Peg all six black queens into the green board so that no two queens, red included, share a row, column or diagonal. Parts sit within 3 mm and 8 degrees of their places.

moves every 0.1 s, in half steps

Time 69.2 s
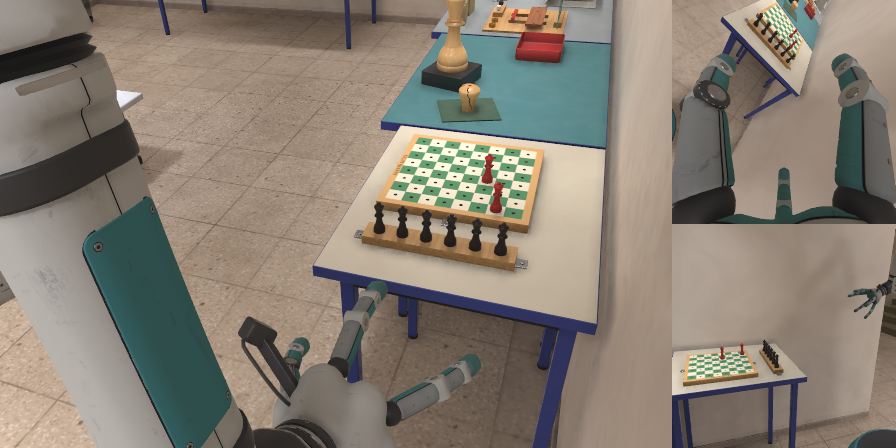C535 R506612345540546579587508452158t500410647i585472647m553573647r447573647l415472647e454489324

R499498502
B501502499
B505506497
B510513493
B515520490
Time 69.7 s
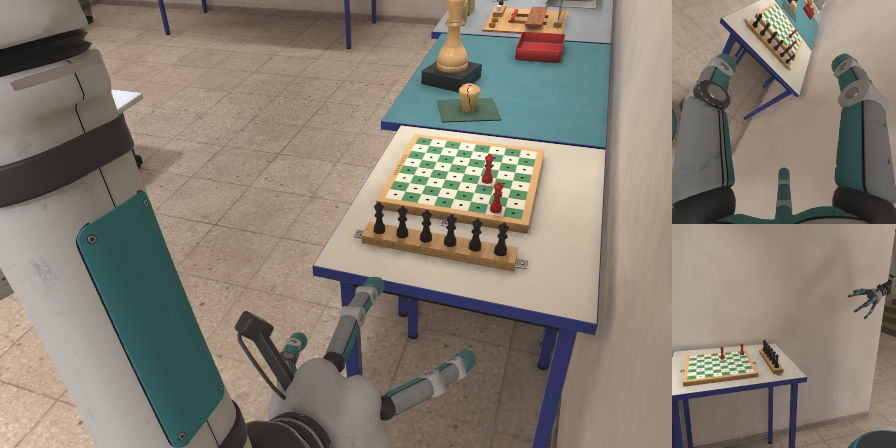C535 R505612347541546579586509450158t500410647i585472647m553573647r447573647l415472647e453489326

B520526487
B525531484
R501500503 B529537481
B532542478
B536546476
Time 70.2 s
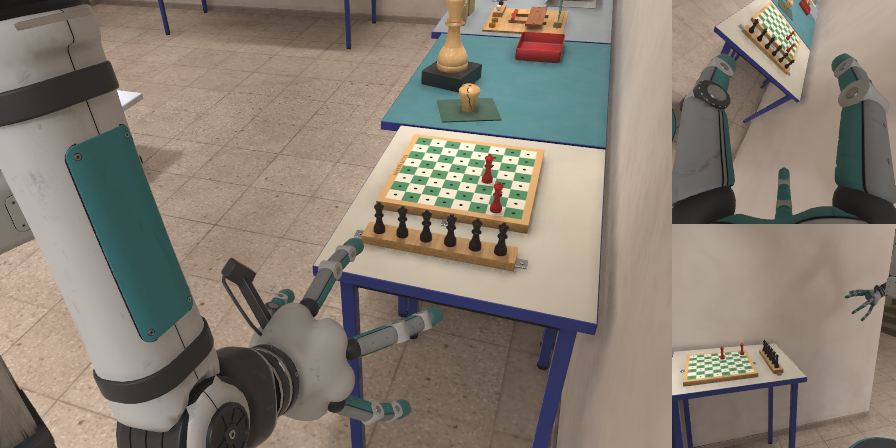C535 R499612364546546576583508445158t500410647i585472647m553573647r447573647l415472647e447489345

B539549474
B541552473
B543554471
B545555471
B545556470
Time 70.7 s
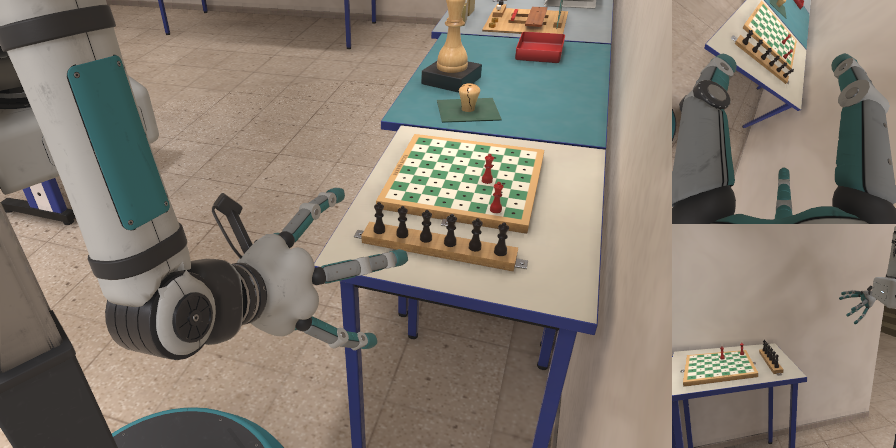C535 R494612389554546571577508436158t500410647i585472647m553573647r447573647l415472647e440489375

B545557470
B544556471
B543554472
B541551473
B538548474
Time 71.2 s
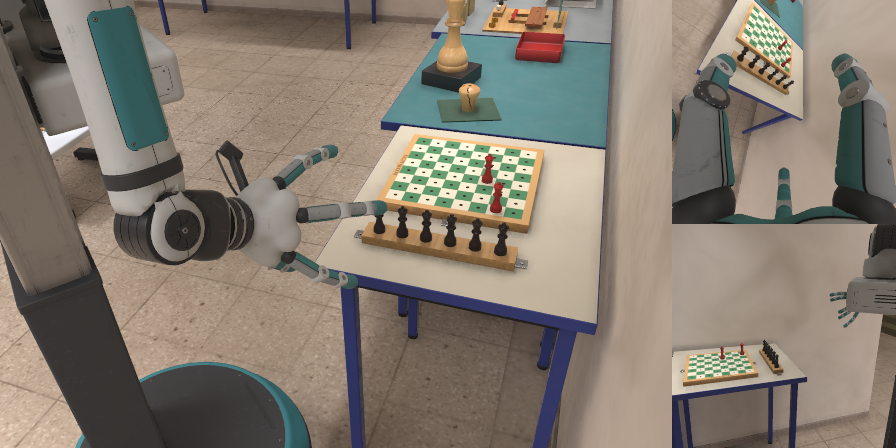C535 R491612416561546565569508429158t500410647i585472647m553573647r447573647l415472647e436489407

B535545476
B532541479
B528536481
B524530484
B519525487
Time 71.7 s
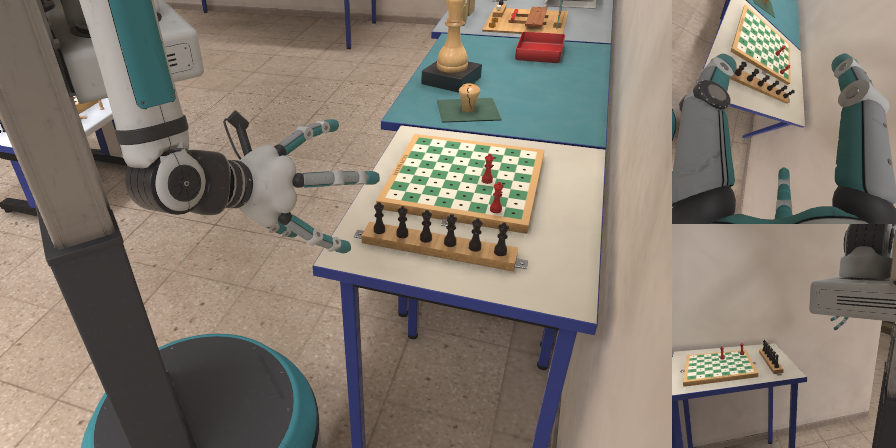C535 R490612434565546560564508424158t500410647i585472647m553573647r447573647l415472647e435489430

B514519491
B509512494
B504505497
hold
hold
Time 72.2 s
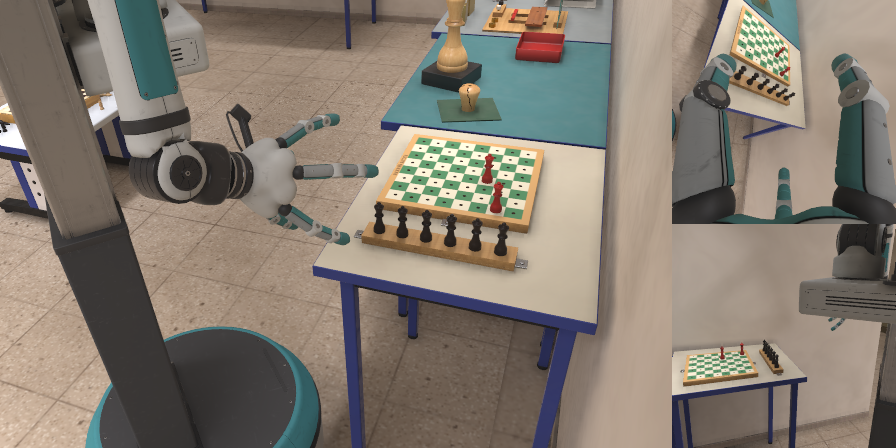C535 R490612437566546559563508423158t500410647i585472647m553573647r447573647l415472647e435489437

hold
hold
hold
R501506515499498506500t500503500i497501500m498498500r502498500l503501500
R500514525495494513500t500506500i494502500m496495500r504495500l506502500
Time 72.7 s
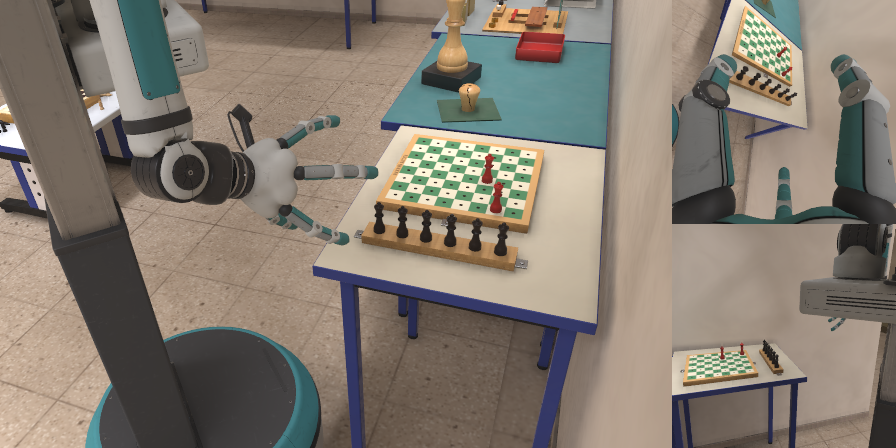C535 R490613439564548559564510423158t500412647i583473647m552571647r448571647l417473647e435489437

R498522536494490519500t500509500i492503500m495493500r505493500l508503500
R496526544490488524500t500510500i491503500m494492500r506492500l509503500
R493530548490488526500t500509500i490503500m494492500r506492500l510503500
R494528546487488528500t500507500i490503500m494491500r506491500l510503500
R490528543485488527500t500505500i490503500m494491500r506491500l510503500
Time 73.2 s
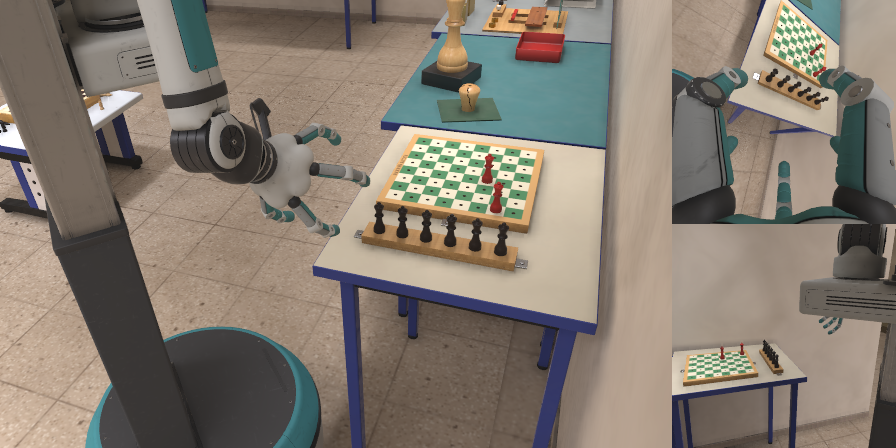C535 R488621449545567560568518429129t500426647i569478647m542558647r458558647l431478647e442485443

R487526538482488525500t500505500i490503500m494491500r506491500l510503500
R486524536481490522500t500506500i490503500m494491500r506491500l510503500
R484524533481490522500t500507500i490504500m494491500r506491500l510504500
R485522529479488522500t500508500i489504500m493491500r507491500l511504500
R485522527477488519500t500509500i489504500m493491500r507491500l511504500
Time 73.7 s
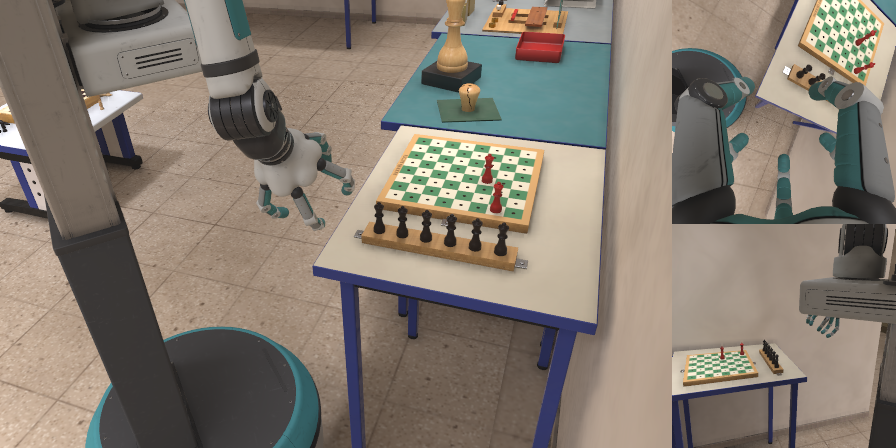C535 R484629458524584549572520433100t500437647i553483647m533545647r467545647l447483647e448481452

R486522524478488517500t500509500i489503500m493491500r507491500l511503500
R487520520476488517500t500509500i489503500m493491500r507491500l511503500
R488520518474488515500t500509500i489503500m493490500r507490500l511503500
R491518514473490512500t500509500i489504500m493490500r507490500l511504500
R495518511471490510500t500510500i489504500m493490500r507490500l511504500
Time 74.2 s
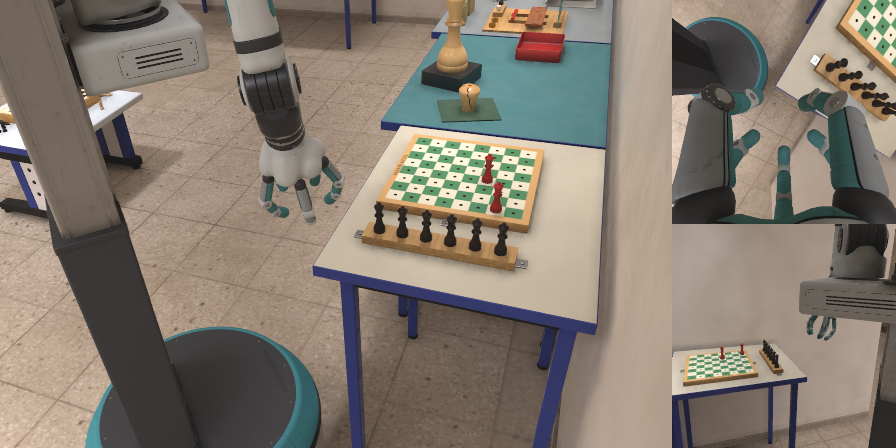C535 R480635461508595530576514436067t500451647i537488647m522531647r478531647l463488647e454478461

R500518510472488506500t500511500i489504500m493491500r507491500l511504500
R504518509470486503500t500511499i494502499m496495499r504495499l506502499
R508516508471486502500t500511499i494502499m496495499r504495499l506502499
R514514509472486498500t500511500i495501500l505501500
R518516510473486494500t500508500i499500500m500499500r500499500l501500500
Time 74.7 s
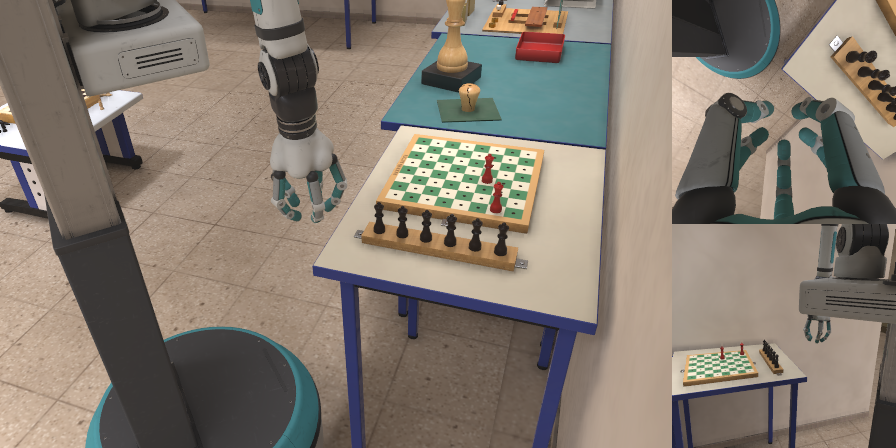C535 R483640463505600505583499445042t500468647i527491647m516522646r484522646l473491647e461478470

R525516514473486492500t500507497i488504495m493490495r507490495l512504495
R531516517474486490500t500501500i499501500m500499500r500499500l501501500
R536514523476484486500t500501500
R541512528482482481500t500509497i490503495m494492495r506492495l510503495
R545510535484482480500t500500501i502499501m501502501r499502501l498499501
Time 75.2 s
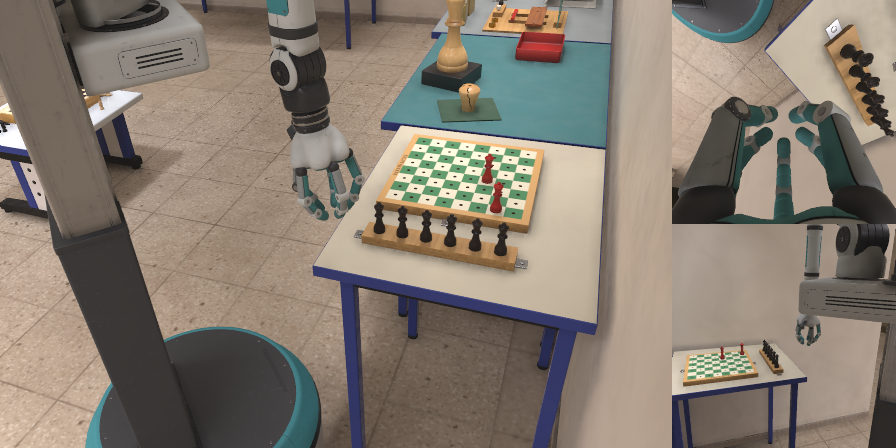C535 R492644467516598486589480458032t500474645i522493645m514518645r486518645l478493645e470481480

R546510541485482478500t500499501i501500501m500501501r500501501l499500501
R546510548489482477500t500497502i507498503m504506503r496506503l493498503
R545508555493482476500m502503502
R543506561496480474500
R539506564498480473500
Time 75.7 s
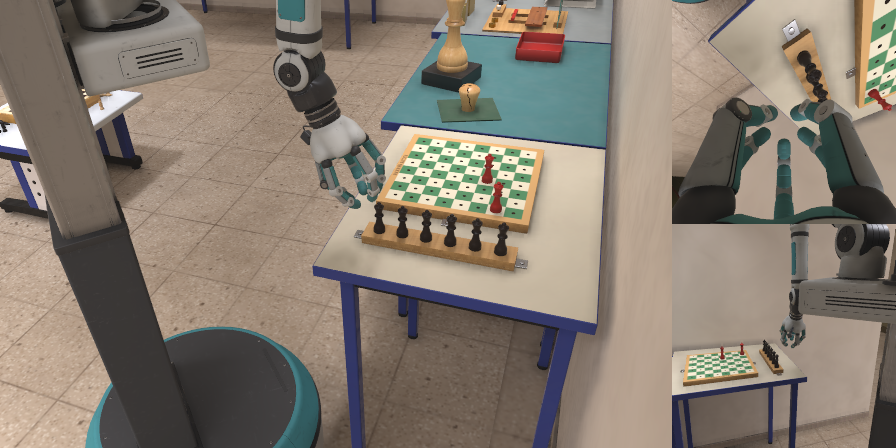C535 R506647483541590482587456478036t500474646i525492646m515521647r485521646l475492646e479488492

R532504565501482476500
R525500559504486481500
R516498545506488485500
R510498529505492489500
R503500513
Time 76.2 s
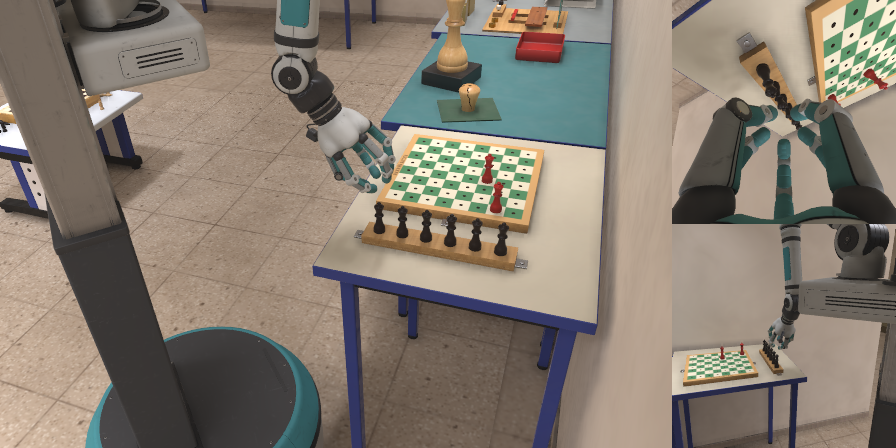C535 R512647495555583490582444485036t500474646i525492646m515521647r485521646l475492646e483493501

R499500504500498498500
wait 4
R499498498
hold
hold
R499498498
hold
hold
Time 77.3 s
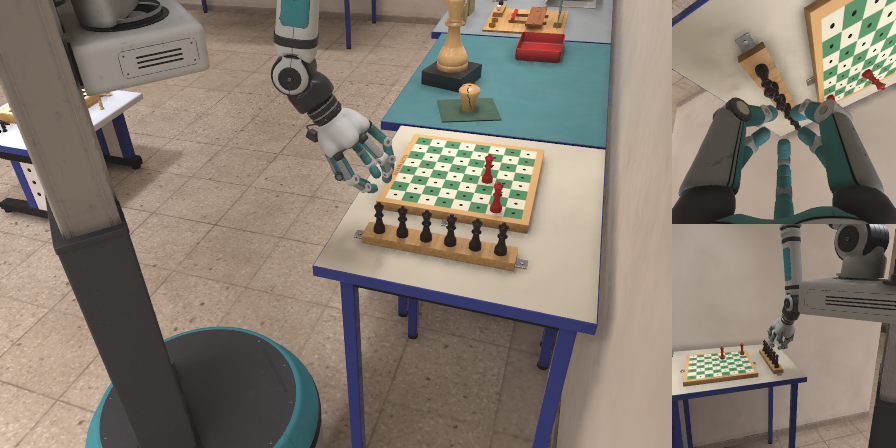C535 R512647495555583490582444486036t500474646i525492646m515521647r485521646l475492646e483493501

hold
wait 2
R498514500
R499534498
R499554498
R497564497
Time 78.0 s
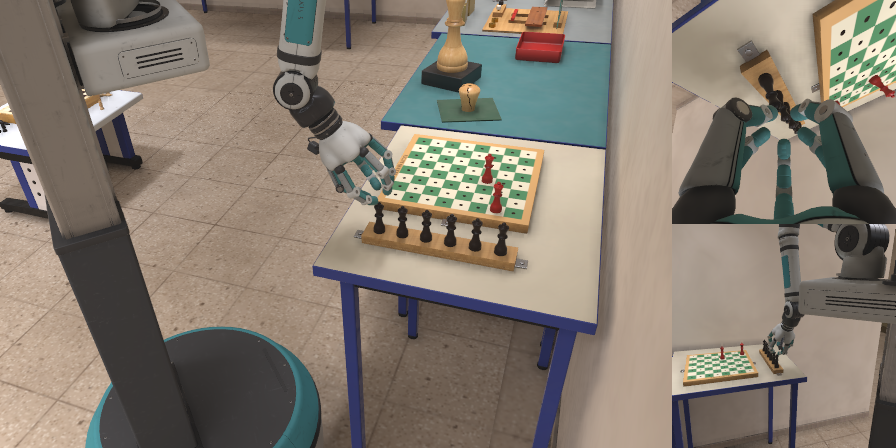C535 R512655495555583490582444486036t500474646i525492646m515521647r485521646l475492646e488500501

R496564499
R498556500t500501500i499500500m499498499r500499500l501500500
R498540500t500504500i495501500m497495499r502497500l505501500
R498526500m497496500
R498512500t500504500i495502500m497496500r502497500l505502500
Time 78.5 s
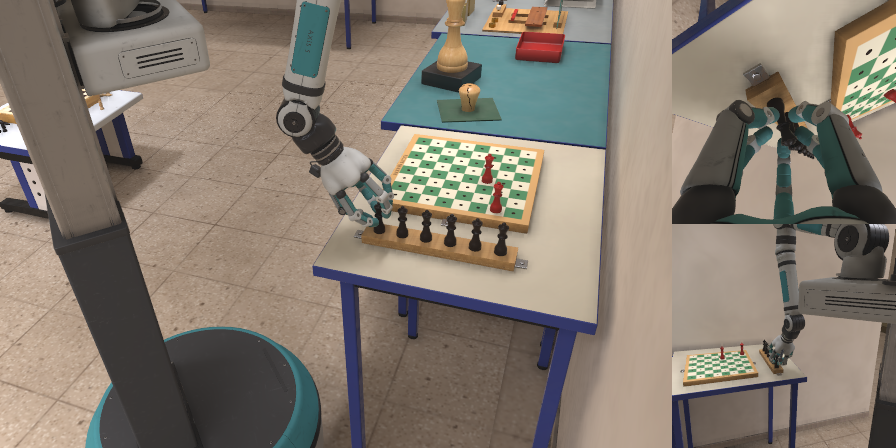C535 R512667495555583490582444486029t500477646i521493647m513518647r486519646l479493647e494514500

Rt500504500i495502500m497496500r503497500l505502500
Rt500504500i495502500m497496500r503497500l505502500
Rt500504500i495502500m497496500r503497500l505502500
Rt500504500i495502500m497496500r502496500l505502500
Rt500504500i495502500m497496500r502496500l505502500
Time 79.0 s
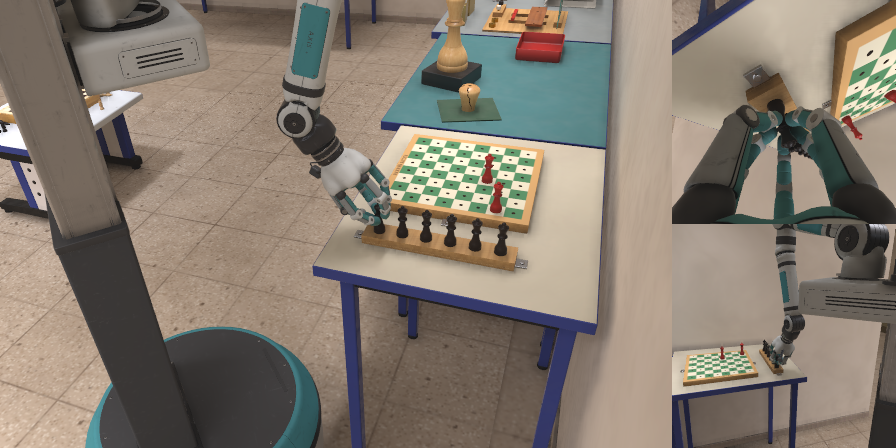C535 R512667495555583490582444486018t500483646i516495647m510513647r489515646l484495647e494515501

Rt500504500i499500499m499499499r502496500l501500499
Rt500504500m500500499r502498500
Rt500501500i497501499m498498499r501499500l503501499
Rt500506496i487504494m492489494r507492494l514504494
Rt500513492i478507487m486481487r513483487l522507487
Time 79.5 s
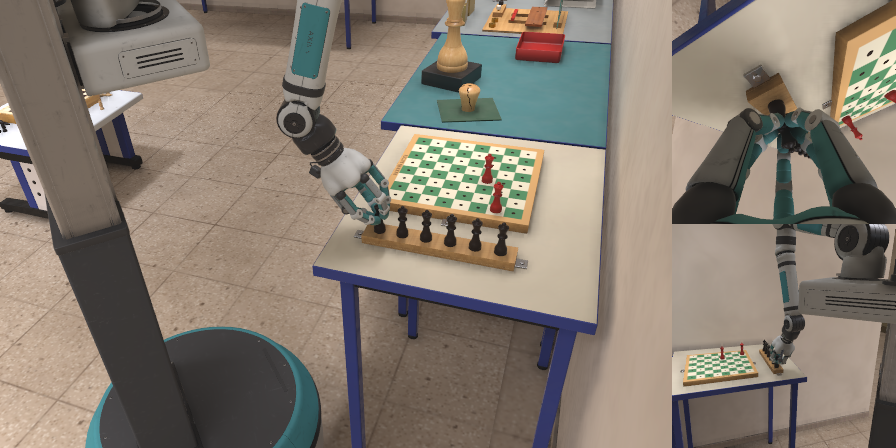C535 R512667495555583490582444486012t500487646i514496647m509511647r491512646l486496647e494515501

Rt500517488i472509480m483477480r516478481l528509480
R498496500
R498484500t500516490r514480483
R500466500i474509481m484479482r514481484
R508448508500496498500
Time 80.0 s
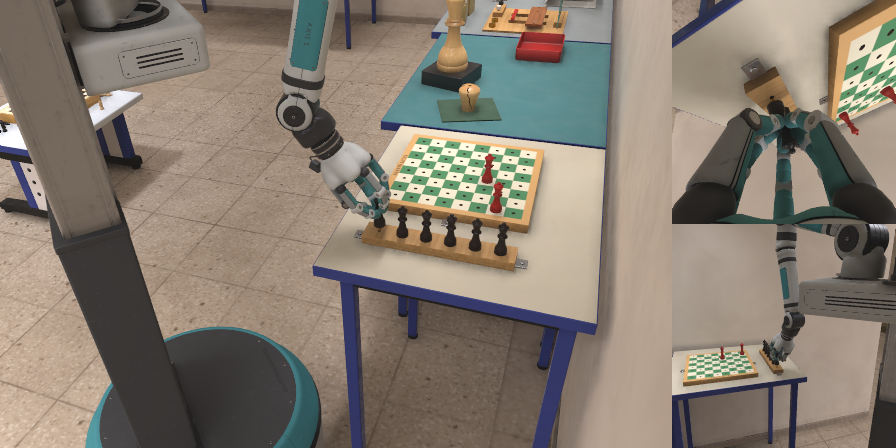C535 R512663495555583490582444486010t500488645i513496647m508511646r492511645l487496647e492511501

R519440523501492496500
R539446544500486498500
R557460562502480500500
R568478571502476500500
R569490573500474502500
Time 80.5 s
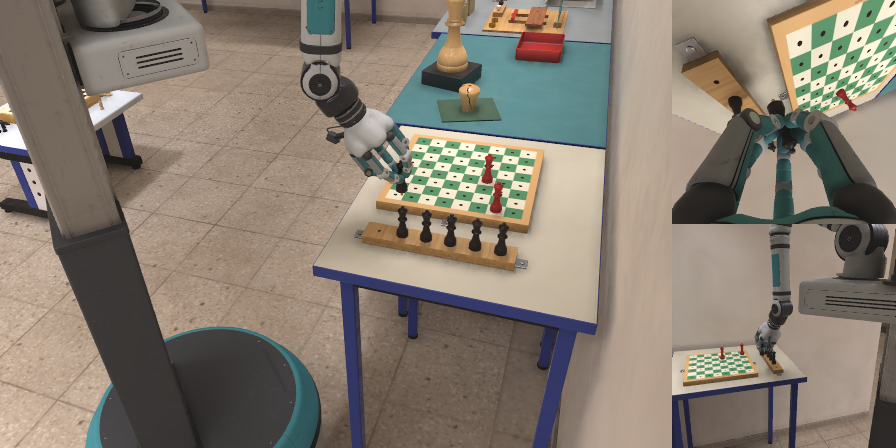C535 R526653510557582500582443499010t500488645i513496647m508511646r492511645l487496647e487499508

R569500575500474502500
R569508573500476502500
R561520565499480504500
R551528555499484504500
R530532531499490504500i474510481m484478482l526510481
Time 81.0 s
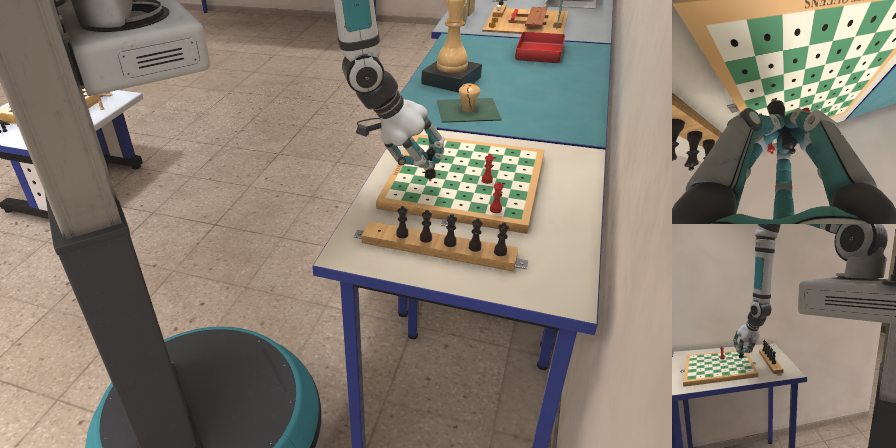C535 R542658528553584509583446515010t500488645i513496647m508511646r492511645l487496647e488504517

R511530513
R500516500
hold
R498498498
hold
hold
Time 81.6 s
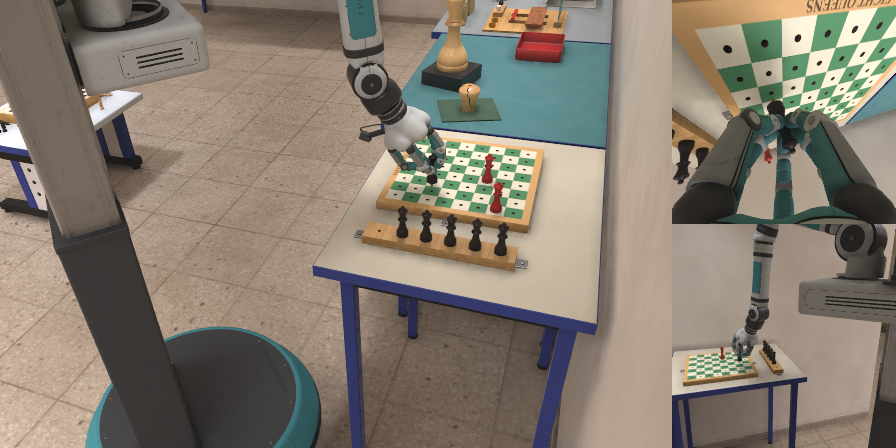C535 R543661529552585510583447516010t500488645i513496647m508511646r492511645l487496647e490508518

hold
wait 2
R500506500
R500512502
R500514502
R498510500
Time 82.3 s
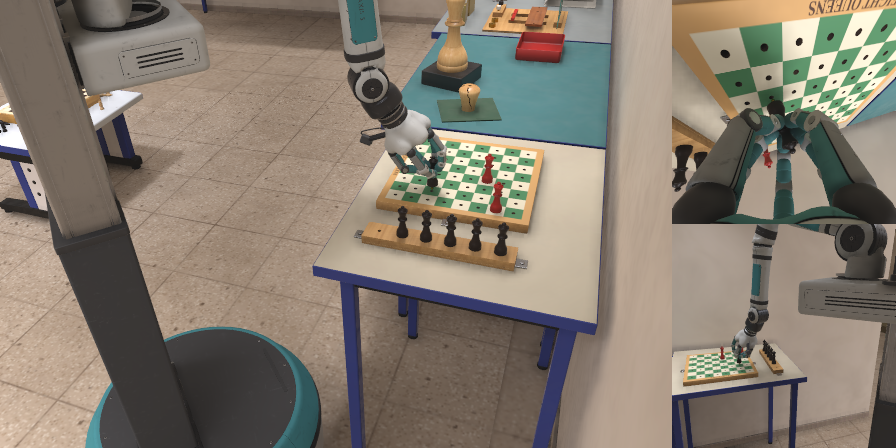C535 R543664529552585510583447516010t500488645i513496647m508511646r492511645l487496647e491510519

R498510500
R498508500
R498506500
hold
hold
hold
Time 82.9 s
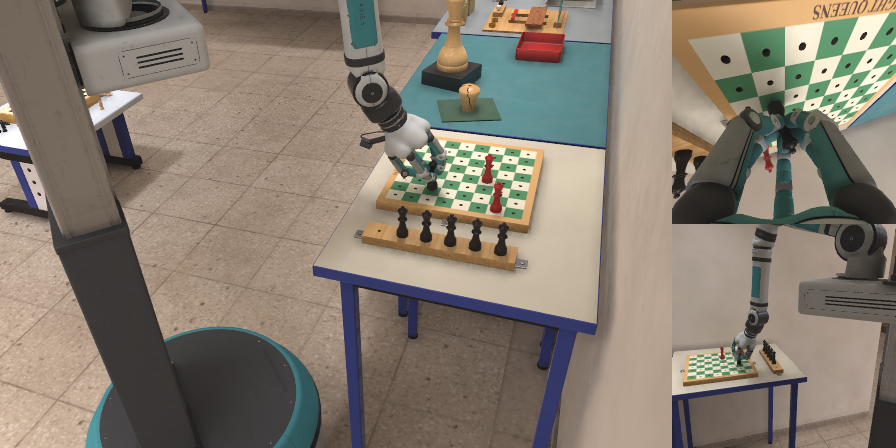C535 R543666529552585510583447516010t500488645i513496647m508511646r492511645l487496647e491512519

R498502498
R498508498t500512493i480509486m488483487r511485489l520508486
R499510498t500504498i493503496m496494496r504495497l507503496
R498506500t500499500i500499500m500501500r500501500l499500500
hold
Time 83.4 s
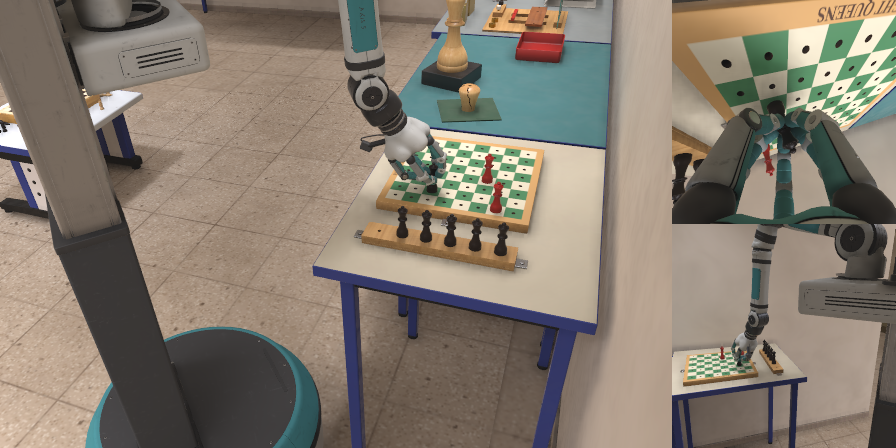C535 R543667529552585510583447516013t500487645i514495647m509512647r491513646l486496647e492514519

Rt500499500i500500499m500500499r500500499
Ri501500499m500500499r500500499l500500499
Rt500497499i503499499m501501499r499501499l498499499
Rt500491500i508498499m504506499r496505499l492497499
Rt500486501i510497500m507510500r493510500l489496500
Rt500490501m505508500r494508501l491497500
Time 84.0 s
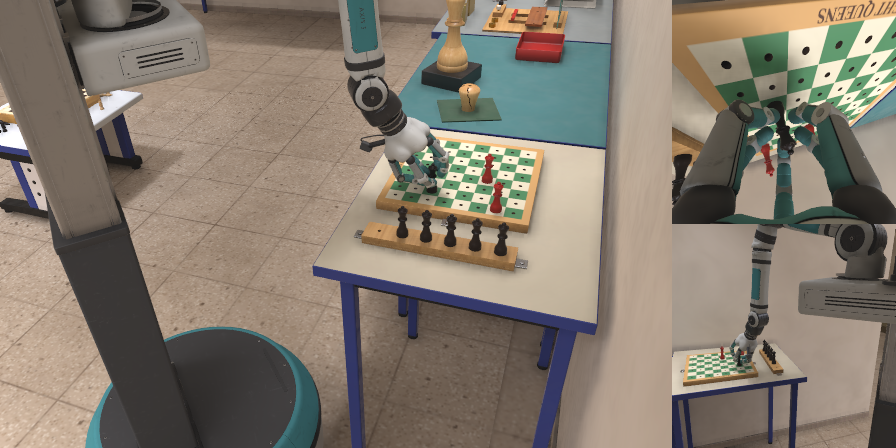C535 R543667529552585510583447516027t500478645i521493646m513517646r487518645l479493646e492514519

Rt500496501m503504501r497504502l495498501
hold
hold
hold
R500476498l501500500
R499452498
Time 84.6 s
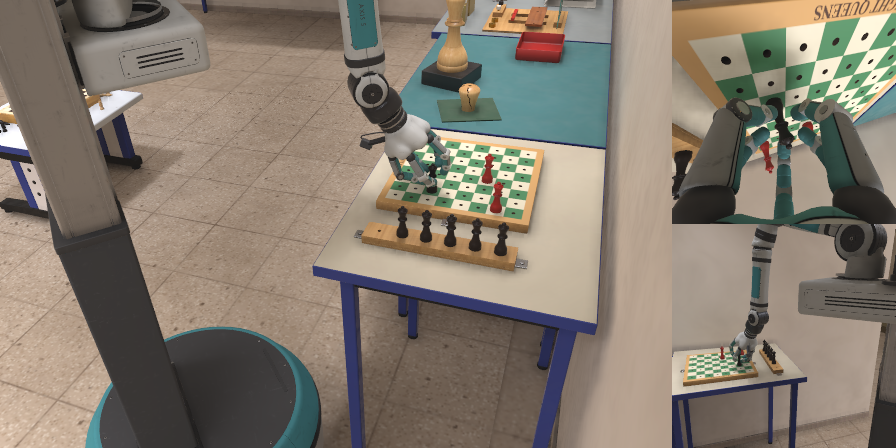C535 R543664529552585510583447516037t500474646i525492646m516522647r484522647l475491647e491513519

R497440495
R493442486500502498500
R480450463502510499500
R465464437502516499500
R459478421500520498500
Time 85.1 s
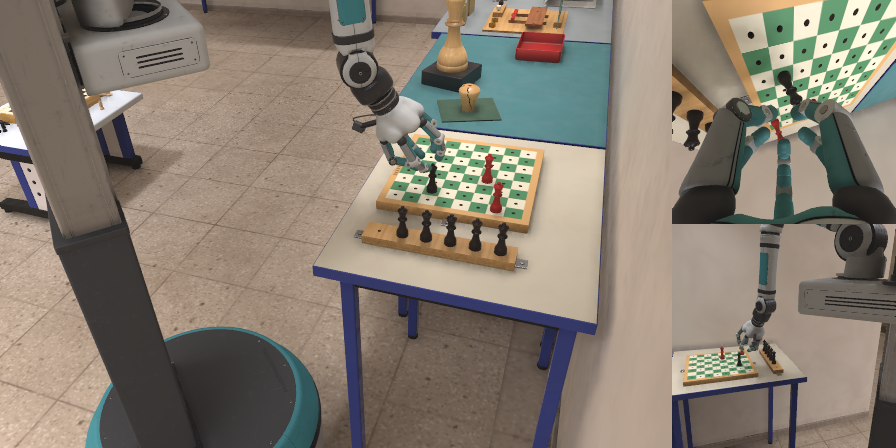C535 R538652519554584506584446509037t500474646i525492646m516521647r484522647l475492647e486500514

R454490414500522498500
R452496413500524498500
R454500414498526498500
R457504420499524498500
R461508429499522498500
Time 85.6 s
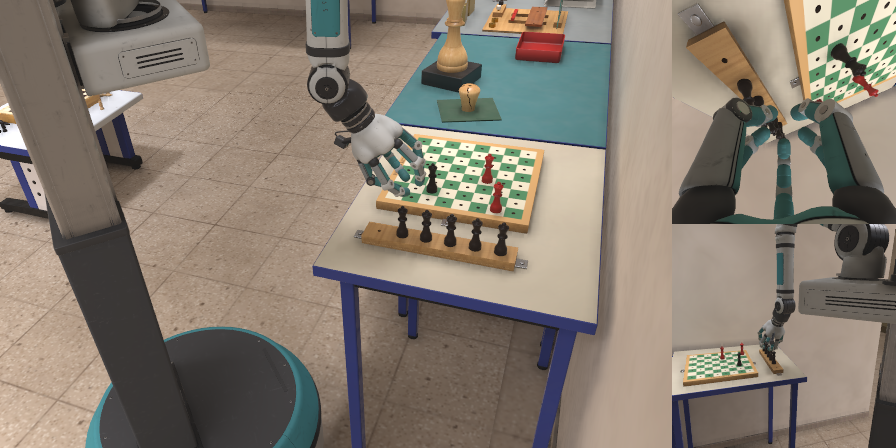C535 R526652497556583495582444491037t500474646i525492646m516521647r484522647l475492647e486498501

R471510448498516500500
R483510467498510500500
R491506486
hold
hold
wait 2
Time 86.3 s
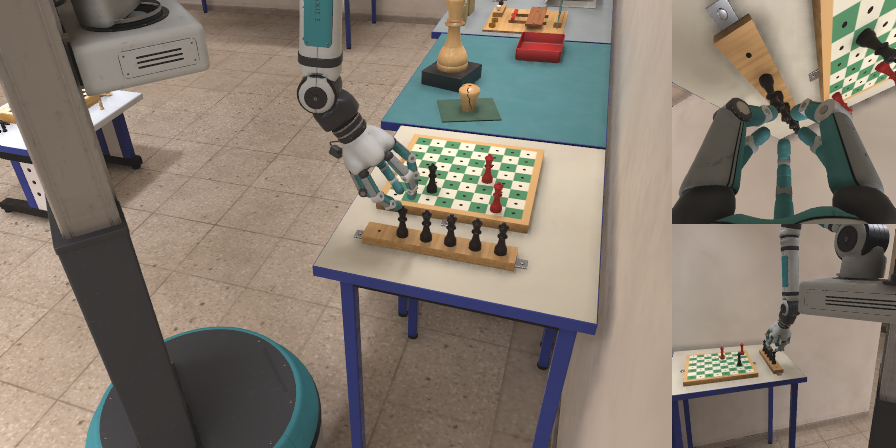C535 R523654491555583490581444486037t500474646i525492646m516521647r484522647l475492647e487500497

hold
hold
hold
R498498502
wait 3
R500518498
R500536498
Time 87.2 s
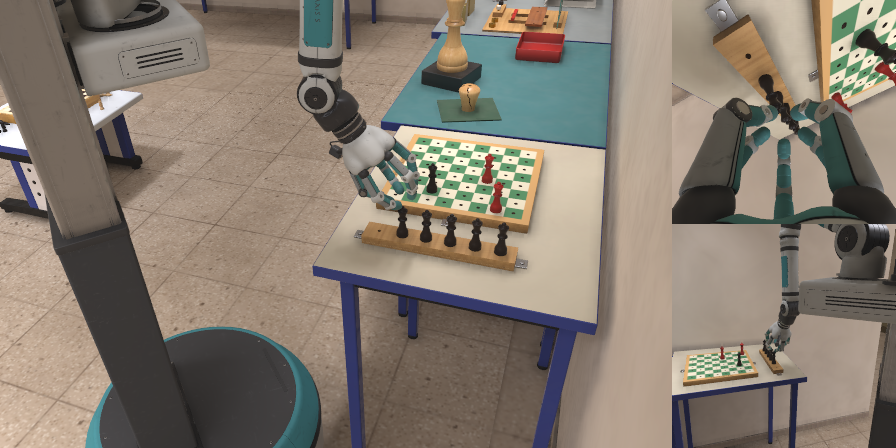C535 R523655491555583490581444486037t500474646i525492646m516521647r484522647l475492647e488501497

R500550500
R498554500t500501500i499500500m499498500r501498500l502501500
R498544500t500505500i496501500m497496500r503495500l505502500
R496528499m497496500r503495500l505502500
R496512499t500505500i496502500m497496500r504495500l506502500
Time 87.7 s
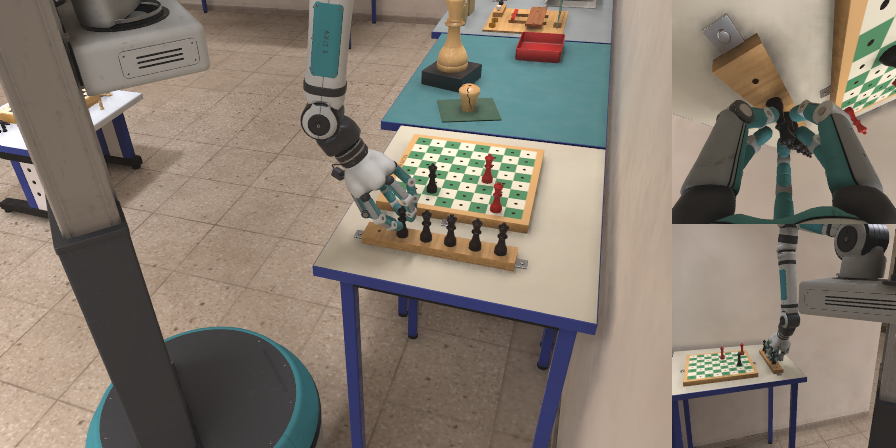C535 R523667491555583490582444486029t500478646i523493647m514519647r486518647l479493647e493514497

Rt500505500i495502500m497496500r504495500l506502500
Rt500505500m496496499r504495499l506502499
Rt500505500i495501500m496495499r504495499l506502499
Rt500505500i495501500m497496500r504495500l506502500
Rt500505500i495501500m497496500r503496500
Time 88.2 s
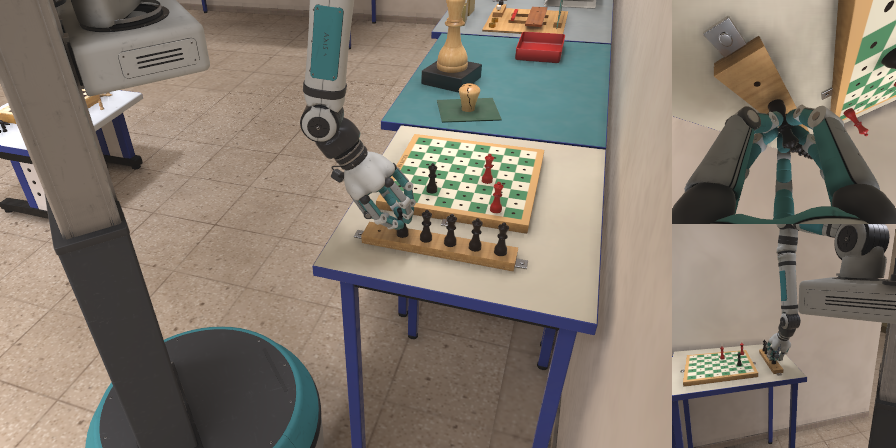C535 R523668491555583490581444486015t500484647i517494647m510513646r491512647l486495647e493514496

Rt500499500i497501500m501500500r500500499l500500499
Rt500506496i490503494m493491493r507491493l511504493
Rt500514491i481506487m487483486r513483486l520507486
Rt500519488i474509481m484478482r516478481l526509481
Rt500517489i476509482
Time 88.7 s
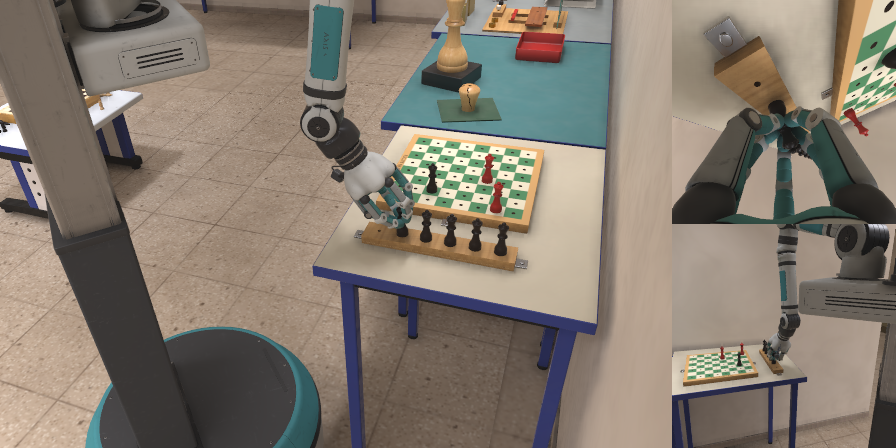C535 R523668491555583490582444486010t500487645i514495646m509511646r493510646l488496646e493514497

hold
R500496500t500516490m484480483
R500484500
R500468502
R499452512500498498500
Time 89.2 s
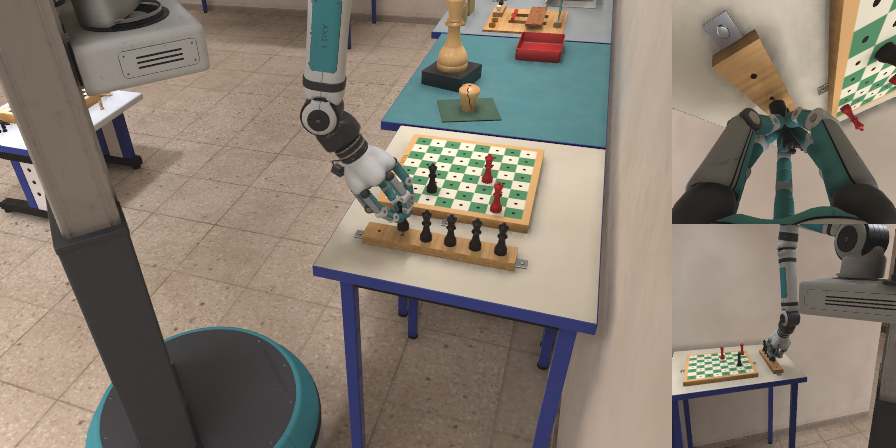C535 R524663491556583490581444486010t500488645i514495646m508511645r493510646l489496646e492511497

R500444527500492498500
R504448552500484500500
R507458576500478500500
R510474591501474502500
R511486595501472502500
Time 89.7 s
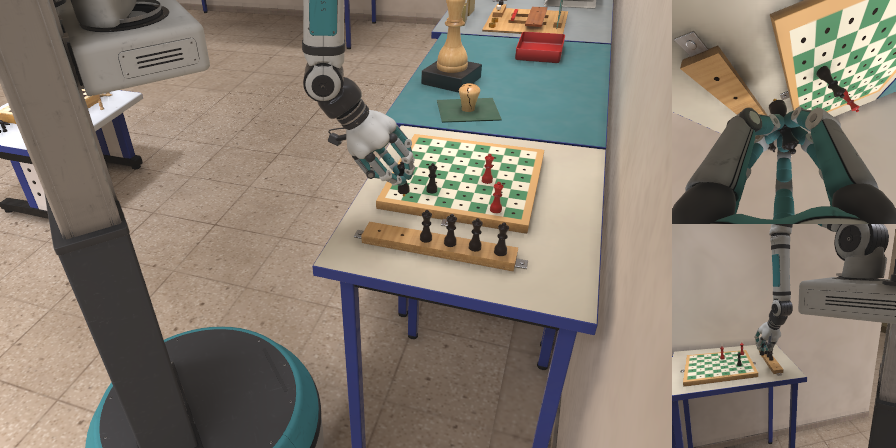C535 R526653510556583500583444501010t500488645i514495646m508511645r493510646l489496646e487499507

R511494597500472502500
R511500597500472502500
R511506597502472502500i477510482
R509510592502474502500
R508520582500476502500
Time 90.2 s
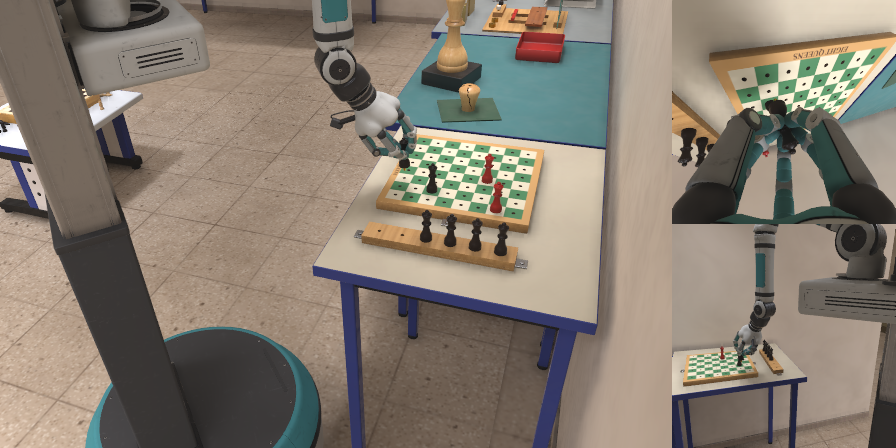C535 R529655536552584513581446521010t500488645i514495646m508511645r493510646l489496646e485500523

R508528565500482502500
R506530538502490502500
R501528515
R498516502500498500500
hold
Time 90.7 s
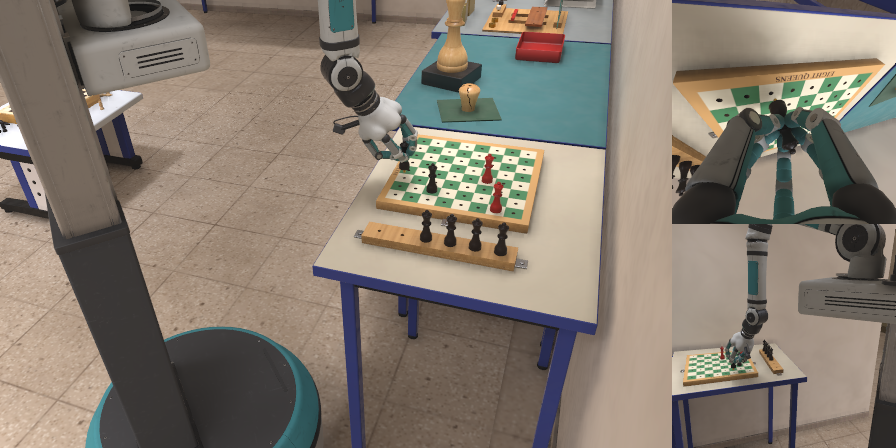C535 R529661543550585516580447527010t500488645i514495646m508511645r493510646l489496646e486507529

R498498498m484480483r514478482l524510481
hold
hold
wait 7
R499506496
R499514494
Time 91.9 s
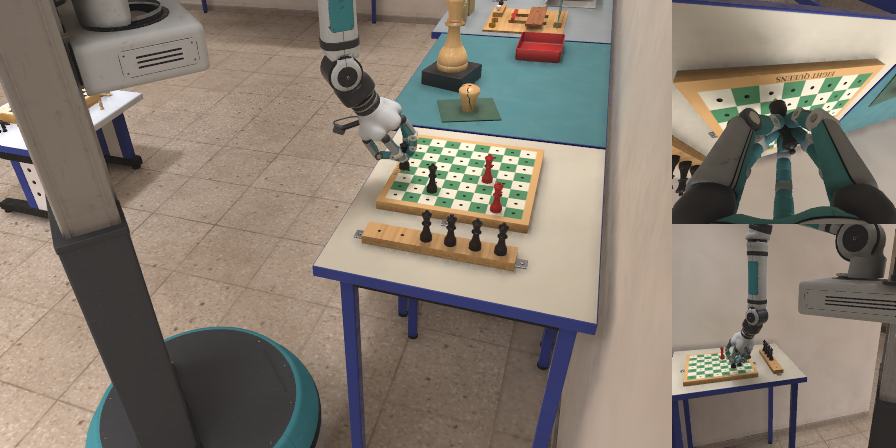C535 R529662543550585517580447527010t500488645i514495646m508512645r492510646l488496646e487507529

R501514494
R501510496
R499510498t500515491i477511483r515479482l524511481
R499510498
hold
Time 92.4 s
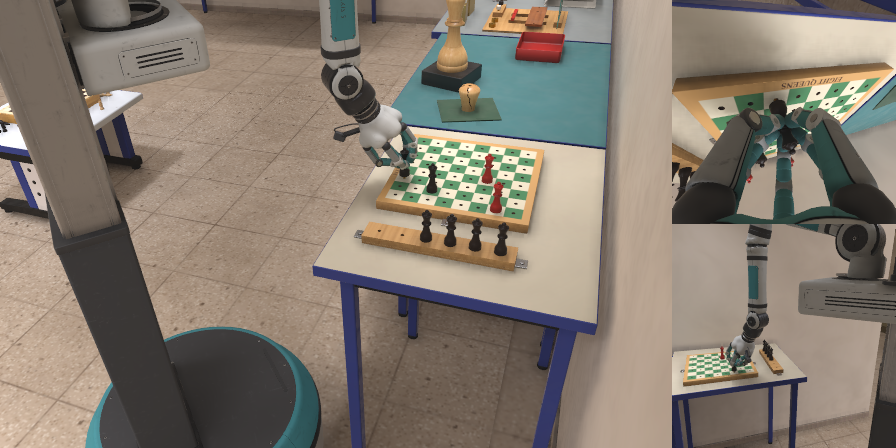C535 R529666542550585517580447527010t500488645i514496646m508512646r493510646l488496646e488511529

hold
hold
R498504500
R498508500t500511493i482508487m488485488r512484487l519509486
R500508498t500504498i494503496m496494496r504494496l507503496
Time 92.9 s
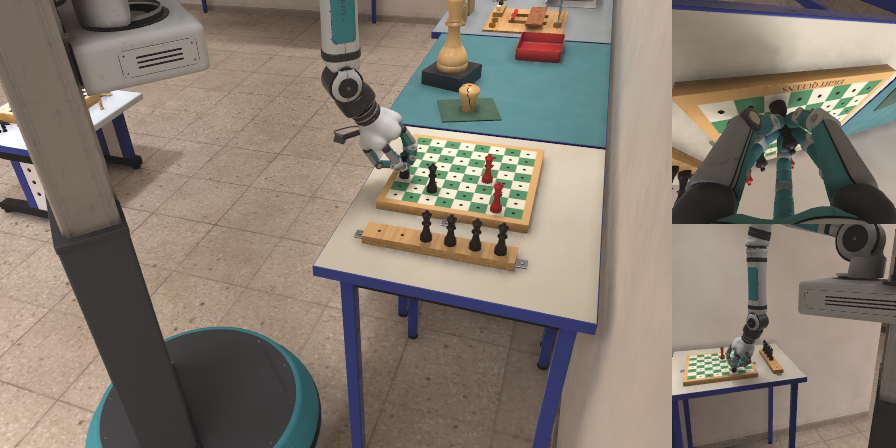C535 R530667543550585517580447527010t500488645i514496646m508512646r493510646l488496646e489512529

R500506498t500499500i501500500m500500501r499500500l499500500
R498502498m500501500
Rt500499500r500500499
Rt500499500i500500499m500500499l500500499
Rt500497500i502499499m501501499r499502499l498499499
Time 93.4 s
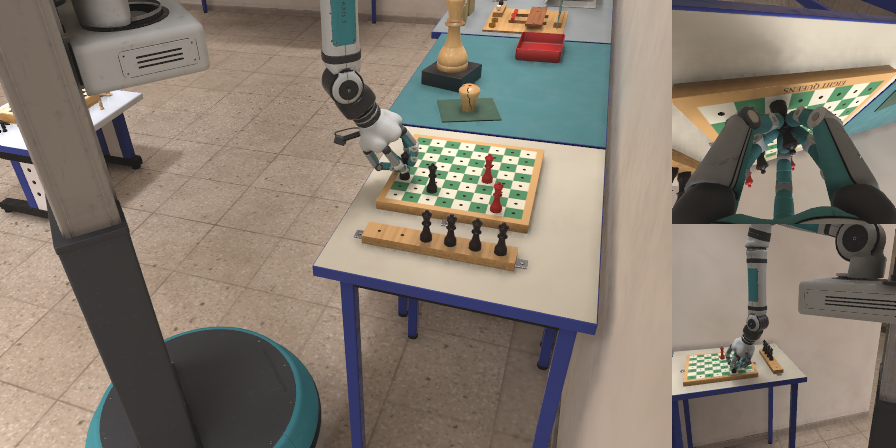C535 R530668542550585517580447527014t500486645i516495646m509514646r491512646l486496647e489513529

Rt500492501i507498500m504505500r495507500l491497500
Rt500486500i511496500m507509499r492511500l488496500
Rt500491501i508497501m506507501r494508501l491497501
Ri504499501m503504501r497504501
Rm501501501
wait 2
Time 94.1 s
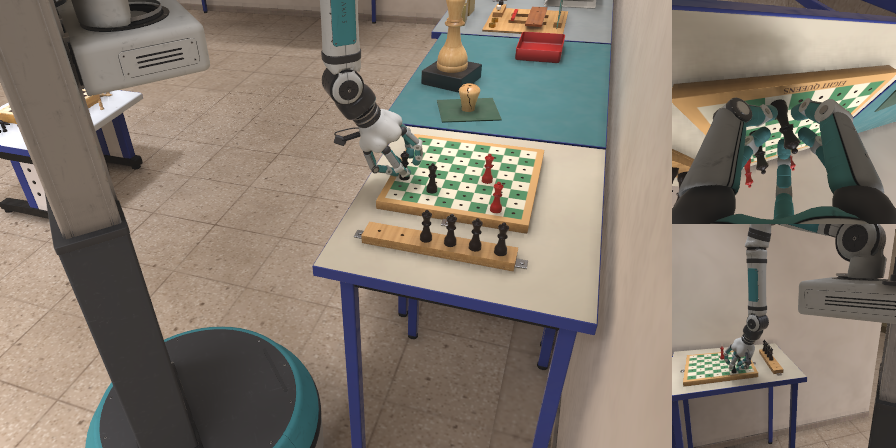C535 R530668542550585517580447527037t500473647i526492647m516522647r484522647l475492647e489513529

R498476500
R499452498
R500440492
R500442482500504498500
R503452453502512499500
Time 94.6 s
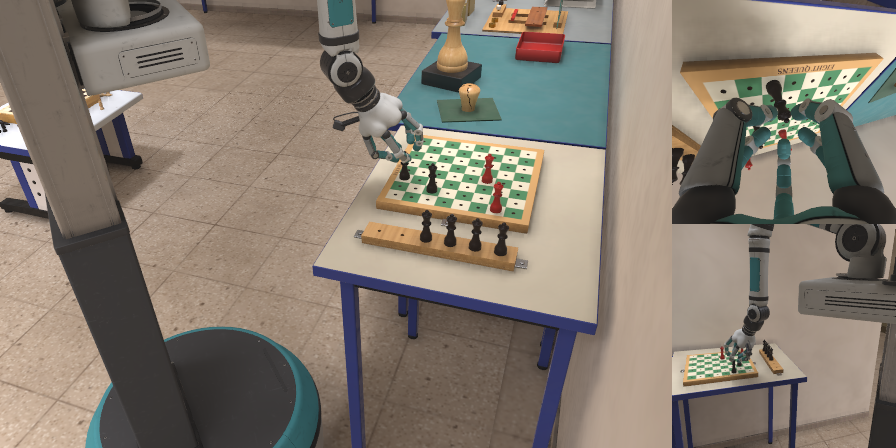C535 R530657541551584516580446526037t500473647i526492647m516522647r484522647l475492647e485503527

R505466423502518499500
R508480403500522498500
R507488399498522498500
R508494401499524496500
R508498401501524496500
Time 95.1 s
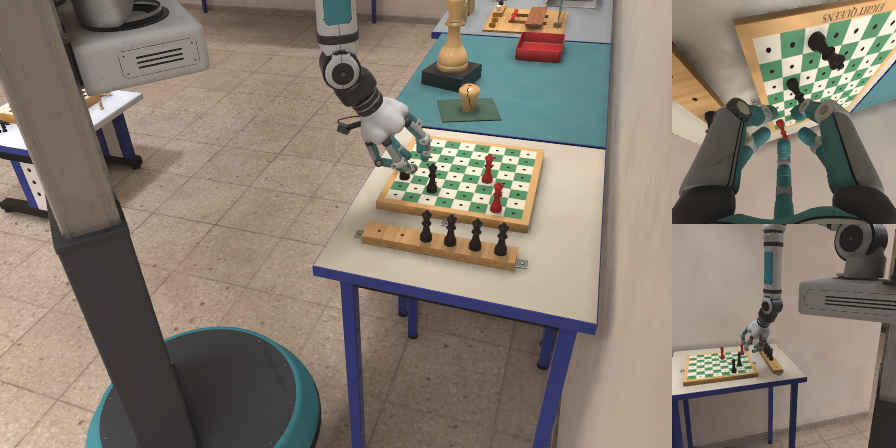C535 R532651520554584508583445512037t500473647i526492647m516522647r484522647l475492647e486498511

R506500401501524496500
R506500401499524496500
R506504405499522496500
R505506415499520496500
R504508439499516498500
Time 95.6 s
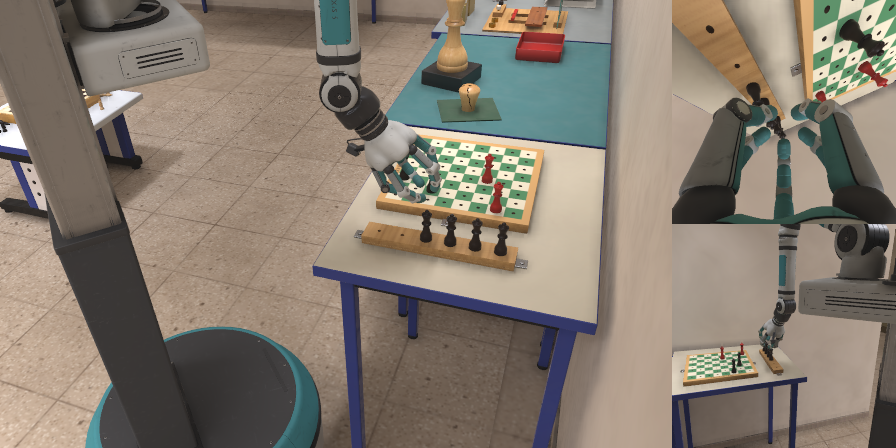C535 R534652491558581495581442493037t500473647i526492647m516522647r484522647l475492647e487500495

R503510462498510500500
R502506484
hold
R496498499
hold
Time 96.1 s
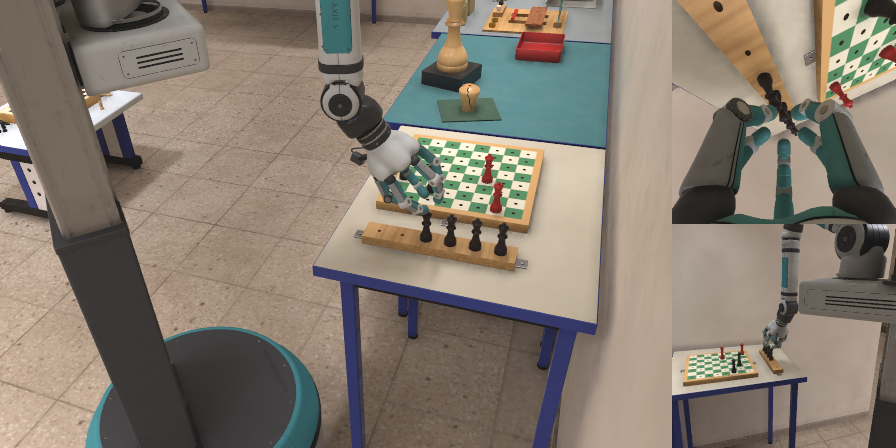C535 R535654486558581492581442490037t500473647i526492647m516522647r484522647l475492647e488502492

R498498500
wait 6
R498498502
hold
hold
hold
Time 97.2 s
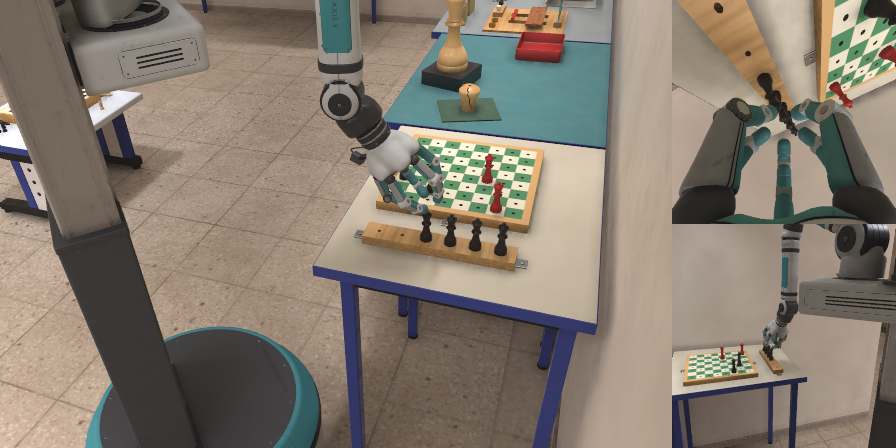C535 R535654487558581492581442490037t500473647i526492647m516522647r484522647l475492647e488502493

R498516500
R498536500
R498550500
R498552500t500502500i498500500m499499500r501498500l502501500
R496542499t500505500i495501500m497496500r503496500l505502500
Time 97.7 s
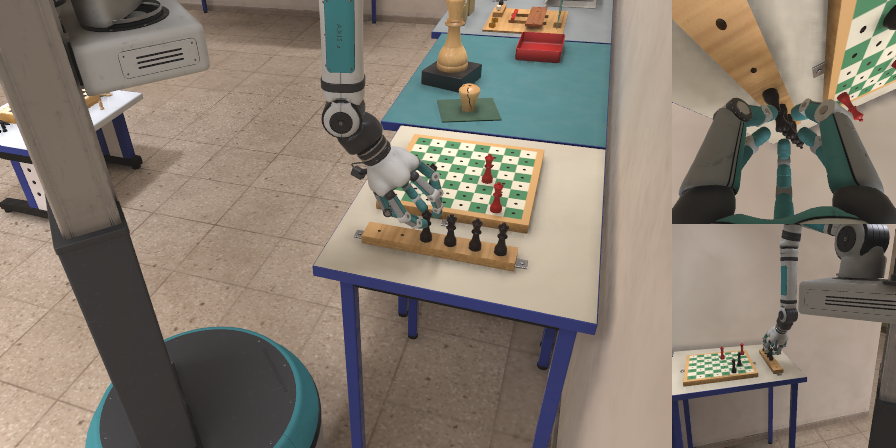C535 R535664487558581492581442490036t500474647i525492647m516522647r484521647l476492647e492511492

R496528499t500505500r503496500
R498512500t500505500i495502500m497496500r503496500l505502500
Rt500505500i495502500m497496500r503496500l505502500
Rt500505500i495502500m497496500r503496500l505501500
Rt500505500i494502500m497496500r503495500l506501500
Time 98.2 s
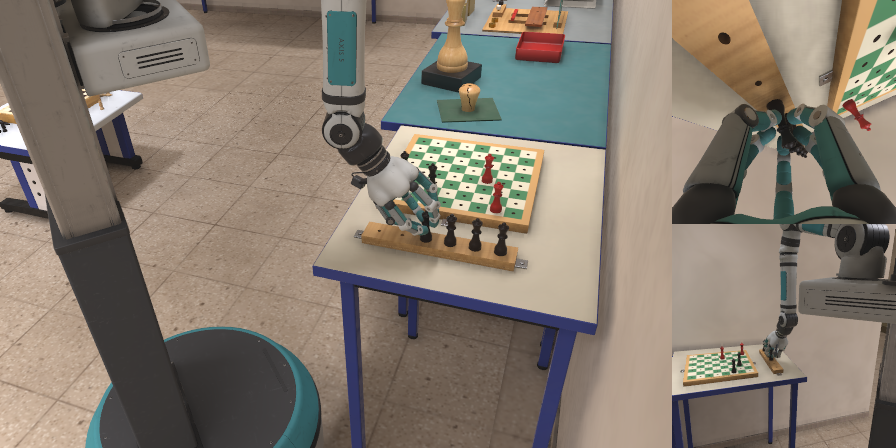C535 R535668487558581492581442490023t500481647i519494647m512516647r488516647l482495647e493515492

Rt500505500i494502500m497495500r503495500l506502500
Rt500505500i494502500m497495500r504495500l506502500
Rt500505500i499500499m499499499r501499499l501501499
Rt500506496i489504493m493491493r507491493l511504493
Rt500513491i479507486m487483486r513483486l521507486
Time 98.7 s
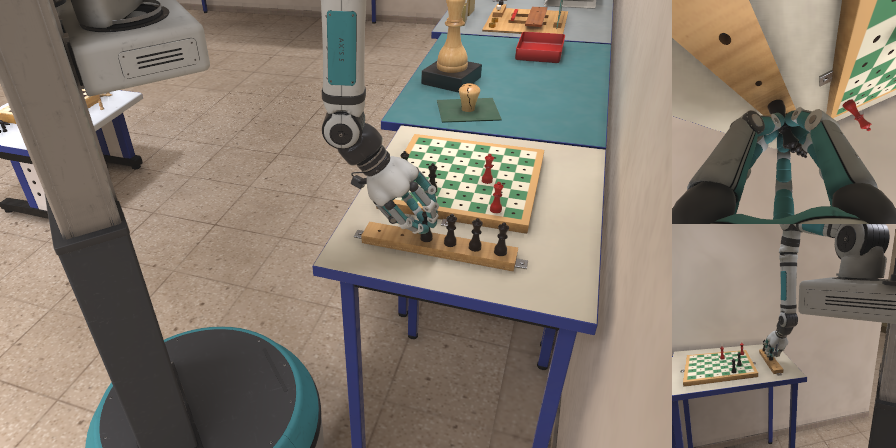C535 R534668487558581492581442490014t500487648i515495648m510513648r491513648l486496648e493515492

Rt500518487i472509480m483477480r517477480l527508480
Rt500517489i474509481m484479482
hold
R498496500500500498500r516479482l525509482
R500482500
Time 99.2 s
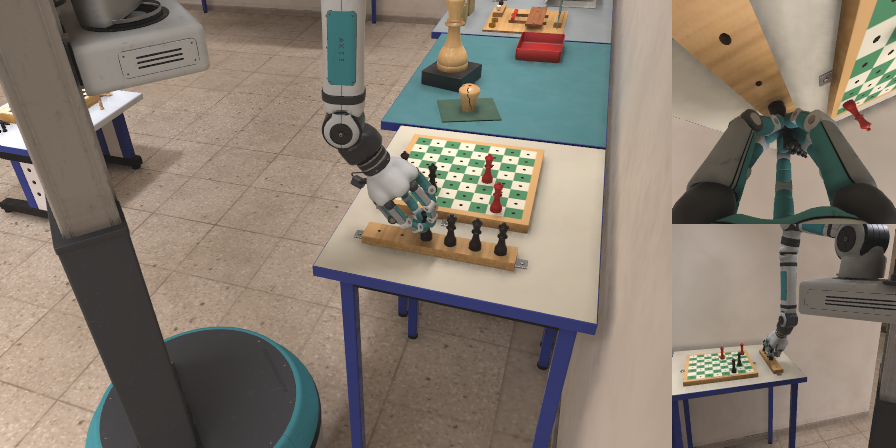C535 R534668487558581492581442490010t500488645i513495646m509512646r492511646l489496646e493515492

R502464502
R506446518500496498500
R512436538500492498500
R524444565500486500500
R534460586500480502500
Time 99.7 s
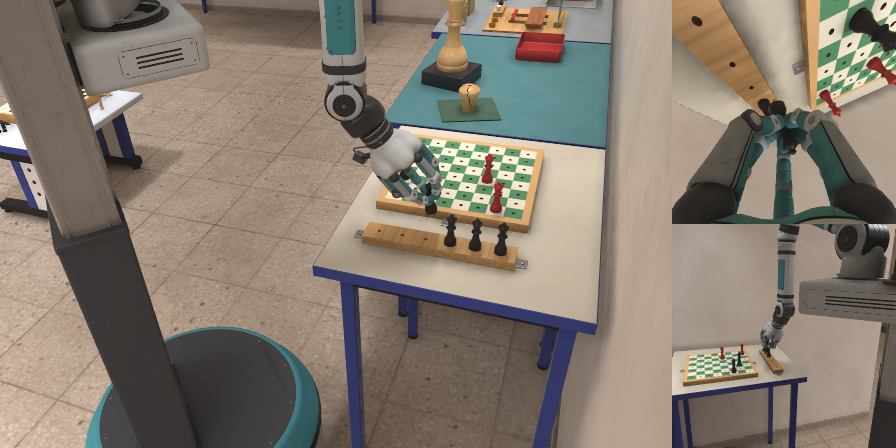C535 R538655494559581496580441494010t500489645i513495646m509512646r492511646l489496646e489503498

R539474597501478502500
R541484600501478502500i475510481
R541490600500478502500
R540492602499478504500
R540494602502480502500
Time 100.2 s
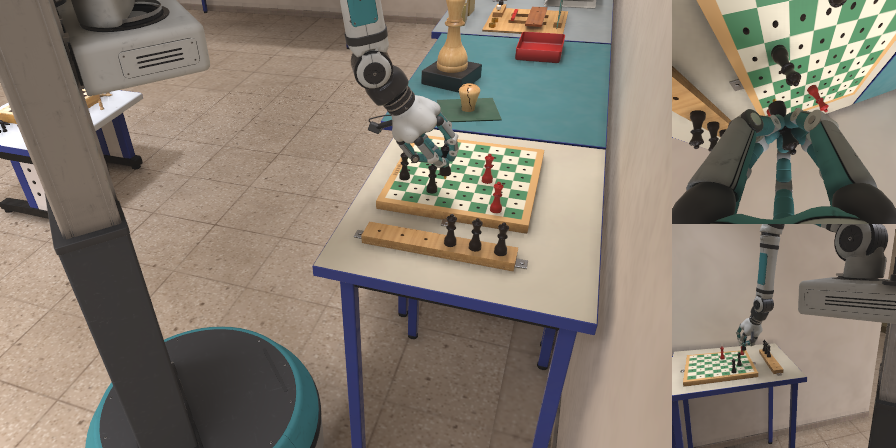C535 R548651519557582506582443509010t500489645i513496646m509512646r492511646l489496646e487501514

R541494600502480502500
R541494600502480502500
R541494600500482500500
R541494600500484500500t500516490i475511481l524510481
R540496602500484500500
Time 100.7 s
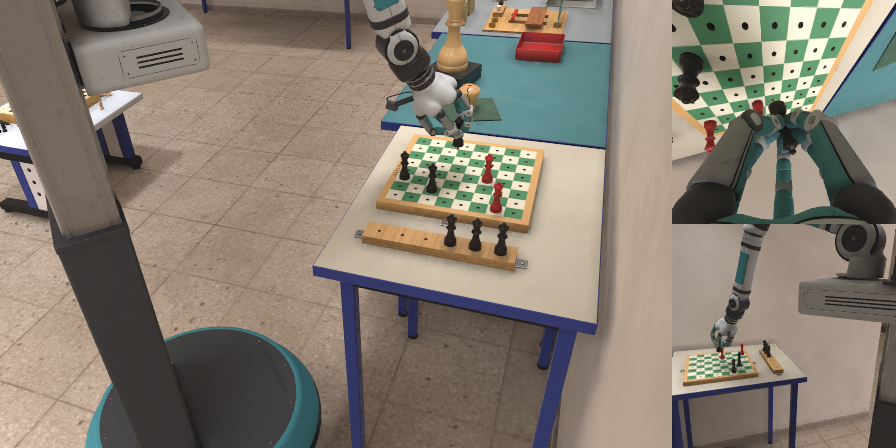C535 R560650549553583516579444525010t500489645i513496646m509512646r492511646l489496646e486505527

R539502599500484500500
R539512597502486500500
R534528584502488500500
R527542568500490500500
R515544540
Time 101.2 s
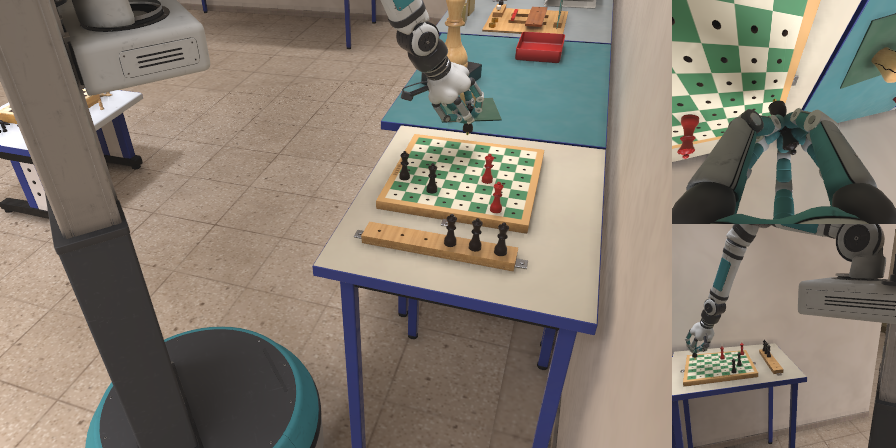C535 R570656574550584522576445534010t500489645i513496646m509512646r492511646l488496646e487518537

R505536515500498500500
R498518500i476512481m484480483
R498504498
hold
hold
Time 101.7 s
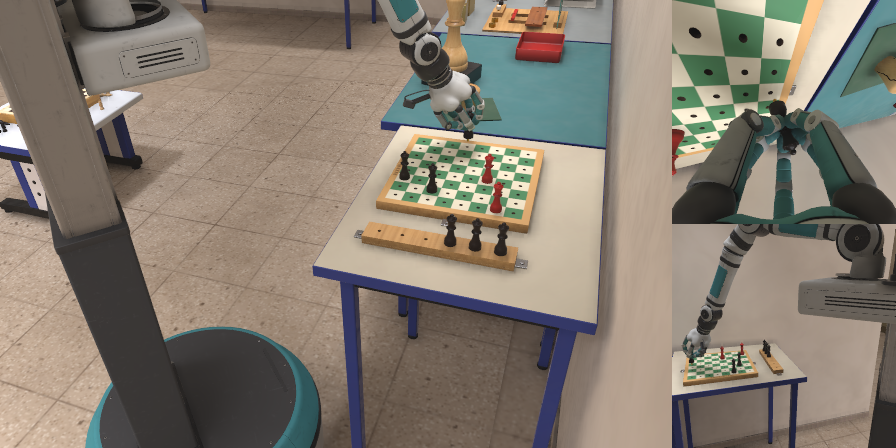C535 R571661576550584522576445535010t500489645i513496646m509512646r492511646l489496646e488523539

hold
hold
hold
R499496496
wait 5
Rt500515490i476513480
hold
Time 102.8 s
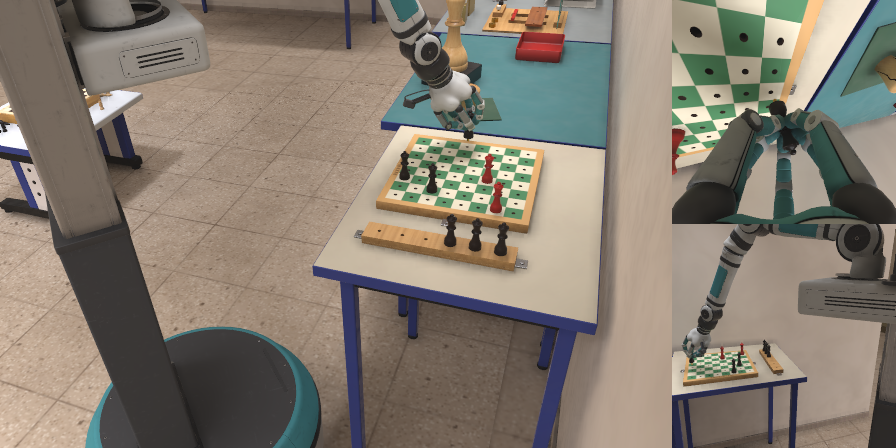C535 R571661575550584522576445535010t500489645i513496646m509512646r492511646l489496646e488523538

hold
R497508497
R497518495
R497516495
R500508498
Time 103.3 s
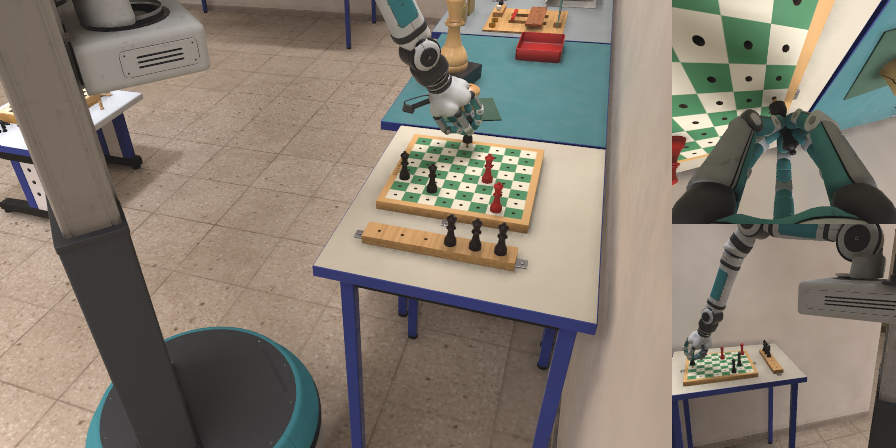C535 R570664575550584522576445535010t500489645i513496646m509512646r492511646l489496646e489525538

R499508498
R499510498
hold
hold
hold
R499502498
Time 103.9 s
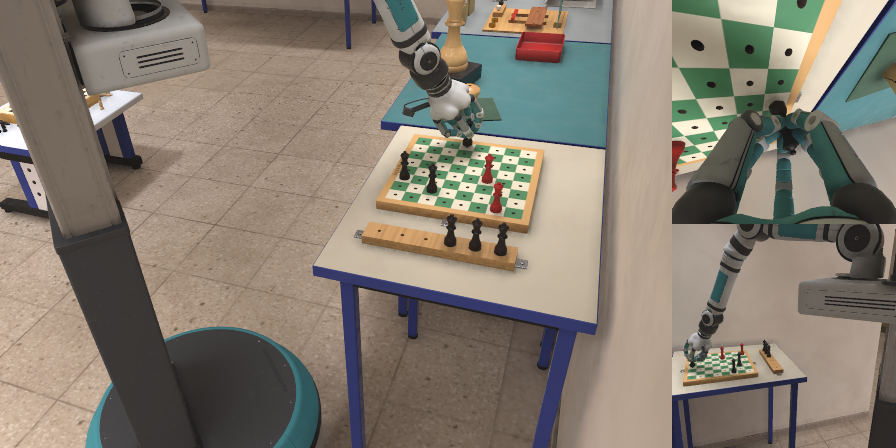C535 R570666575550584522576445535010t500489645i513496646m509512646r492511646l489496646e489527539

R499508498t500511493i481509486m488484488r513483487l519508486
R499508498t500504498i493504496m496494497r505494496l507503496
R499506498t500499500i501500500m500501500r500501500l499500500
hold
Rm500500499r500500499
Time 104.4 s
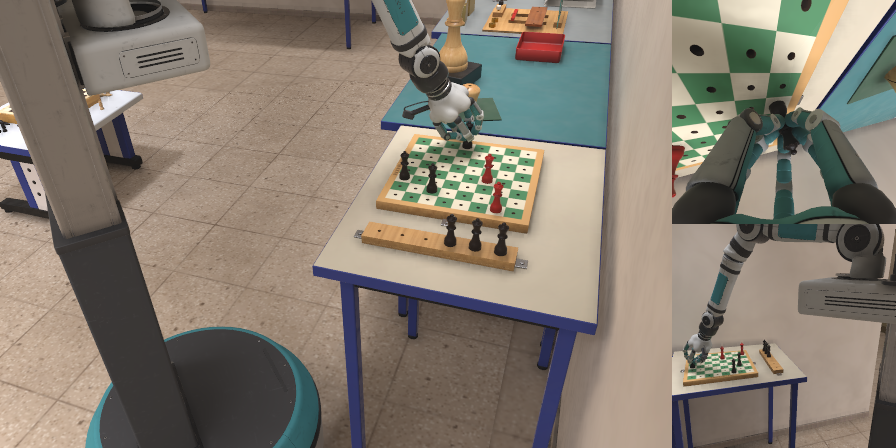C535 R570668575550584522576445535014t500488645i515496647m510514647r491513647l487496647e489529539

Rt500499499i500500499m500500499r500500499l500500499
Rt500497500i502499499m501501499r498501499l498499499
Rt500491501i507498500m504505500r496505500l491497500
Rt500487501i511496500m507509500r493509500l489496500
Rt500490501i509497500r495507500
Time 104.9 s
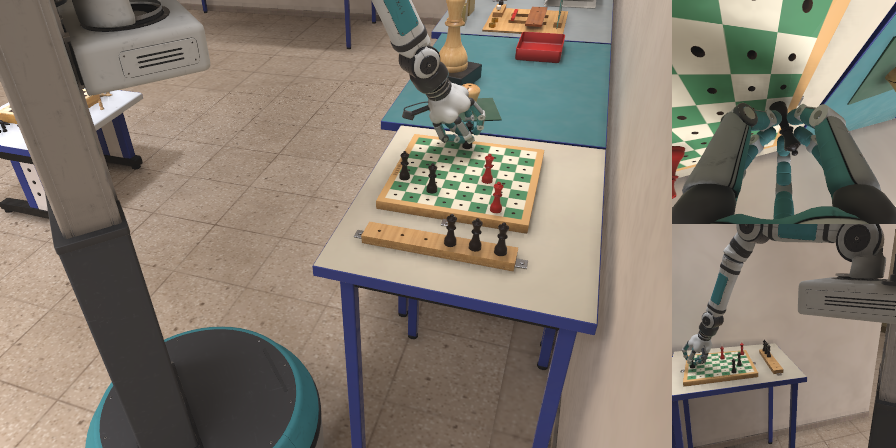C535 R570668575550584522576445535027t500479646i520494646m513519646r487517646l480494646e489529539

Rm503504501r497504501
Rm500500501
hold
hold
R500472500i500500501
R499446498
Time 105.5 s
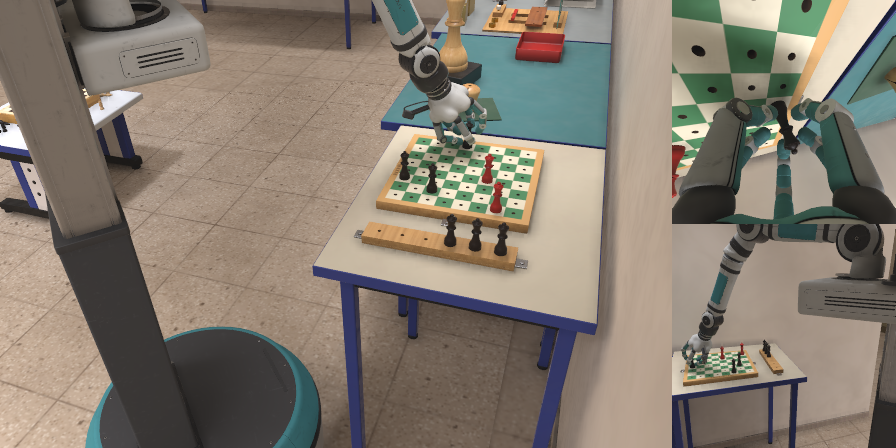C535 R570666575550584522576445535037t500474646i526492646m516522647r484522647l475492646e489527539

R496436491i499500500
R493442476500504500500
R486454445502508500500
R478466417502512500500
R472480399500516502500
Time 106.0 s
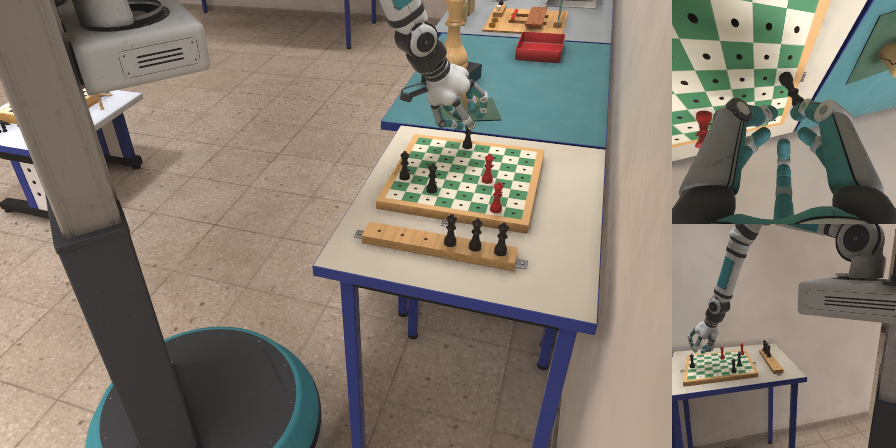C535 R567653565551583520578445530037t500474646i525492646m516522647r484522647l475492646e487512533

R473488395500518502500
R471496393500518502500
R471498393500518500500
R471498395500518500500
R471498395500518500500
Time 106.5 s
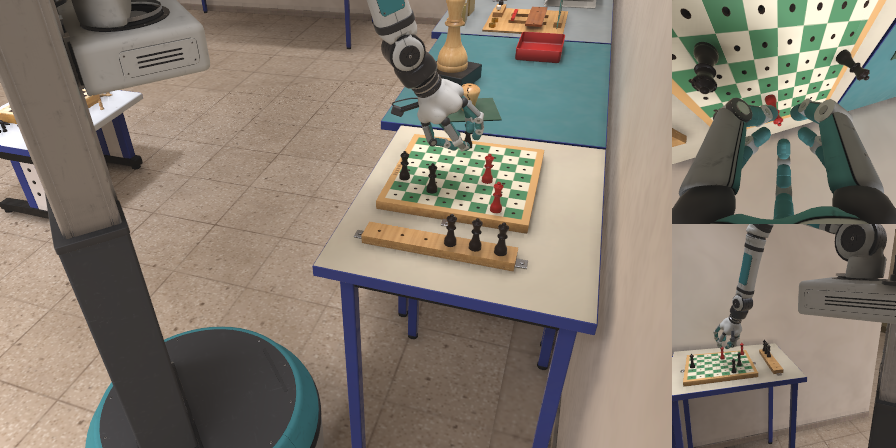C535 R560651536553584512582446517037t500474646i525492646m516522647r484522647l475492646e488505520

R471498395500520498500
R471500395500520498500
R470500397499522498500
R470498397499522498500
R470500397499522498500
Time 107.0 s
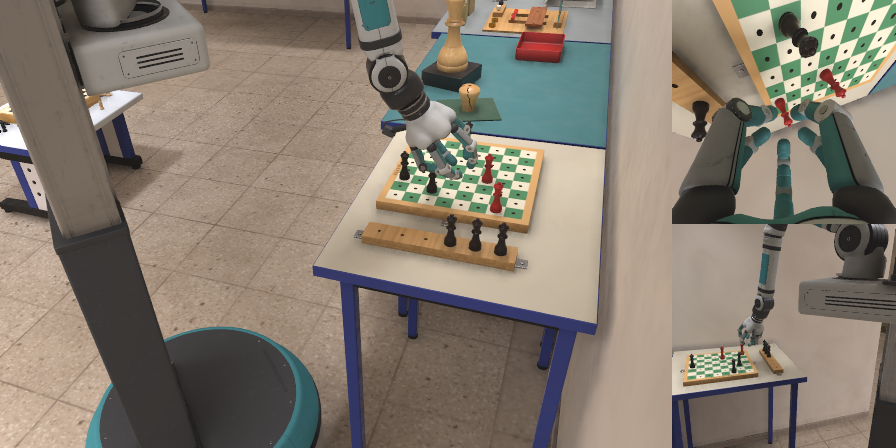C535 R553651508556583502583444501037t500474646i525492646m516522647r484522647l475492646e488502506

R470502397499522496500
R473504402499522496500
R475506412499520496500
R480508436499514498500
R487510460498510500500
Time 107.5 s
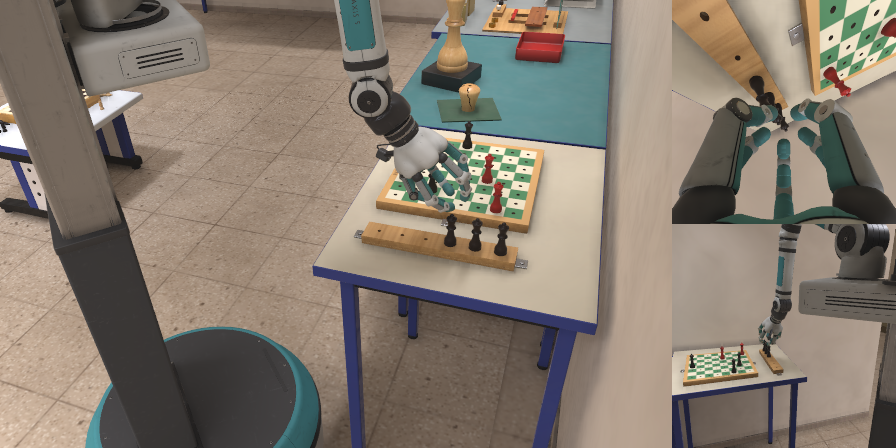C535 R547653486558581492580442488037t500474646i525492646m516522647r484522647l475492646e488503492

R494506482
R497500495
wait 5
R498498502
hold
hold
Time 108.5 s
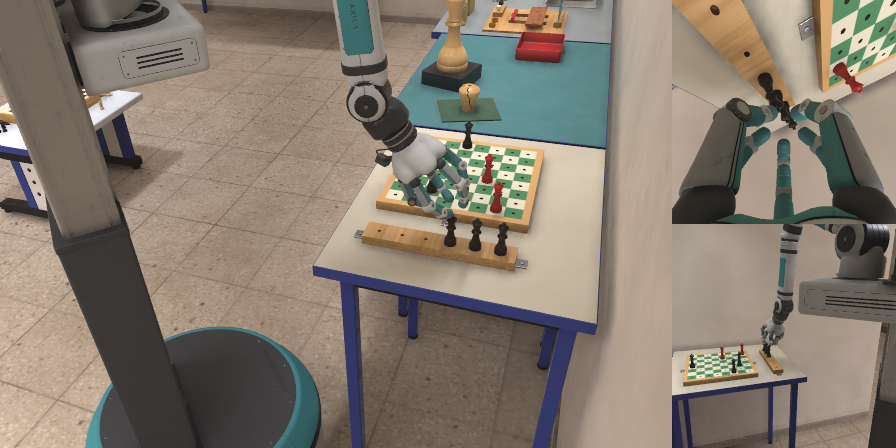C535 R546654482558581490580442486037t500474646i525492646m516522647r484522647l475492646e488503491

hold
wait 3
R498516501
R500536502
R500552500
R500552498t500501500i499500500m499498500r502498500l501500500
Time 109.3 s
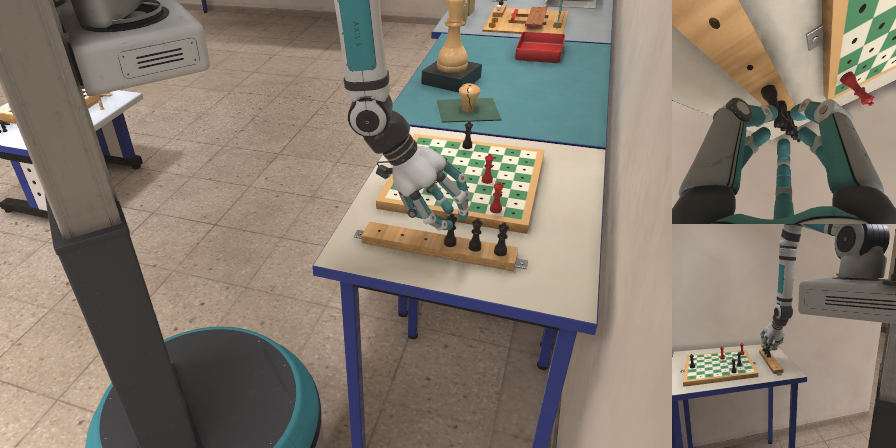C535 R546662482557581490580442486037t500474646i525492646m516522647r484522647l475492646e491510491

R496542499t500504500i496501500m497495500r504496500l504501500
R496528501t500504500r504495499
R498512500t500504500i495502500m496495499r503495499l504501500
Rt500504500i495502500m496495500r503495500l504502500
R498498500t500504500i495502500l504502500
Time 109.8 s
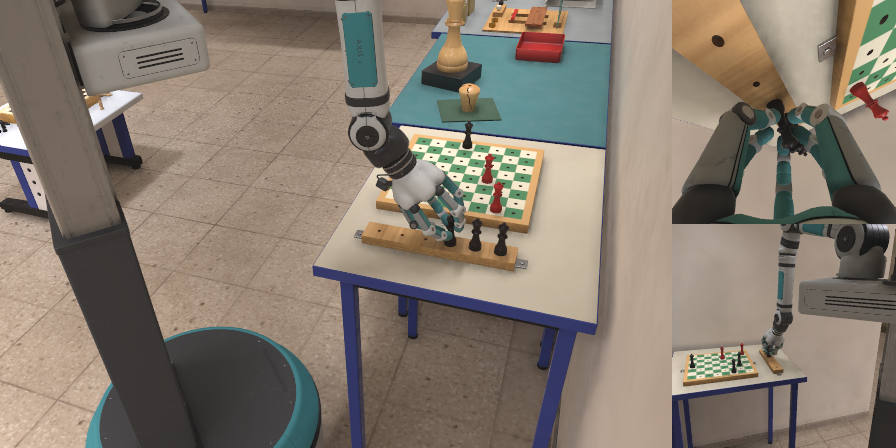C535 R546668482558581490580442486022t500480646i519494647m511515647r489515647l480494646e493516491

Rt500504500i495502500m497496500r503496500l504502500
Rt500505500i495502500m496495500r503496500l504501500
Rt500505500i495502500m496495500r503496500l504501500
Rt500505500i494502499m498497499r501499499l505501500
Rt500501500i498500499r502498499l501500500
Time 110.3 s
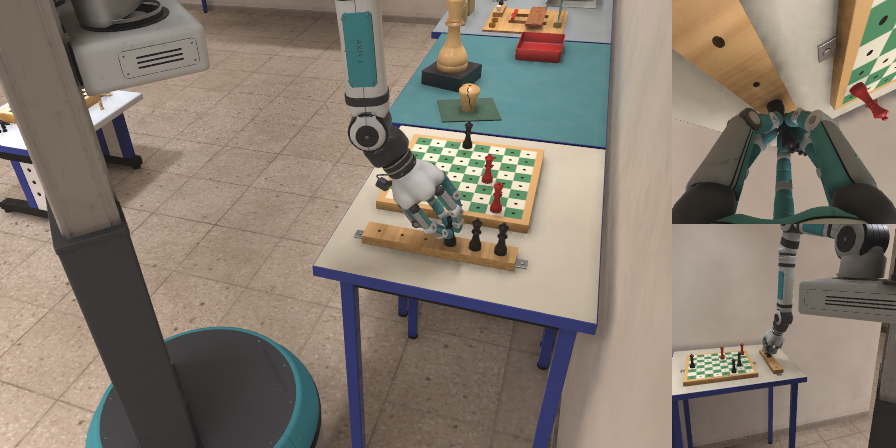C535 R546668482558581490580442486014t500485647i515496648m508512648r491512648l484495647e493516491

Rt500507496i489503493m492488492r508489493l510503494
Rt500514491i480506486m486480485r514481486l519507487
Rt500519487i474509481m483476479r517477480l525509481
Rm483477480
R500496500t500517489l523510483
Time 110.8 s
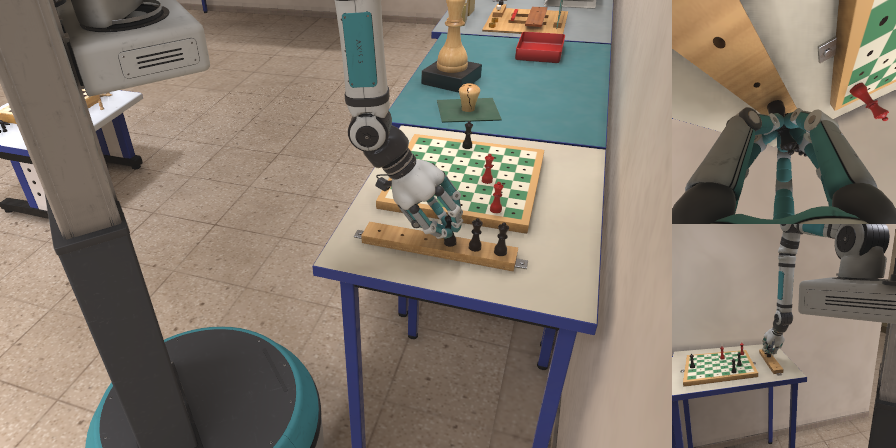C535 R546668482557581490580442486010t500487646i512496646m507510647r492511646l487494646e493516491

R500482500m484477481r516478482
R500466502
R503448513499496498500
R509438531499492498500
R520444558500488500500
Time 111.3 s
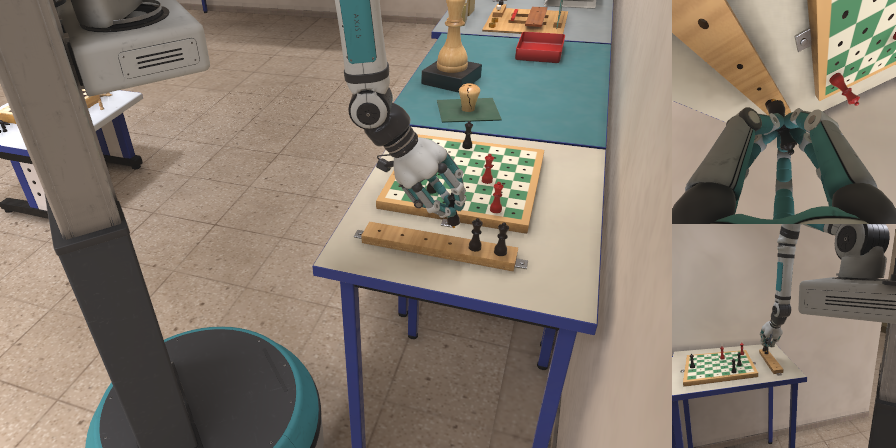C535 R548656487559580492580441489010t500487646i512496646m507510647r492511646l487495646e490508493

R529458580502484500500r515478481l523511483
R532472592501480502500
R533482596501478502500
R535488596501478502500
R535490596502480502500m485477481r515478482l522512483
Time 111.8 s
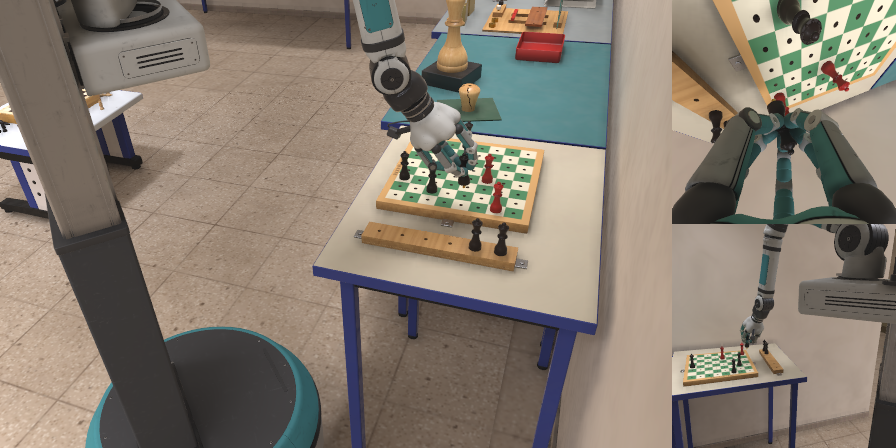C535 R557651512557582503582443504010t500487646i512496646m507510647r492511646l487495646e489503507

R535492596500480502500
R535494596500480502500
R533496596500482502500
R533498596500482500500
R535504596500482500500
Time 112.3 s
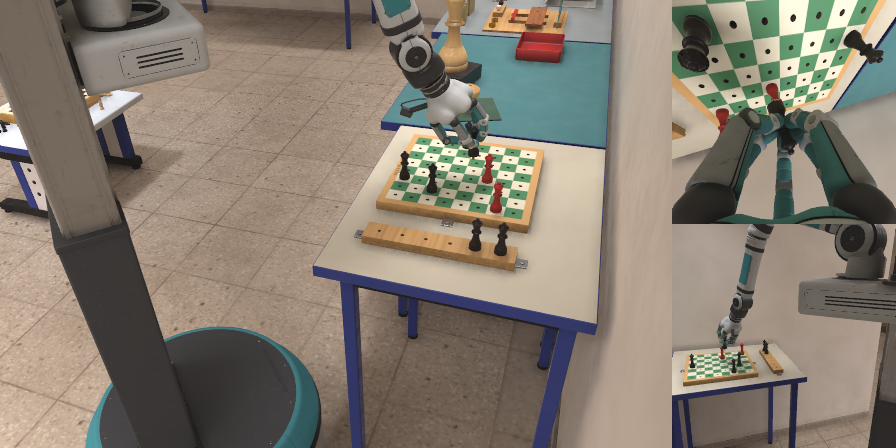C535 R567651539555583512581444518010t500487646i512496646m507510647r492511646l487495646e489506520

R534512594502484500500
R527528580501486502500
R521540562500490502500i476510482l522513483
R513542534500494500500
R503534513
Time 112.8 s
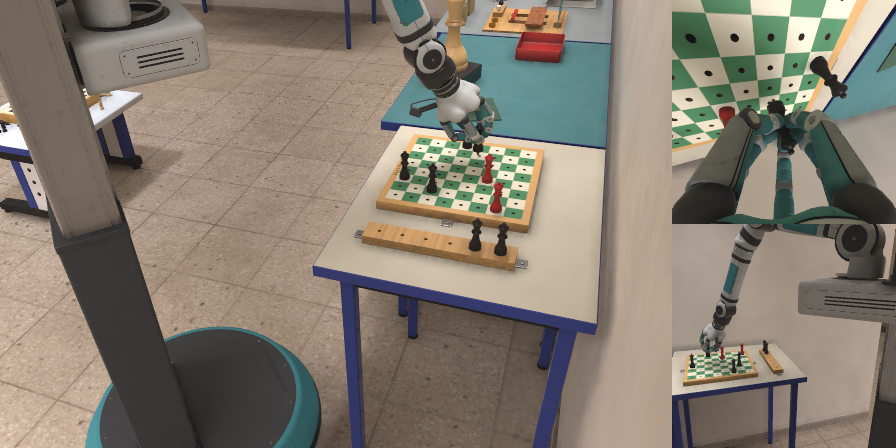C535 R573660556552584517579445526010t500487646i513496646m507510647r492511646l486495646e491518529

R500516500
R499504498500500500500
hold
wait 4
R499496496
Rr514477482l522514482
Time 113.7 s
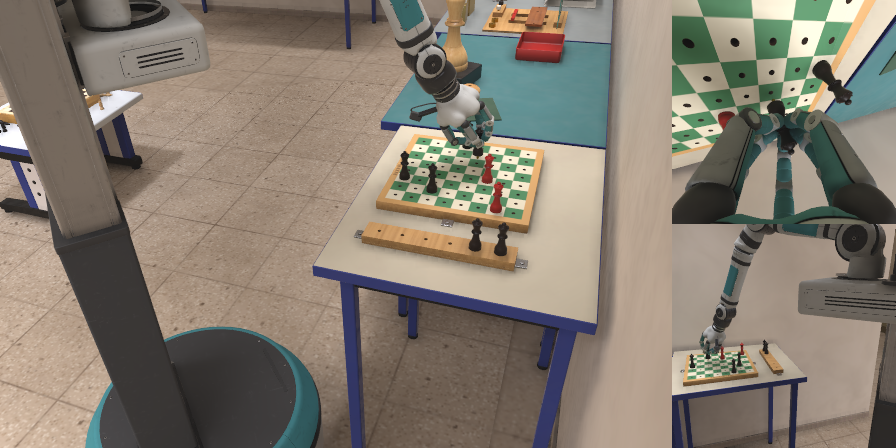C535 R573661555552584517579445526010t500487646i513496646m507510647r492511646l486495646e491520529

hold
hold
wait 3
R498508501
R497516503
R498516501
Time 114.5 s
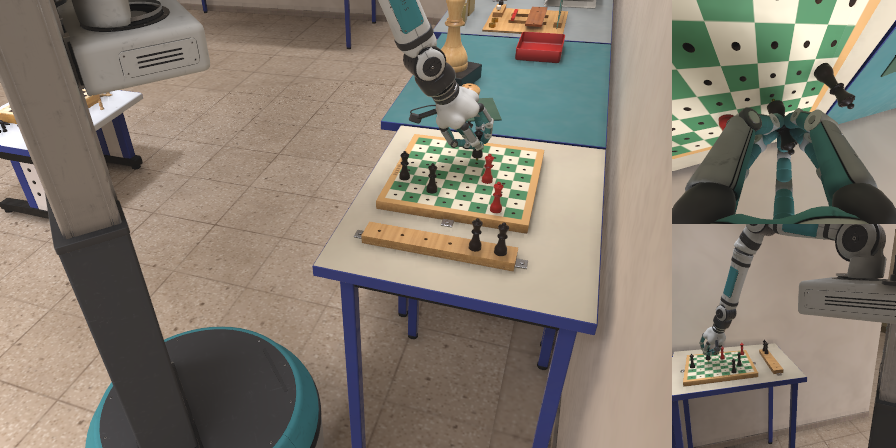C535 R572663556552584517580445526010t500487645i513496646m507510647r492511646l486496646e492522530

R500508500
R499508498i476511482
R499508498
R499506498
hold
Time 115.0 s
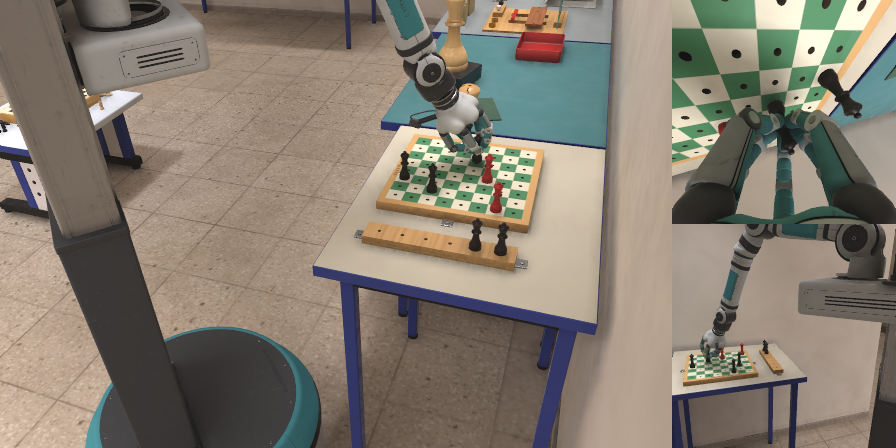C535 R572666556552584517580445526010t500487645i513496646m507510647r492511646l486496646e492524530

hold
hold
R499502498
R499506498t500512493i482509487m488482487r511482487l518510487
R498506500t500504498i493503496m496493496r504493496l506504496
R498504500t500499500i500499500m501500500r500501500l499500500
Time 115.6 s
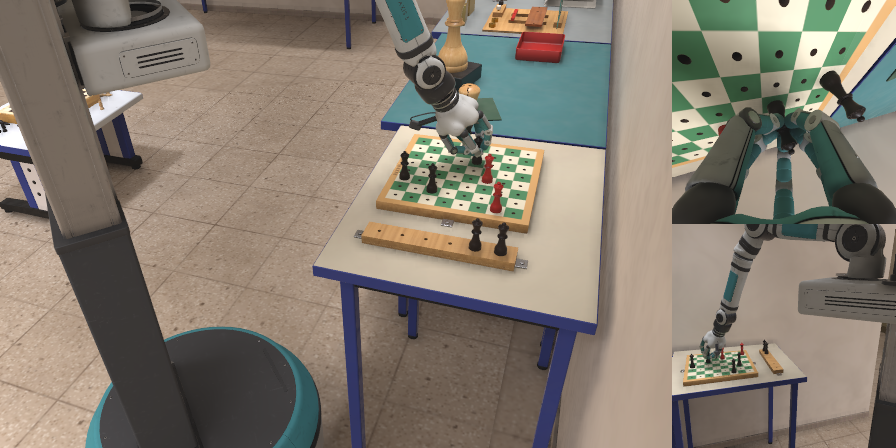C535 R573667556552584517579445526011t500486646i513496646m507511647r492511647l486495646e492526530

hold
R499500498i500500499m500500499r500500499
Rt500499499i500500499m500500499r500500499l500500499
Rt500497499i502500499m501502499r498501499l498499499
Rt500492500i507498499m505507499r495506499l493498499
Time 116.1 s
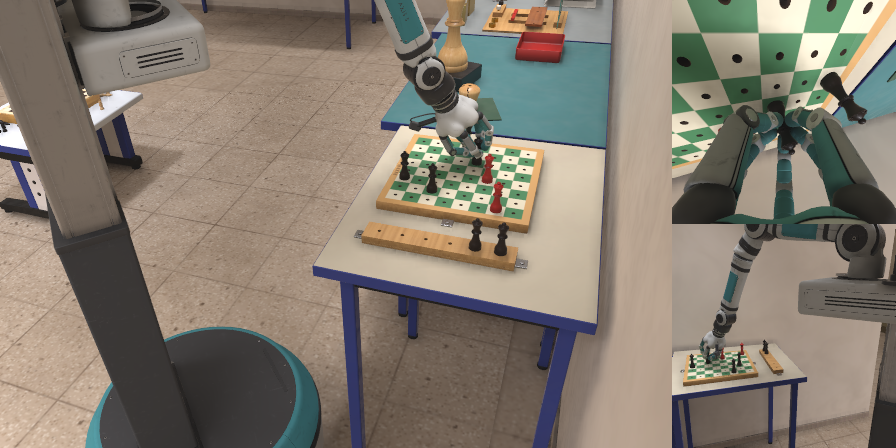C535 R572668556552584517579445526016t500484645i515495646m509513647r491513646l484494646e492526530

Rt500488501i511496500m508511499r492510499l489497500
Rt500492501m506508500r495508500l492498501
Ri505498501m503504501r497504501
hold
hold
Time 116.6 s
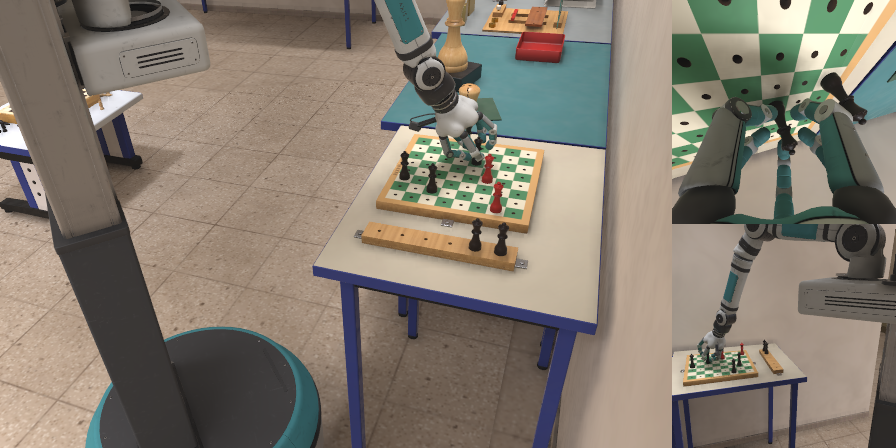C535 R572668556552584517579445526037t500474646i525492646m516522647r484522646l475492646e492526530

R499474498
R499450498
R499438494
R496442483500502500500
R490452453500508500500
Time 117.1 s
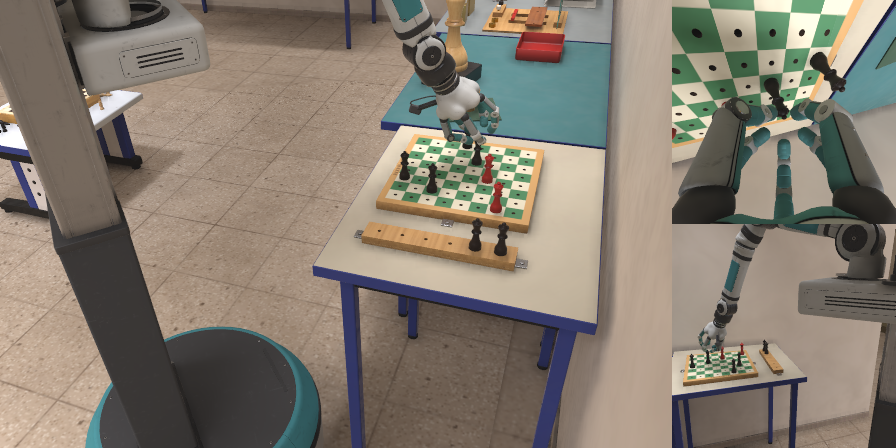C535 R572655553553583516580445525037t500473646i525492646m515522647r484522647l475492646e490516528

R483466422500512500500
R479480405500514500500
R480488399500516500500
R480494399500518500500
R478498399500518500500
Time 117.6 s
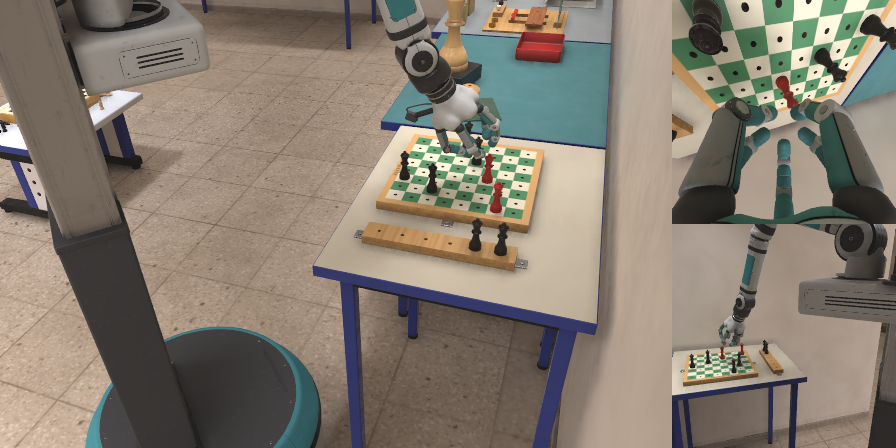C535 R568651530554583509582445514037t500473646i525492646m515522647r484522647l475492646e490507517

R478500399500518500500
R478500399500518498500
R478498399500518498500
R478498399499520498500
R480500399499520498500
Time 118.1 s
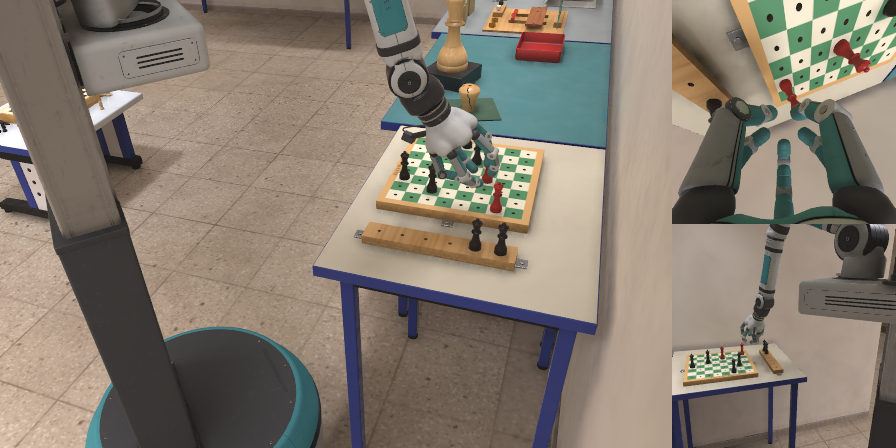C535 R562652500556583499583444499037t500473646i525492646m515522647r484522647l475492646e490505503

R478502400499520498500
R478504407499518496500
R480506417499516496500
R485508439499512498500
R492508463498508500500
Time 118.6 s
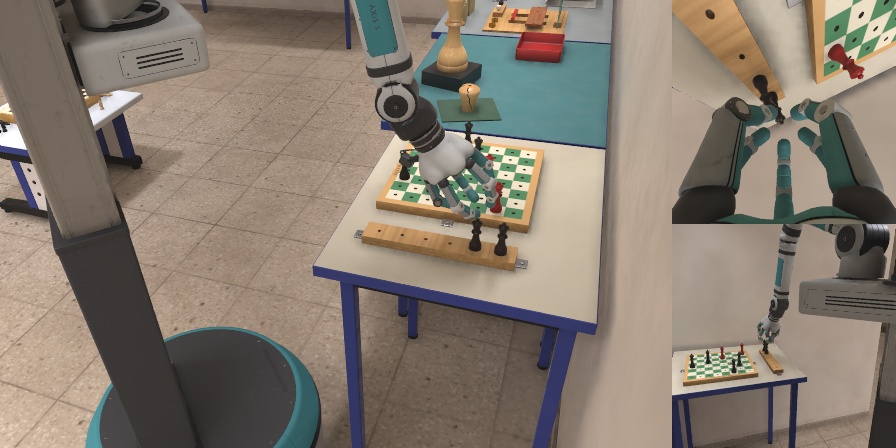C535 R557654479558581491580442488037t500473646i525492646m515522647r484522647l475492646e489506490

R496504483500504500500
hold
R498498500
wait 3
R498498502
R497498503
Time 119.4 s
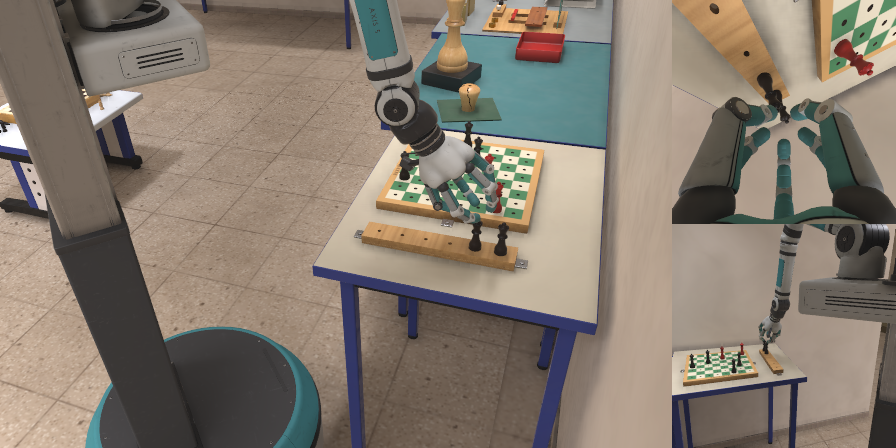C535 R557654478558581491580442487037t500473646i525492646m515522647r484522647l475492646e489506489

hold
hold
hold
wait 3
R497516497
R497536497
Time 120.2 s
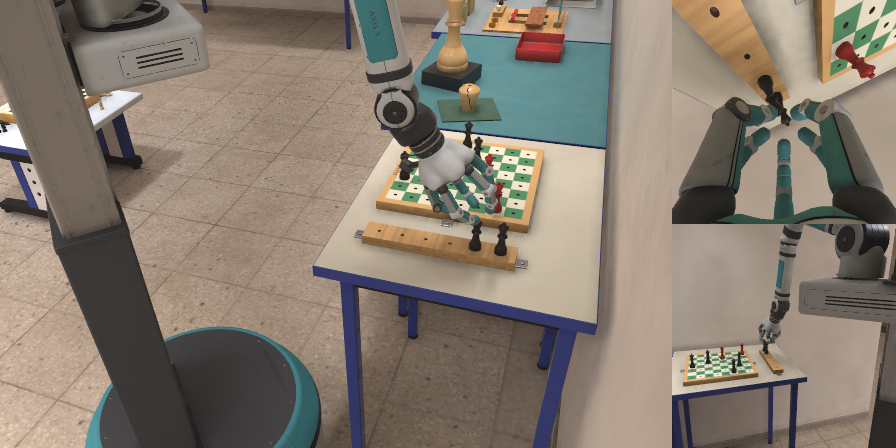C535 R557657478558581490580442487037t500473646i525492646m515522647r484522647l475492646e490507489

R497550497
R498552500i499501500m499498500r501499500l501500501
R498542500t500504501i496502500m497495500r503496500l504501501
R498528501i495502500
Rt500505500i495501500m497495500r503496500l506502500
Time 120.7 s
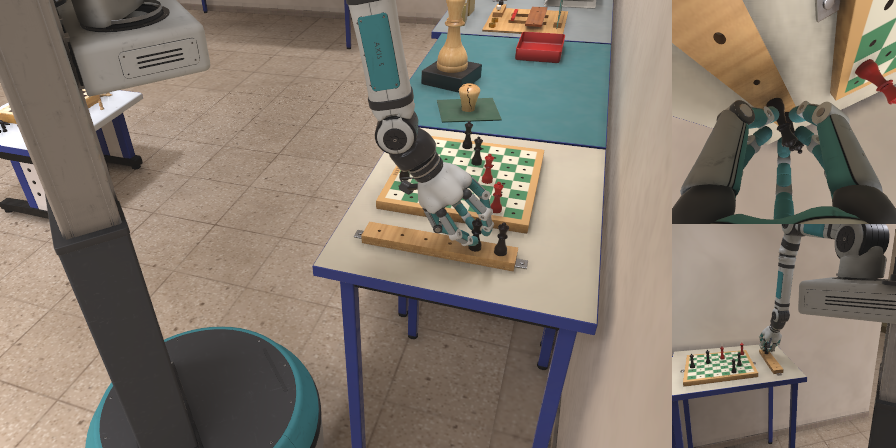C535 R557668478558581491580442487029t500477647i522493647m513518647r487519647l478493647e493518488

R498502500t500506500i495501500m496495500r503496500l506502500
Rt500506500i495501500m496495500r503496500l506502500
R498498500t500505500i495502500m496495499r503496500l506502499
Rt500506500i495502500m496495499r503496500l506502499
Rt500506500i495502500m496495500r503496500l506502500
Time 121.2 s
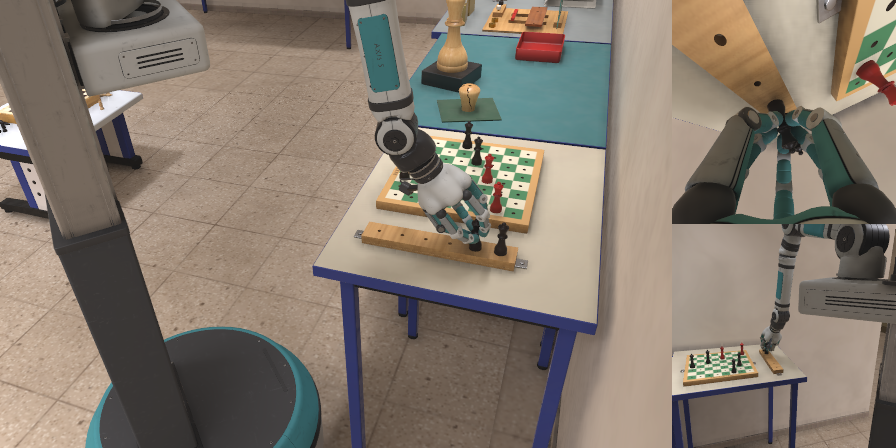C535 R557668478558581491580442487015t500485648i515495647m509513648r490513647l485495647e494519488

Rt500500499m500499500r503495500l501500500
Rt500505497i494502497m496494496r503495497l506502496
Rt500512493i484505490m490485488r509487490l516505489
Rt500518490i476508483m484478482r514481483l525508483
Rt500519488i474509480m483477480r516479481l527509480
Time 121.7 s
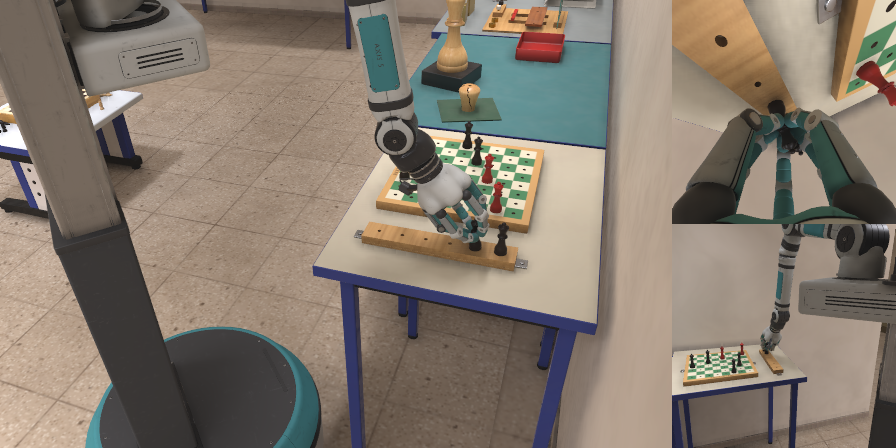C535 R557668478557581491580442487010t500487646i513495647m508511647r492511646l487495646e494519488

Rl526510481
R500494500t500518489r515480483
R500480500i475509481
R500462502499500498500
R504436509497498497500
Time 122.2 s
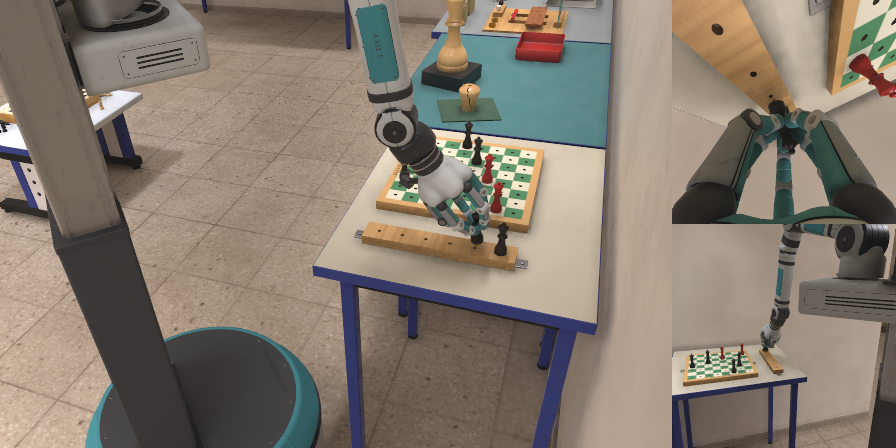C535 R557662478558581490580441487010t500488646i513496646m508511647r492511646l488495646e493515489

R512418521494492499500
R527416543489484504500
R539430564484478507500
R548450579483474510500
R551468582487472511500
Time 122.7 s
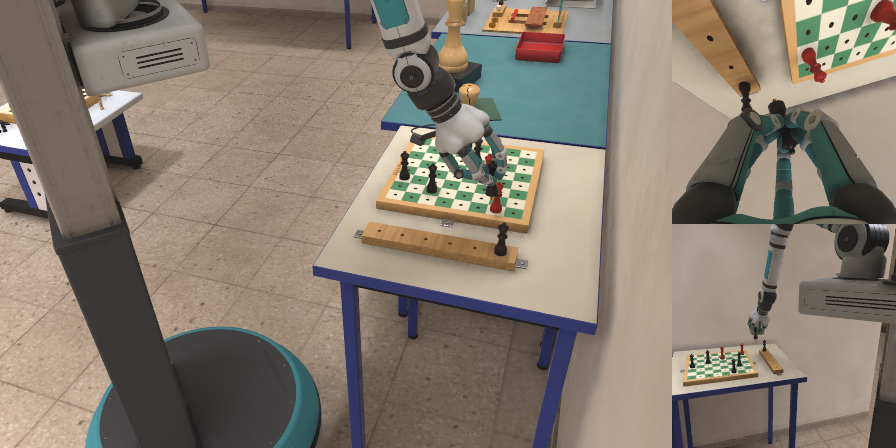C535 R567645493555583491583445509010t500488646i513496646m508511647r492511646l488495646e488501499

R549482579493474511500
R545488572498476510500t500517490r516480483l525511482
R545492572500474508500
R550494577503470507500
R553496582507470506500
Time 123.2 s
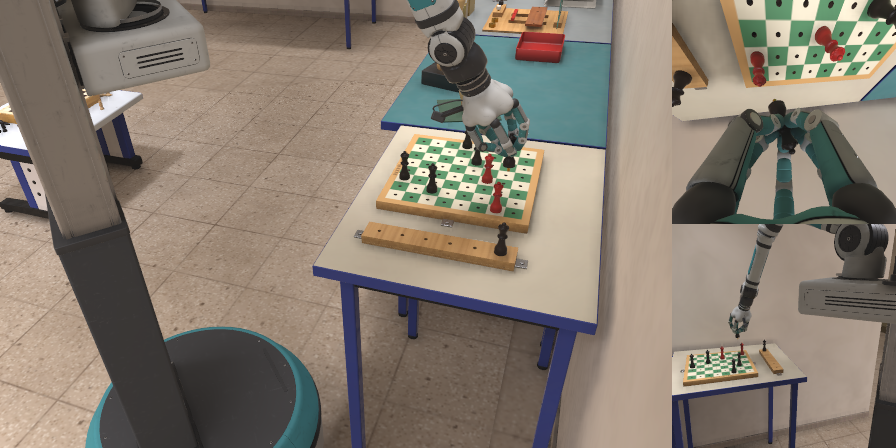C535 R580643514549587503582452530010t500488646i513496646m508511647r492511646l488496647e490504508

R553500582510470502500
R555510582515468499500
R556526585517466496500
R547548570515470495500
R534568549513478497500
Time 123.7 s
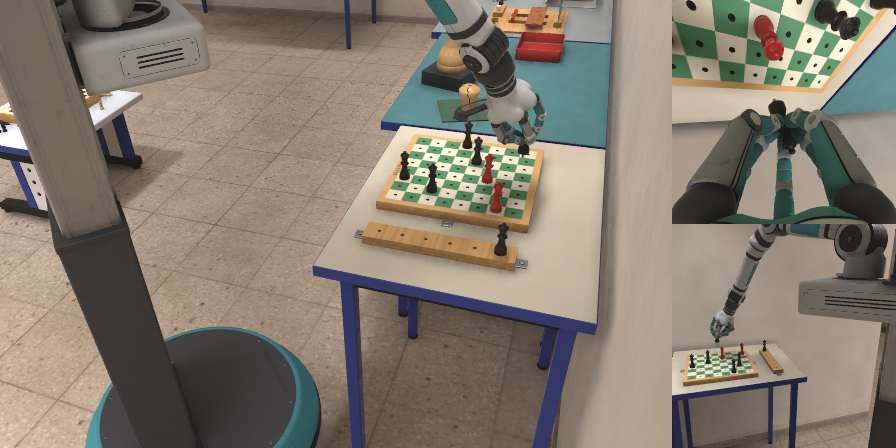C535 R593651535546585526572448546010t500488646i513496646m508511647r492511646l488496647e495520512

R518568527509486496500i475510481l525511481
R508554510505494497500
R500530500
R499512498
hold
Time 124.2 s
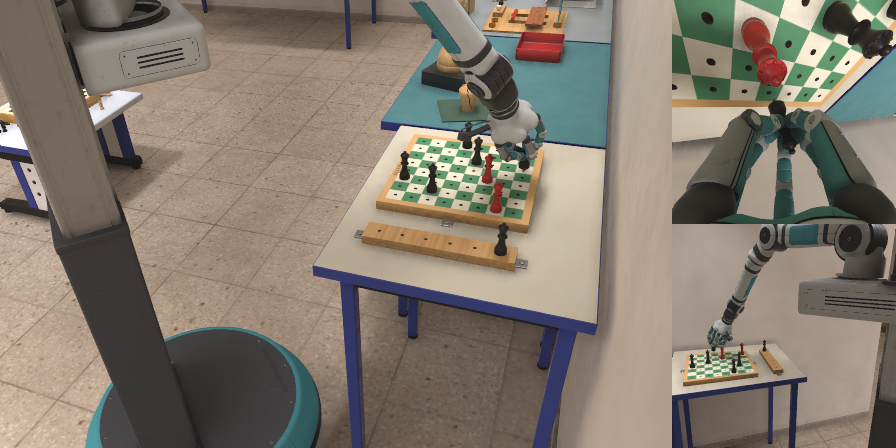C535 R595661538545584531569445547010t500488646i513496646m508511647r492511646l488496647e497534512

hold
hold
hold
R497498497
hold
Rt500516490i475511480l525511480
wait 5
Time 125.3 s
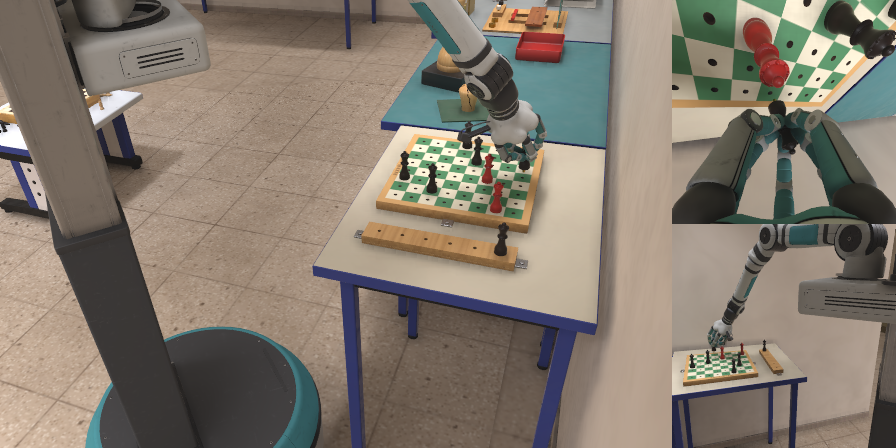C535 R595661538545584531569445547010t500488646i513496646m508511647r492511646l488496647e497534512

R497504497
R495512495
R495514495
R499510498
R498508500
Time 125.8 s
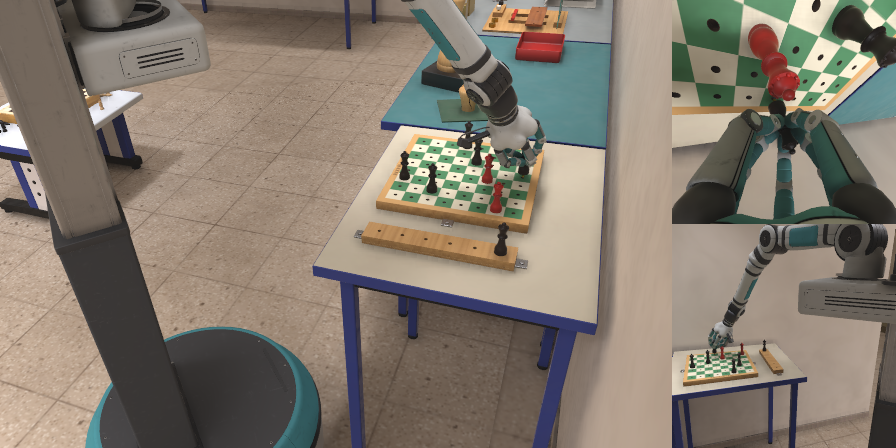C535 R595665537545584531569445547010t500488646i513496646m508511647r492511646l488496647e497536511

R496508499
R496504499t501515491l525512480
hold
hold
R498504500
R498508500t500512494i480509486m487482486r512484488l519509486
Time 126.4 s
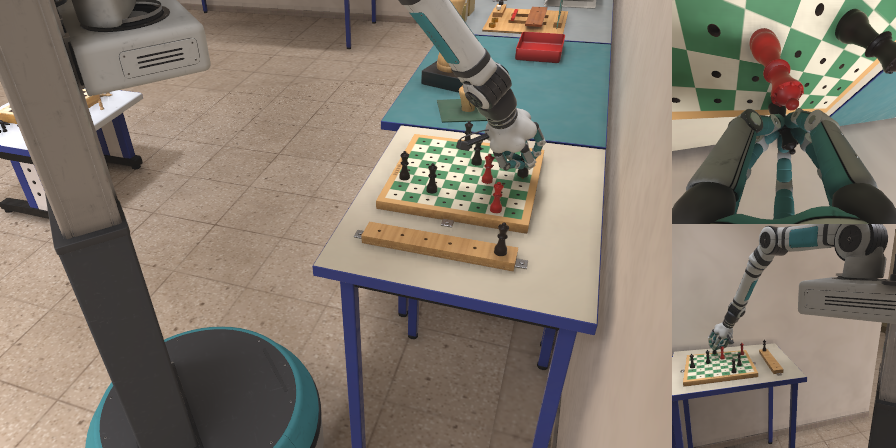C535 R594666537545584531569445547010t500488646i513496646m508511647r492511646l488496647e498538511

R498508500t500504498i493503496m495493496r504494496l507503496
R498504500t500499500i501500500m500501500r500501500l499500500
hold
Rt500499499m500500499r500500499
Ri500500499m500500499r500500499l500500499
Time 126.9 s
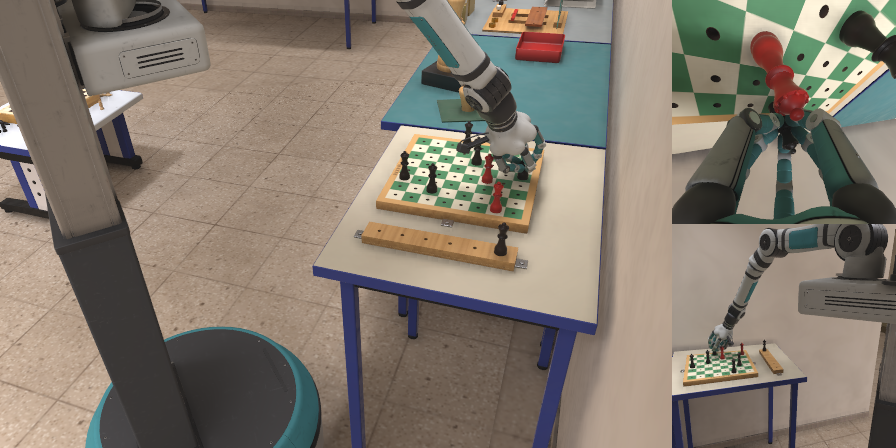C535 R595668537545584531569445547015t500486646i515495647m509513647r491513647l486496647e498539511

Rt500497500i502499499m501501499r499501499l498499499
Rt500492500i506498499m504505499r496505499l493497499
Rt500488501i509497500m507509499r493509500l490496500
hold
Rm503504501r496504501
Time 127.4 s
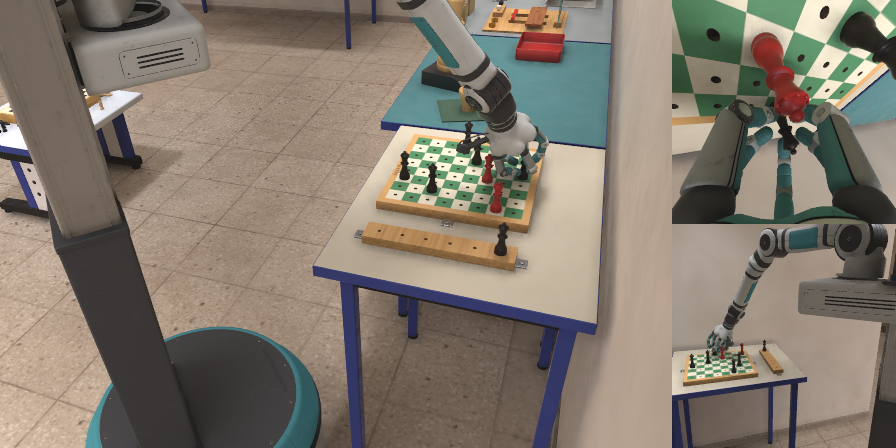C535 R594668537545584531569445547034t500475646i523493646m515520646r486520646l477492646e498540511

Rr499501501
Rl499500500
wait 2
R498474500
R497450497
R496436493500502500500
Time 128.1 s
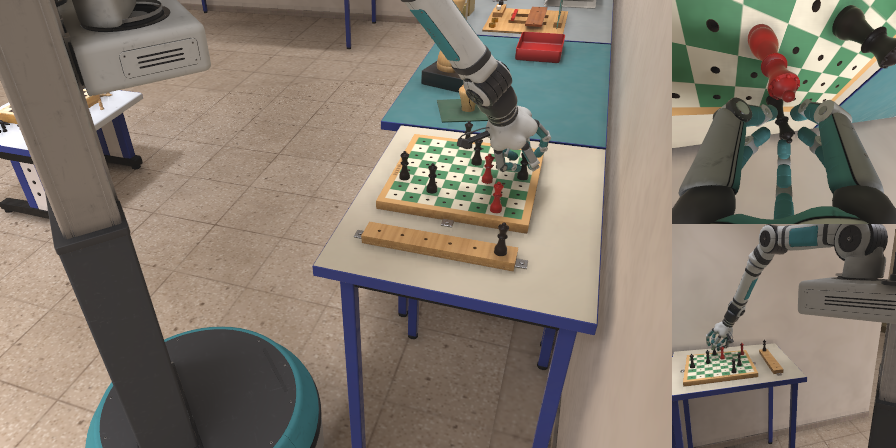C535 R595663537546584531569445547037t500473647i525492647m515522647r485521647l475492647e497535511

R490440483498506501500
R481450459493516504500
R470462436488524507500
R464474424488530506500
R463484422489530504500
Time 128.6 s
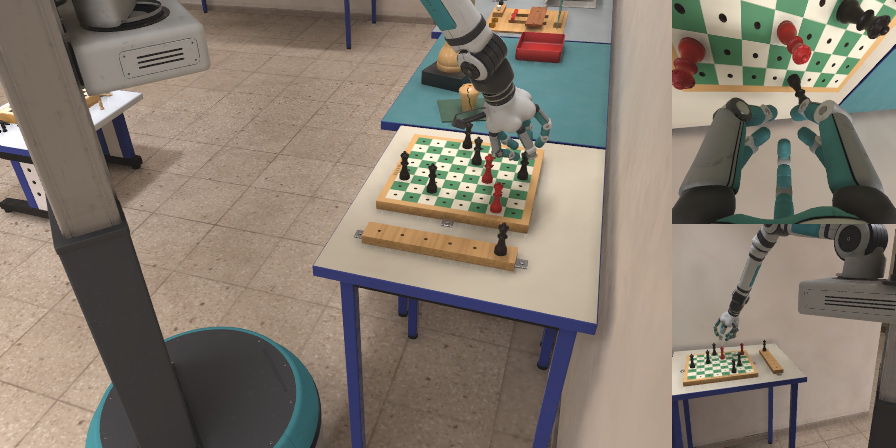C535 R590651524547587517578451538037t500473647i525492647m515522647r485522647l475492647e495518509

R459492419489530502500
R460492417490530500500
R459494419495530497500
R461496419497528495500
R462498426497524493500
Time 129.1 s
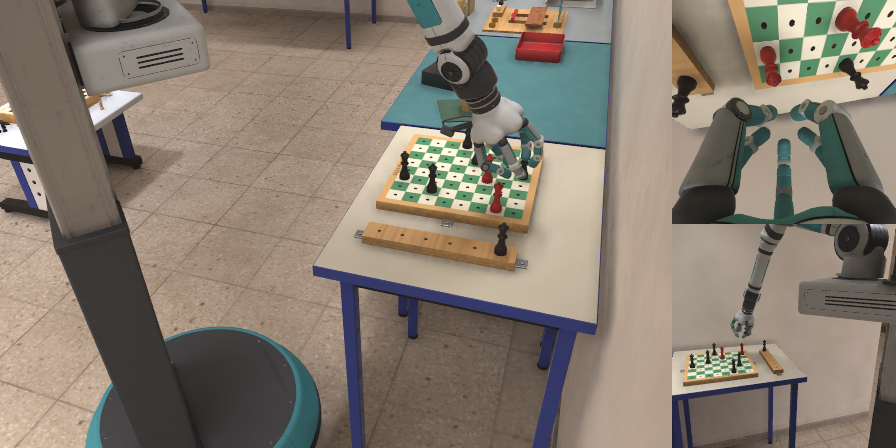C535 R581649503549587499586452519037t500473647i525492647m515521647r485521647l475492647e492510503

R466498435500522492500
R466500435504522491500
R464500426506524491500
R465504422509526490500
R466510424511526488500
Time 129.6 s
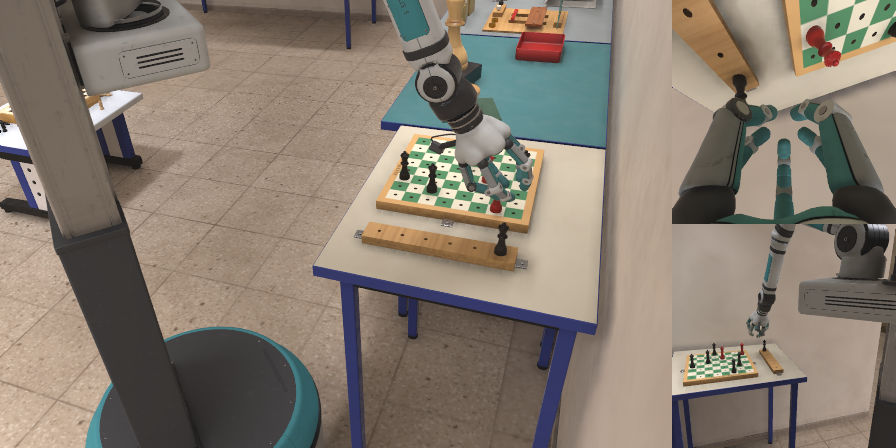C535 R572649484555583491583444498037t500473647i525492647m515521647r485521647l475492647e490507494

R471516438510520490500
R481520459507514495500
R488520479504508499500
hold
hold
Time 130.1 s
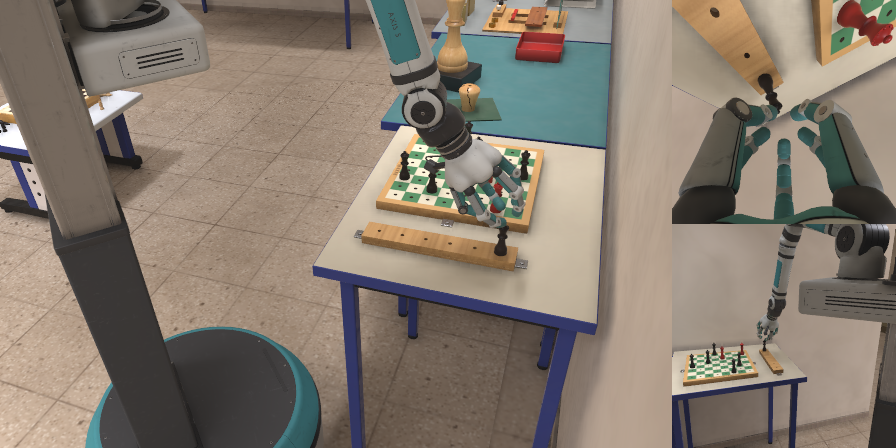C535 R568654474557581489580442485037t500473647i525492647m515521647r485521647l475492647e491510488

R498496500
R498498500
hold
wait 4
R498516500
R498534498
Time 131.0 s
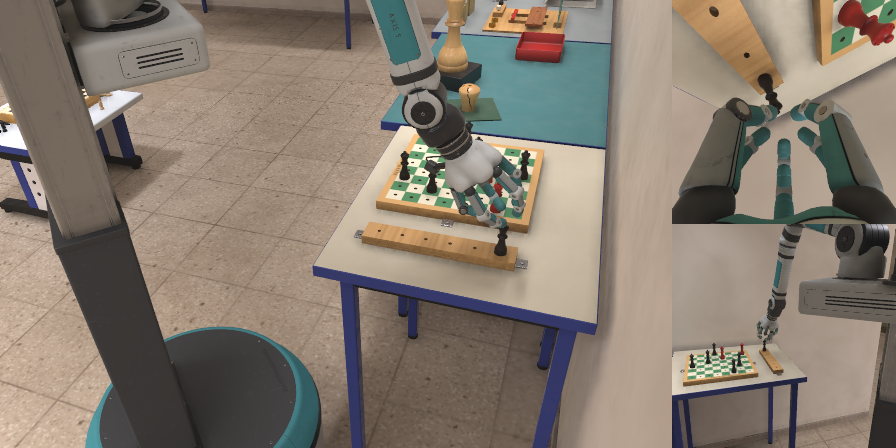C535 R568655474557581489580442486037t500473647i525492647m515521647r485521647l475492647e491511488

R498548498
R498552500t500502500i498500500m499498500r501498500l501501500
R498544501t500505500i495501500m497495500r503496500l505502500
R498528501t500505500r503496500
Rt500505500i495502500m496495500r503495500l505501500
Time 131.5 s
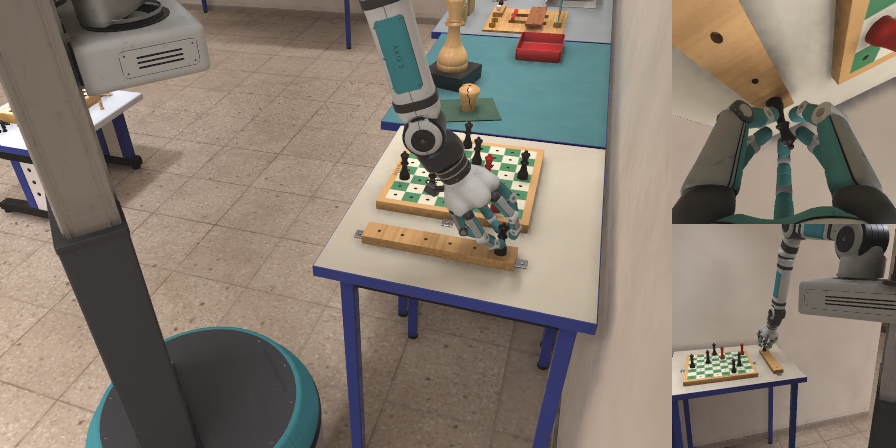C535 R568667474557581489580442486031t500477647i522493647m514519647r486519647l477493647e494522487

R498500500t500505500i495502500m496495500r503495500l505501500
Rt500505500i495502500m496495500r503495500l505501500
Rt500505500i495502500m496495500r504495500l505502500
Rt500505500i494502500m496495500r504495500l505502500
Rt500505500i494502500m496494500r504495500l505502500
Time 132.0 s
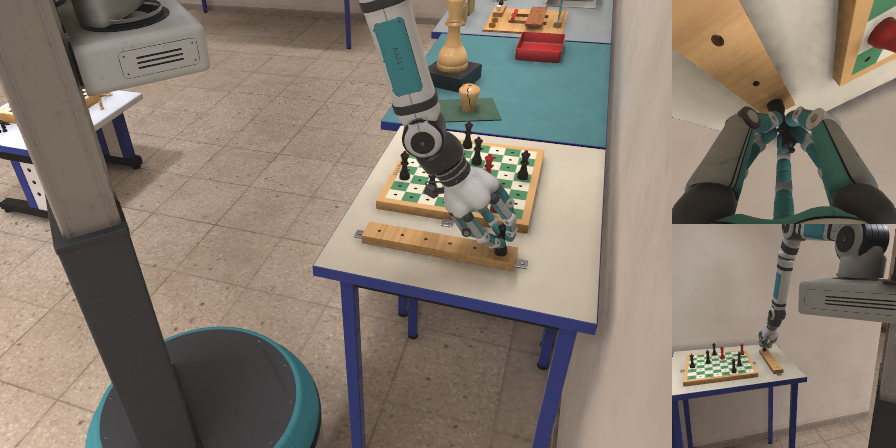C535 R568668474557581489580442486015t500484647i515495648m509512648r491513648l484495647e494522487

Rt500504498i494502497m496494496r504494496l506502497
Rt500510493i484505489m489485488r510486489l516505490
Rt500517488i475508481m484478480r516479481l524508482
Rt500518488i474509480m484478479r516479480l525509480
Ri475509481m484478480r516479481l524510481
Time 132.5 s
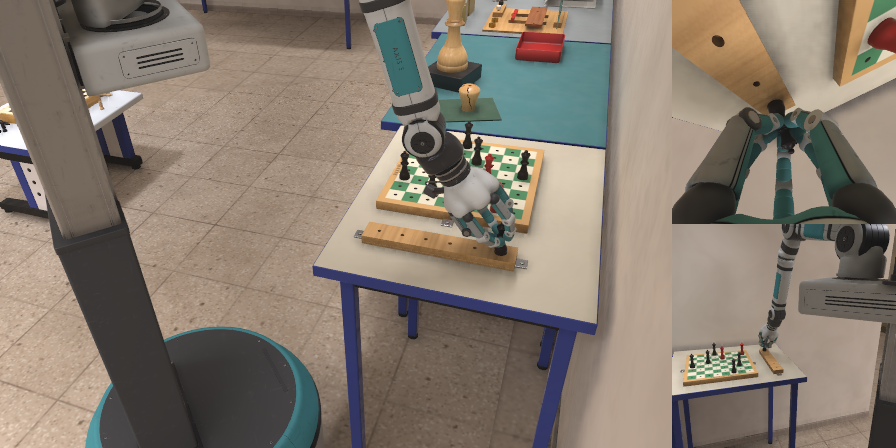C535 R568668474557581489580442486010t500487646i513495646m507510647r492510646l487495646e494522487

Rr515479482l524510482
R500494500t500516490
R500482500
R498466501
R497448514500498498500
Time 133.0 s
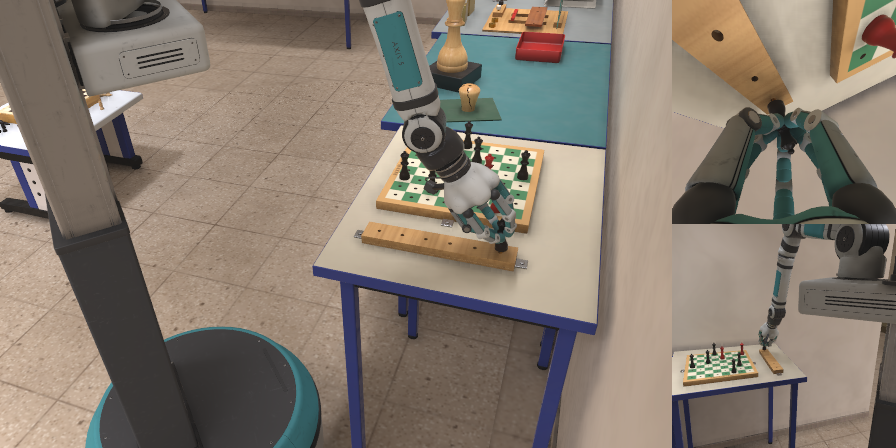C535 R568664474557581489580442486009t500487645i513495646m507510646r492510646l487495646e494519487

R492442533500494498500
R488448561500488500500
R483460584500484502500
R479474598499482504500
R481486602501482504500
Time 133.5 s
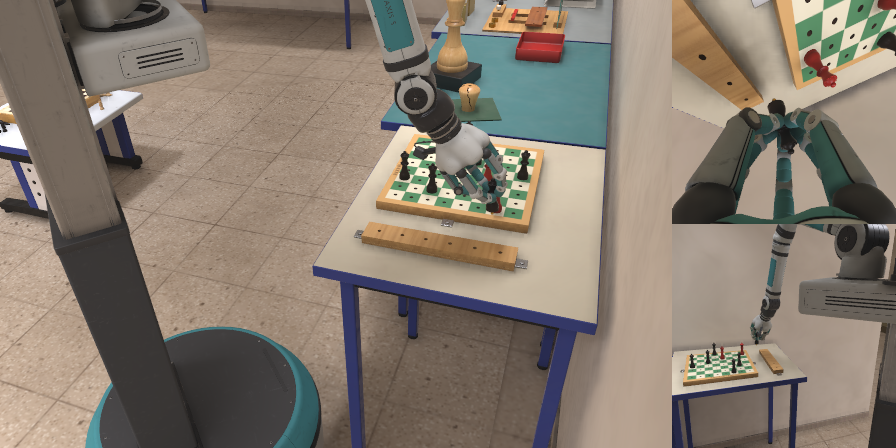C535 R566653488558581495581442493009t500487645i513495646m507510646r492510646l487495646e491507497

R481494602501482504500
R481498600501480504500
R481498600501480504500i475510481m485478482r514479483l523511482
R479500602502480502500
R481500602500480502500
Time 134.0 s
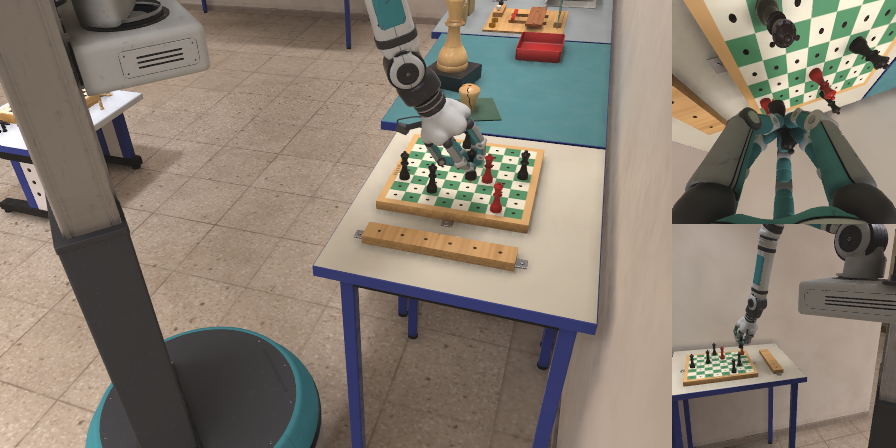C535 R561652516555584504583445507010t500487645i513495646m507510646r492510646l487495646e489505511

R481498600500480502500
R481498600502480500500
R481498602502480500500
R481500602500480500500
R481500600500480498500
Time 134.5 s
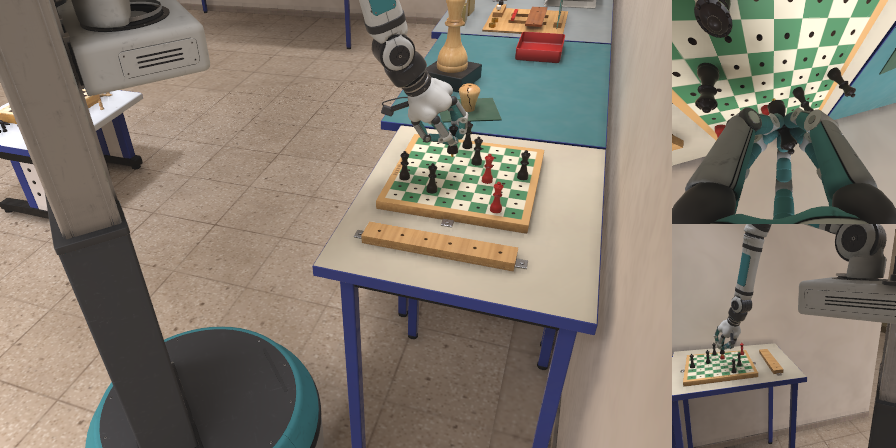C535 R556653544552584514581446522010t500487645i513495646m507510646r492510646l487495646e487505526

R481506598502480499500
R481510598502480499500
R484520589500482500500
R485528573500486500500
R490530543502492500500
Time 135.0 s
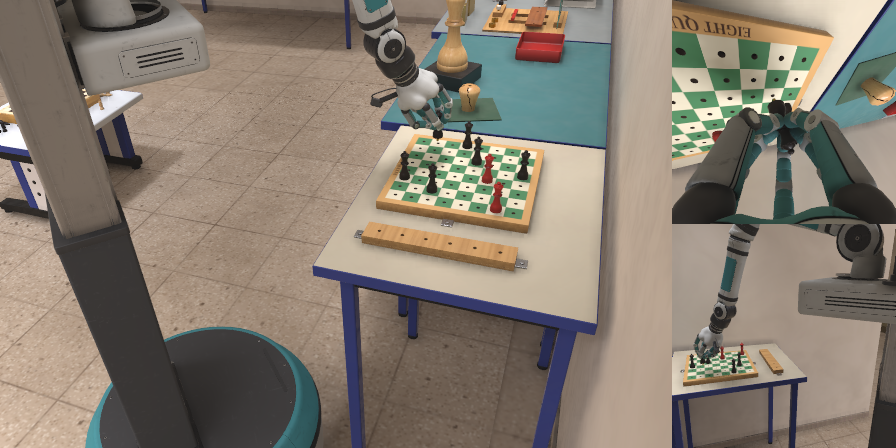C535 R551657571549584523575445537010t500487645i513495646m507510646r492510646l487495646e484511539

R494528515502496500500
R498516502
hold
R498498498
hold
hold
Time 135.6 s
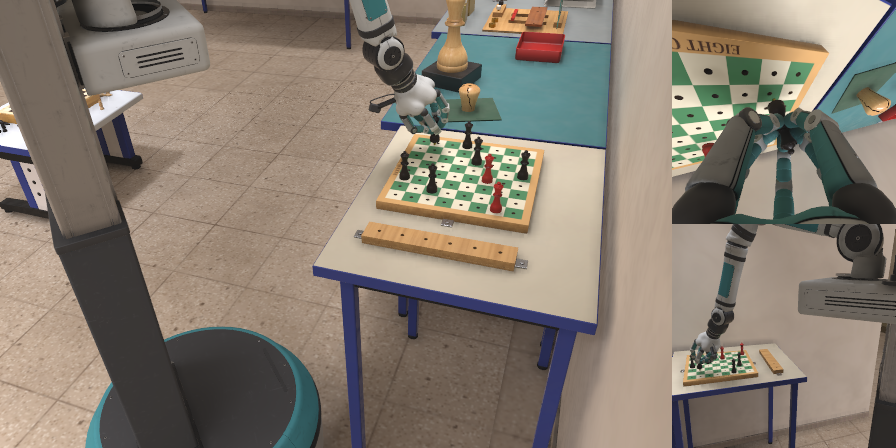C535 R550661574549584525575445538010t500487645i513495646m507510646r492510646l487495646e485515541

Ri475511480r513479483l523512482
R501498496
hold
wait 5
R499506496
R499512494
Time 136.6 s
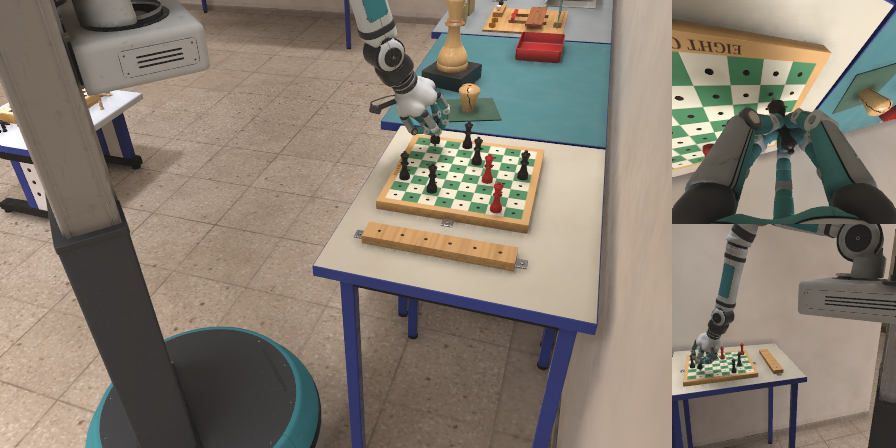C535 R551663573549584525575445538010t500487645i513496646m507510646r492510646l487495646e485515541

R499512496
R500508498
R499508498
R499510498
hold
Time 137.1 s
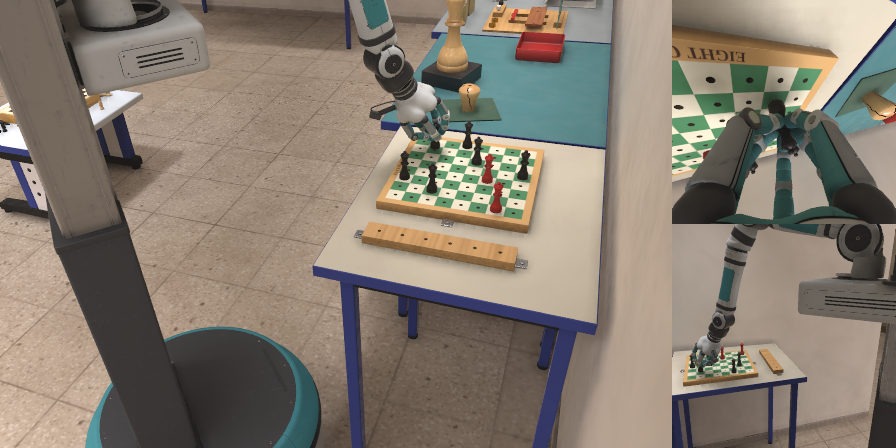C535 R551666573549584525575445538010t500487645i513496646m507510646r492510646l487495646e486518541

hold
hold
hold
R499504498
R499508498t500511494i480509486m488483487r511484488l518510487
R499508498t500504498i493503496m496494496r504494496l507503496
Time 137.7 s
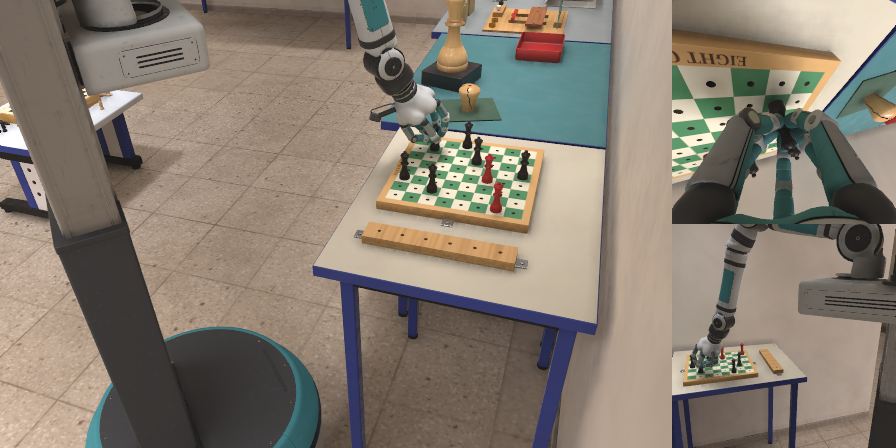C535 R551667573549584525575445538010t500487645i513496646m507510647r492511646l486495646e486519541

R500504498t500499500i501500500m501500500r499500500l500499500
hold
R499500498t500499500m500500499r500500499l499500500
Ri500500499m500500499r500500499
Rt500497499i502499499m501502499r499502499l497500499
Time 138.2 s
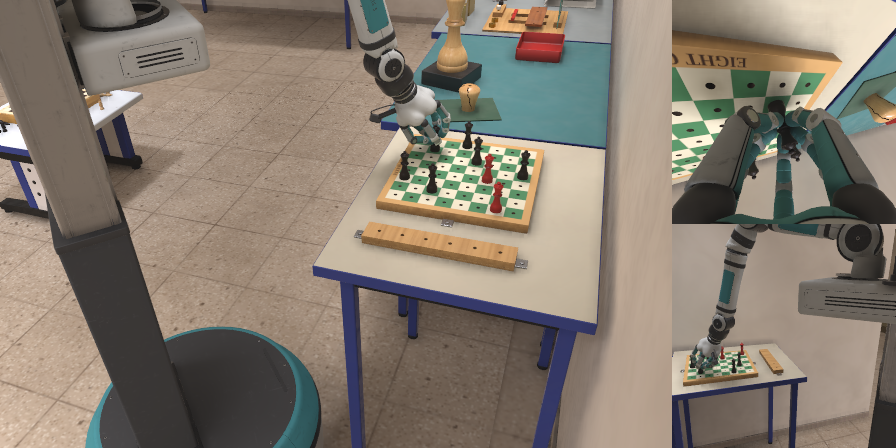C535 R551668573549584525575445538015t500485646i515495647m509513647r491513646l485494647e486520541

Rt500492500i507497499m505507499r495506499l494498499
Rt500486500i511496500m508511499r492510500l491497500
Rt500491502i508497501m506508501r495508501
Rt500497501m503504501r497504501l495499501
hold
Rt500501500
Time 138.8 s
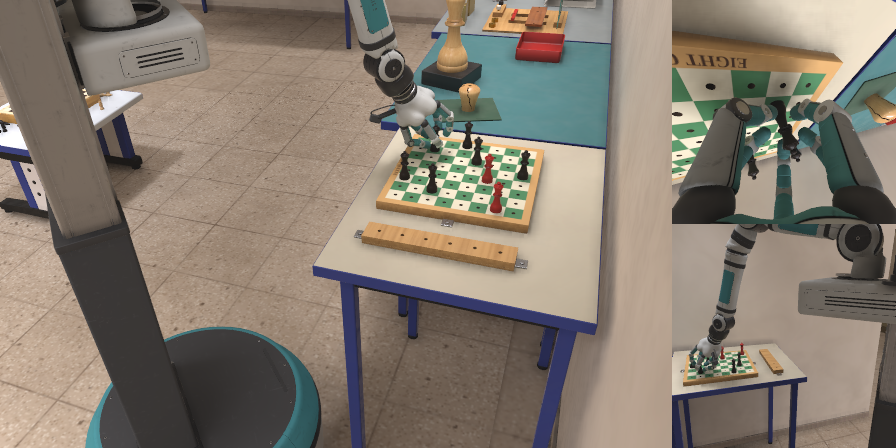C535 R551668573549584525575445538037t500474647i525492647m516522647r484521646l475492647e486520541

hold
hold
R499476498
R499452498
R499426498
R493414496500500498500t500498500i502500500m501501500r499502500l498499500
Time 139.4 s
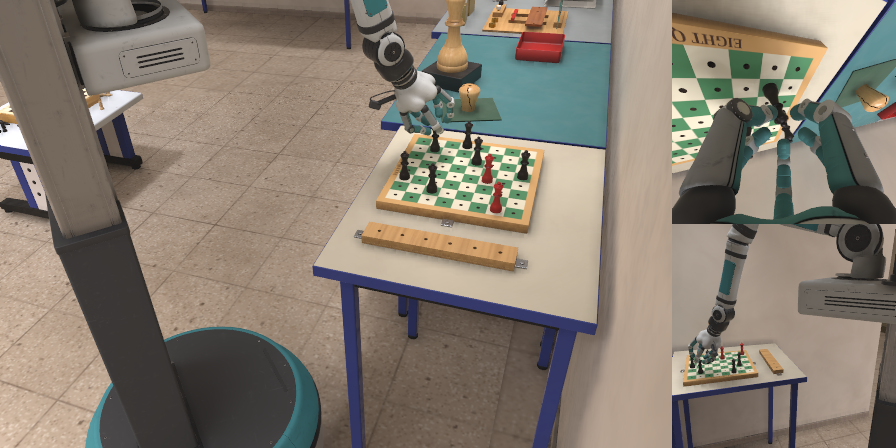C535 R551656573549583525575445538037t500474647i525492647m516522647r484521646l475492647e484512540

R482408490t500495500i505499500m503504500r497504500l495498500
R467412482t500492500i507498500m504506500r496506500l492497500
R452420475500500502500t500494500i506498500l494498500
R442432468499500504500
R440446468499500504500
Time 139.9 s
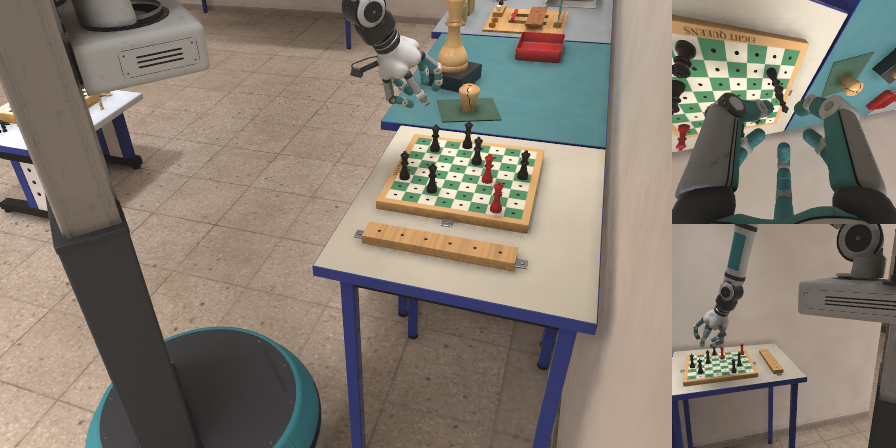C535 R539636567549584525575446538052t500466647i532490647m520528647r480527646l468489647e474491535

R443458470497500503500
R456472476497500503500
R469482483499500504500
R486492491
R495496497
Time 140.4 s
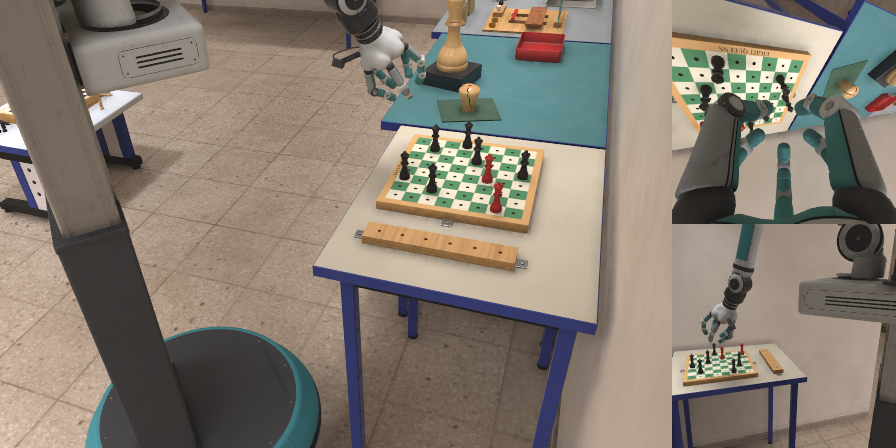C535 R531630563547585524576448538052t500466647i532490647m520528647r480527646l468489647e468482532

R499498498
hold
hold
hold
hold
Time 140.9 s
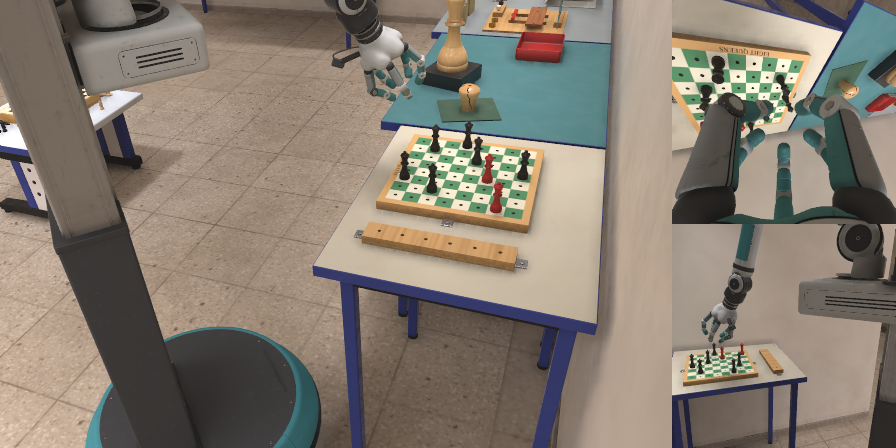C535 R531630563546585523576448538052t500466647i532490647m520528647r480527646l468489647e468482532

hold
hold
hold
hold
hold
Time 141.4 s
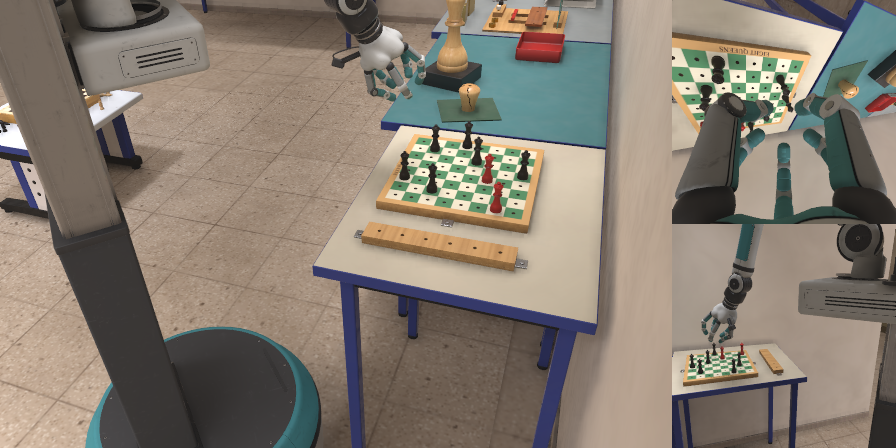C535 R531630563546585523576448538052t500466647i532490647m520528647r480527646l468489647e468482532

done
